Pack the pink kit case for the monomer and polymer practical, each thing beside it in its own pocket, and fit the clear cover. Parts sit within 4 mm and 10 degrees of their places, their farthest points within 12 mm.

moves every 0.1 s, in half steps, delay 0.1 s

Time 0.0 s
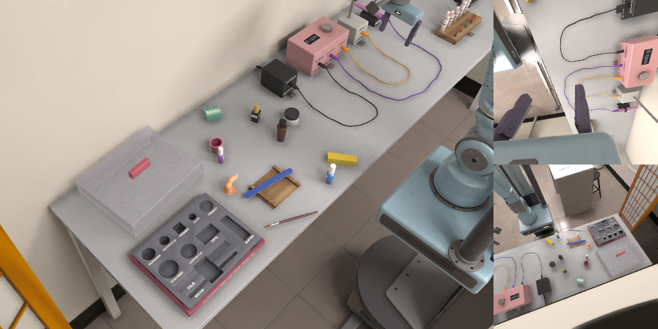C551 R608704534490599497427494568072e650628467

hold
B500503500
B500512500
B500524499
B500537499
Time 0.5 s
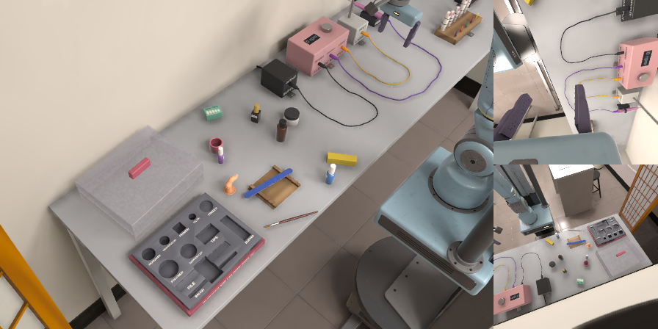C551 R606704532490599497427494568072e649628466

B499546499
B499554499
B500559499
B500561499
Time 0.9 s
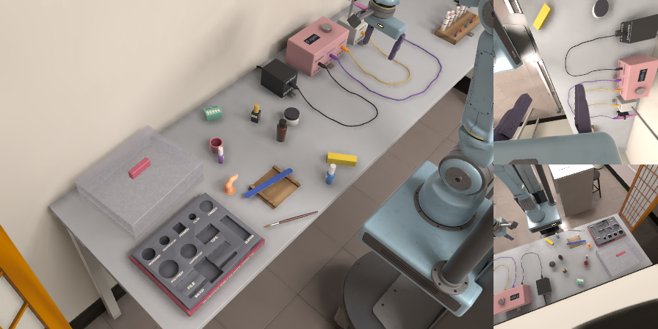C551 R592704516490599497427494568072e636628452

B499563499
B499561499
B499556499
B499548498
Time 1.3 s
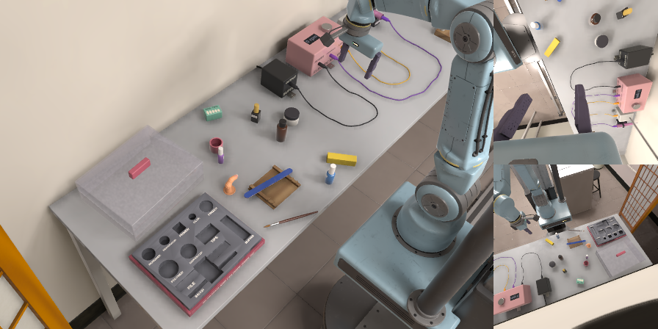C551 R573704497490599497427494568072e617628433

B500539499
B500530499
B499518500
hold
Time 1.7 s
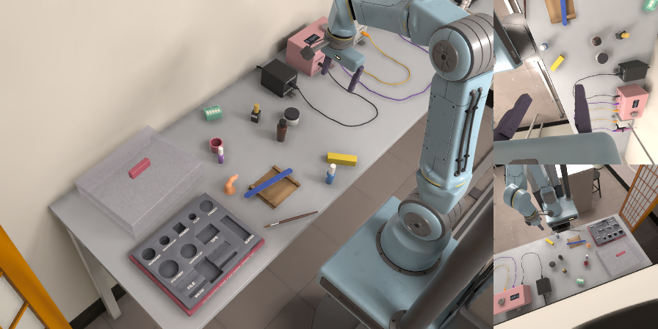C551 R562704486490599497427494568072e604628420

hold
hold
hold
hold
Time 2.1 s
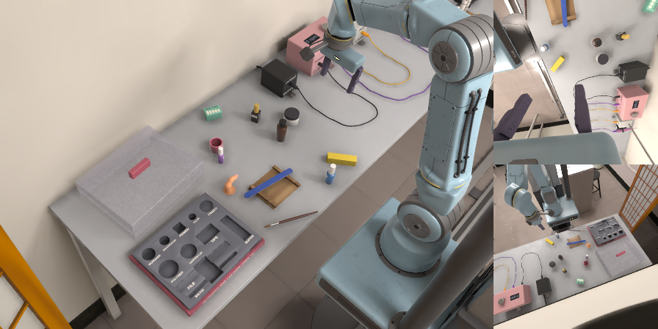C551 R562704485490599497427494568072e603628418

hold
R506512500
R513524498499504502466
R522540497495512503500
R527550496492518506500
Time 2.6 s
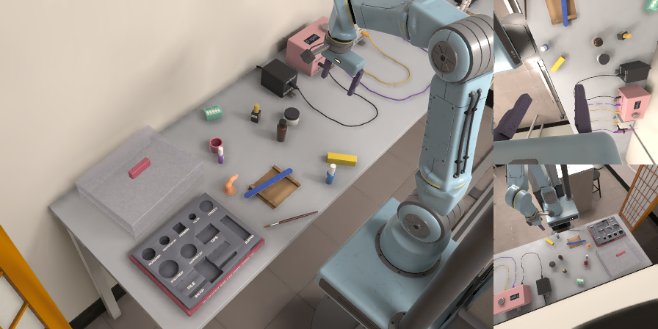C551 R563707485489599497428494569070e604628418

R531560496490524509500
R534564494490530511500
R535566495489532513500
R535568497489534513500
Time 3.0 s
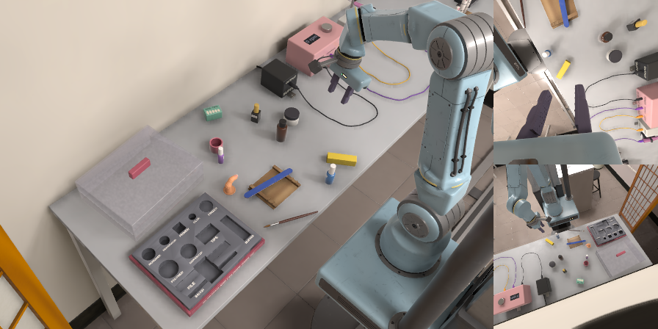C551 R570719484482598493442495581038e603629421

R535568497489534513500
R533566496491532514500
R530568498493532515500
R528570497492532516500
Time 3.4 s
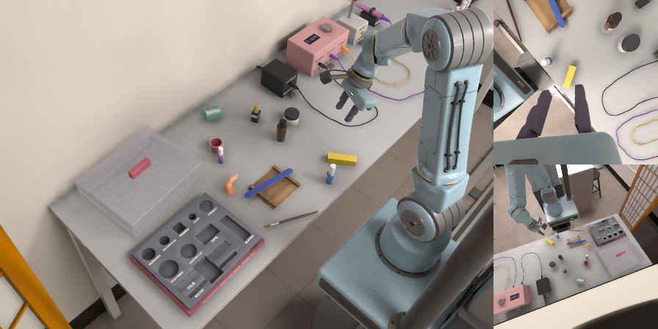C551 R577734483470595492464497593038e602630428

R526572498494532517500
R523572499496534518500
R519570500497532516500
R516574501497532516500
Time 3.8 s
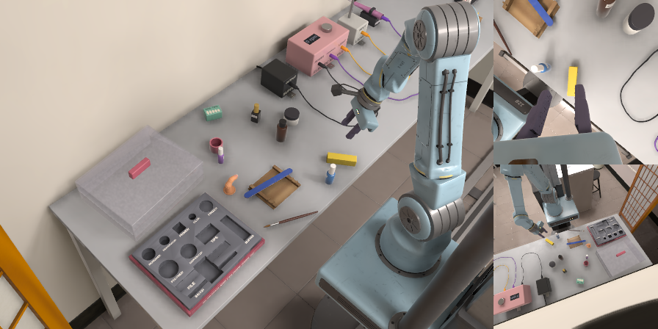C551 R583749483457590497488498599038e602635440

R512572502499530516500
R510566501500526513500
R506554502499516508500
R502544501501508504500
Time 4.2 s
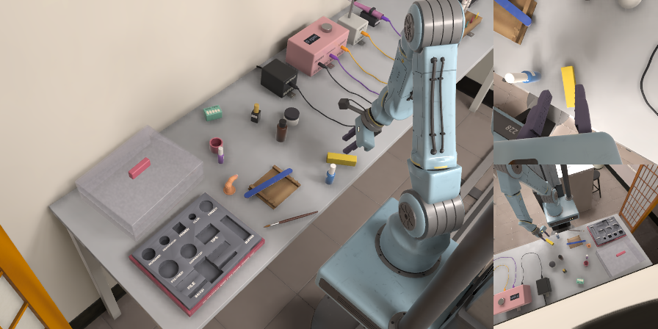C551 R586765483448585506511500599038e603644457

R502530501
R500516500
hold
hold
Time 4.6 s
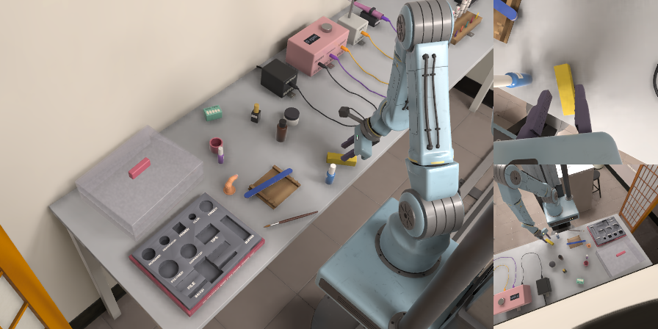C551 R586772483446584508514500599038e603649465

hold
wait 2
R499506497
R498514493498498499500
R496520492
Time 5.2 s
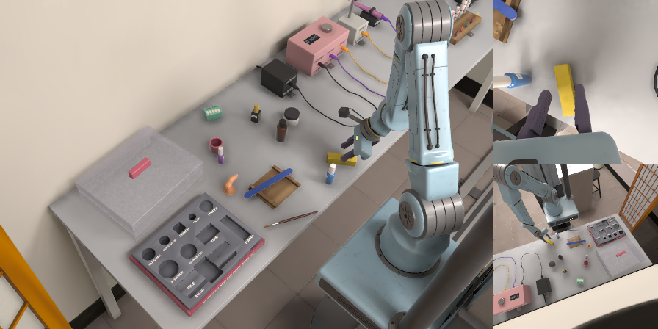C551 R586772483446584508514500599038e603650465

R498520493
R500518494
R499514496
hold
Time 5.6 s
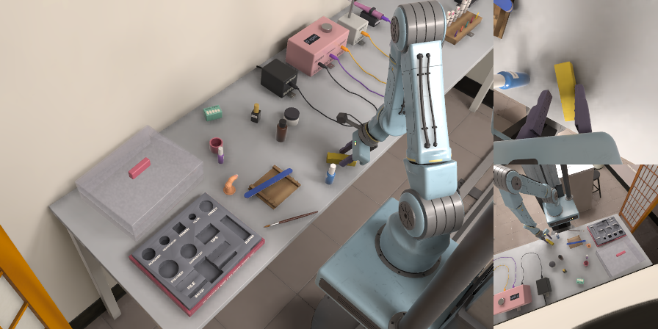C551 R585776481446584507513501599038e601653469

R500502500
hold
R500500500500500500483
hold
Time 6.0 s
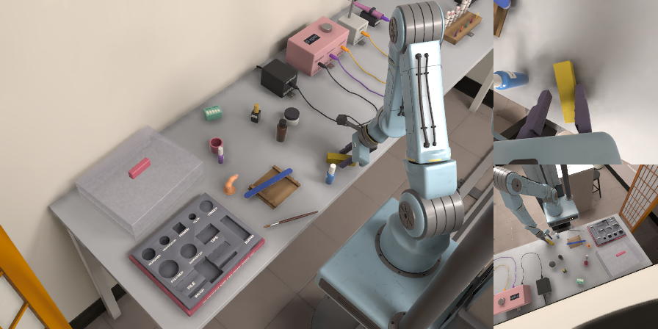C551 R585777481446584507513501599038e601654470

hold
hold
R500500500500500500497
R500500500500500500490
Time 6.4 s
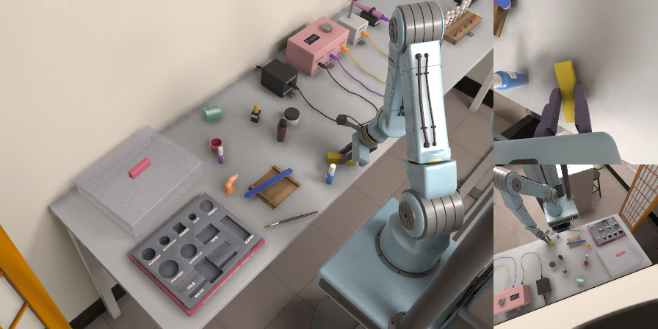C551 R585777481446584507513501599021e601654470

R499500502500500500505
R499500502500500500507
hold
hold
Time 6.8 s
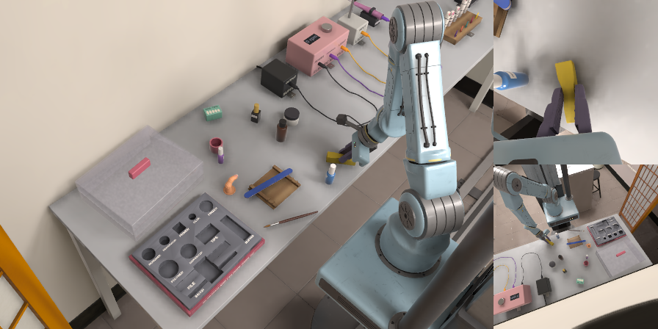C551 R585777481446584507513501599021e601654470

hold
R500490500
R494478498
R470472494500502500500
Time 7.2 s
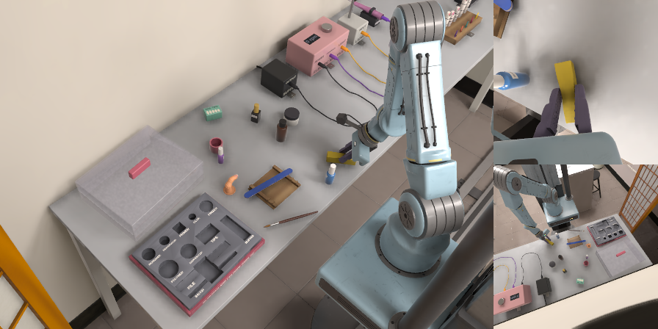C551 R585776481446584507513501599021e601653469

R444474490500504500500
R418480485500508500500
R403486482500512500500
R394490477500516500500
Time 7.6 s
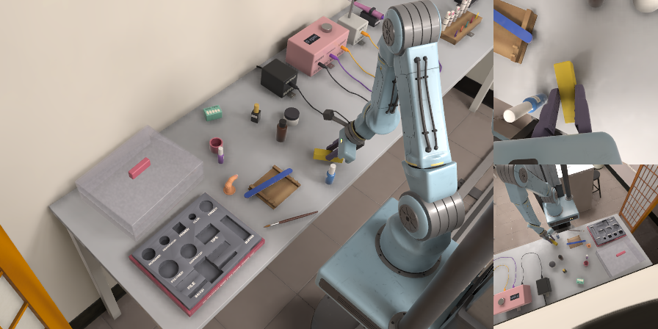C551 R572771479447584509518501598023e595648461

R397490474500518500500
R398490470500518500497
R400490464500518500490
R403490455500518500490
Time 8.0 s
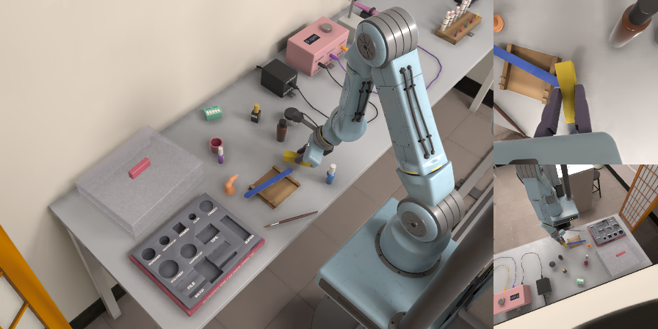C551 R550769473449585516530501595019e579646450

R408490448499518502506
R413490439501520503500
R421490433502520501500
R440492433500518500500
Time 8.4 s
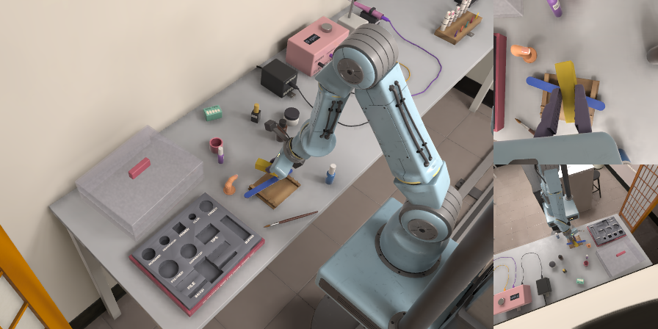C551 R530767461451584523544500590021e566645433

R454494442500514500500
R462494445500512500500
R467494447500510500500
R473494449500510500500
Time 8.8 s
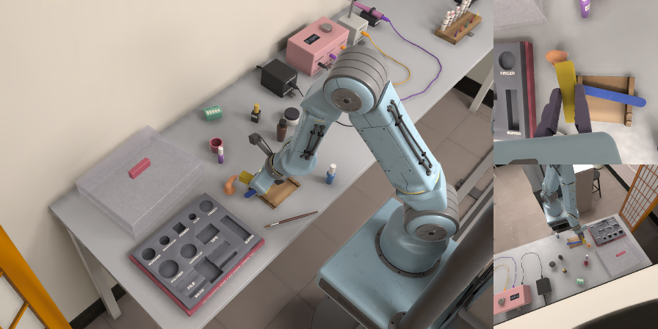C551 R520766448455584528553500585021e559645416

R475496449500510500500
R476496446500510500500
R476496441500510500500
R475494437500510500500
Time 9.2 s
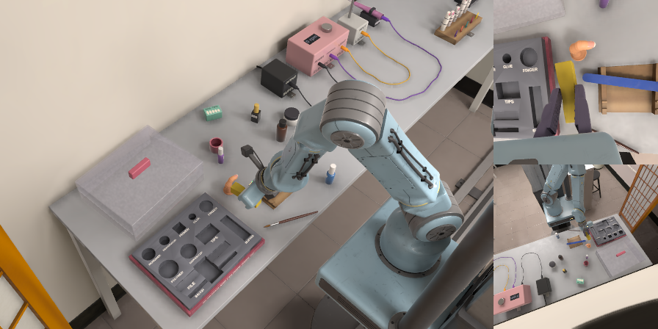C551 R515765437457584532560500580021e555647396

R475496430500510500500
R477500429500510500500
R479506432500508500500
R483514450
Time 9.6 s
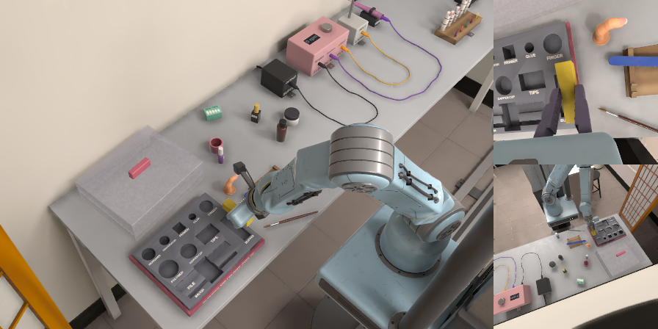C551 R510764422459584535566500575021e556650375

R490520473e491526459
R497518491e488522473
R499512496
hold
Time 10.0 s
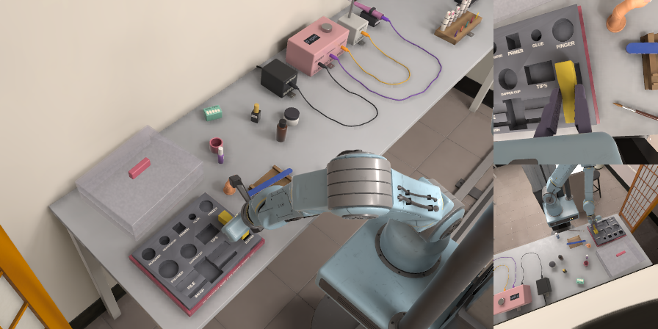C551 R508767417460584536566500575021e555655364

hold
hold
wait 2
R505502504502500501500
R510504508503500499500
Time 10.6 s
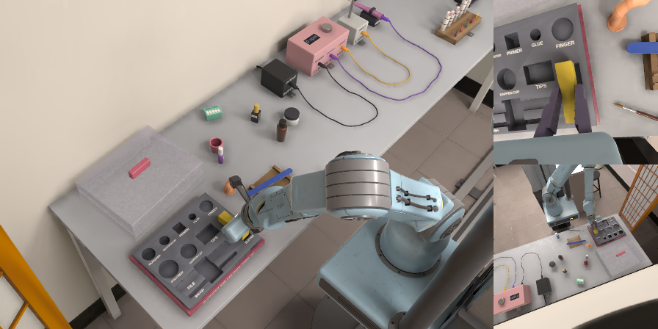C551 R508768417460584535566500575021e555656364

R508506507
R503508503e494512487
R500510500e494518481
R499512497e492518485
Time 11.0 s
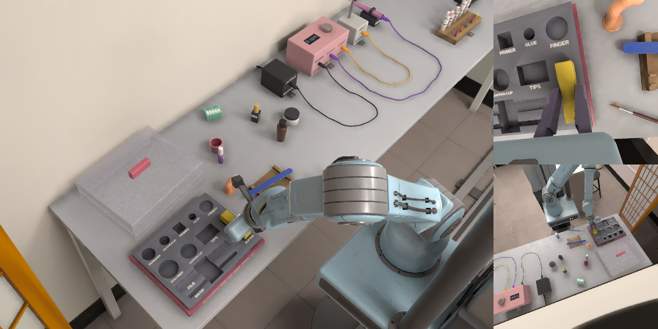C551 R509769418460584536566499575021e554658362

R499514502
R500516500
R500512500
hold
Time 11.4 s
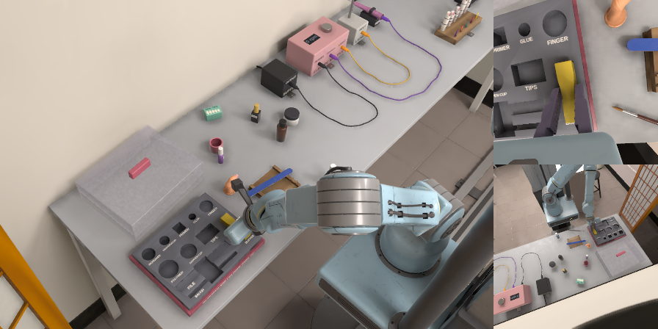C551 R509772418460584536566499575021e552661360

hold
R500500500500500500511
hold
hold
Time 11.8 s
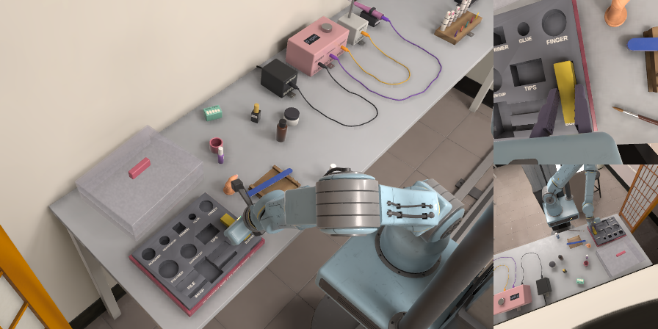C551 R509773418460584536566499575030e551662360

hold
R500498500
R501488503
R504476506e517484499
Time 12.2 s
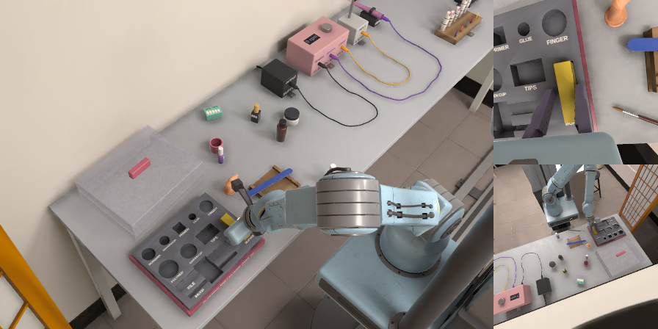C551 R509772418460584536566499575032e551662360

R506458513e528470505
R509446522502500501530e534460518
R521458556501498503500e514470532
R533478585503496503500e486490542
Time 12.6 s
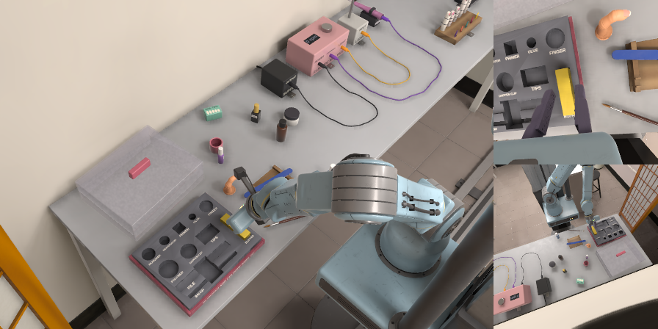C551 R511763422459584537566499575035e557655362

R538490601505496504500
R541492604504494506500
R540494602504494506500
R541494604506494506500
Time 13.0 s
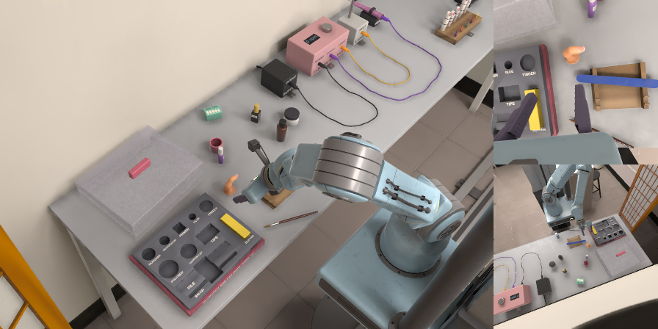C551 R520760444455581537563500578062e551655373

R541494603506494506500
R540494602504494508500
R539494604504494508500
R540494602506494506500
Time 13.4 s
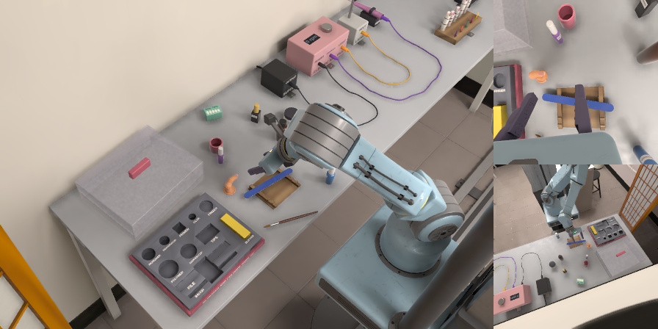C551 R528759466449577538560500580062e544657392

R540494600506494506500
R540494602504492506500
R541494603504492508500
R542494601504494508500
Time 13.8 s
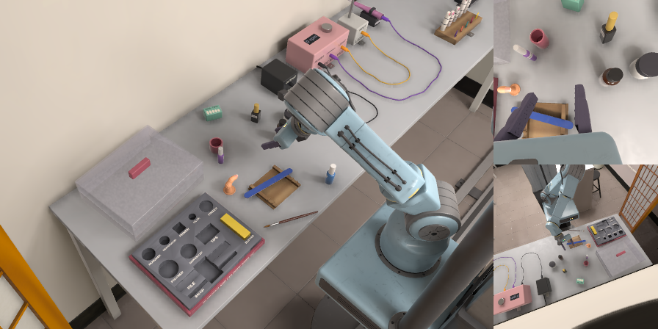C551 R537758488443573538555500584062e543659417

R540494600504494506500
R541494603504494506500
R540498600504494508500
R538504595504494508500
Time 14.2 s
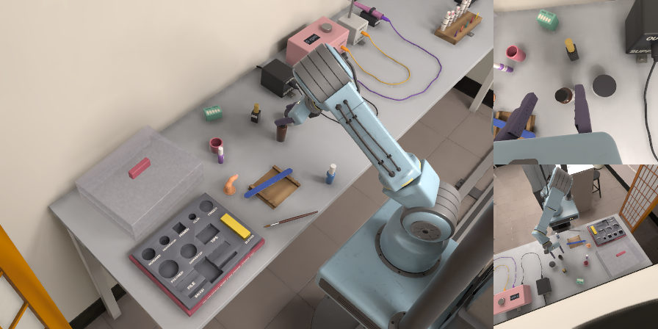C551 R546757510438569537551500586062e549662439

R533524583503496505500
R526540561501498503500e505552565
R512544534
R504540512
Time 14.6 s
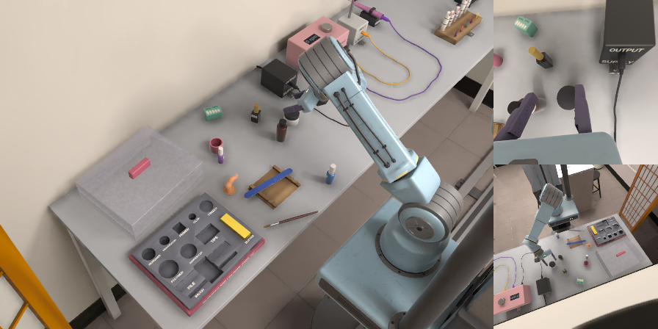C551 R552763526435567536549500587062e554671457

R500526500
R499516497
hold
hold
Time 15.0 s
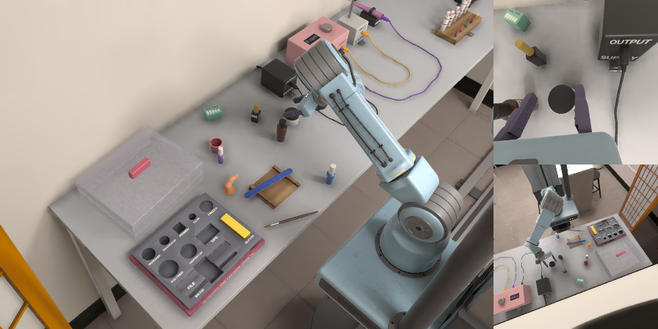C551 R552768526435567536549500587062e553676461

R500500500
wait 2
R500510500
R499520497
R499528497
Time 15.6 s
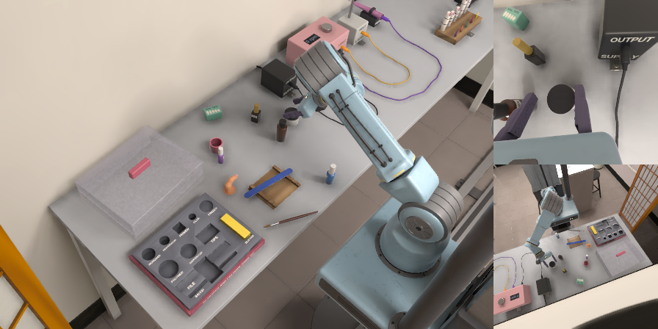C551 R552769526435567536549500587062e552677461

R499530496499500502500
R499526497
R499520497
hold
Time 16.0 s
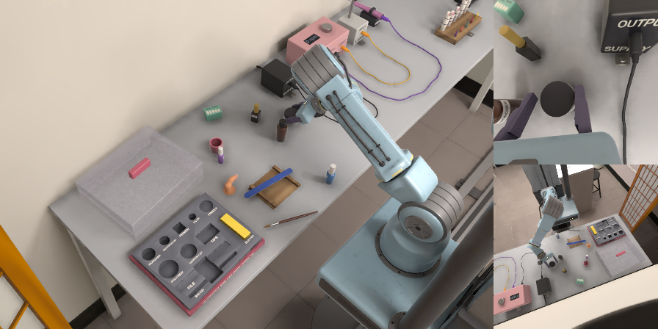C551 R552775526434566536549501587062e551681464

hold
hold
R500500500500500500482
hold
hold
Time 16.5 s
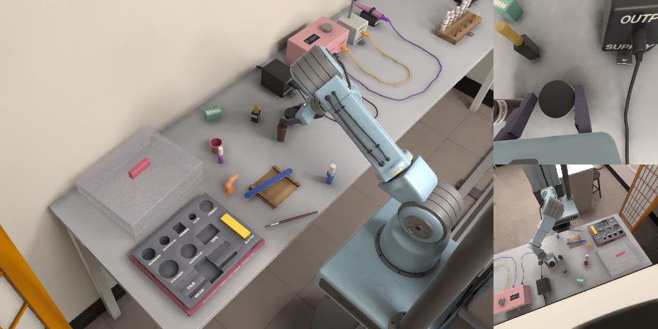C551 R552776526434566536549501587062e551682464

hold
hold
hold
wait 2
R500488500
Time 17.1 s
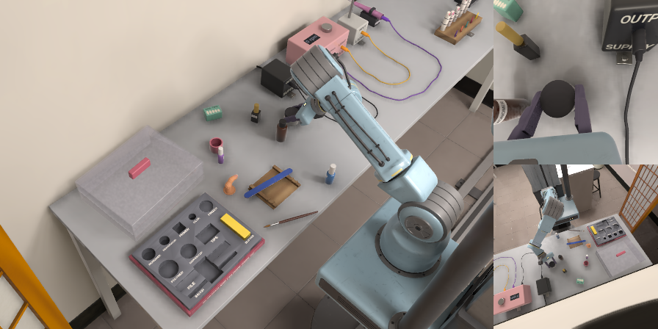C551 R552776526434566536549501587047e551682464

R500472500
R500450500
R499432497
R491420484e508438450
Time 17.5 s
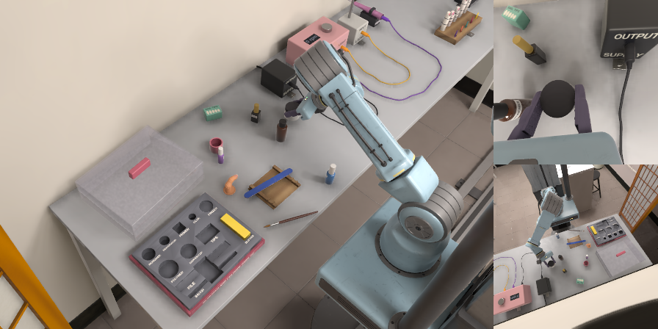C551 R552768526434566536549501587047e552677462

R477416467500496500500e503434434
R459440440500492500500
R445468418500488500500
R440490410501486498500
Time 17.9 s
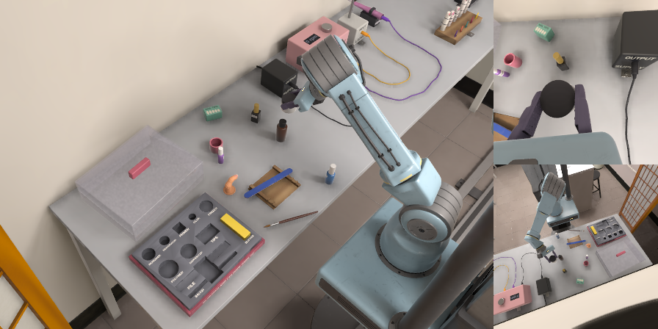C551 R545753516433566534545501589047e554664449

R438500407500484500500
R438506407500482500500
R440508408500482500500e478490440
R437508405500482500500
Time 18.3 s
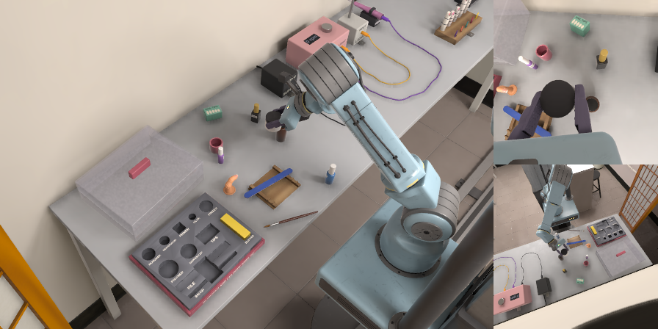C551 R532753496430566525534500594047e551658435

R438508407500484500500
R437508405500484500500
R440506408500482500500
R439508406497482501500
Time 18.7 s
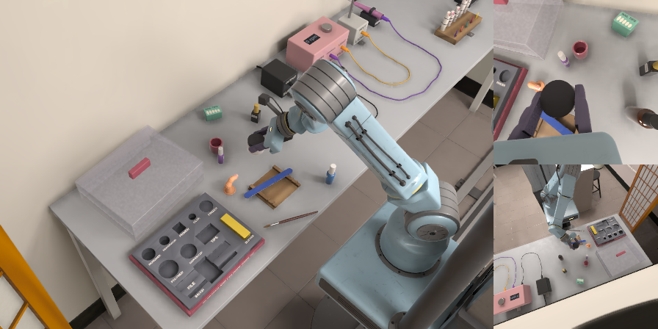C551 R518755475427566516522500598047e546656420

R440506408497484501500
R441506406500484500500e489504431
R439506406500482500500
R439508406500482500500
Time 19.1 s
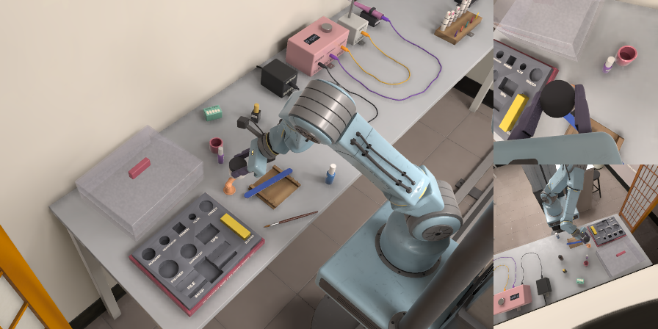C551 R505757455425566506509501600047e544656406

R440506408500482500500
R441506406500484500500
R439506406500484500500
R441508406500482500500
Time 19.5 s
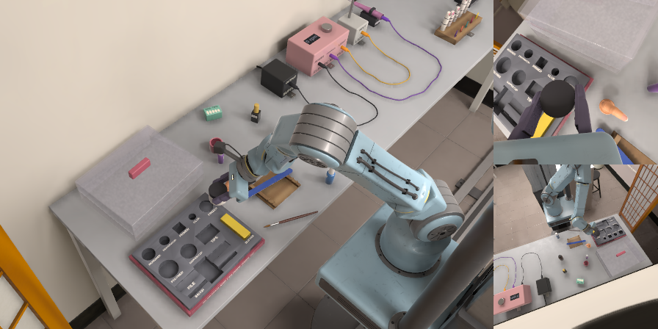C551 R492758434425566497496500600047e544657393

R440506404499482502500e498516444
R440506404499484502500e498516444
R441506404500484500500e499516453
R443506407498484499500e499516460
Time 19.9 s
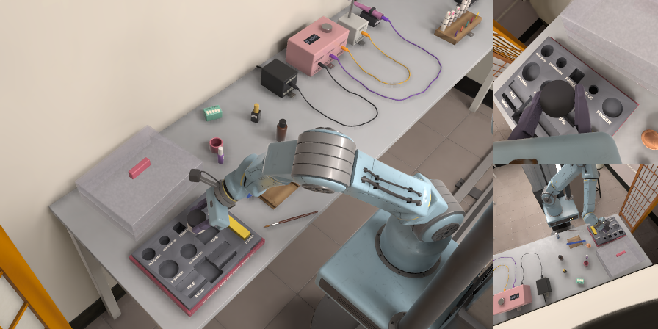C551 R479760414426566487483500599047e543660381

R444506409498484499500
R446510416500488500500
R453512427500492500500
R470518450
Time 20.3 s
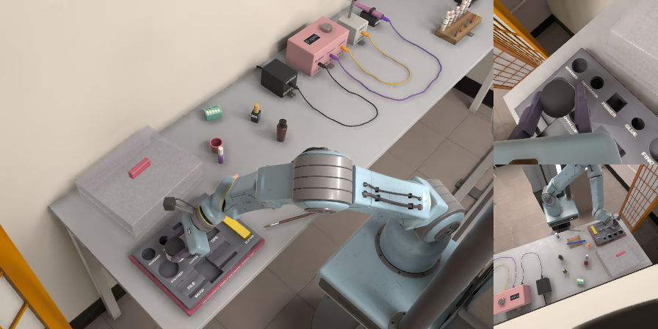C551 R467762395428566480474501596047e543664373

R485524476
R494520492
R499514497
R500506500
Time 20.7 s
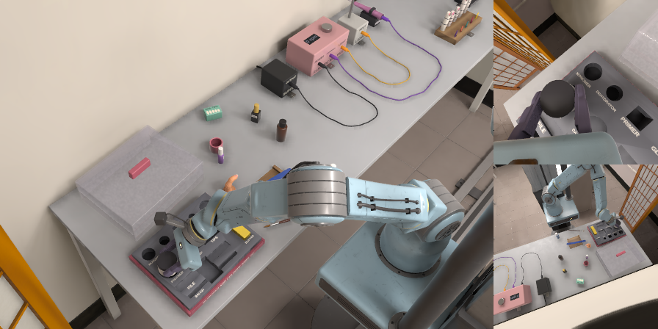C551 R464766390428567479473501596047e540669369

hold
hold
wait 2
R499504502
R501508504
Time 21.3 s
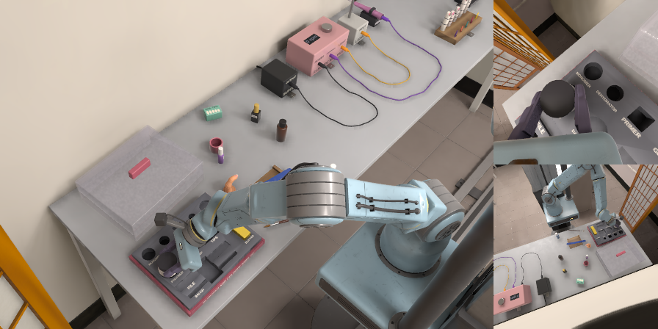C551 R463767390428566479473501596047e540669368

R499510504
R499512502
R500514500
R502514501
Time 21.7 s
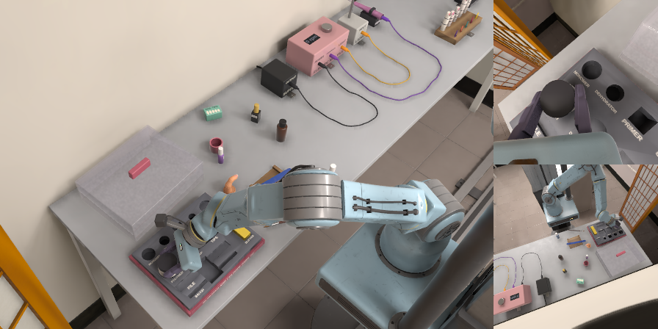C551 R463769391428566479473501596047e539671368

R500514500
R500514500
hold
hold
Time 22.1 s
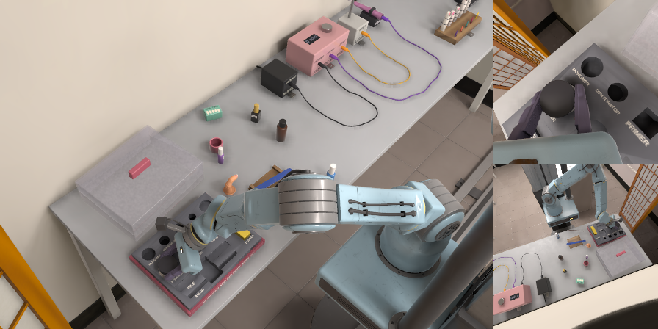C551 R463772391428566479473501596047e537674368

hold
R500500500500500500510
hold
hold
hold
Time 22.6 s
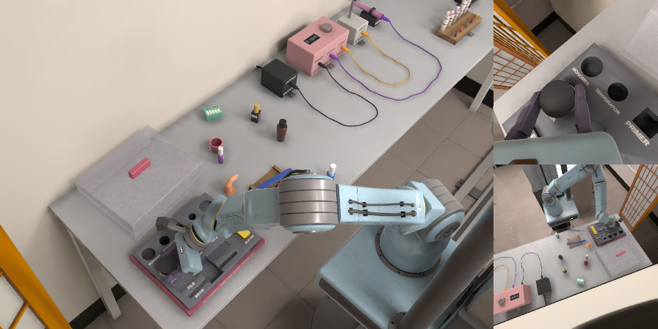C551 R464772391428566479473501596055e537674368

hold
R499490502
R498478506
R501462511
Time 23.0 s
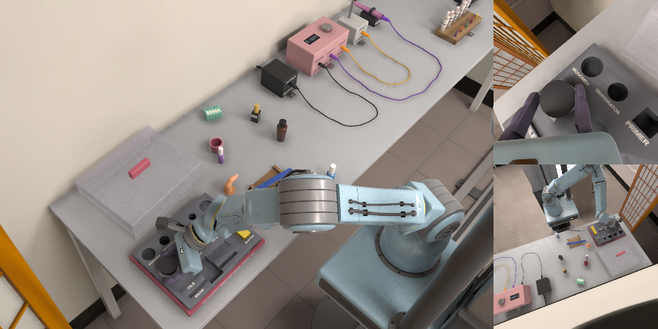C551 R463771391428566479473501596057e537673368

R506454519500500500471
R516460547e513468530
R525474576
R531484595
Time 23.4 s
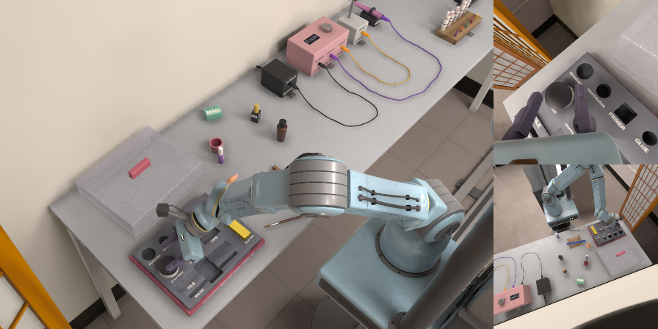C551 R465763396428566479473501596048e541666373

R534488600499500502500
R534492604
R533492602
R533490602
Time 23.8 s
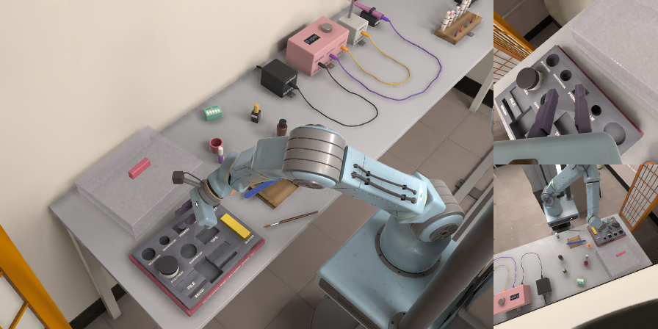C551 R472760417428566479473501596028e540663387

R534492600502500501500e497498566
R534492604e496502568
R534492604e499502571
R534490600
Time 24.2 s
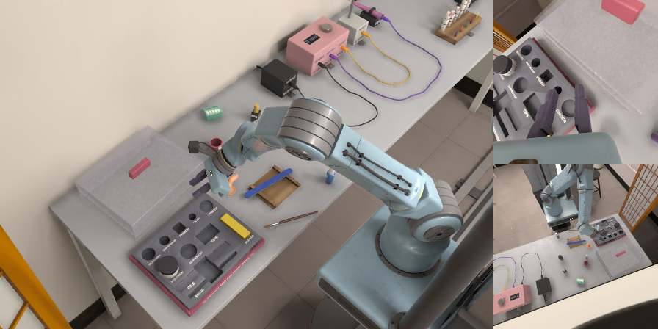C551 R480758439427565479473500596028e539662403

R533492602
R535492603499500502500
R534496598
R531504589
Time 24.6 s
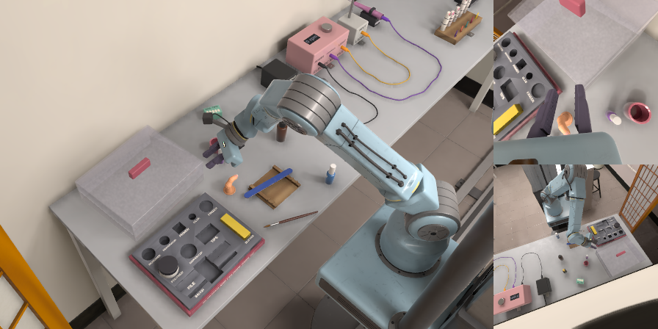C551 R487756461427565479473500596028e540663419

R524516573
R517526550e491530539
R506528525
R502522507
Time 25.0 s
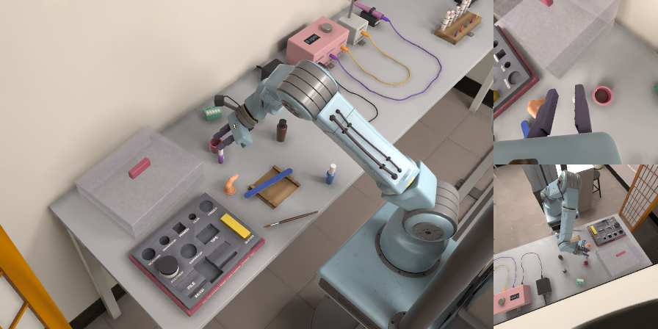C551 R493759478427565479473501596028e541668432

R501512503
R500506500
hold
hold
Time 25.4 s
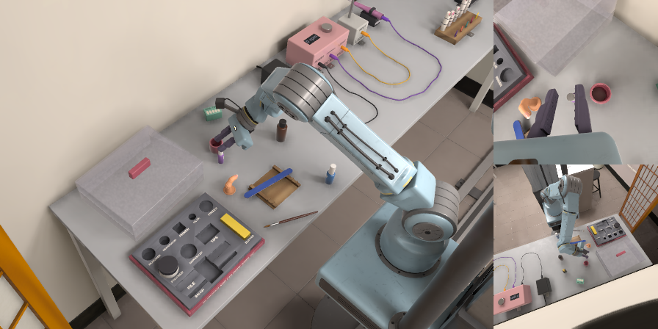C551 R493762479427565479473500596028e539670434

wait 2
R501510498
R501520496
R502528494
R502528494
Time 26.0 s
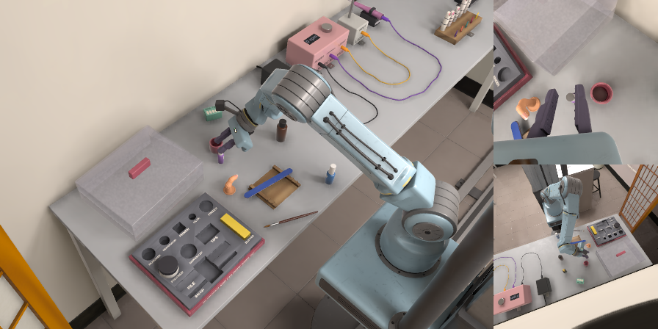C551 R493764478427565479473500596028e539672434

R502526494501502498500
R501520496
R501508498500500500500
R500502500
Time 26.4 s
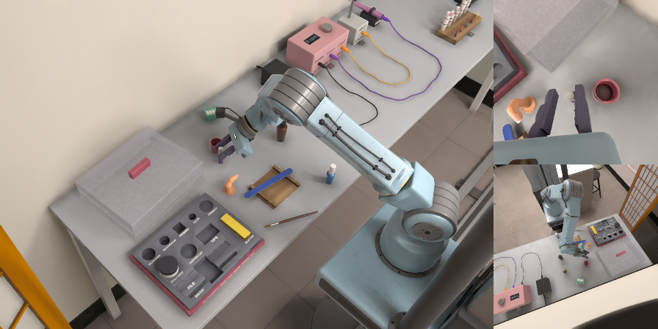C551 R493770477427565480474500596028e537675435

hold
R500500500500500500483
hold
hold
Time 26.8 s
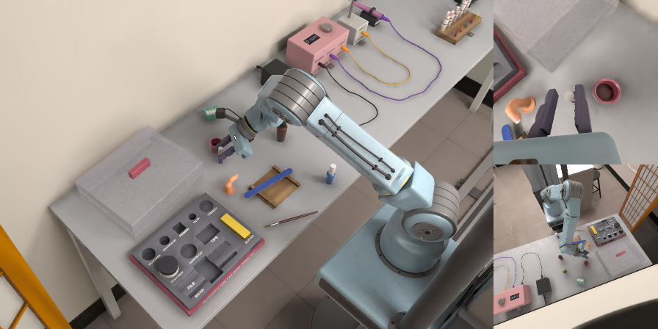C551 R493770477427565480473500596026e537675435

hold
hold
hold
R500490500
R499476497
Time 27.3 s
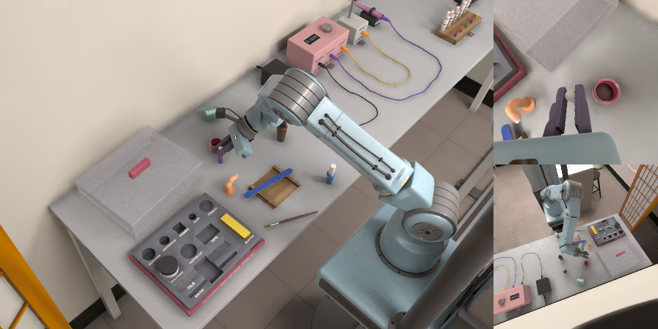C551 R493770477427565480473500596013e537675435

R496460488
R492450474
R484452448
R475460424e507462429
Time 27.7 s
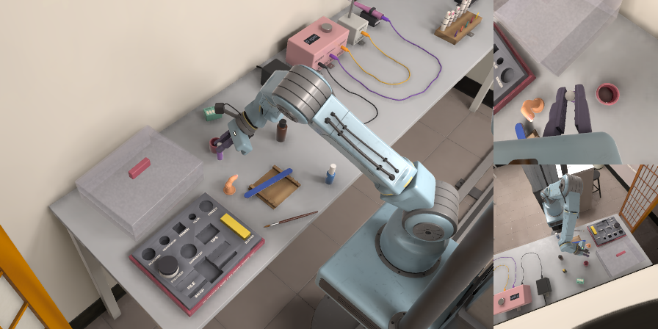C551 R492762475427565480473500596013e539669431

R470476408e502472420
R469490403e499478422
R469496403
R469498403
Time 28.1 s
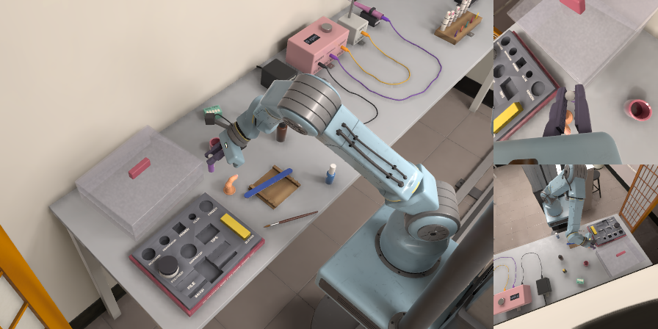C551 R487756456427565480473500596013e540662415

R469498403
R469498403
R472504415
R479510432
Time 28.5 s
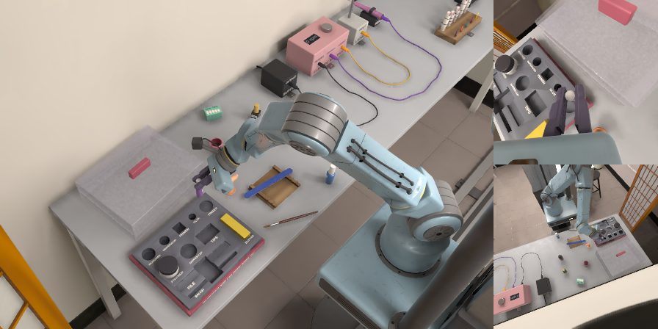C551 R480756435427565480473500596013e541660400

R486516453
R492520472e487518475
R496518492
R499512497
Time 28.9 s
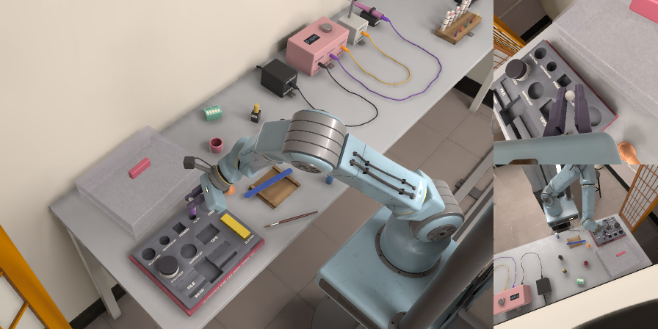C551 R477759424427565480474500596013e540662392

R500506500
R500502500
hold
hold
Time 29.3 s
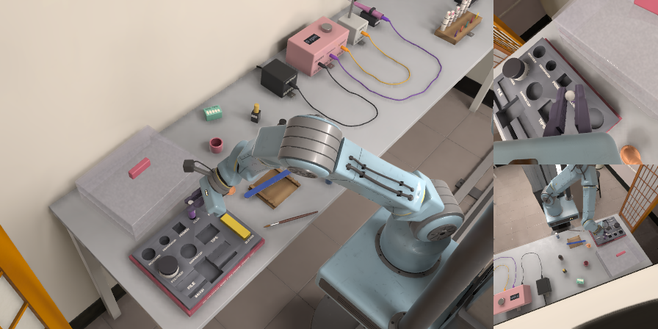C551 R476761424427565480473500596013e539663391

hold
R500502500
R500506500501502503500
R500510500
R500512500
R499516502
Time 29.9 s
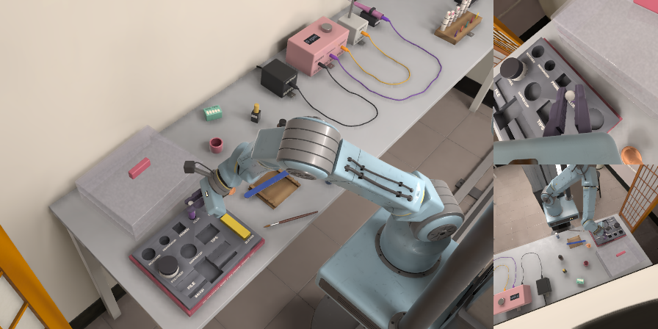C551 R476762424426564481474499597013e538664391

R500518500
R500518500
R502516501
R500512500
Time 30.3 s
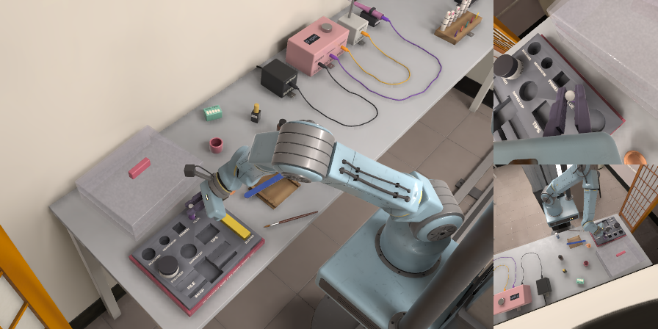C551 R476766424426564481474499597013e536667391

hold
hold
R500500500500500500509
hold
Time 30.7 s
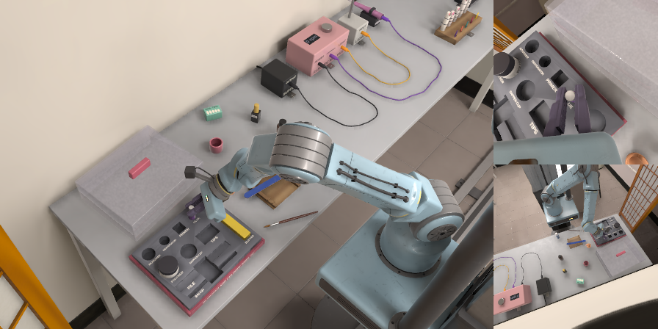C551 R476767424426564481474499597013e535668391

R500500500
hold
R500498500
R499488502
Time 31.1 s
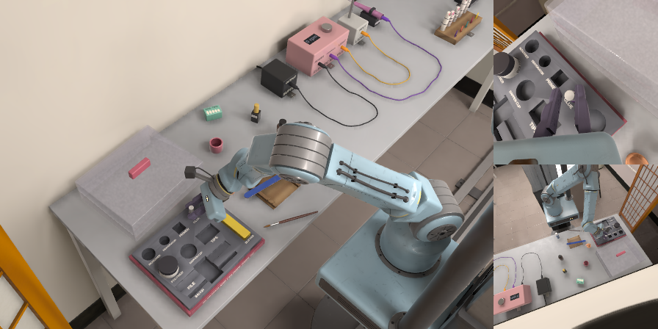C551 R476767424426564481474499597022e535668391

R498474506
R501458511
R504448520500500500533
R509456549
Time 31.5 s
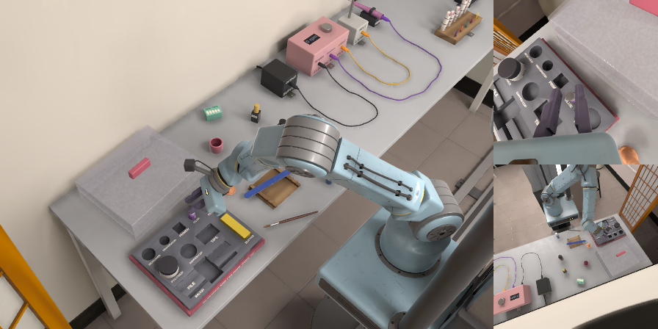C551 R477760426426564481474499597022e538664392

R514470585
R519490606
R522500611501498498500e489516576
R521508613e487524576
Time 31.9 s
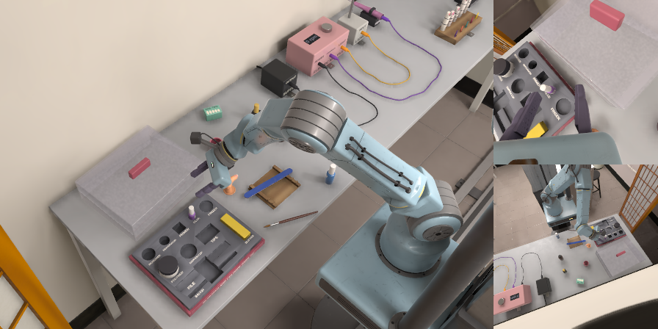C551 R480755444426564481474499597055e541660404

R519508612
R521508613
R521508613
R521512608498500499500
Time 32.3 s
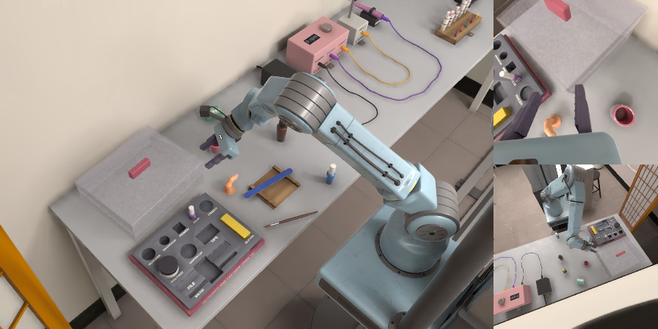C551 R484757469427565480473499596055e539666421

R519518608
R516534592
R513546574e492556561
R509548543e489548539
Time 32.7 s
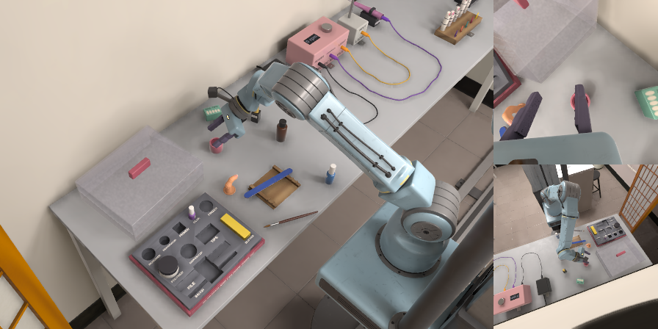C551 R488762490427565479473500596055e539674439

R504542520
R502528507
R501516503
R501506498
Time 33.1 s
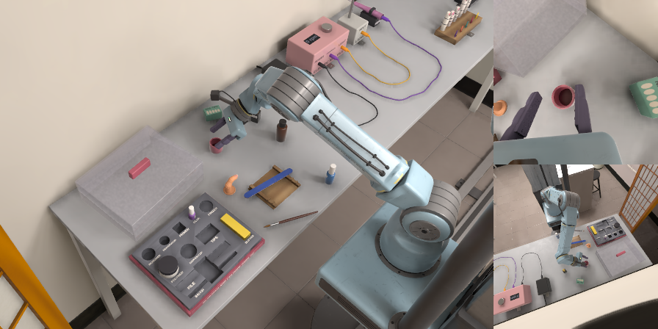C551 R489770494427565480473500596055e537682445

hold
hold
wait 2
R498506499
R499514497
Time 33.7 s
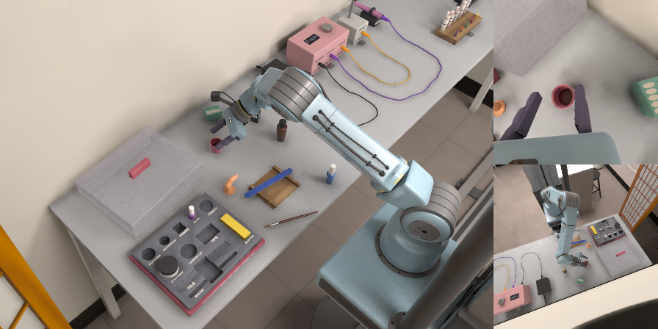C551 R489771494427565480473500596055e537683445

R499520496
R502522494
R501520496499498502500
R501514498
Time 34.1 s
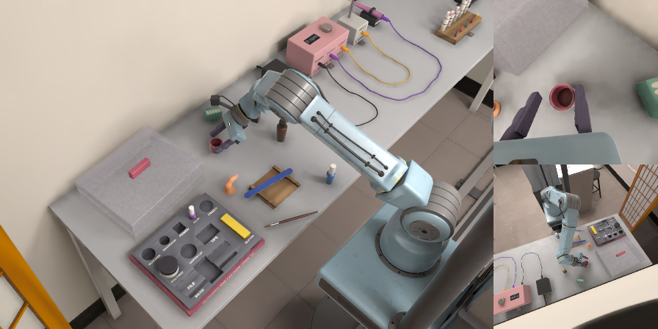C551 R489774493427565480473500596055e536685446

R500508500500500500500
hold
hold
R500500500500500500483
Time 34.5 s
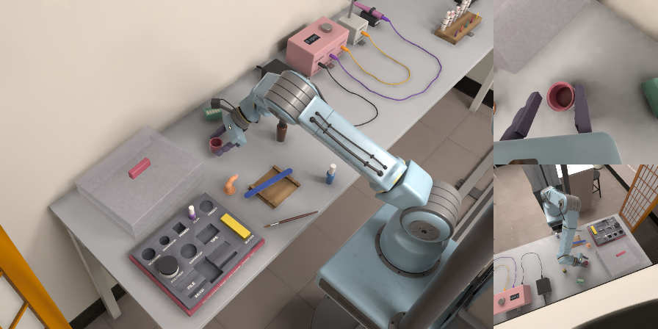C551 R489776493427565479473500596055e536686447

hold
hold
hold
hold
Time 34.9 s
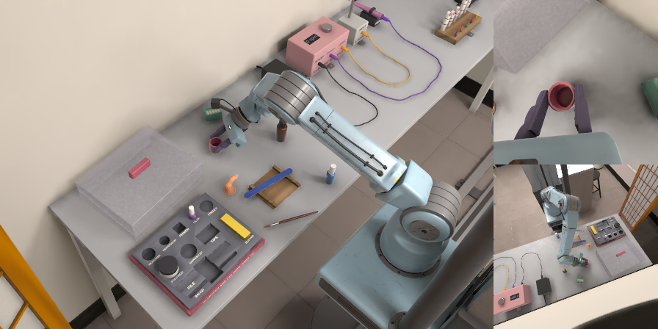C551 R489776493427565479473500596040e536686447

hold
R500486500500500500497
R501470498
R501446492
R498432482
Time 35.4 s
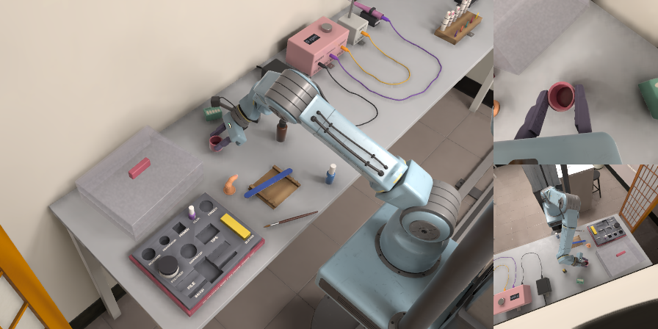C551 R489773493427565479473500596040e537684446

R493424458e510440446
R489426433
R484442408
R484464397
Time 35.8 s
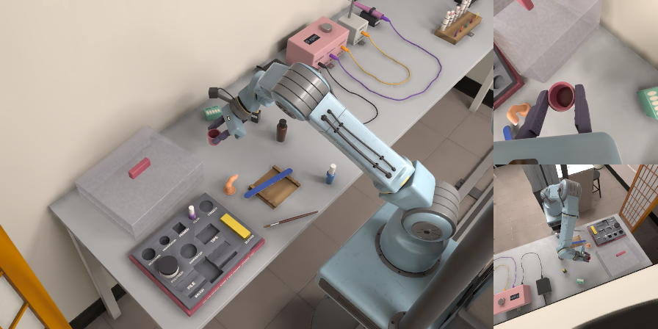C551 R488758484427565479473500596040e539671435

R482482391
R484494391
R485500389e502478418
R483502387
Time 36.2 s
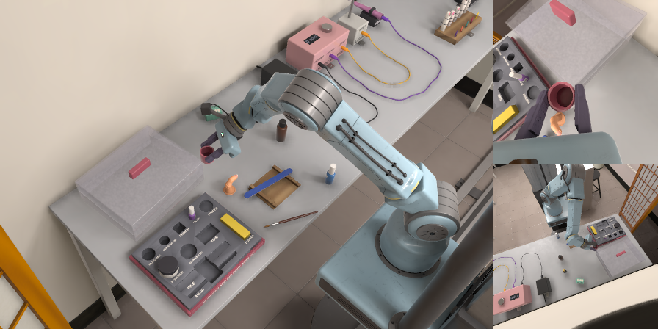C551 R484753461427565479473500596040e541662418

R483502389
R483504389
R483504387
R483504387
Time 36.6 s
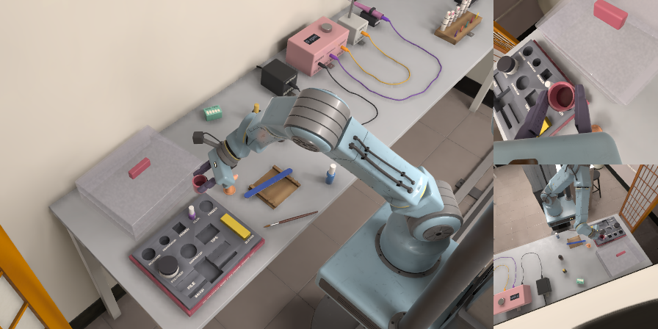C551 R481754437427565479473500596040e542658401

R485510389e508502418
R483518393
R485532406
R491546427
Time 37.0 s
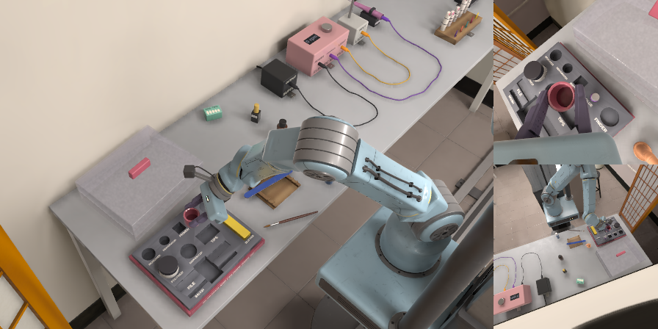C551 R477756413427565479473500596040e544658384

R496548456
R498542480
R499528496
R500518500
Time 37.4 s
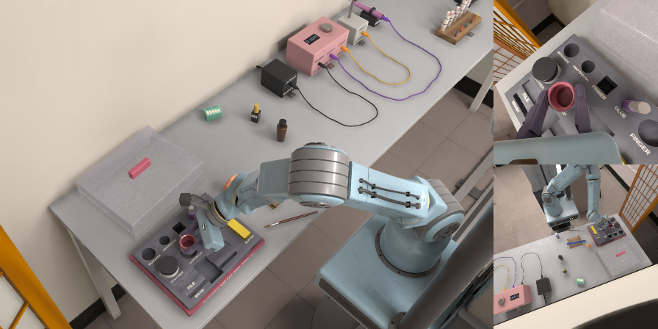C551 R476765402427565480473500596040e541665375

hold
hold
hold
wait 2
R498504499
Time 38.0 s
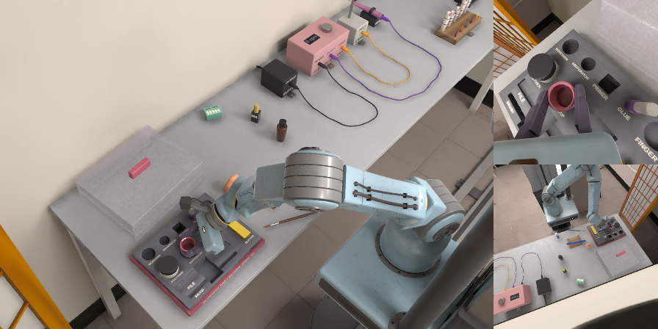C551 R476767402427565479473500596040e539667375

R498506499
R500510500499502497500
R500510500
R500512500500500500500
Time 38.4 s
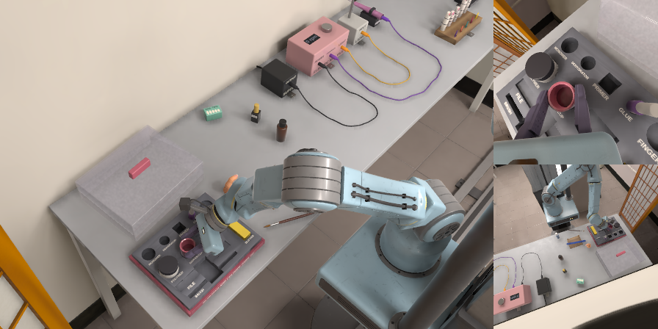C551 R476769402427565480474500596040e539668375

R500512500
R500512500
R500510500
R500508500
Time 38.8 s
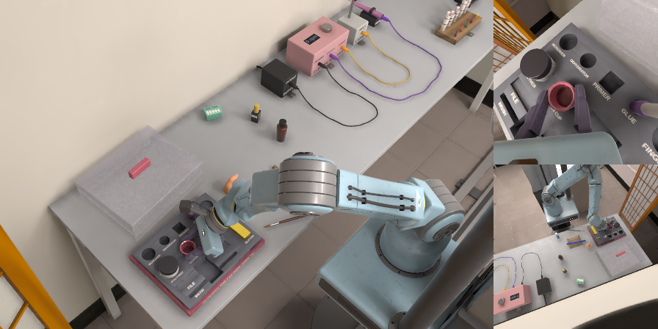C551 R475772402427565480473500596040e537670375

R500502500
hold
hold
R500502500500500500509
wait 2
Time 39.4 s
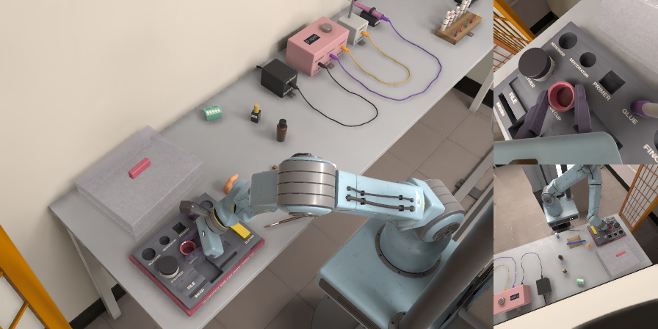C551 R475772402427565480473500596040e537671375

hold
R499492502
R499480504
R501462509
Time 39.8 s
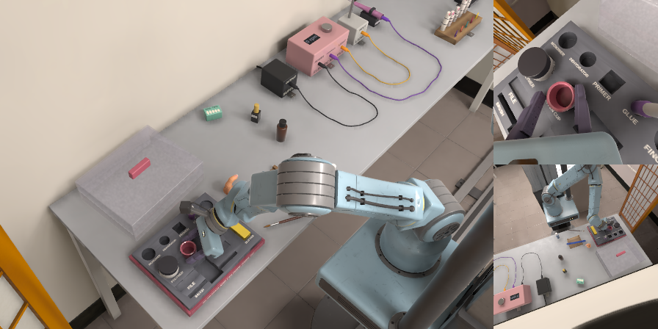C551 R475772402427565480473500596049e537671375

R505446516500502500500e530456510
R513440538500506500481
R525448570500512500500
R534464594500516500500
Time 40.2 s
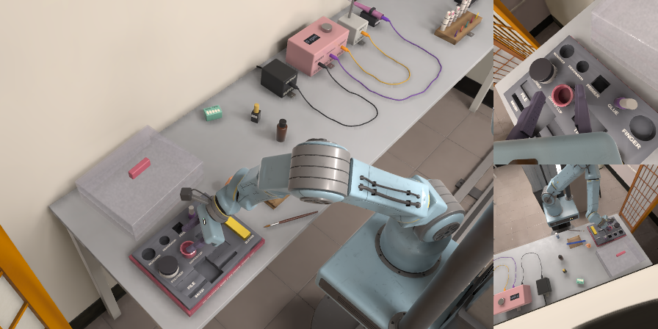C551 R477761406426565481475500597046e542662378

R540482606501520498500
R540494608501522498500
R541500611500522500500
R542500613500522500500e489506551
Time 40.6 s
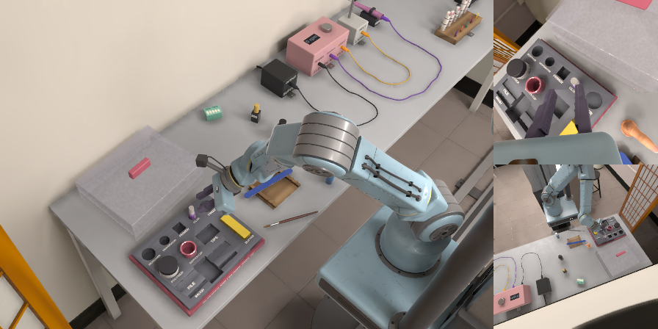C551 R485756428425566492489500599030e544657389

R541502609500522500500
R541500609500522500500
R543500611500522500500
R541500609501522498500
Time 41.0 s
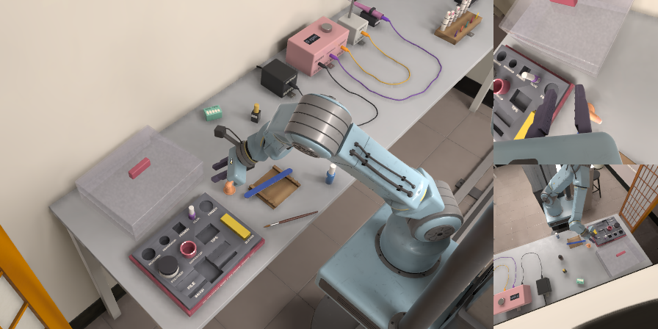C551 R494756452425565504506501600030e542658401

R541500609501522498500
R541500609500522500500
R543500610500522500500e493520559
R545500612500522500500
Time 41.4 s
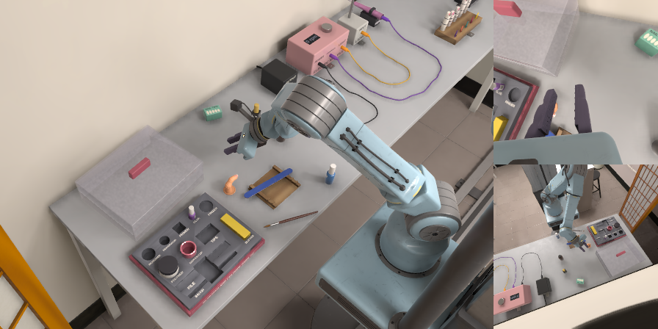C551 R503756476427566516522501598030e542661415

R543500610500522500500
R543500610500522500500
R543500610501522498500
R540502602503518499500
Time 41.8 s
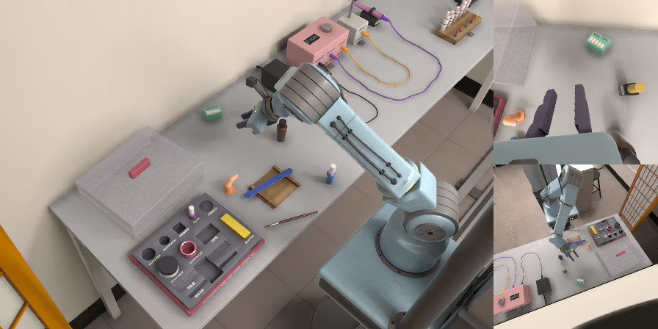C551 R513756500430566528538501593030e541665429

R536504592502514501500e502530556
R531510576500510500500
R523518552500506500500
R510518527
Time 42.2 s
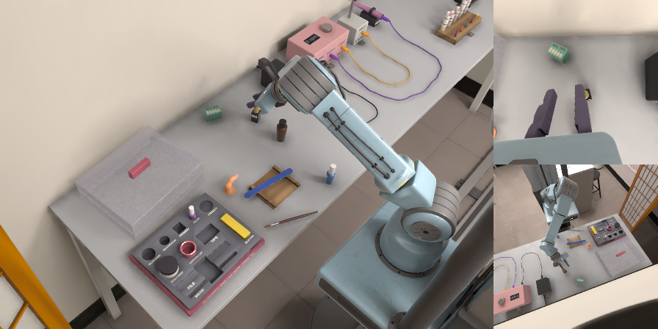C551 R521758520434566536548500588030e542671441

R503516509
R499508502
R500504500
hold
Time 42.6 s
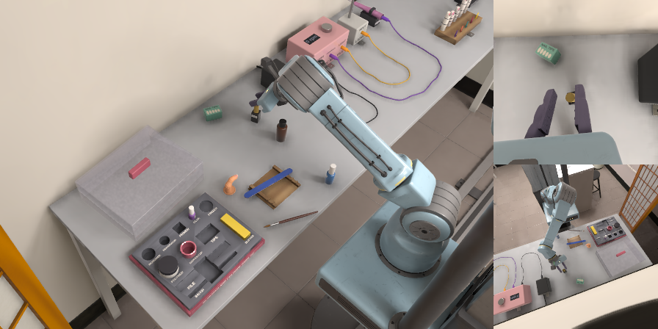C551 R522761524434566537549500587030e542674445

hold
hold
hold
R499510497
R499520496
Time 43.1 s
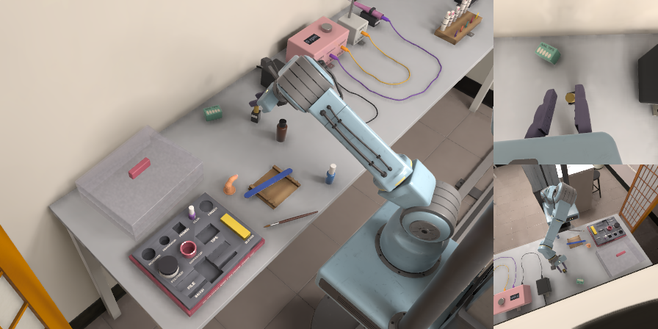C551 R522761524435566537549500587030e542674445

R497528495499500497500
R497528495
R497526495
R499520497
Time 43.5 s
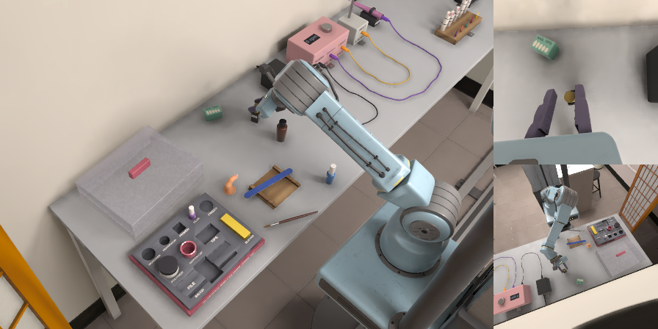C551 R521767523435567536549500587030e540678446

hold
R500502500
R500500500500502500482
hold
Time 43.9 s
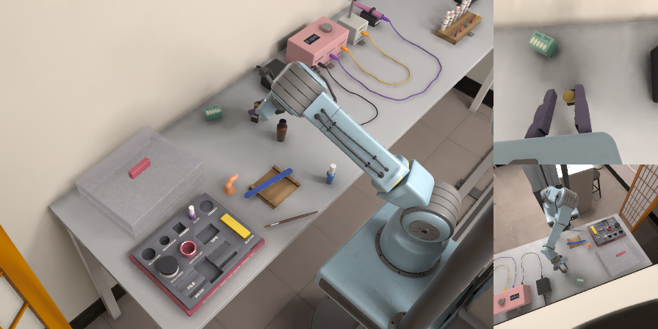C551 R521769523435567537549500587030e539679446

hold
hold
hold
hold
R499488497500500500496
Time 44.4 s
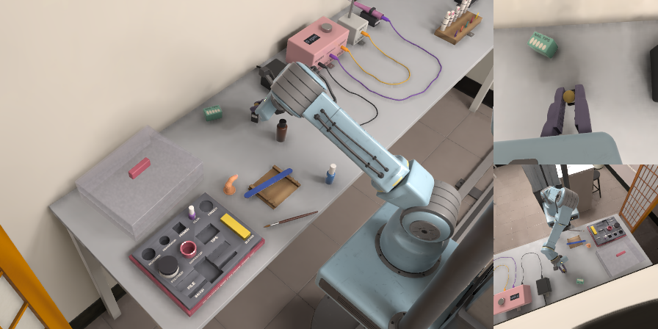C551 R521769523436567537550500587015e539679446

R498476493
R487468475500496500500
R474468451500492500500e499470460
R461472428500482500500e498466449
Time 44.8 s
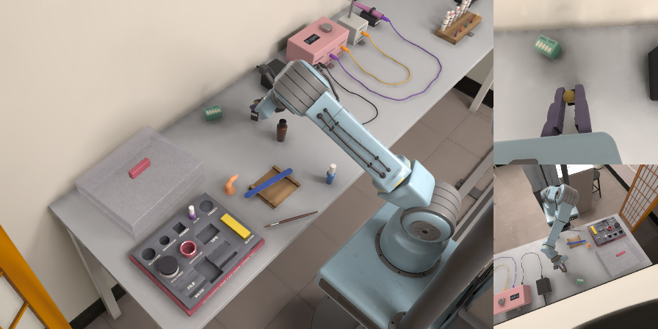C551 R520765520435567536549500587015e540676443

R453478413500474500500e502466450
R450478405499470502500e506464451
R450480403500466500500e507466454
R450482399500464500500
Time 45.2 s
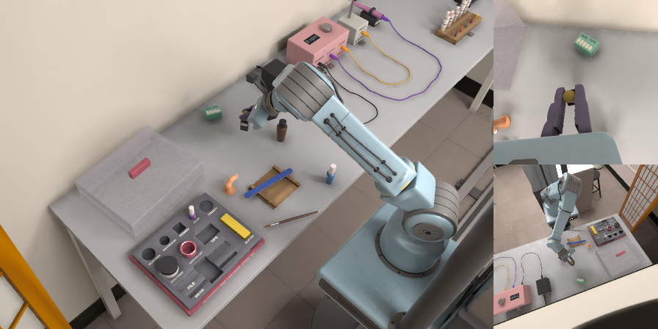C551 R511759502430567525533500594015e540668432

R448480398500464500500
R449478401500466500500
R449480401498466499500
R451480401498466499500
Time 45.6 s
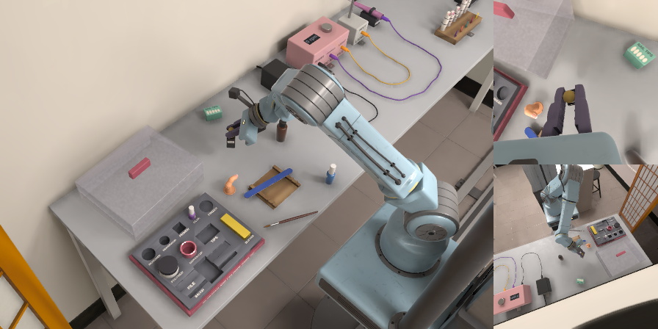C551 R500755480426567506507500600015e543661422

R451480401499464502500e507482460
R452480399499464502500
R451482401500466500500
R453480402500466500500
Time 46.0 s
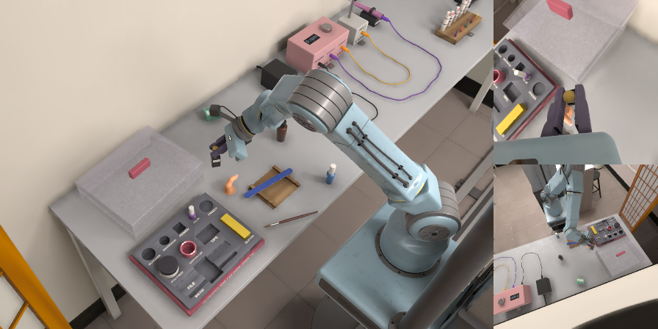C551 R489751459427566486481500598015e545657414

R453480400500466500500
R455482402500466500500
R453488402500466500500e494504466
R453500402498466499500e484514467
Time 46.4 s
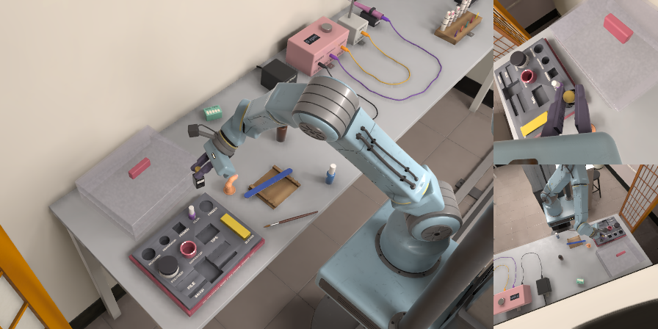C551 R479747437433567468456500590015e546655406

R456514405498468499500e477522473
R465536427499474502500e470532483
R477552450499482502500
R487552475
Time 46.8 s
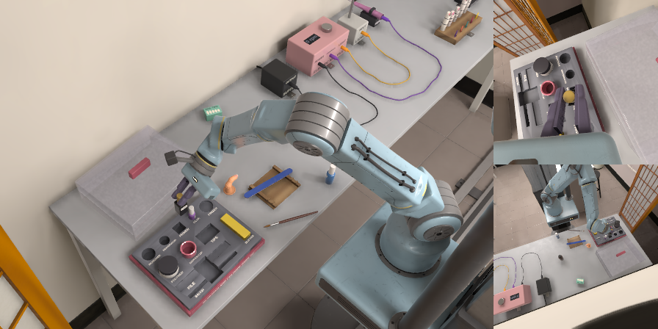C551 R470750418442566453437500577015e541660401

R495540490500498500500
R501526498
R502516501
hold
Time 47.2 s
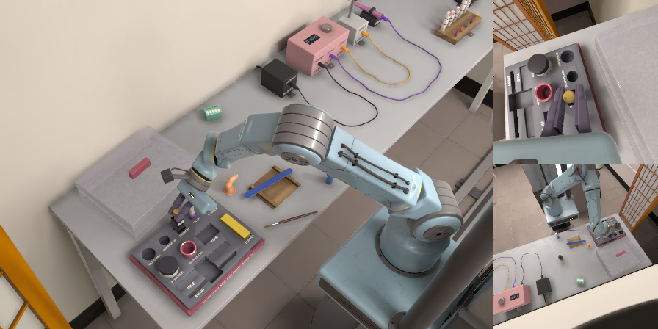C551 R468759414444566450434500575015e536666400

hold
hold
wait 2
R498504499502496501500
R498508499
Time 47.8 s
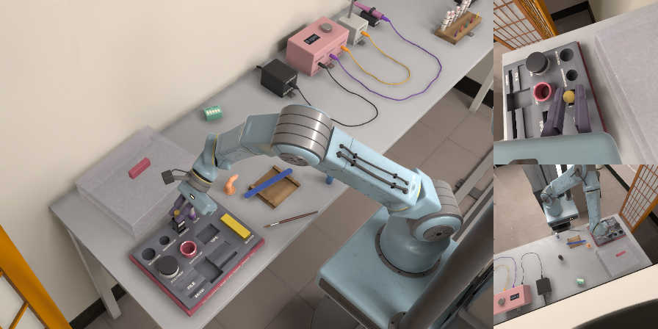C551 R468760414444566450434500575015e536666401

R500512500501498498500
R502512501
R500516500
R500518500
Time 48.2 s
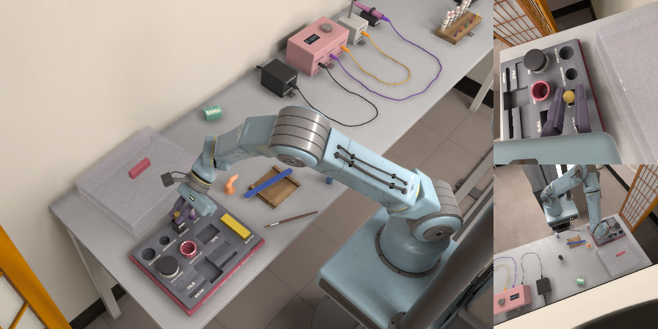C551 R468762414445567450432500573015e535667401

R500518500
R500516500
R500510500
hold
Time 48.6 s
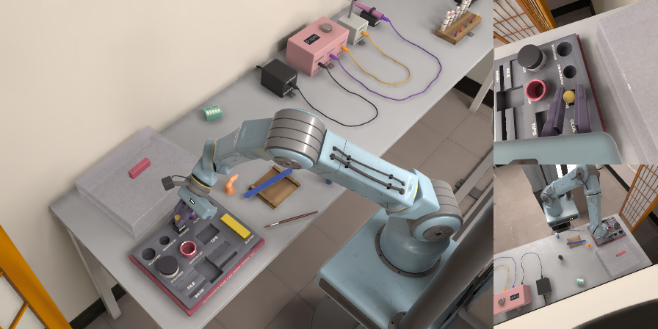C551 R468766414446567450432500573015e533670402

hold
hold
R500500500500500500510
R500500500500500500509
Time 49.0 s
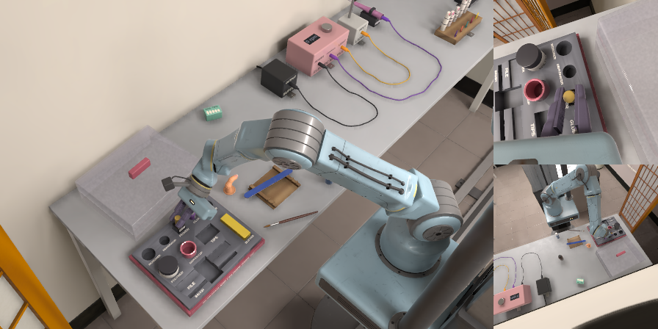C551 R468766414445567450432500574015e533670402

hold
hold
hold
R497490503
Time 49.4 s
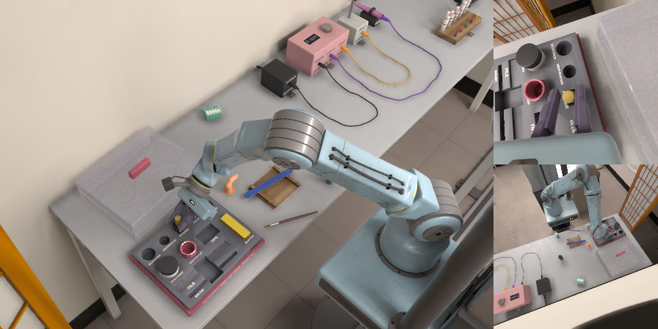C551 R468766414445567450432500573024e533670402

R496476505
R497458508
R501450515500500500525
R507464549
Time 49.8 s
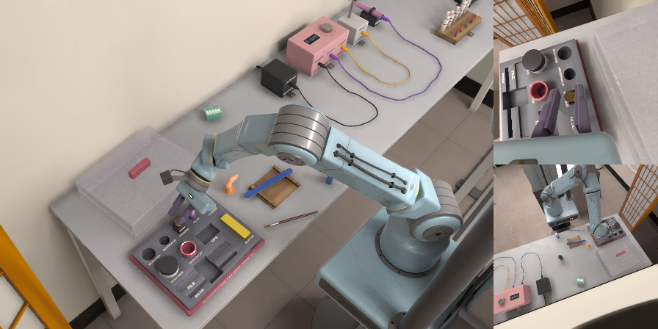C551 R467759415445567450432500574024e535667402

R512482584500504500500e504498544
R515494606500508500500e499508554
R517496607499510502500e499512559
R517498611499512502500
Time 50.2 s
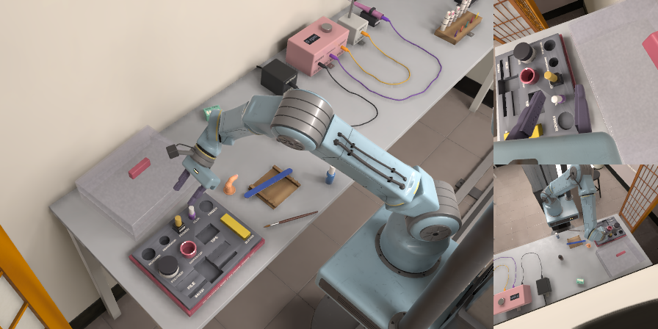C551 R470756433443567452435500576049e537666410

R517498611500512500500
R515498611500510500500
R515500611499510502500
R517498611499512502500
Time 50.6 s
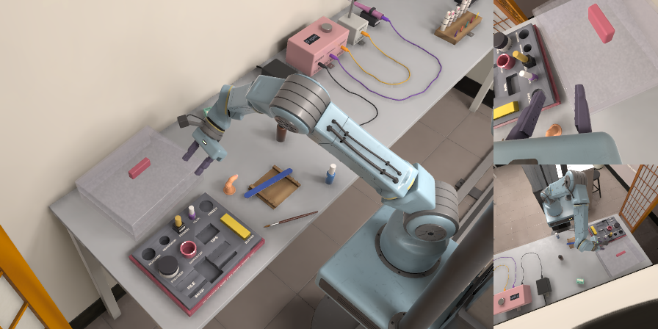C551 R474755458439566456442500581049e537669424

R517496611500512500500
R515498611500510500500e504532563
R515498613499512502500e506536563
R517498613499512502500e509538566
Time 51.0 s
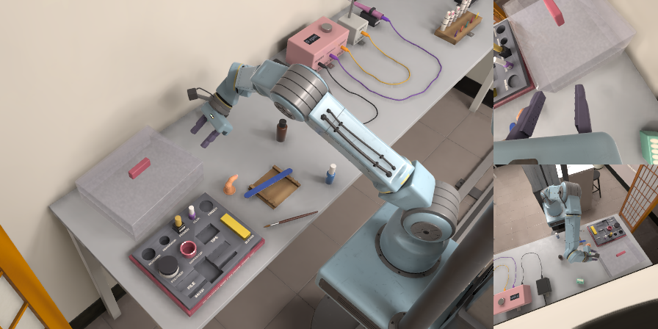C551 R477755482436566461449500586049e538675439

R518498609499512502500
R518500609500512500500
R515502611500512500500
R516510609499510502500
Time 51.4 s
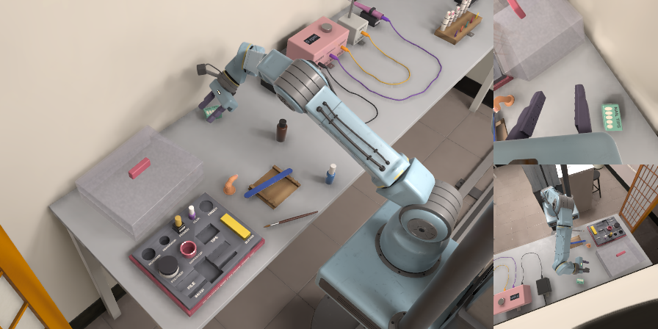C551 R481754506432566467457500590049e541684453

R517526605499510502500
R513548580499508502500
R505562548
R501560522500502500500
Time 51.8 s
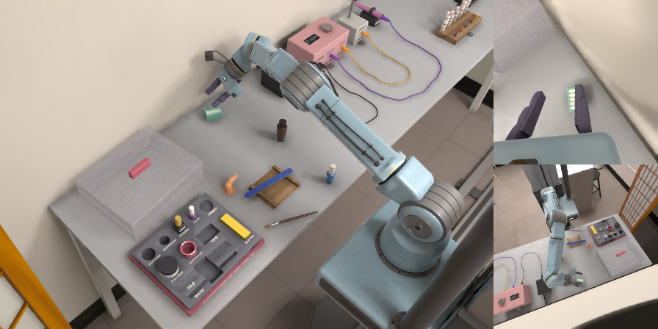C551 R484762526430565470462501592049e547698469

R500546506
R500528500
R500518500e493514496
Re496506494
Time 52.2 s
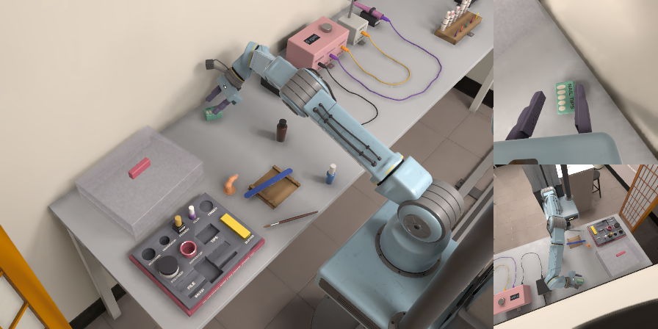C551 R484771528430565471463501593049e547706472

R499502497
hold
hold
hold
R500506500
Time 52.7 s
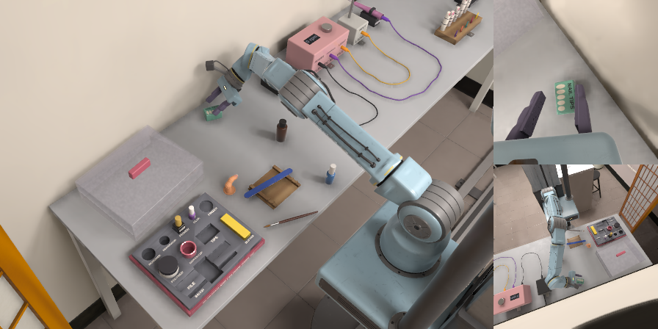C551 R484771527430565471463501593049e547707472

R503512499
R503518497
R503520497
R501520498
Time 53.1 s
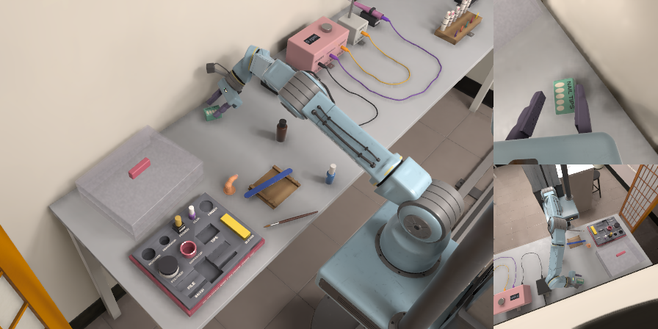C551 R485774527430565471463501593049e547708472

R501516498
R501508498502500501500
hold
hold
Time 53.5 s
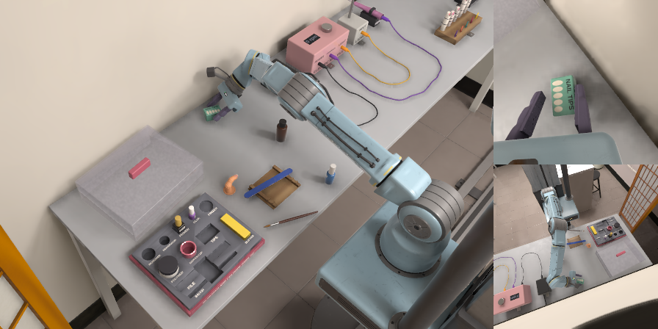C551 R485777527429565471463500593049e546709472

R500500500500502500483
hold
R500498500500500500500
hold
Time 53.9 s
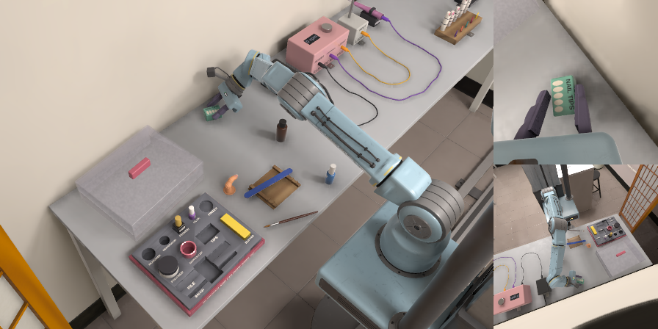C551 R485777527429565472463500593035e546709472

hold
hold
R500488500500500500497
R501472498
R501448492500498500500
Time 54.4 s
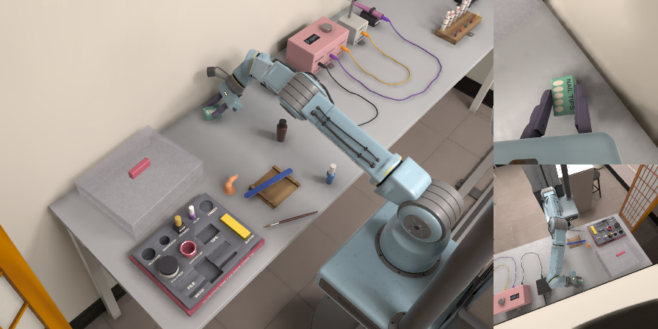C551 R485776527429565472463500593034e546708472

R499432483500496500500
R499424458500494500500
R500424432500490500500e487418445
R498438411500488500500
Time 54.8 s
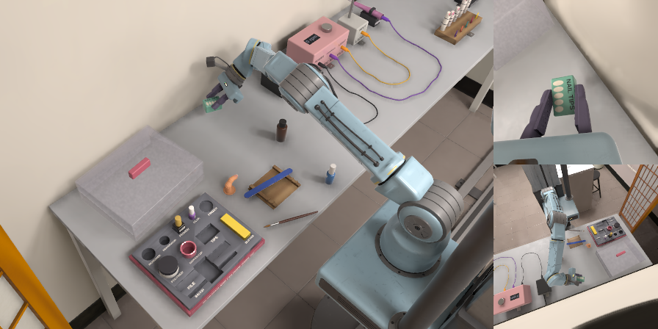C551 R485762522430565470461500592034e546696467

R498458398499488497500
R500474388498486499500
R501486384500486500500
R500494386500486500500
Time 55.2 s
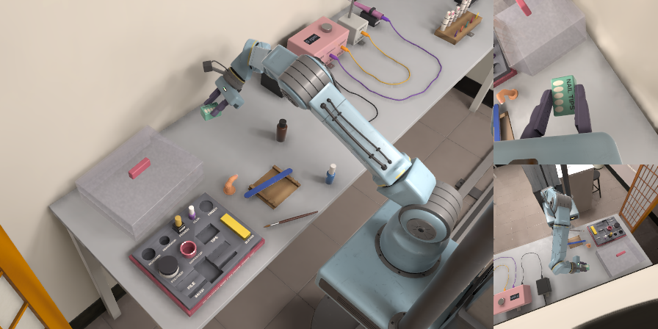C551 R485752501433565464453500588034e544680453

R499496384501486498500
R499498384501488498500e494458430
R501498384498488499500e496462431
R502498387498486499500
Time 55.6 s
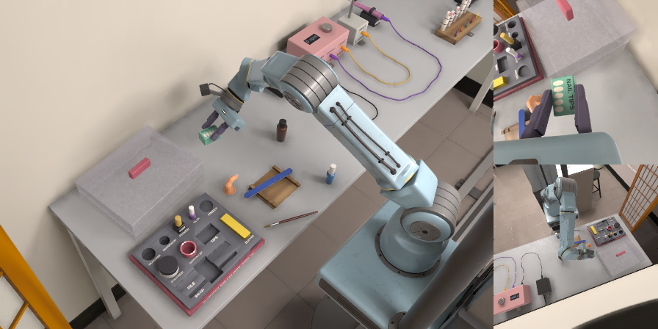C551 R485751476437565458445500583034e543668438

R500498388500486500500
R498498386500488500500
R500498386500488500500
R502498389500486500500
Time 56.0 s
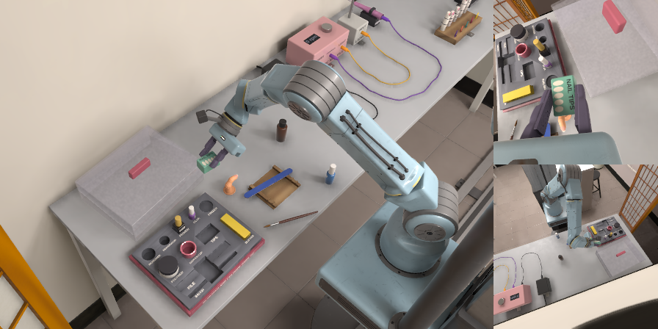C551 R485750451441565452437500578034e544661424

R500502386498486499500
R499514390499488497500
R501530397501488498500e489502446
R502548414500490500500e476518458
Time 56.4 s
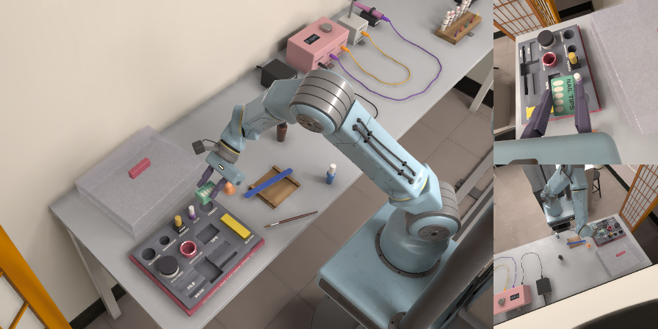C551 R485751426446565446430501571034e545657412

R501560439500494500500e470532475
R500556468500496500500e471534492
R501546485e475530500
R501530498
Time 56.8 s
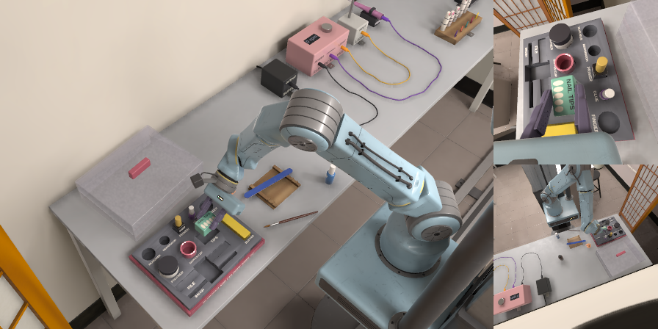C551 R485763412449565444426500567034e539662406

R500516500
R500506500
hold
hold
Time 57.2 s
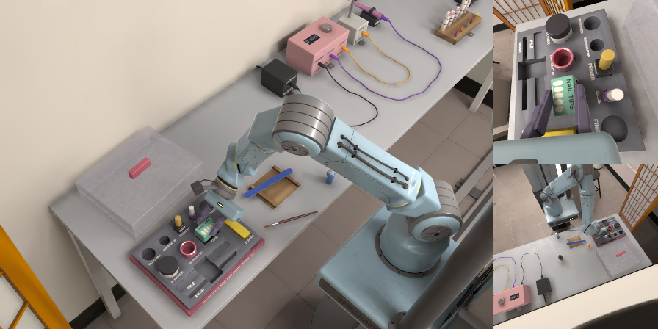C551 R485767412449565443426500567034e537665406

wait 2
R500504500500502500500
R502508501
R502512501
R502512501
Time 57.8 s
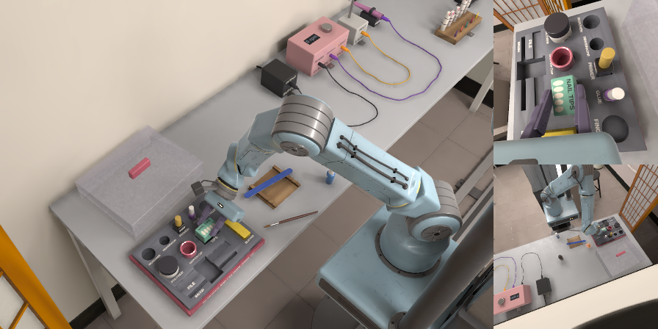C551 R486768412449565444426500567034e536665406

R500512500
R500512500
R500512500
R500510500
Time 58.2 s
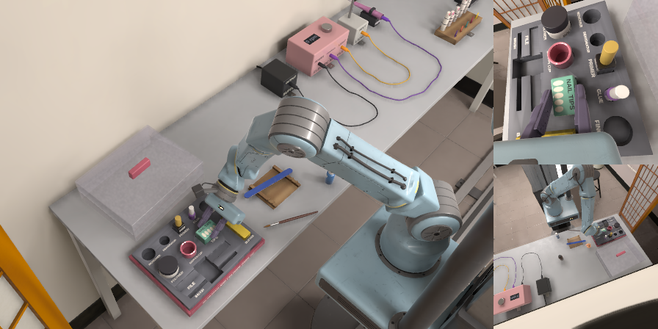C551 R486771412449565444426500567034e535667407

R500506500
hold
hold
R500502500500500500508
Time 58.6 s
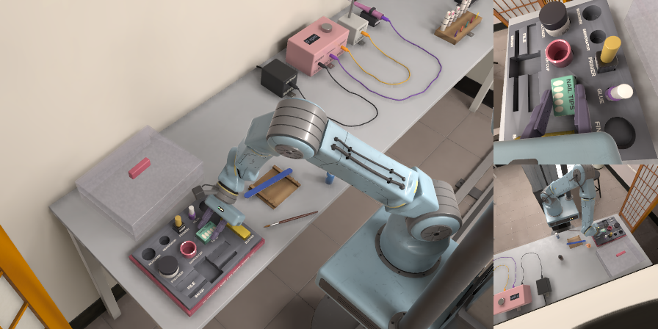C551 R486772412449565444426500567034e534668407

hold
hold
hold
R497494501
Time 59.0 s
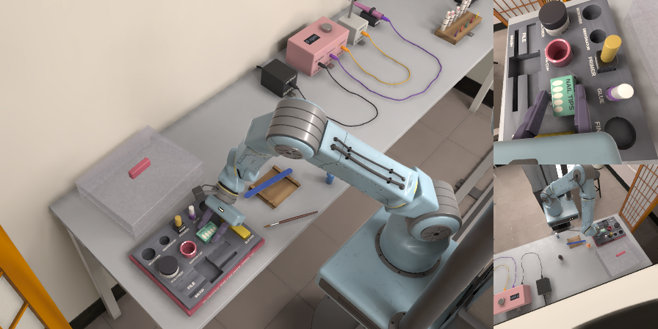C551 R486772412449565444426500567042e534669407

R497484503
R503472509
R518466523500502500500
R537472540500504500487
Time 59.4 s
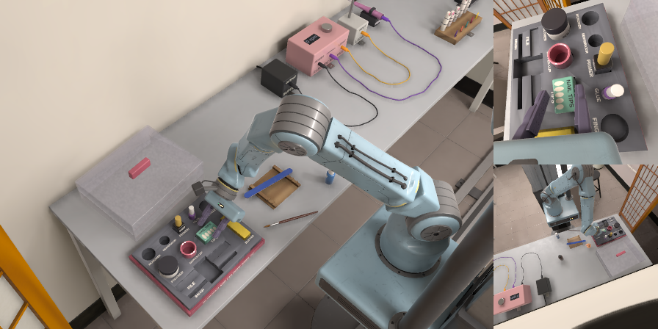C551 R486768413449565444426500567042e536666407

R556488559501508498500
R568500574501510498500
R573506577501510498500e514494551
R573506577503510499500
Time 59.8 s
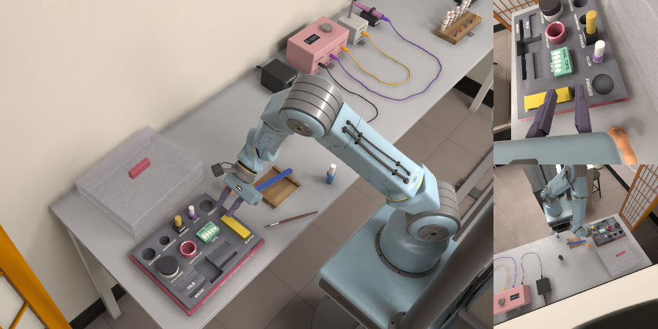C551 R499766427446566447431501572029e541661415

R572508575503510497500
R573508577501510496500
R575508578501510496500
R569510572501510498500
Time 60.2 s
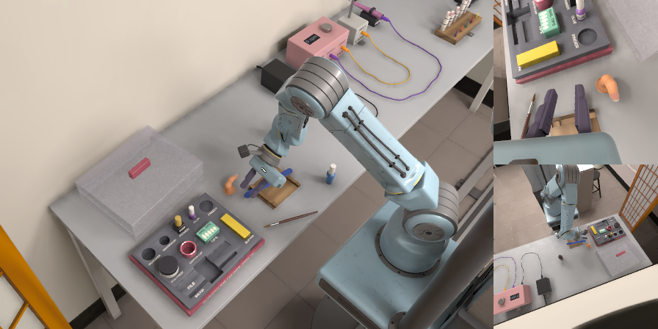C551 R515767443443567453436501577029e545661428

R559512562501508498500
R545516549501506498500e507516542
R531520534
R516522516
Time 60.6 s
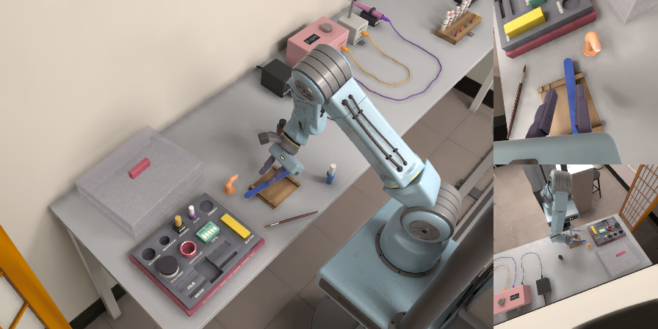C551 R526770456442568456441501581029e549663440

R506516506
R500508500
hold
hold
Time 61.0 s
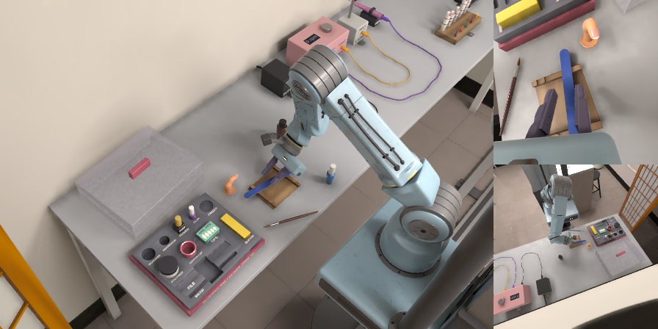C551 R528773457442568456441501581029e548666443

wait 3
R503510497501502498500
R504518495
R504520495
R503516497
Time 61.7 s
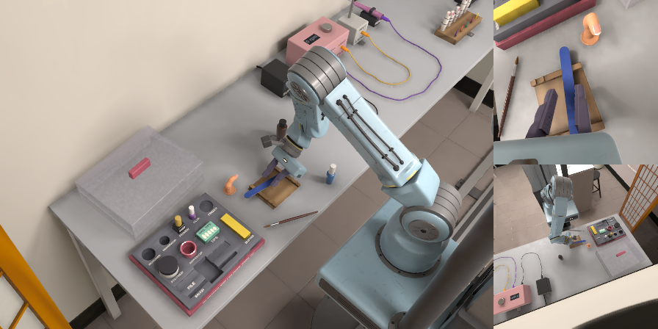C551 R528775456442569457441501581029e547667443

R503510497
hold
R500500500
R499498502500500500486
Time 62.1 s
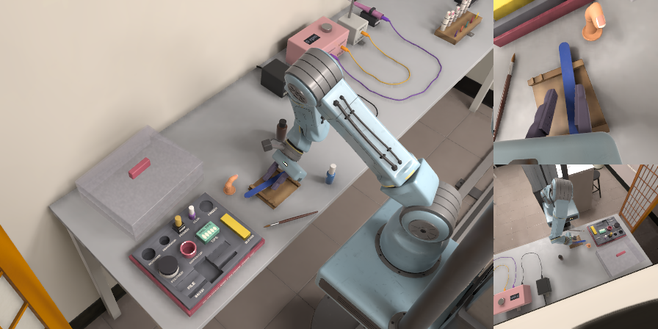C551 R529777456442569457441501581029e546669444

hold
R500500500
hold
hold
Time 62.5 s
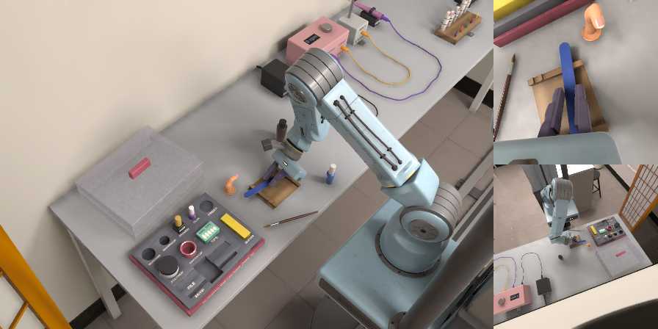C551 R529777456442569457441501581017e546669444

R500500500500500500497
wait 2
R500488500
R497472497
R489454482502498501500
R478446465503496503500
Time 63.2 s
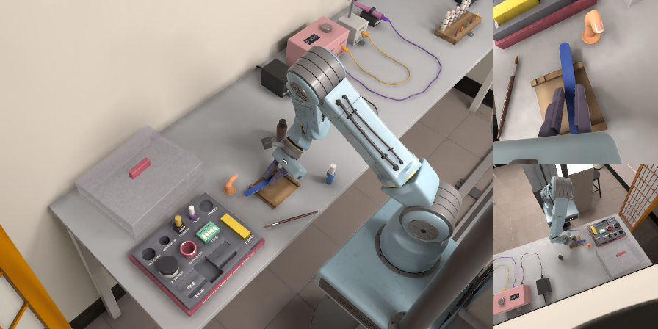C551 R528774456442569457441501581017e547666443

R462454439505494504500
R448470417505494504500
R439486406505492504500e484482415
R440496404504490506500e479494417
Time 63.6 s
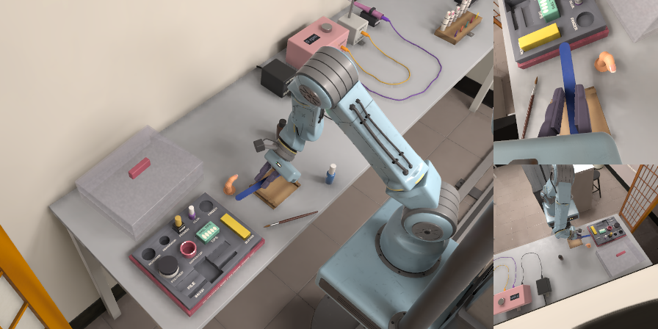C551 R521765443442569457438497579017e549657429

R438500401506490506500
R440502402506490506500
R441502404504492506500
R441502406504492506500
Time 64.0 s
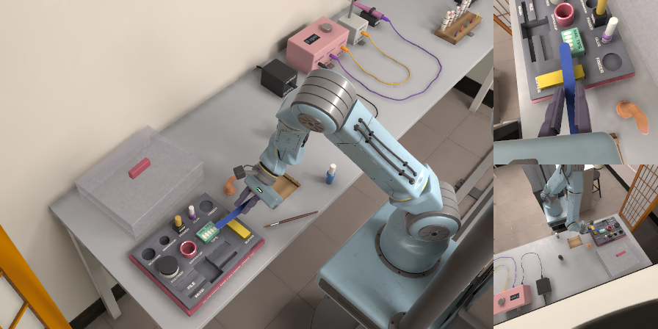C551 R507765422442569456433491574017e545656411

R440500402504490506500
R440502402504490506500
R444506409504492506500e493514428
R452508423503494503500e492518436
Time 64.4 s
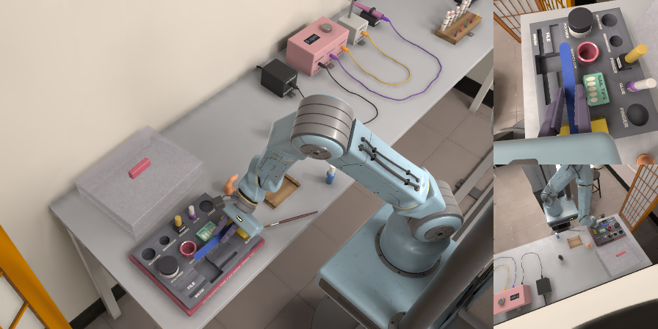C551 R494765401443568454428486568017e544657396

R466516444
R479522468
R490520486501500503500
R497514497
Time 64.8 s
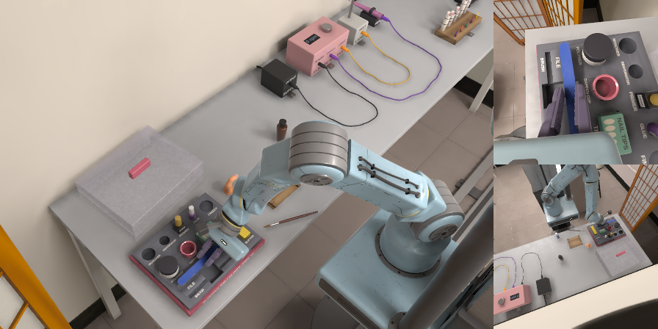C551 R487768389443568454427484566017e541662385

hold
R501502503
hold
hold
hold
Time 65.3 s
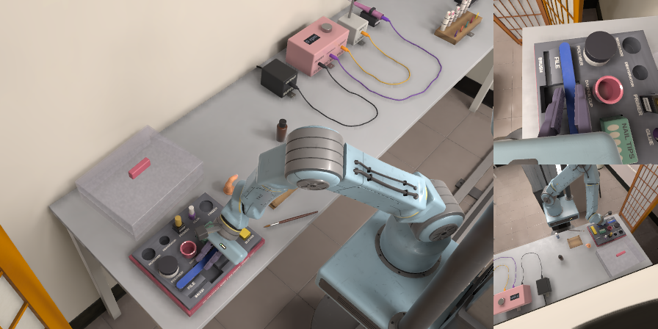C551 R486770388442567454427483566017e540663385

hold
R500504500499500497500
R502508501
R502512501501500498500
R501512498
R501508498
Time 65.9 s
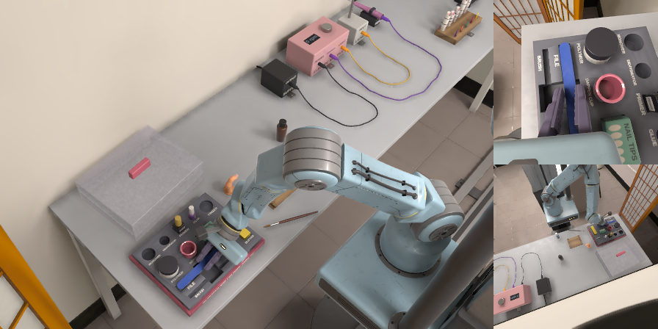C551 R486772388443568454427484566017e539664385

R500504500
hold
R500502500
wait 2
R500500500500500500506
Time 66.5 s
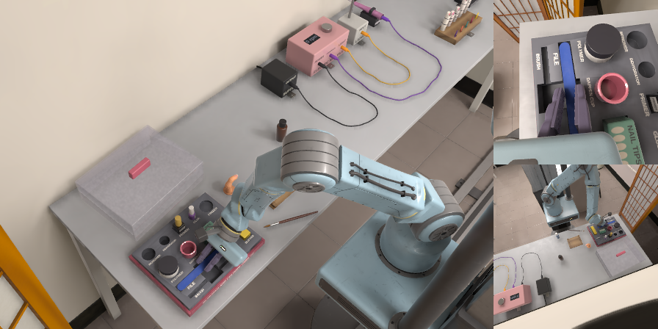C551 R486773388443568454427484566017e538665385

hold
hold
hold
R500494500
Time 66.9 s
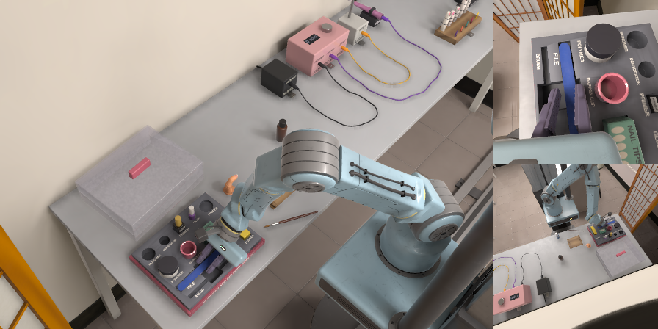C551 R486773388443568454427484566023e538665385

R497482501
R499472515503500497500
R505468535507502492500
R509476554513502485509
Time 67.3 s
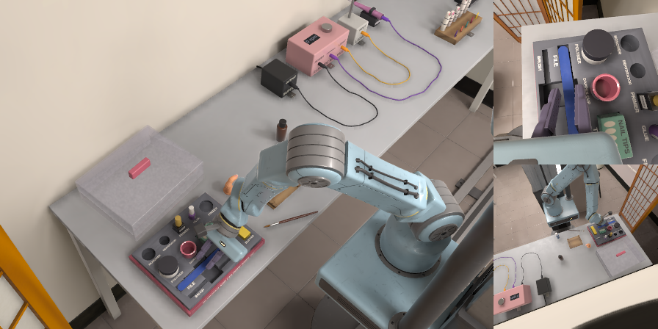C551 R486769390444570455427484566023e541662386

R511488561520502479500
R513494561523504474500
R514496564525504470500
R512496563525504470500e503500486
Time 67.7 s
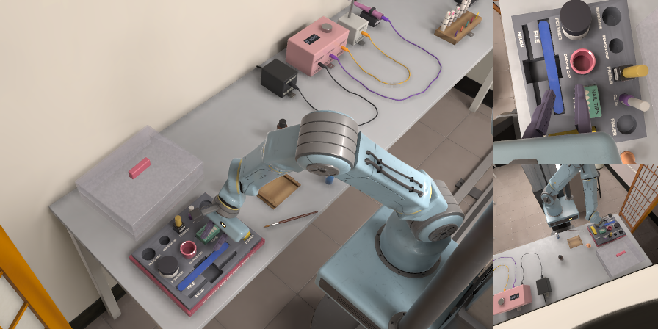C551 R489766404457584468426487565032e545657388

R512498563527504471500
R514498566527504471500
R516496566525504470500
R516496565525504470500
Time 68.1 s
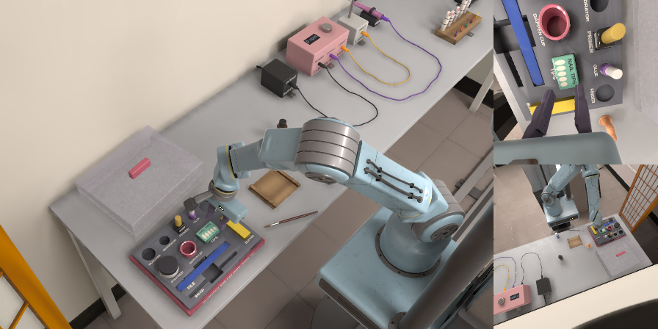C551 R492765418475596486425491565032e545658385

R515496562527504471500
R514496564525504470500
R517494563525504470500
R516494565525504470500
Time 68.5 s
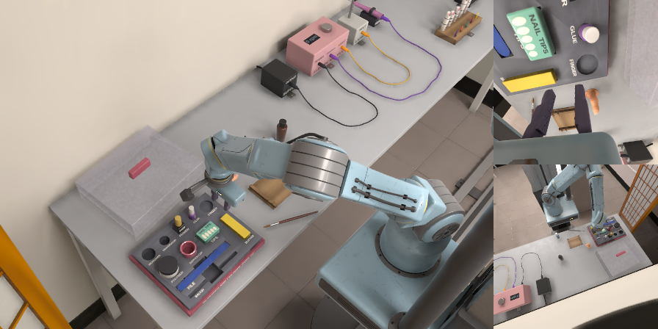C551 R495764432497600504425495566032e540664380

R515494562525504470500
R515496562522504472500
R516498560522504474500
R512504553517502480500e472548503
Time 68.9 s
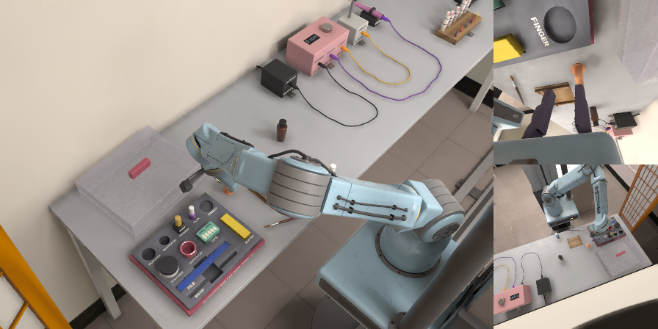C551 R499762446519596521426499568032e533674377

R509514541510500489500e476538509
R506516525504500495500
R502514511
R499510502
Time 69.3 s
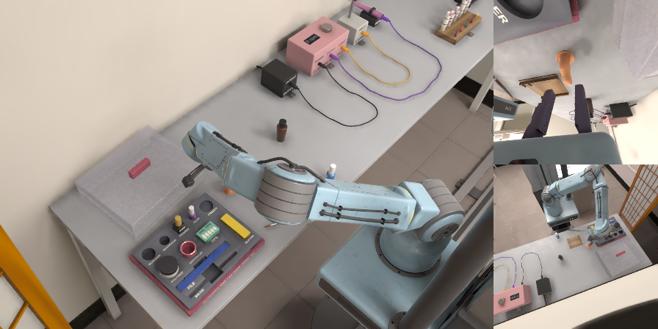C551 R501765453526592527427501568032e529682379

hold
hold
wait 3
R501510498500502500500
R503520499
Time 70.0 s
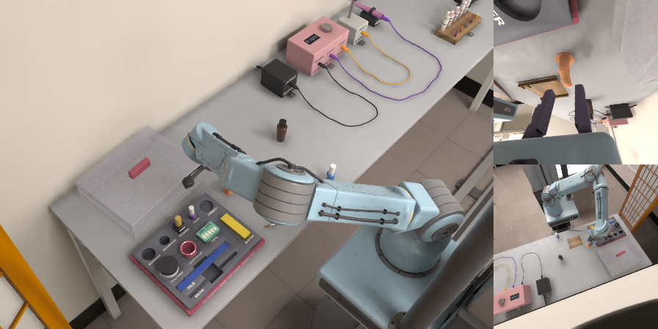C551 R501766453526593527427501568032e528683379

R503530499500502500500
R505534497502504501500
R505534497
R503530497
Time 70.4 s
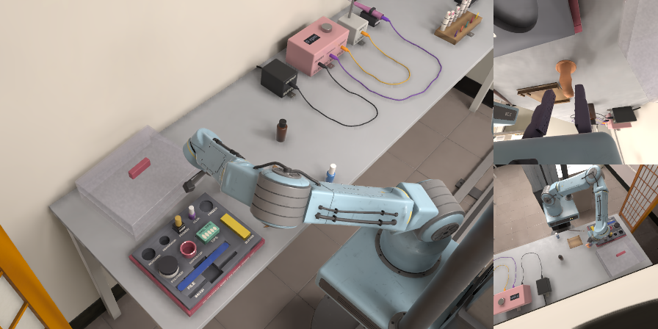C551 R501771453527592527428500570032e527686379

R503524499
R503518499
hold
hold
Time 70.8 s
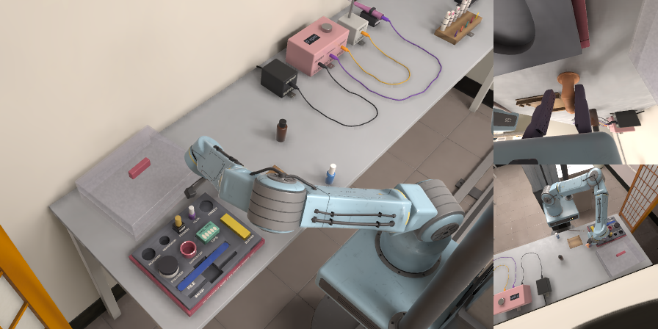C551 R502777453527592528429500570032e525690378

R500500500500500500483
hold
hold
hold
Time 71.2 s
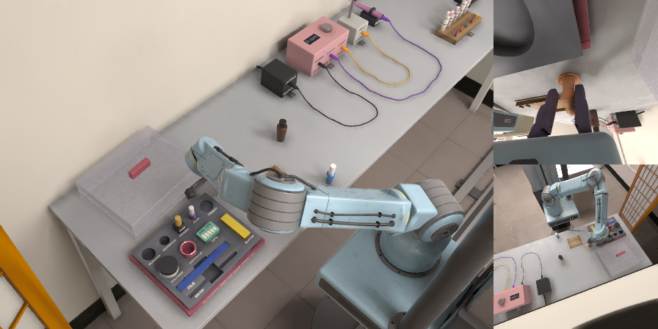C551 R502777453527592528429500570021e525690379

hold
hold
R500486500500500500497
R500472500
R499456497500496500500
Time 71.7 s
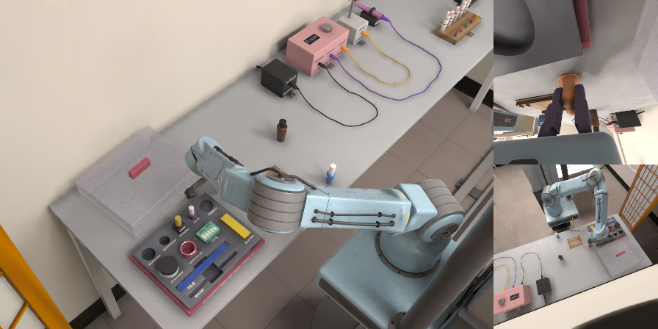C551 R502776453527592528429500570017e526689378

R496450494500488500500
R494460492500478500500
R491476490500468500500
R489488488500464500500
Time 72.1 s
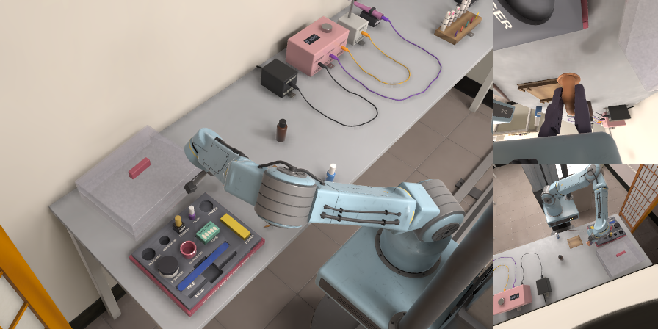C551 R501767452524592530422500563017e529682377

R488490485500462500500
R489492484500462500500
R487494483500462500500
R487496483500464500500
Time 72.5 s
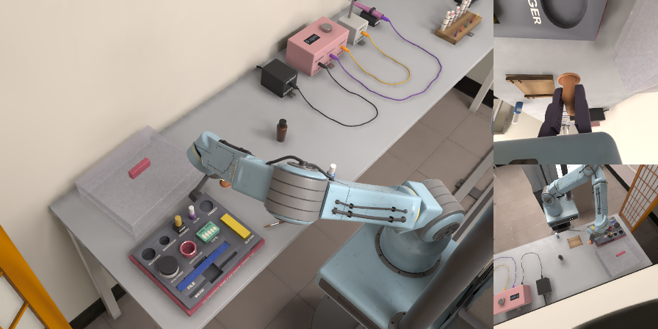C551 R499764449515592535408500539017e533676375

R489496484500464500500
R489498484500464500500
R487498483500464500500
R487498481500462500500
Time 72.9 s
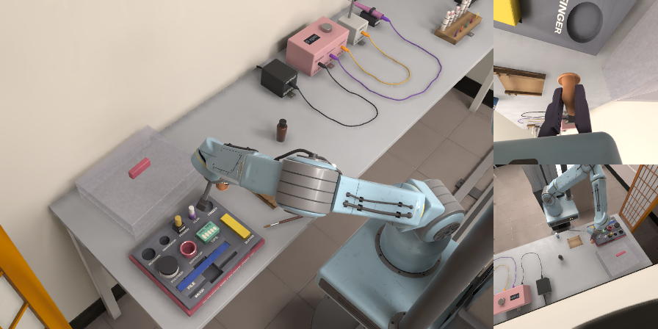C551 R496764445505592538401500512017e537670375

R487498481500462500500
R487498483500464500500
R487500483500464500500
R487498481500462500500
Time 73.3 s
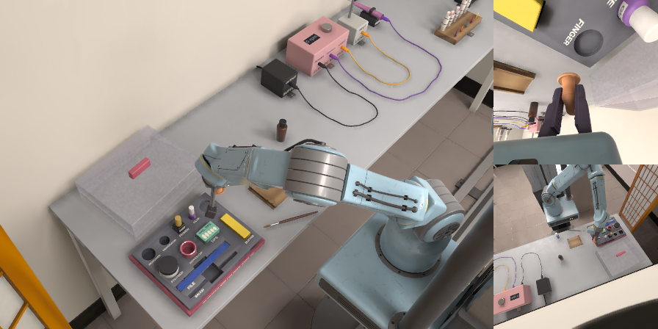C551 R493764441494593537401501484017e540665377

R487500481500462500500
R487500481500462500500
R487500483498464499500
R487500481498464499500
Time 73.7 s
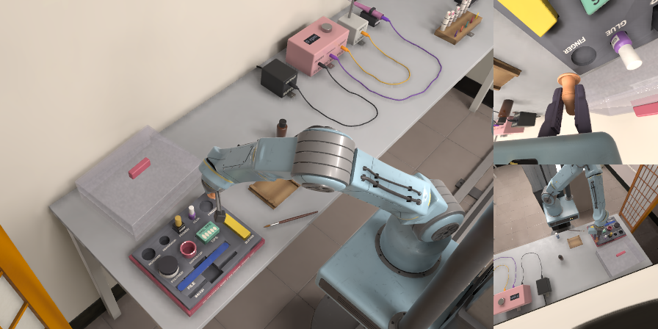C551 R490764437484593534410501456017e543660382

R487502481500464500500
R489504482500466500500
R489506482499470502500
R492512487499480502500
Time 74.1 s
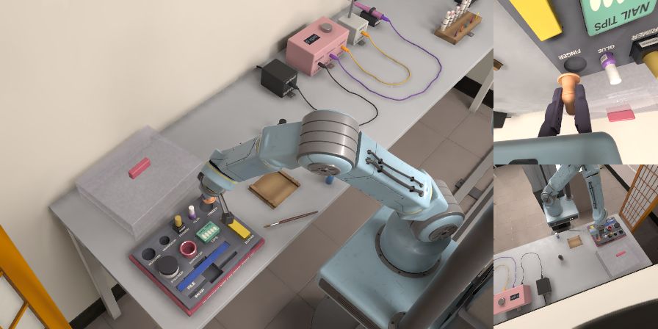C551 R488764433476593528425501434017e545656389

R496520488500490500500
R497520495
R499512497500498500500
R500506500
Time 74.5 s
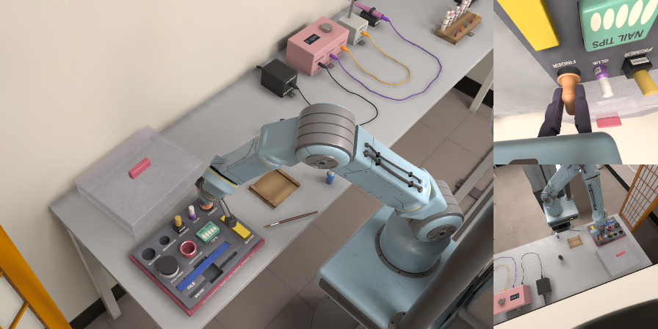C551 R486768430473593525432500427017e544657392

R500502500
hold
hold
hold
R499504502
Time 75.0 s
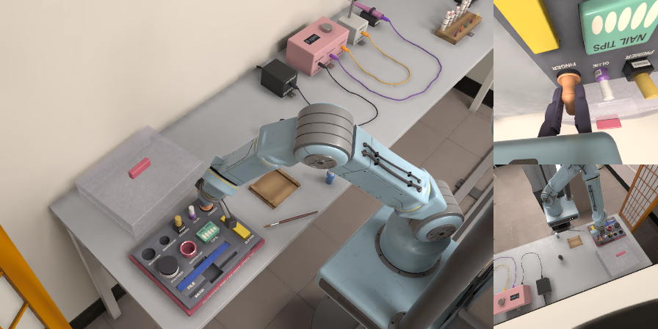C551 R486768430473593525433500426017e544657392

R499508502498502499500
R500510500
R500510500
R500512500
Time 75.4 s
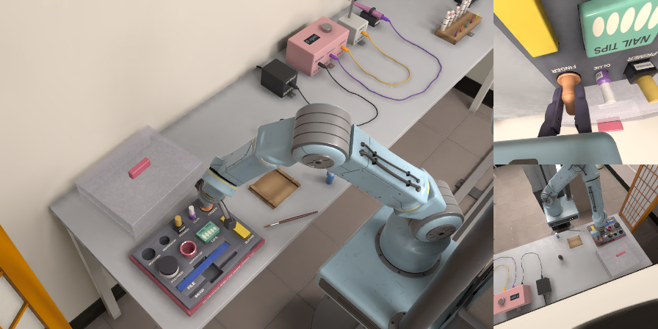C551 R486770431473593525432500427017e543658393

R500512500
hold
hold
hold
R500500500500500500509
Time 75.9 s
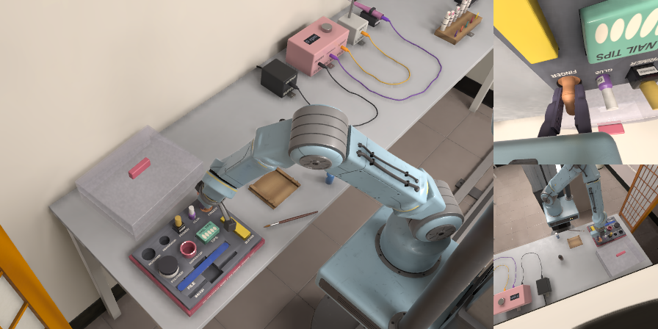C551 R486772431473593525432500427017e542659393

hold
hold
hold
R498494499
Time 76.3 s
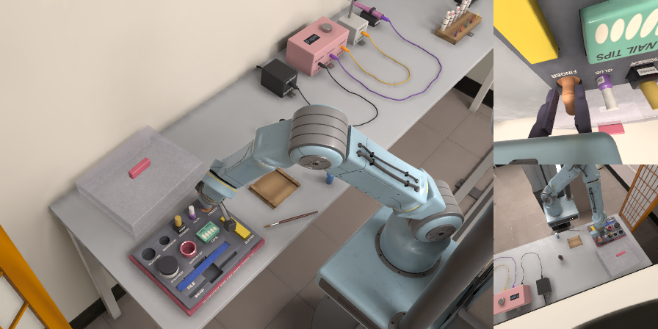C551 R486772431473593525432500427026e542659393

R497484497
R497470497
R499456497
R509454499500498500500
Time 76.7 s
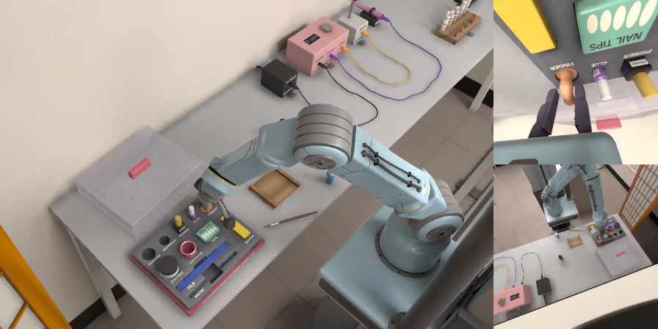C551 R486767430473593525432500427026e544657392

R528462497499492497500
R546478496496484494490
R554496495494474492500
R557508494494468492500
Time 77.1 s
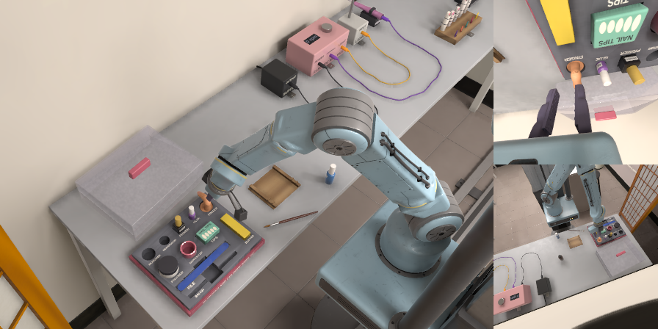C551 R493760429474594520439500421023e551650394

R559514493495466490500
R559516494493466489500
R559516494493466489500
R561516495496466488500
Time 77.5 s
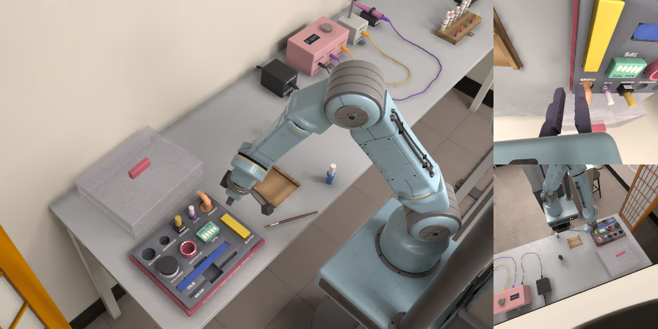C551 R505763428477597510461500408016e557645406

R561514493498466489500
R559516493498466487500
R561516495498466487500
R561516495498466487500
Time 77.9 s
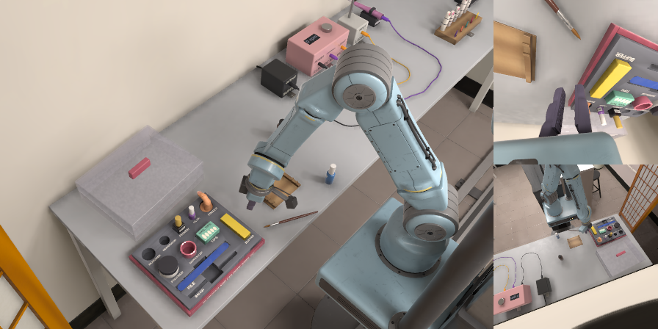C551 R519767426484599503486500401016e561643415

R561514495498466487500
R559514494500466487500
R560516497502466488500
R558518496502468488500
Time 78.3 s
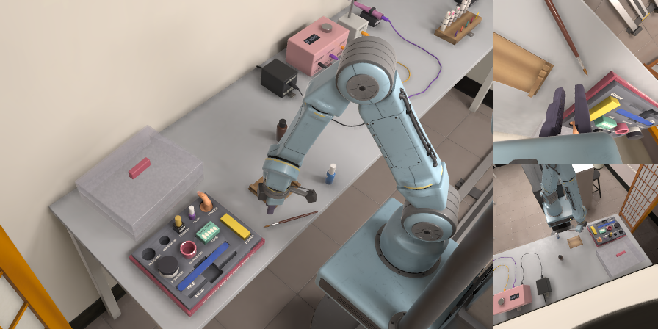C551 R532770425493600499512500401016e564643420

R554520497501470490500
R545522498503478492500
R534524499502488494500
R520524498501494498500
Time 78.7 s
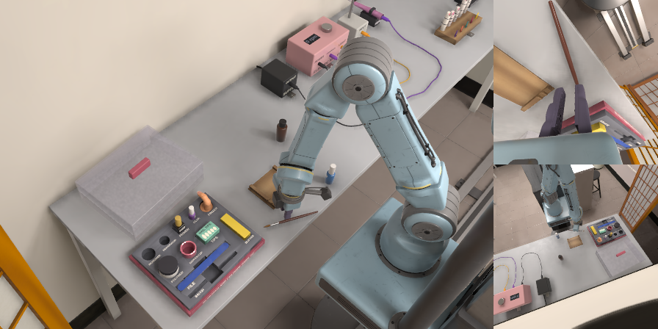C551 R543774425500600500531500405016e563644421

R509518499
R503510499
hold
hold
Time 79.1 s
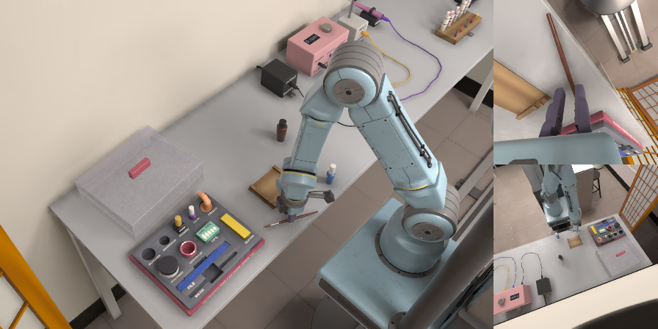C551 R545778424501600500533500405016e559646421

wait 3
R499508502500498500500
R499516502
R499518504500498500500
R499516504
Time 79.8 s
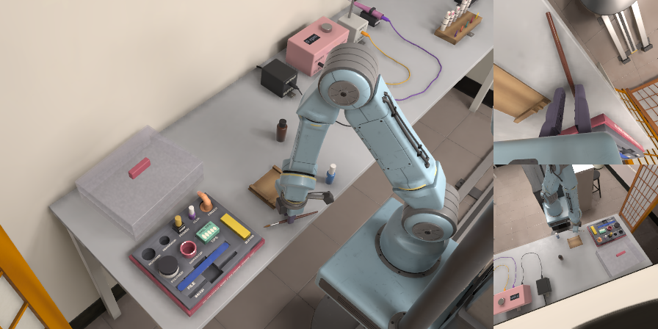C551 R545780425501600500533500406016e557648421

R499510502
hold
hold
R500500500500500500491
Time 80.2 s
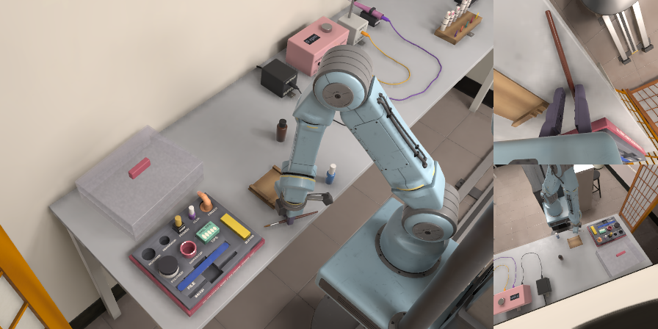C551 R545781425501600500534500406016e555650422

hold
hold
hold
hold
R500500500500500500497
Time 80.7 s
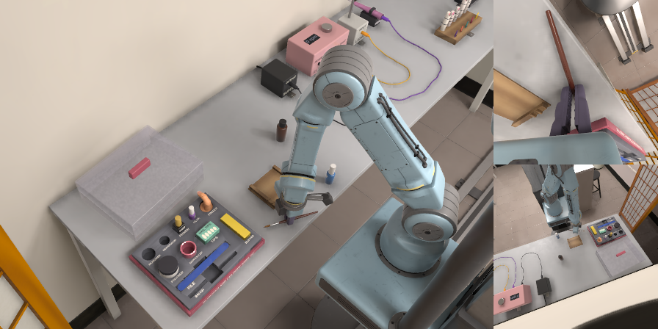C551 R545781425501600500534500406006e555650422

hold
hold
R500488500
R498474499500502500500
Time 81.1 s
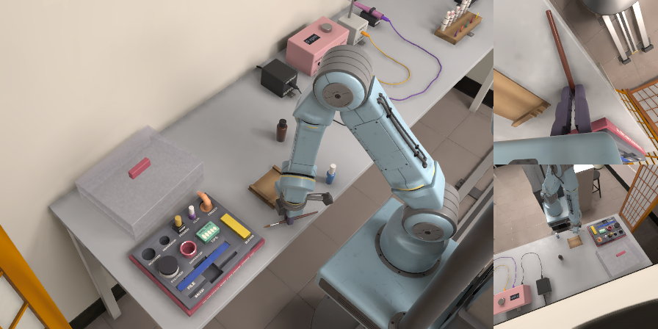C551 R545781425501600500534500406006e555650422

R494462494500512500500
R489460490500522500500
R485468487500528500500
R482476485500534500500
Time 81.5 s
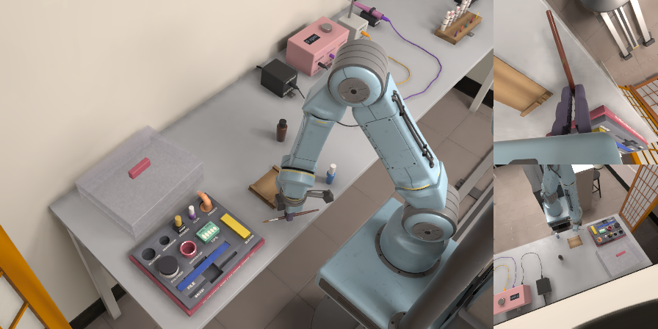C551 R543774424501600500525500403006e562644420

R478482484500538500500
R479486482500538500500
R479490482500536500500
R479490480500536500500
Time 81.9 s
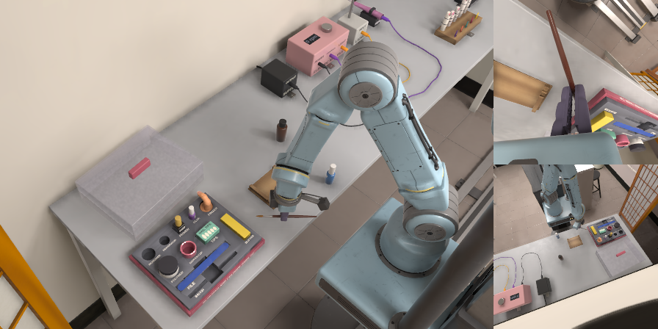C551 R539770421500600500499500400006e564642414

R477492480500536500500
R475494479500538500500
R477496482500536500500
R477498482499536502500e491504470
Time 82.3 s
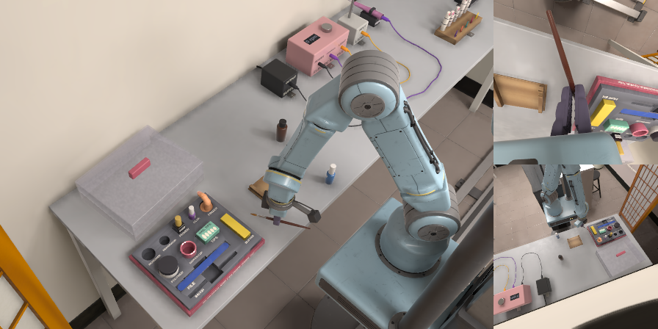C551 R534768416500600500471501404006e563642408

R477498482499536502500
R475498479500538500500
R477500480500538500500
R477500480500538500500
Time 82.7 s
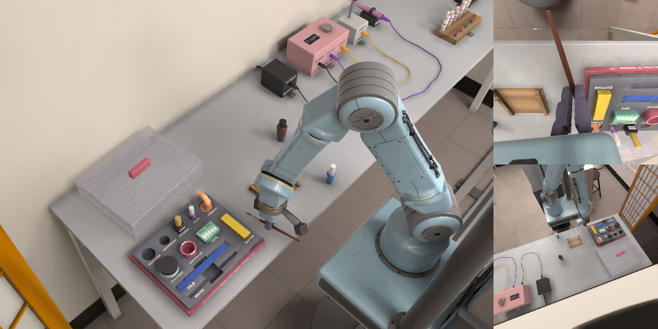C551 R529768412500600500446500416006e561643401

R477500482498536499500
R477500482500536500500
R475500479500538500500
R475500479500538500500
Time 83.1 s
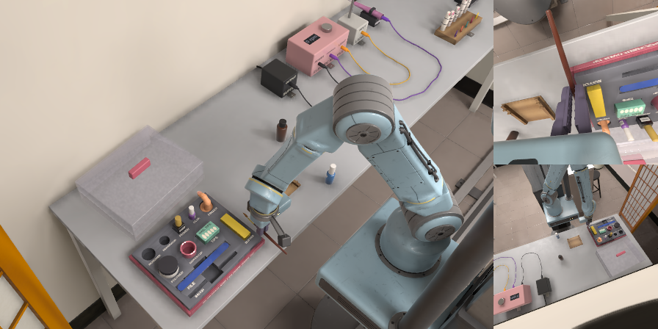C551 R524768408500600500424500435006e559644395

R477500482500538500500
R477500482500536500500
R477498480500536500500
R477498480500536500500
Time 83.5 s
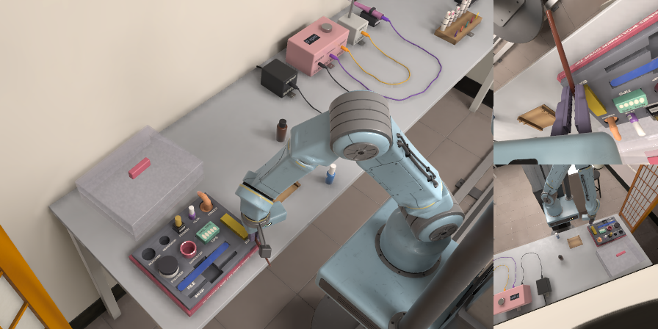C551 R519768404500600501409501459006e557647388

R477500480500538500500
R477502482500538500500
R477500482500536500500
R475498479499536502500
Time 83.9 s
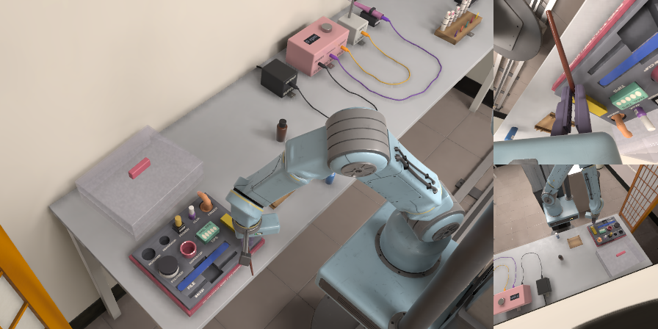C551 R514768400501600501401501486006e555649381

R477500480500536500500
R477500480500538500500
R477500480500538500500
R477500482500536500500
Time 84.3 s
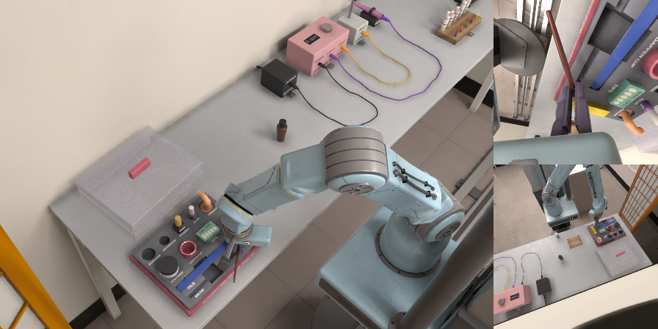C551 R509768395501600501401500514006e554652374

R477500482498536499500
R477502480498538499500
R477502480500536500500
R477502480500534500500
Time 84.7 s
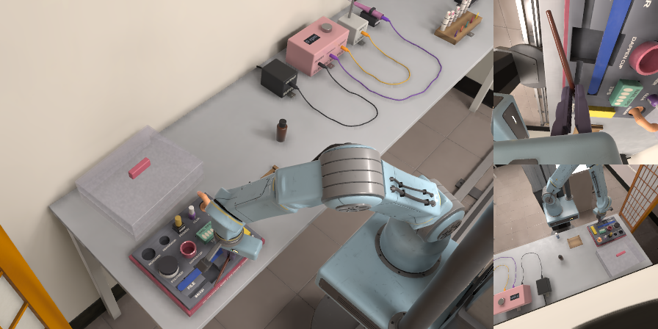C551 R503768391501600500409501542006e552656368

R475504479500534500500
R475506481499530502500
R477514480499520502500
R482520485500512500500
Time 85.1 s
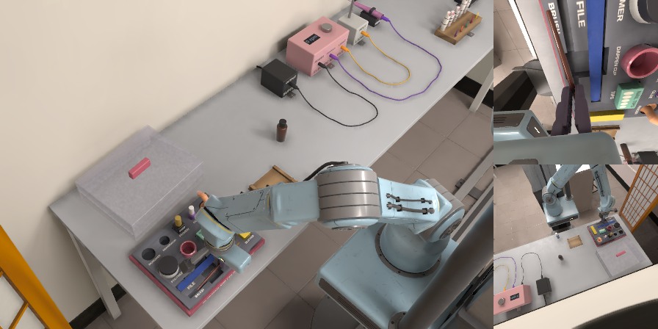C551 R498768387501600500422501563006e551661362

R490520492
R497514497
hold
hold
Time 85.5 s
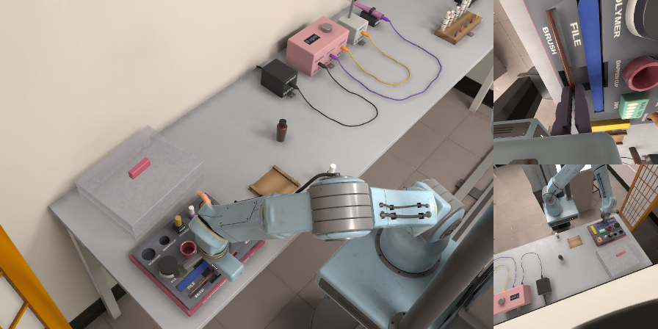C551 R496772384501600500426501567006e548665359

hold
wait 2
R500504500
R499508502500502500500
R499510502
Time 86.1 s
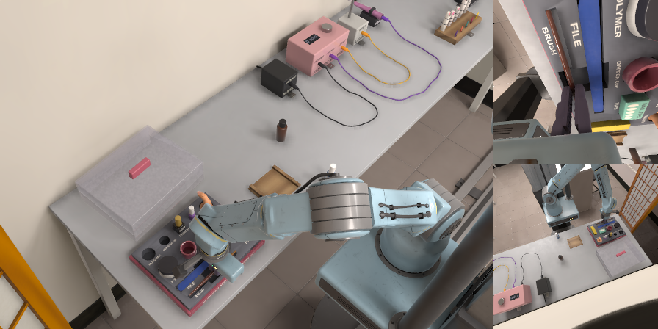C551 R496773384501600500426500567006e548665360

R500512500
R500510500
R500508500
hold
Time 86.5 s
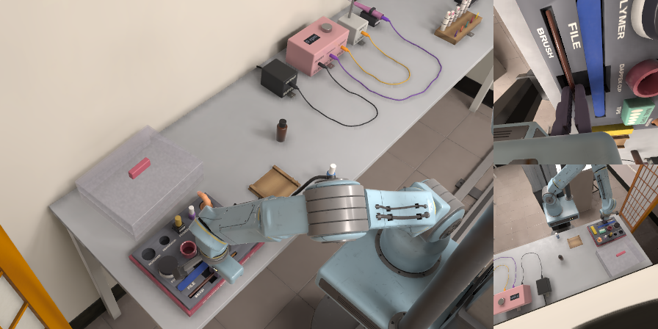C551 R496775385501600500426501568006e547667359

hold
hold
R500500500500500500504
hold
R500494500
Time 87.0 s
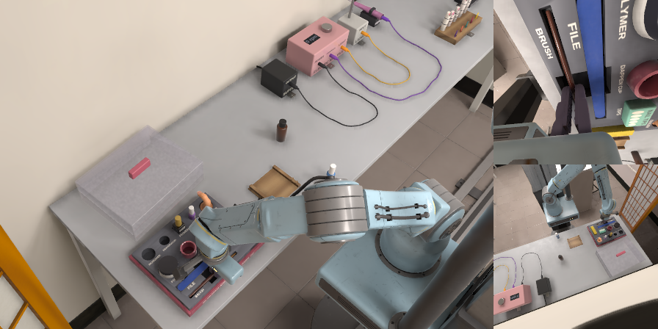C551 R496775385501600500426500568007e547667359

R502484501e509494492
R509472511e514482503
R521468532497500501500e518466523
R536472556494504506521
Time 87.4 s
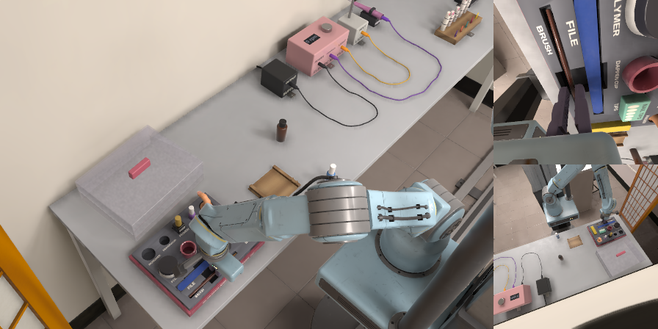C551 R496772386501600500426500568010e548665359

R547478573488506511500
R557482582485508514500
R557486587484508516500
R560486584484508516500
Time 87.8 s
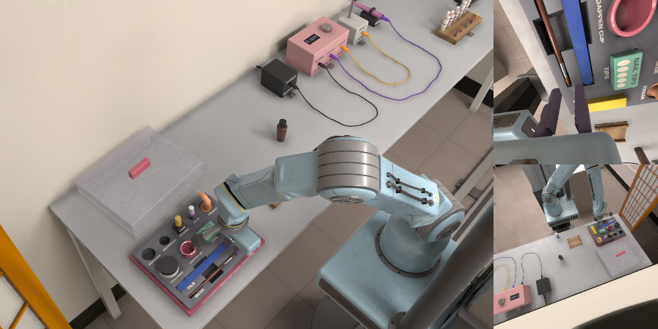C551 R506767401493599492429500571029e552654375

R564486587484510518500
R565486583484510518500
R564486579484508518500e534476594
R571486579484508518500e534482587
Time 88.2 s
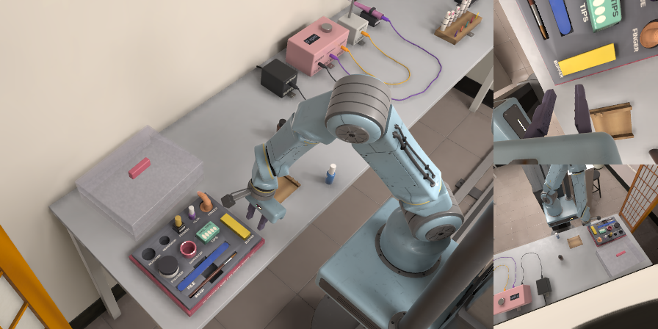C551 R519764418479596481434500575031e558644400

R575486578485508520500e535486585
R573486571485508518500
R578486570485508518500
R580486569487508521500
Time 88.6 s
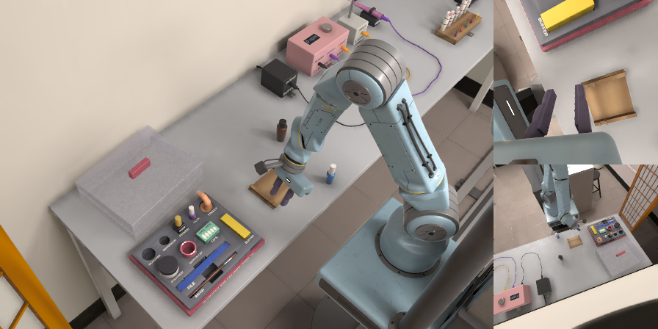C551 R535761434465589472439501579031e566641418

R581486565487508521500
R586486565485510518500
R585486560485510518500
R583488555488508517500
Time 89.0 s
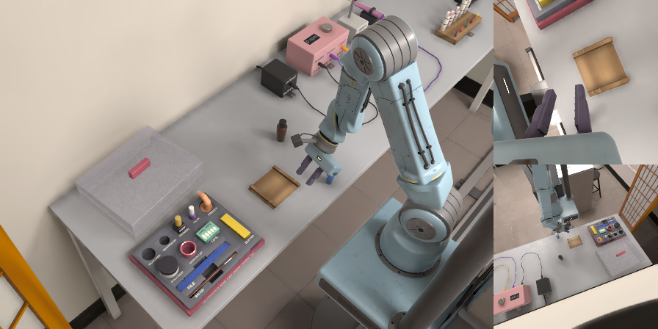C551 R552758449449579466445501583031e575642436

R574494550491506514500
R559502539495502509500
R542512527
R521516513499500502500
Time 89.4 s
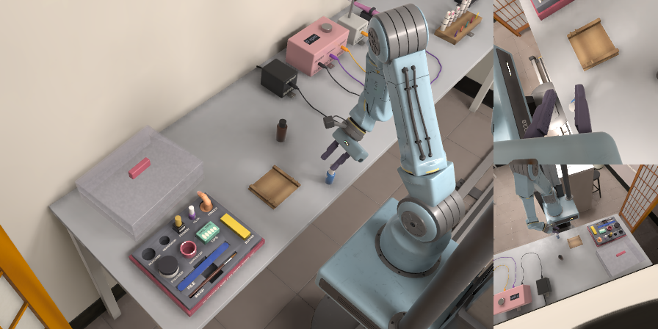C551 R568756459440571463449501586031e585645451

R509514505
R501510503
hold
hold
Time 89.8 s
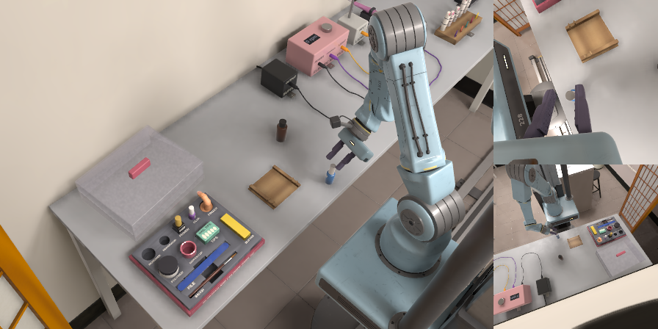C551 R571759461439570463449501586031e586648456

hold
hold
hold
R501510498
R501520496
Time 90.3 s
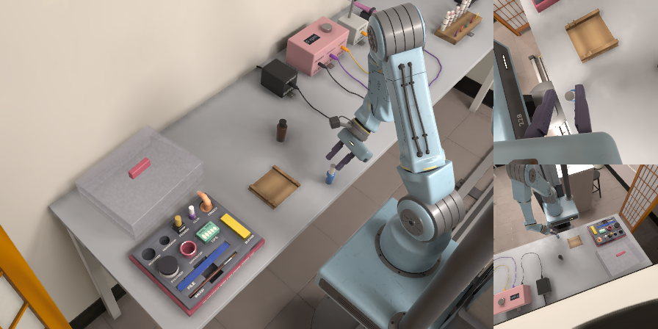C551 R571759461439570463449501586031e586648456

R502528494
R502530494500502500500
R503526497
R503518499
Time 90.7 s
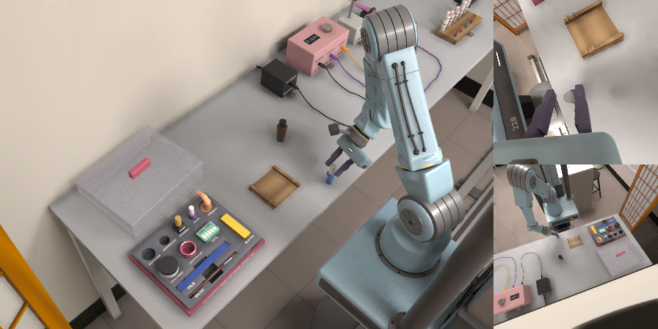C551 R571765460439570463449501586031e584652461

R501510498
hold
hold
R500500500500500500482
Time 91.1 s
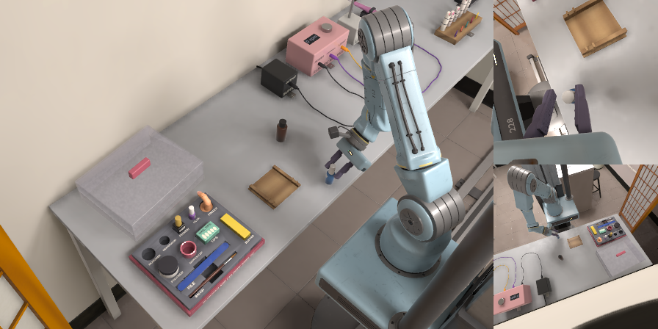C551 R572767460439570463449501586031e583654463

hold
hold
hold
hold
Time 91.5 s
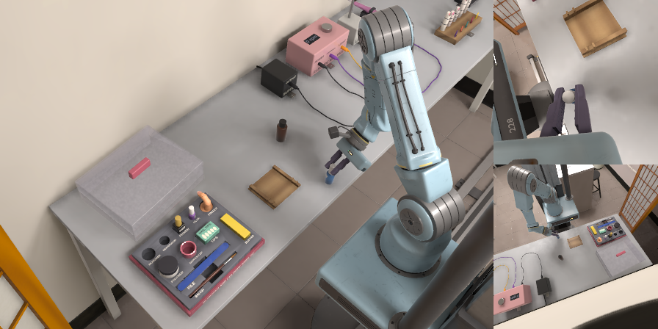C551 R572767460439570463449501586015e583654463

hold
R500488500500500500497
R496474499
R478468490
R453470484500502500500
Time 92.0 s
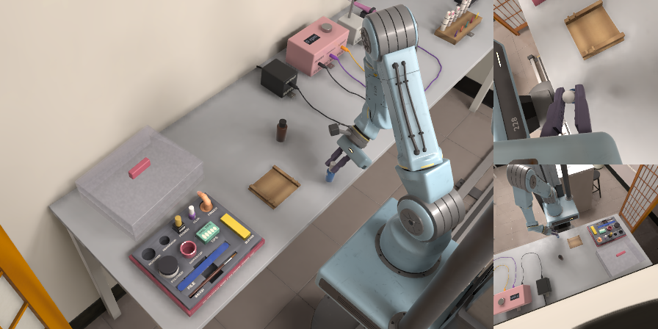C551 R571764459439570463449501586015e584652460

R426474475500506500500
R407478469500510500500
R400482466500512500500
R402482465499512502500
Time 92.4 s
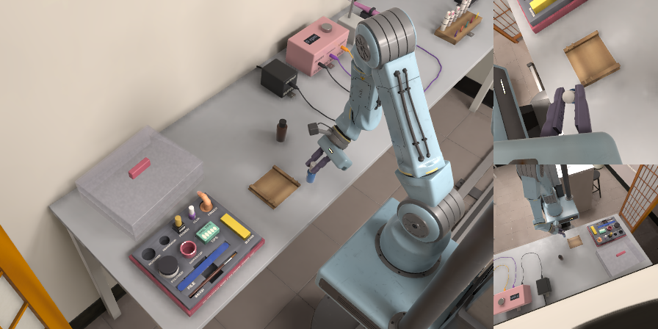C551 R554759454437570466454501589015e578646448

R399480462499514502500e460486430
R399480462500514500500
R399482462502514501500
R401482460501514503500
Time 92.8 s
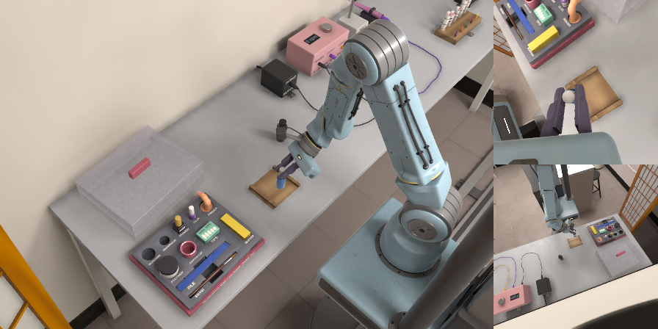C551 R532755446434570473463501593015e570643433

R405480457499514502500
R403480457500516500500
R403482455500516500500
R404480453500514500500
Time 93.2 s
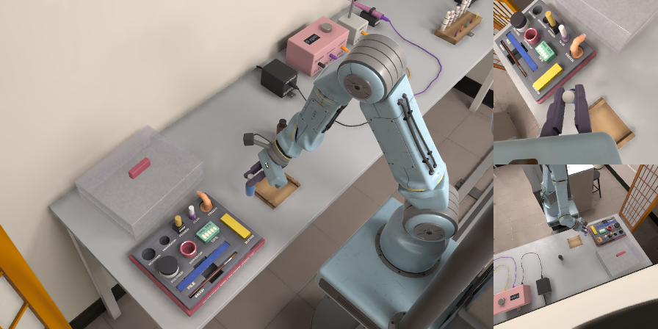C551 R512751437432570480473501596015e566641420

R407480452502514501500
R407480450502514501500
R406482447500514500500
R408482448499514502500
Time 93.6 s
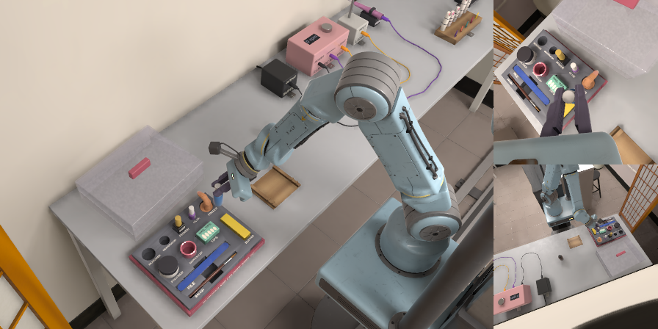C551 R491747426430570488483500599015e562642408

R408482446499516502500
R411486445500514500500
R413498445500512500500
R417514447502512501500
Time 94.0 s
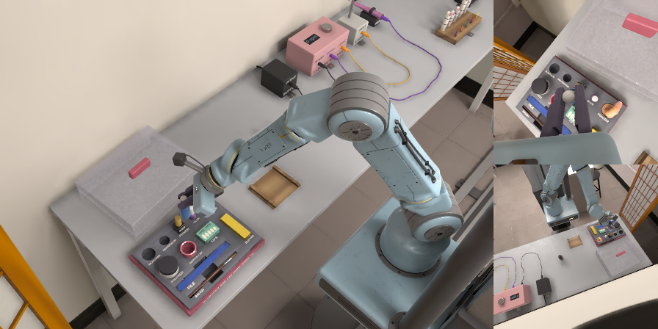C551 R472744414429570495494500600015e557645398

R439540463502508501500
R465560480500504500500
R487558496
R496546499
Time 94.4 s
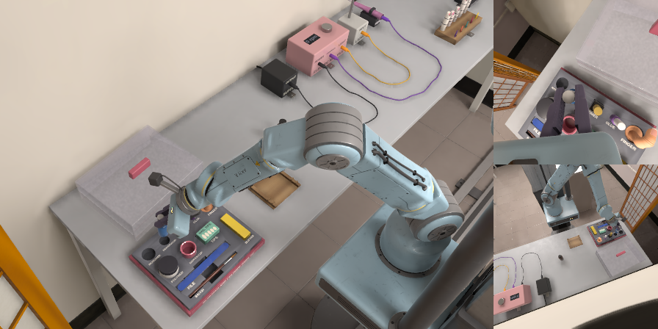C551 R460753407429570499499500600015e547654389

R502528501
R501516503
hold
hold
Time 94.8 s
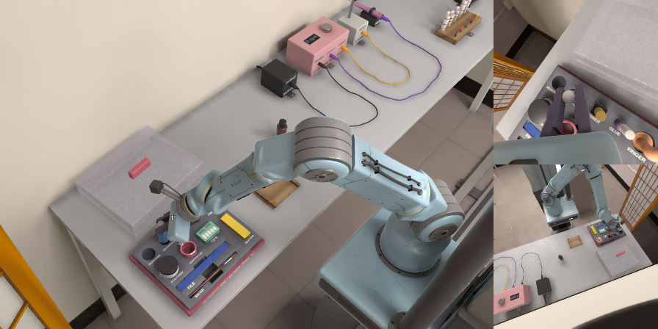C551 R460759407429570499499500600015e543659386

hold
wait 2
R501504498502500501500
R501510498503500499500
R501512498
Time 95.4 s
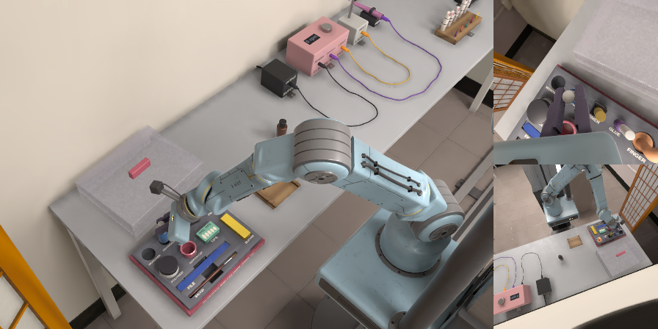C551 R460759407429570500499499600015e543659386

R500512500
R500514500
R500518500
R500520500
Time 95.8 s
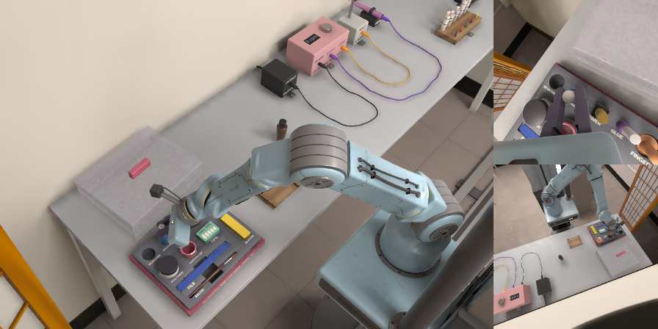C551 R460762407429571500499499600015e541661385

R500518500
hold
R500502500
hold
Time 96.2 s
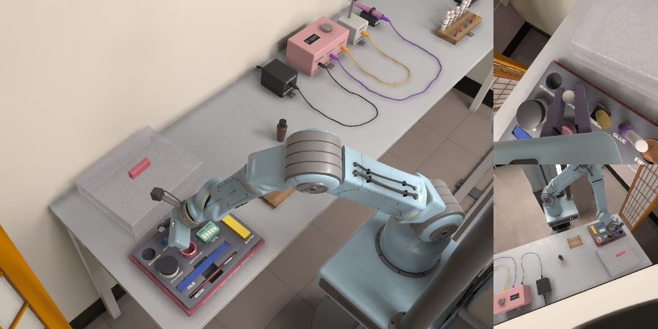C551 R460765407429571500499499600015e539664383

hold
R500500500500500500509
hold
hold
hold
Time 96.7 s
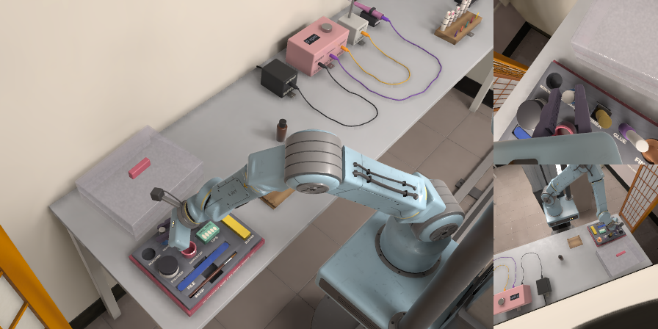C551 R460765407429571500499499600024e539664383

R500498500
R501488503
R502476507
R504462512
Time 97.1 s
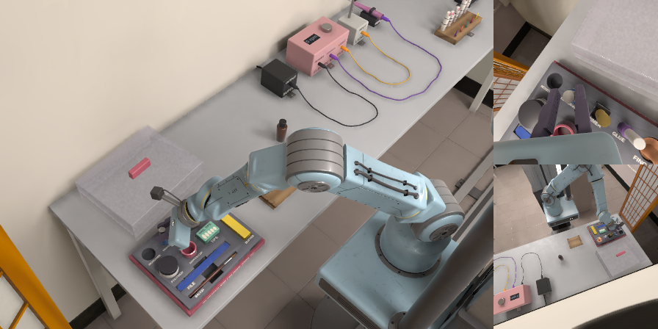C551 R460763407429571500499499600024e540663384

R513454517500500500512
R535462541500502500500
R555478567499504502500
R566492586499506502500
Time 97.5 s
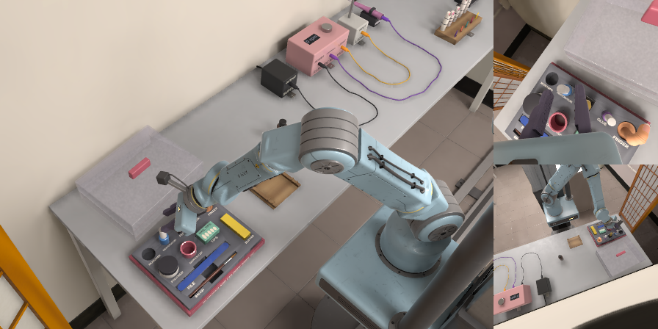C551 R466755414429570501500499600036e546656389

R571498589499506502500
R572502587500506500500
R573500590500508500500
R572498587499508502500
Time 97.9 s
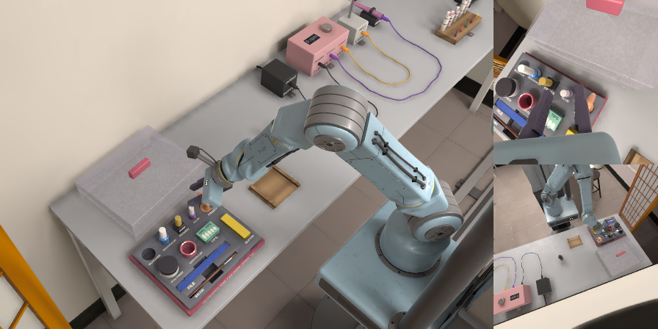C551 R481755433428570504505499600036e549652398

R573500590501508503500
R573500590502508501500
R572500587500508500500
R571500589499508502500
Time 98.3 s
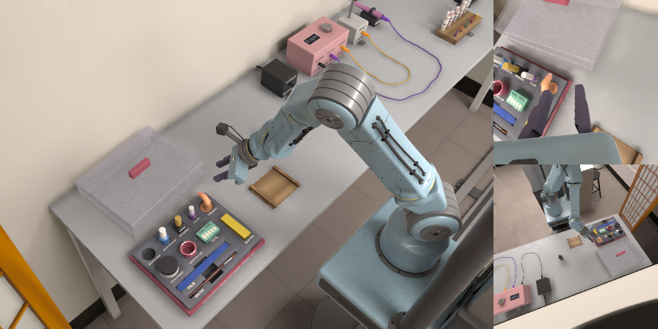C551 R497754452428569509511499599036e552649409

R573502590499508502500
R574500588499506502500
R574500588500506500500
R574500588500508500500
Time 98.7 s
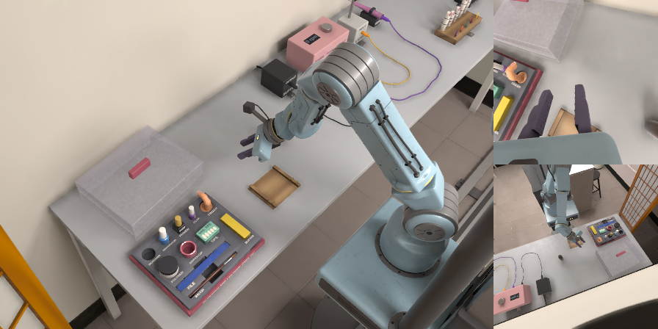C551 R513754471427568512516500599036e556649423

R570500587499508502500
R574500588501508503500
R574500588501508503500
R566502579500506500500
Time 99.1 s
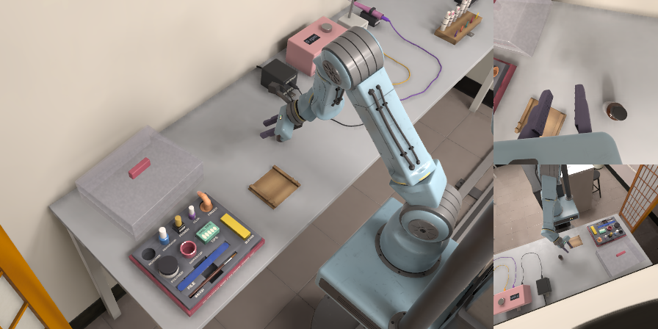C551 R529754490427567516522500598036e561650438

R558506572500504500500
R542514552500502500500
R529520533
R514518515
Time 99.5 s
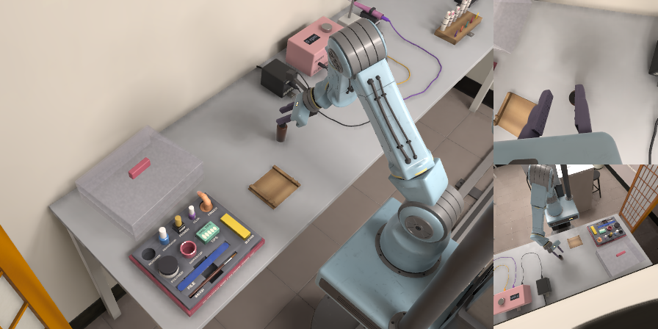C551 R540756503428567518524500597036e566654450

R503512505
hold
hold
hold
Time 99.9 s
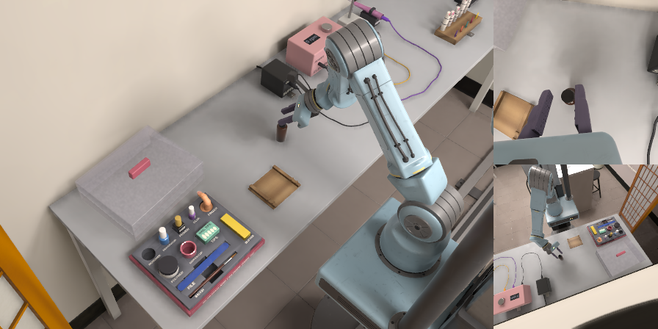C551 R541759505428567518525500597036e566656453

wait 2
R501508498
R499516496
R497522495
R498524493
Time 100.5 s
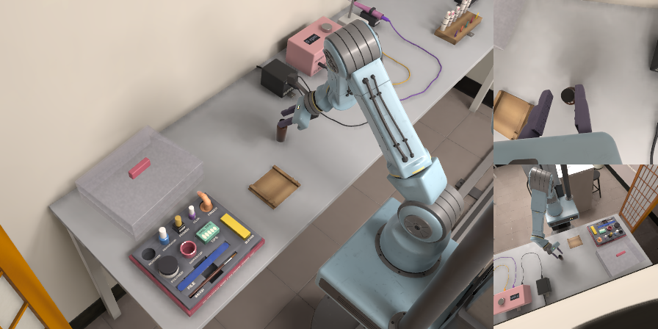C551 R541761504428567518525500597036e565657453

R499522496
R499516497
hold
R500502500500502500500
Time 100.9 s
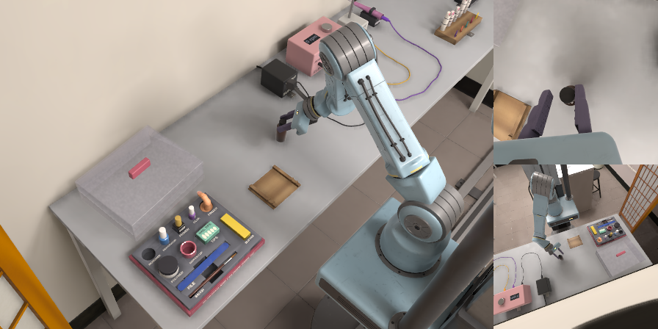C551 R541765503428567518525500597036e563660455

R500500500500502500482
hold
hold
hold
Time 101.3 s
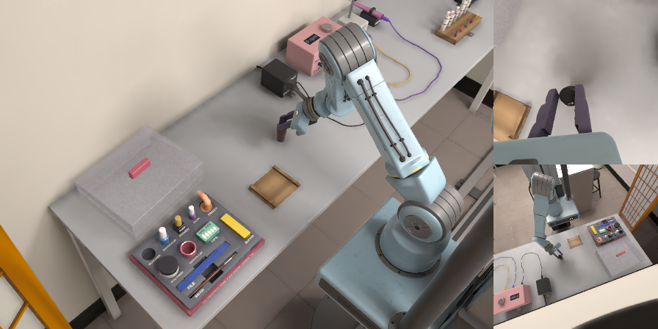C551 R540765503428567519525500597022e563660455

hold
hold
R501488498500500500497
R496476494
R480468477500498500500
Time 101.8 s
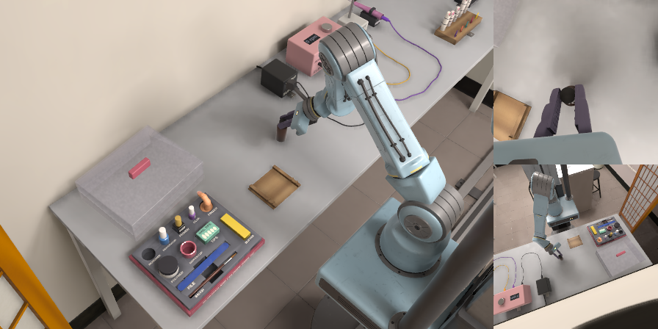C551 R540764503428567519525500597021e563660455

R463466458500494500500
R445470437500488500500
R434474425499484502500e484476440
R427476416499478502500
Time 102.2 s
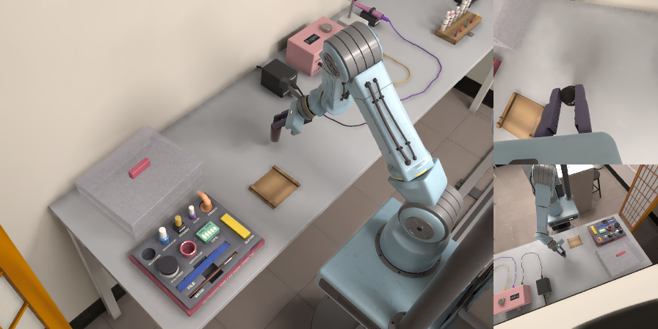C551 R533757495427567516521500598021e563653446

R429478417500476500500
R428478414500476500500
R429478417500476500500
R429478417500474500500
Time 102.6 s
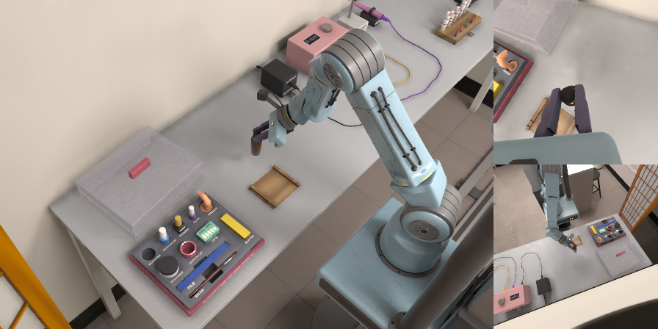C551 R518752477425566503504500600021e561649433

R431478418500476500500
R429478415500476500500
R431478418500476500500
R431478418499476502500
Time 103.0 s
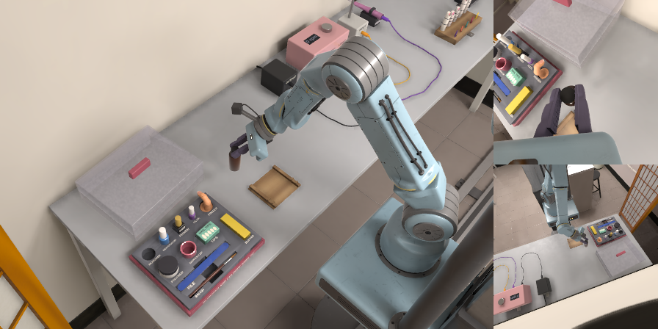C551 R502748458426567489486500599021e560646423

R431478416499474502500
R431480416500474500500
R433480418500476500500
R431478416500476500500
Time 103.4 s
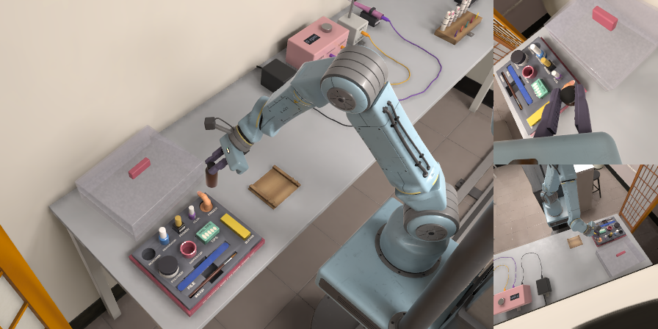C551 R487743440429566475467500594021e558646416

R433478418500476500500e480512466
R431478416500476500500
R431482416500476500500
R431488418499476502500
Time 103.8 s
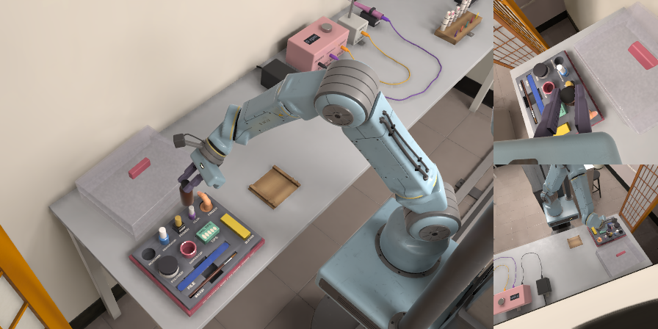C551 R472739422435567463451500587021e554648409

R433498418499476502500
R436518419500476500500
R441538425500478500500
R457560447500482500500
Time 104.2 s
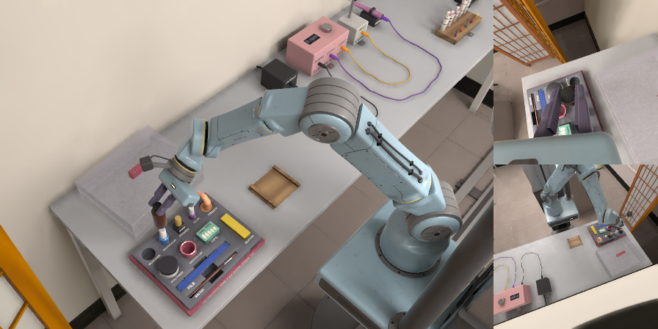C551 R457739404443566452436500576021e546655404

R473568468497488501500
R487560487
R495544496500498500500
R500524500e489514494
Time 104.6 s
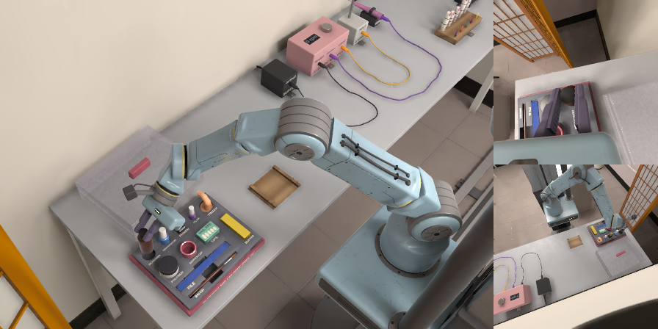C551 R450752396448566446429501570021e536666404

R500514500
R503506499
hold
hold
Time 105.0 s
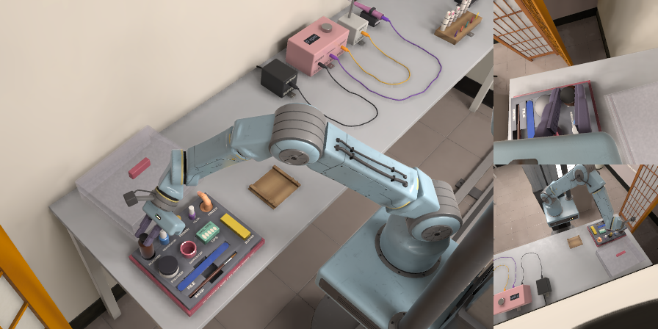C551 R450756396448566446428500570021e534668403

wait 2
R500504500
R498508499
R498512499
R500512500
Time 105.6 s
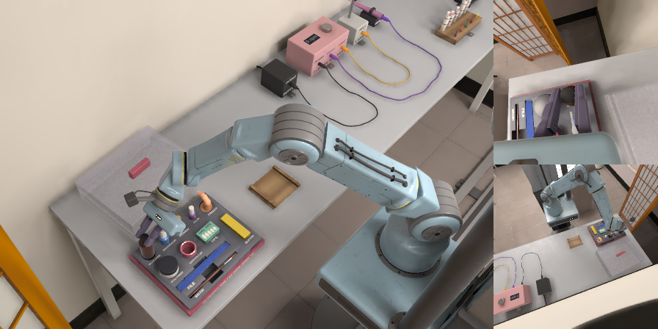C551 R450757396448566446428500570021e534669403

R502514501
R502516501
R500518500
R500518500
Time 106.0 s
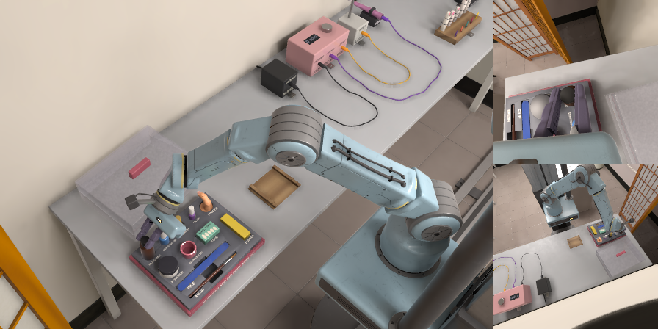C551 R451760396448566446428500570021e533670404

hold
R500504500
hold
hold
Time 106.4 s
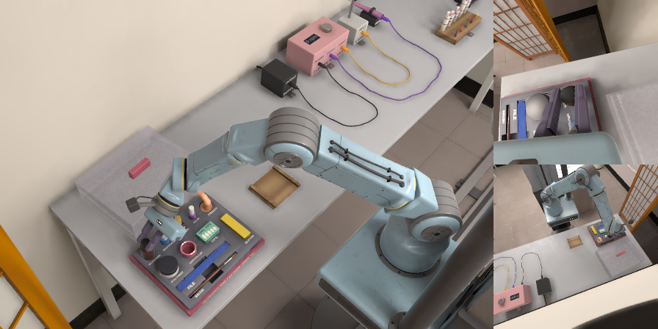C551 R450762396448566446428500570021e532672404

R500500500500500500509
hold
hold
hold
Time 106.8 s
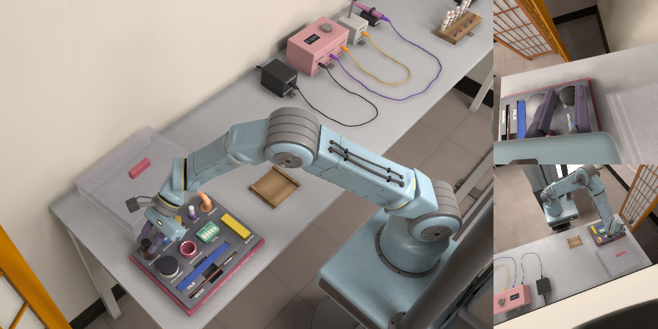C551 R450762396448566446428500570030e532672404

hold
R497490501
R496480505
R496466513
R494458525500500500505
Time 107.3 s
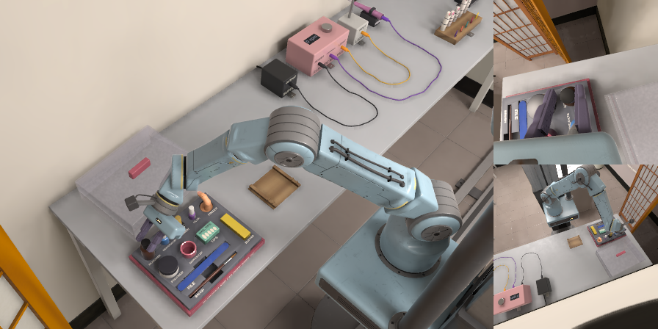C551 R450760396448566446428500570030e533671404

R488462553500498500500
R481474580500496500500
R478486596500494500500
R480488597499494502500
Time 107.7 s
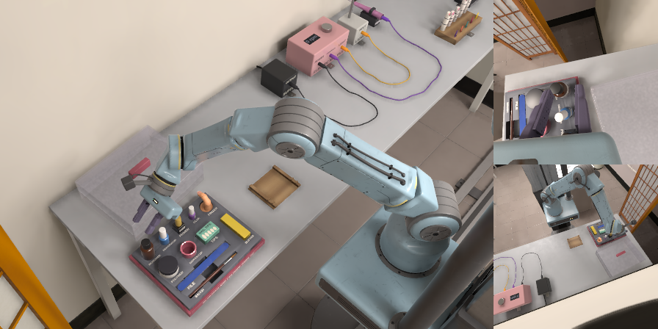C551 R447753407449566445427500569035e533670410

R480488597499494502500
R479488600499494502500
R479490600497494501500
R481490595497494501500
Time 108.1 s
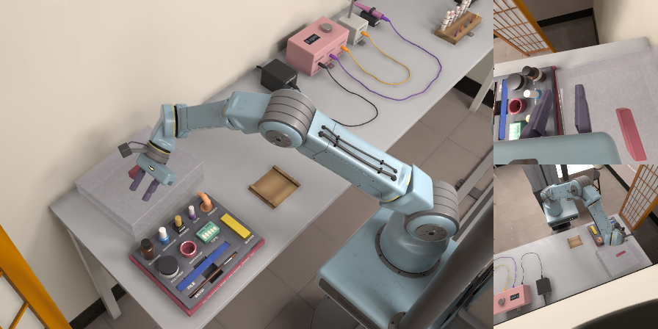C551 R443750429451566443424500565035e531678423

R481494587499494502500
R485500571
R488510549500498500500
R494516530
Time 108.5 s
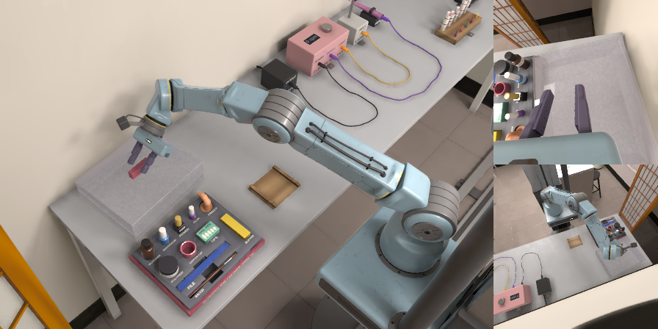C551 R439749447453565440422500562035e529691437

R497516514
R499508504
R498504499
hold
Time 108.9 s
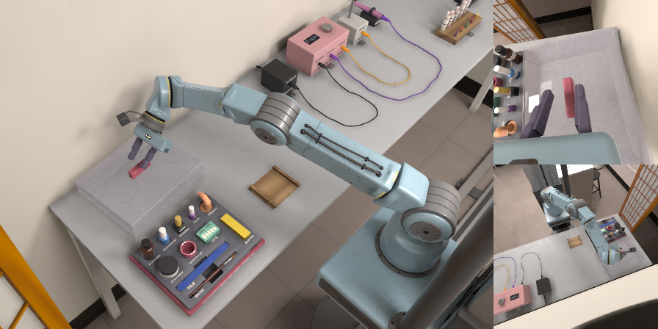C551 R438751451453565440421500562035e528697440

hold
hold
hold
R501510498
R503520497
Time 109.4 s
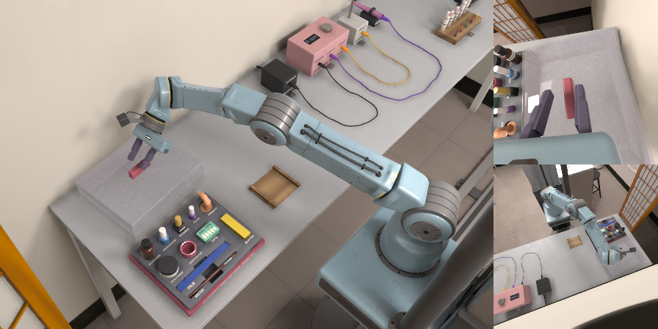C551 R438752451453565440421500562035e528697440

R504530495
R504532493
R504528495
R503520497
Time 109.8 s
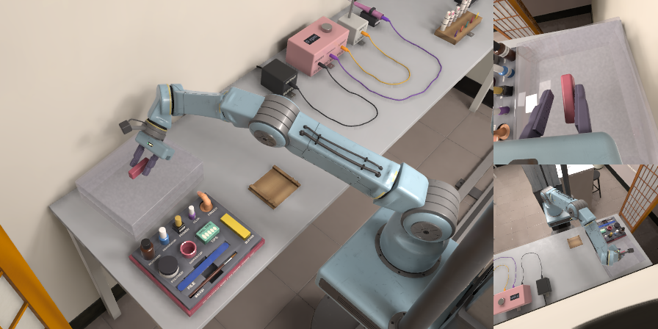C551 R439758450453565440421500562035e528698440

hold
R500502500
R500500500500500500474
hold
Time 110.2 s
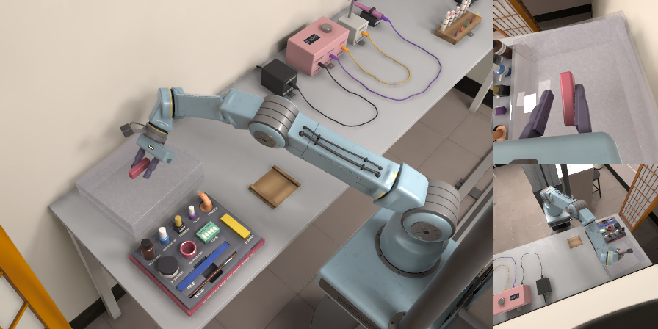C551 R439760450453565440421500562035e527698440

hold
hold
hold
hold
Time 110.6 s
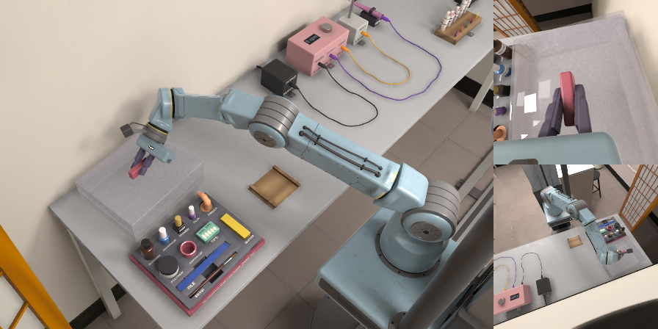C551 R439760450453565440421500562017e527699440

hold
hold
R500486500
R500470500
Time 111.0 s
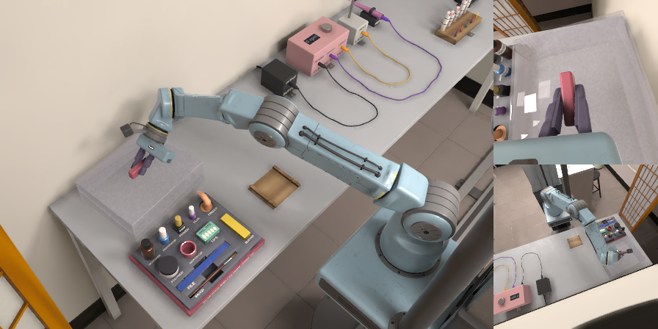C551 R439760450453565440421500562017e527699440

R500446500e504476489
R503428497
R514414484
R527410469500502500500
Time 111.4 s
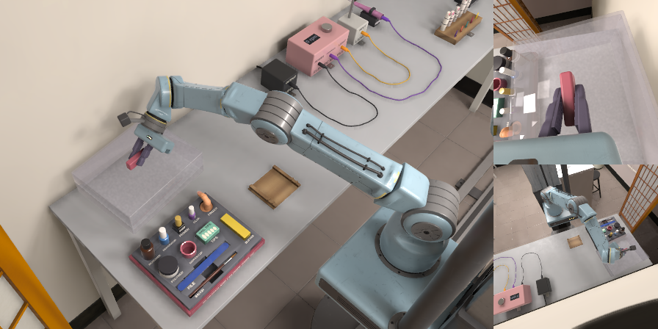C551 R439747449453565440421500562017e528693438

R543432449
R553458436500502500500
R563476424500504500500
R570484418
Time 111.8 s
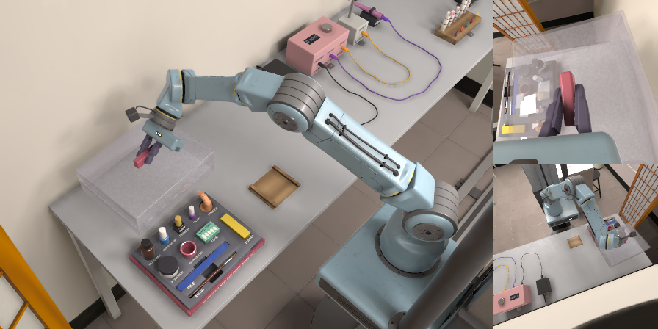C551 R449734437451565441423500563017e536673429

R570488416499502497500
R572490417499504497500e551432443
R573490415e553436442
R573492415500502500500
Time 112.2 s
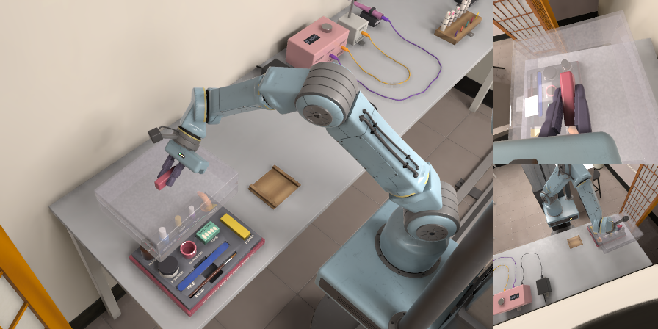C551 R465732419450565442425500566017e547655416

R566500423500502500500
R560508429500502500500
R543522449499502497500
R520532477
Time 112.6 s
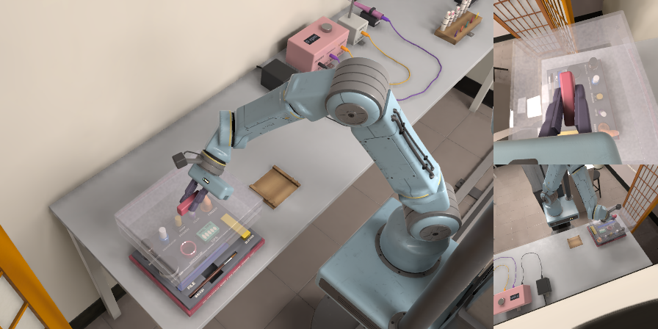C551 R479733403449565443426500567017e558644407

R504532495
R500520500
R502508501
hold
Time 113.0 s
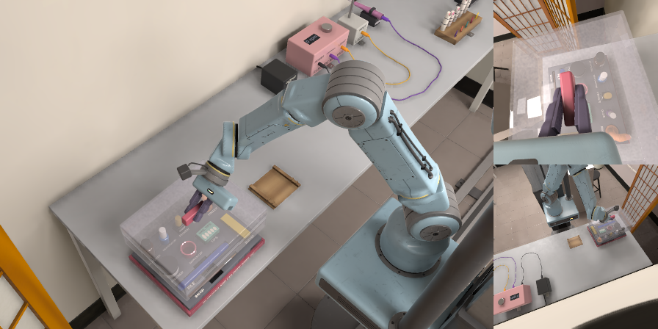C551 R481738401449565443426501567017e557645406

R500500500
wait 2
R500512500499500502500
R500526500501498503500
R500542500
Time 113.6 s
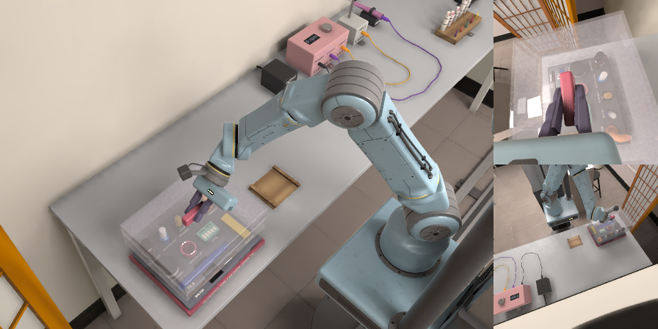C551 R481739401449565443426500567017e556646407

R502548501
R502546501
R500534500
R500526500
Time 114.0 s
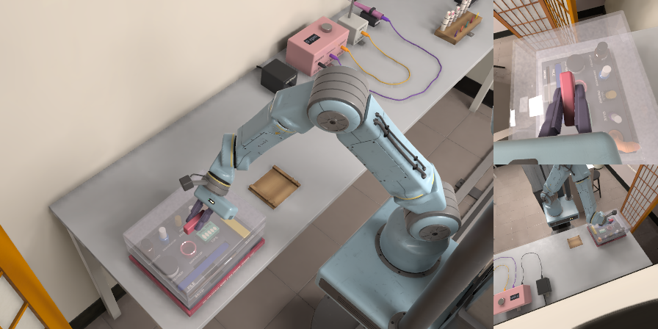C551 R481749401449565443425500567017e550651408

R500522500
R502520501
R500522500
R500524500
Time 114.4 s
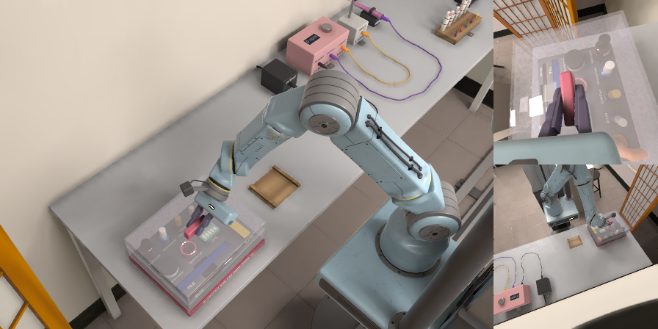C551 R481754401449565443425500567017e547653409

R500526500
R500528500
R500534500
R500536500
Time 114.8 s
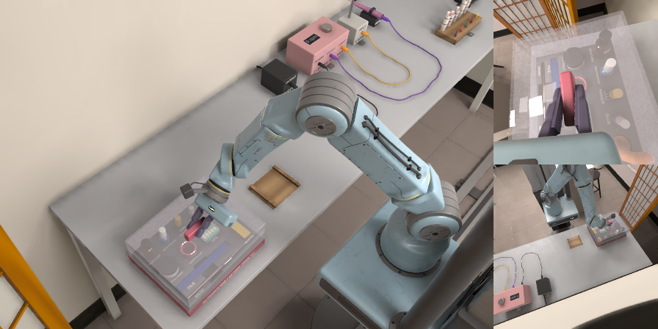C551 R481756401449565443425500566017e546655410

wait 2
R500526500
R500516500
R500508500
R500504500502500501514
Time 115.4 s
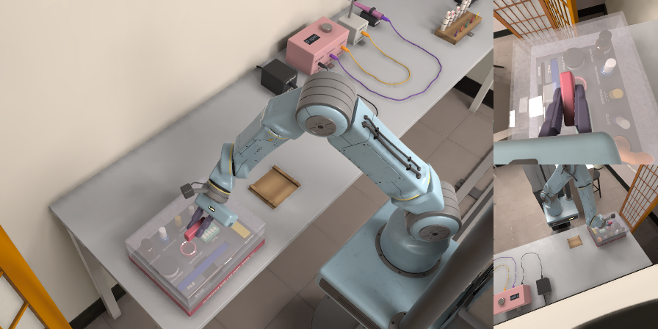C551 R481756401449564443425500566017e546655410

hold
R500502500
R503502499500500500500
hold
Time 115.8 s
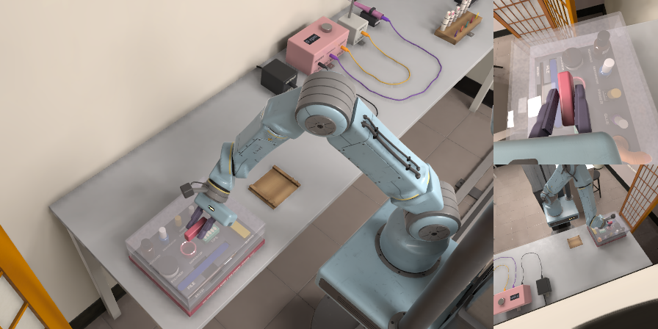C551 R480756402449564443425499567030e546655410

R497494501
R495482503
R497466503
R501454504500500500540
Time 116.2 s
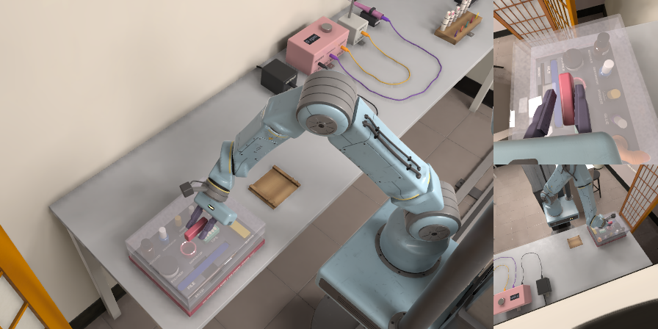C551 R480754402449564443425500567031e547654410

R513442513500500500540e539468492
R525438525500500500540
R532442530
R533452532
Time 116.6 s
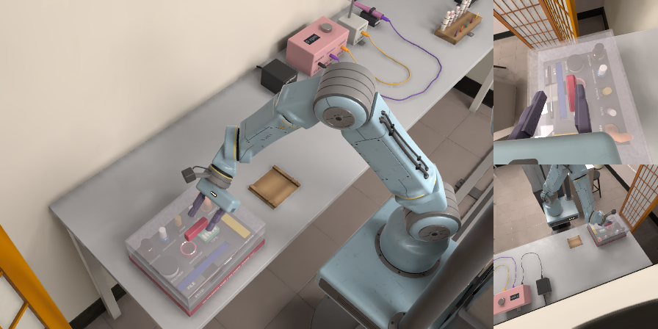C551 R483742404449564443425500567053e555647409

R527468526499500497500
R518478521
R511486512
R506492506
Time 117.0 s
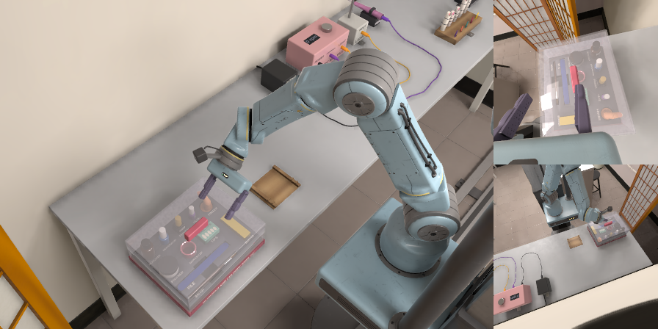C551 R489734410449564443426501567071e563642411

hold
hold
hold
hold
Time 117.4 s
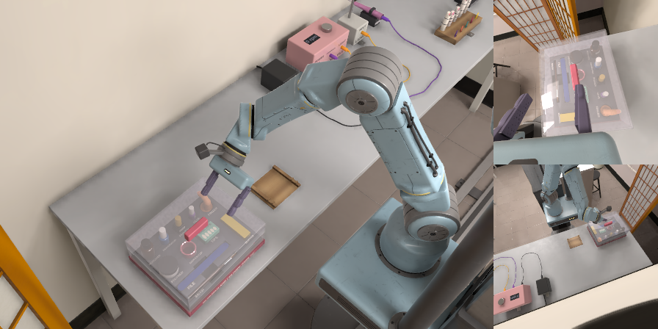C551 R490733411449564443426501567071e564642411

hold
hold
hold
hold
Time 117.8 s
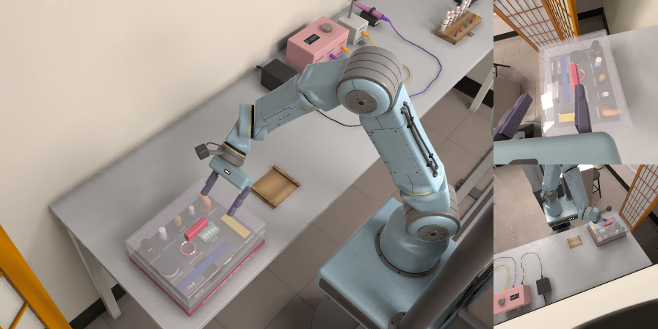C551 R489733411449564443426501567071e564642411

hold
hold
hold
hold
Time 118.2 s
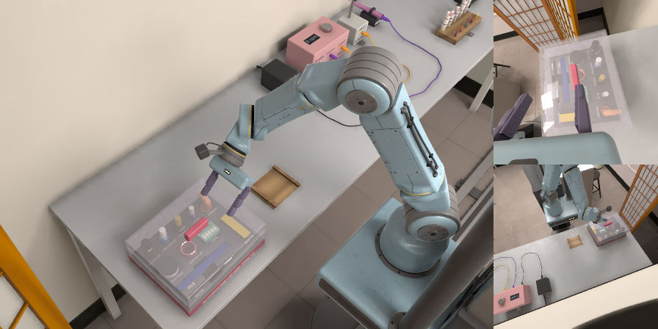C551 R489733411449564443426501567071e564642411

done
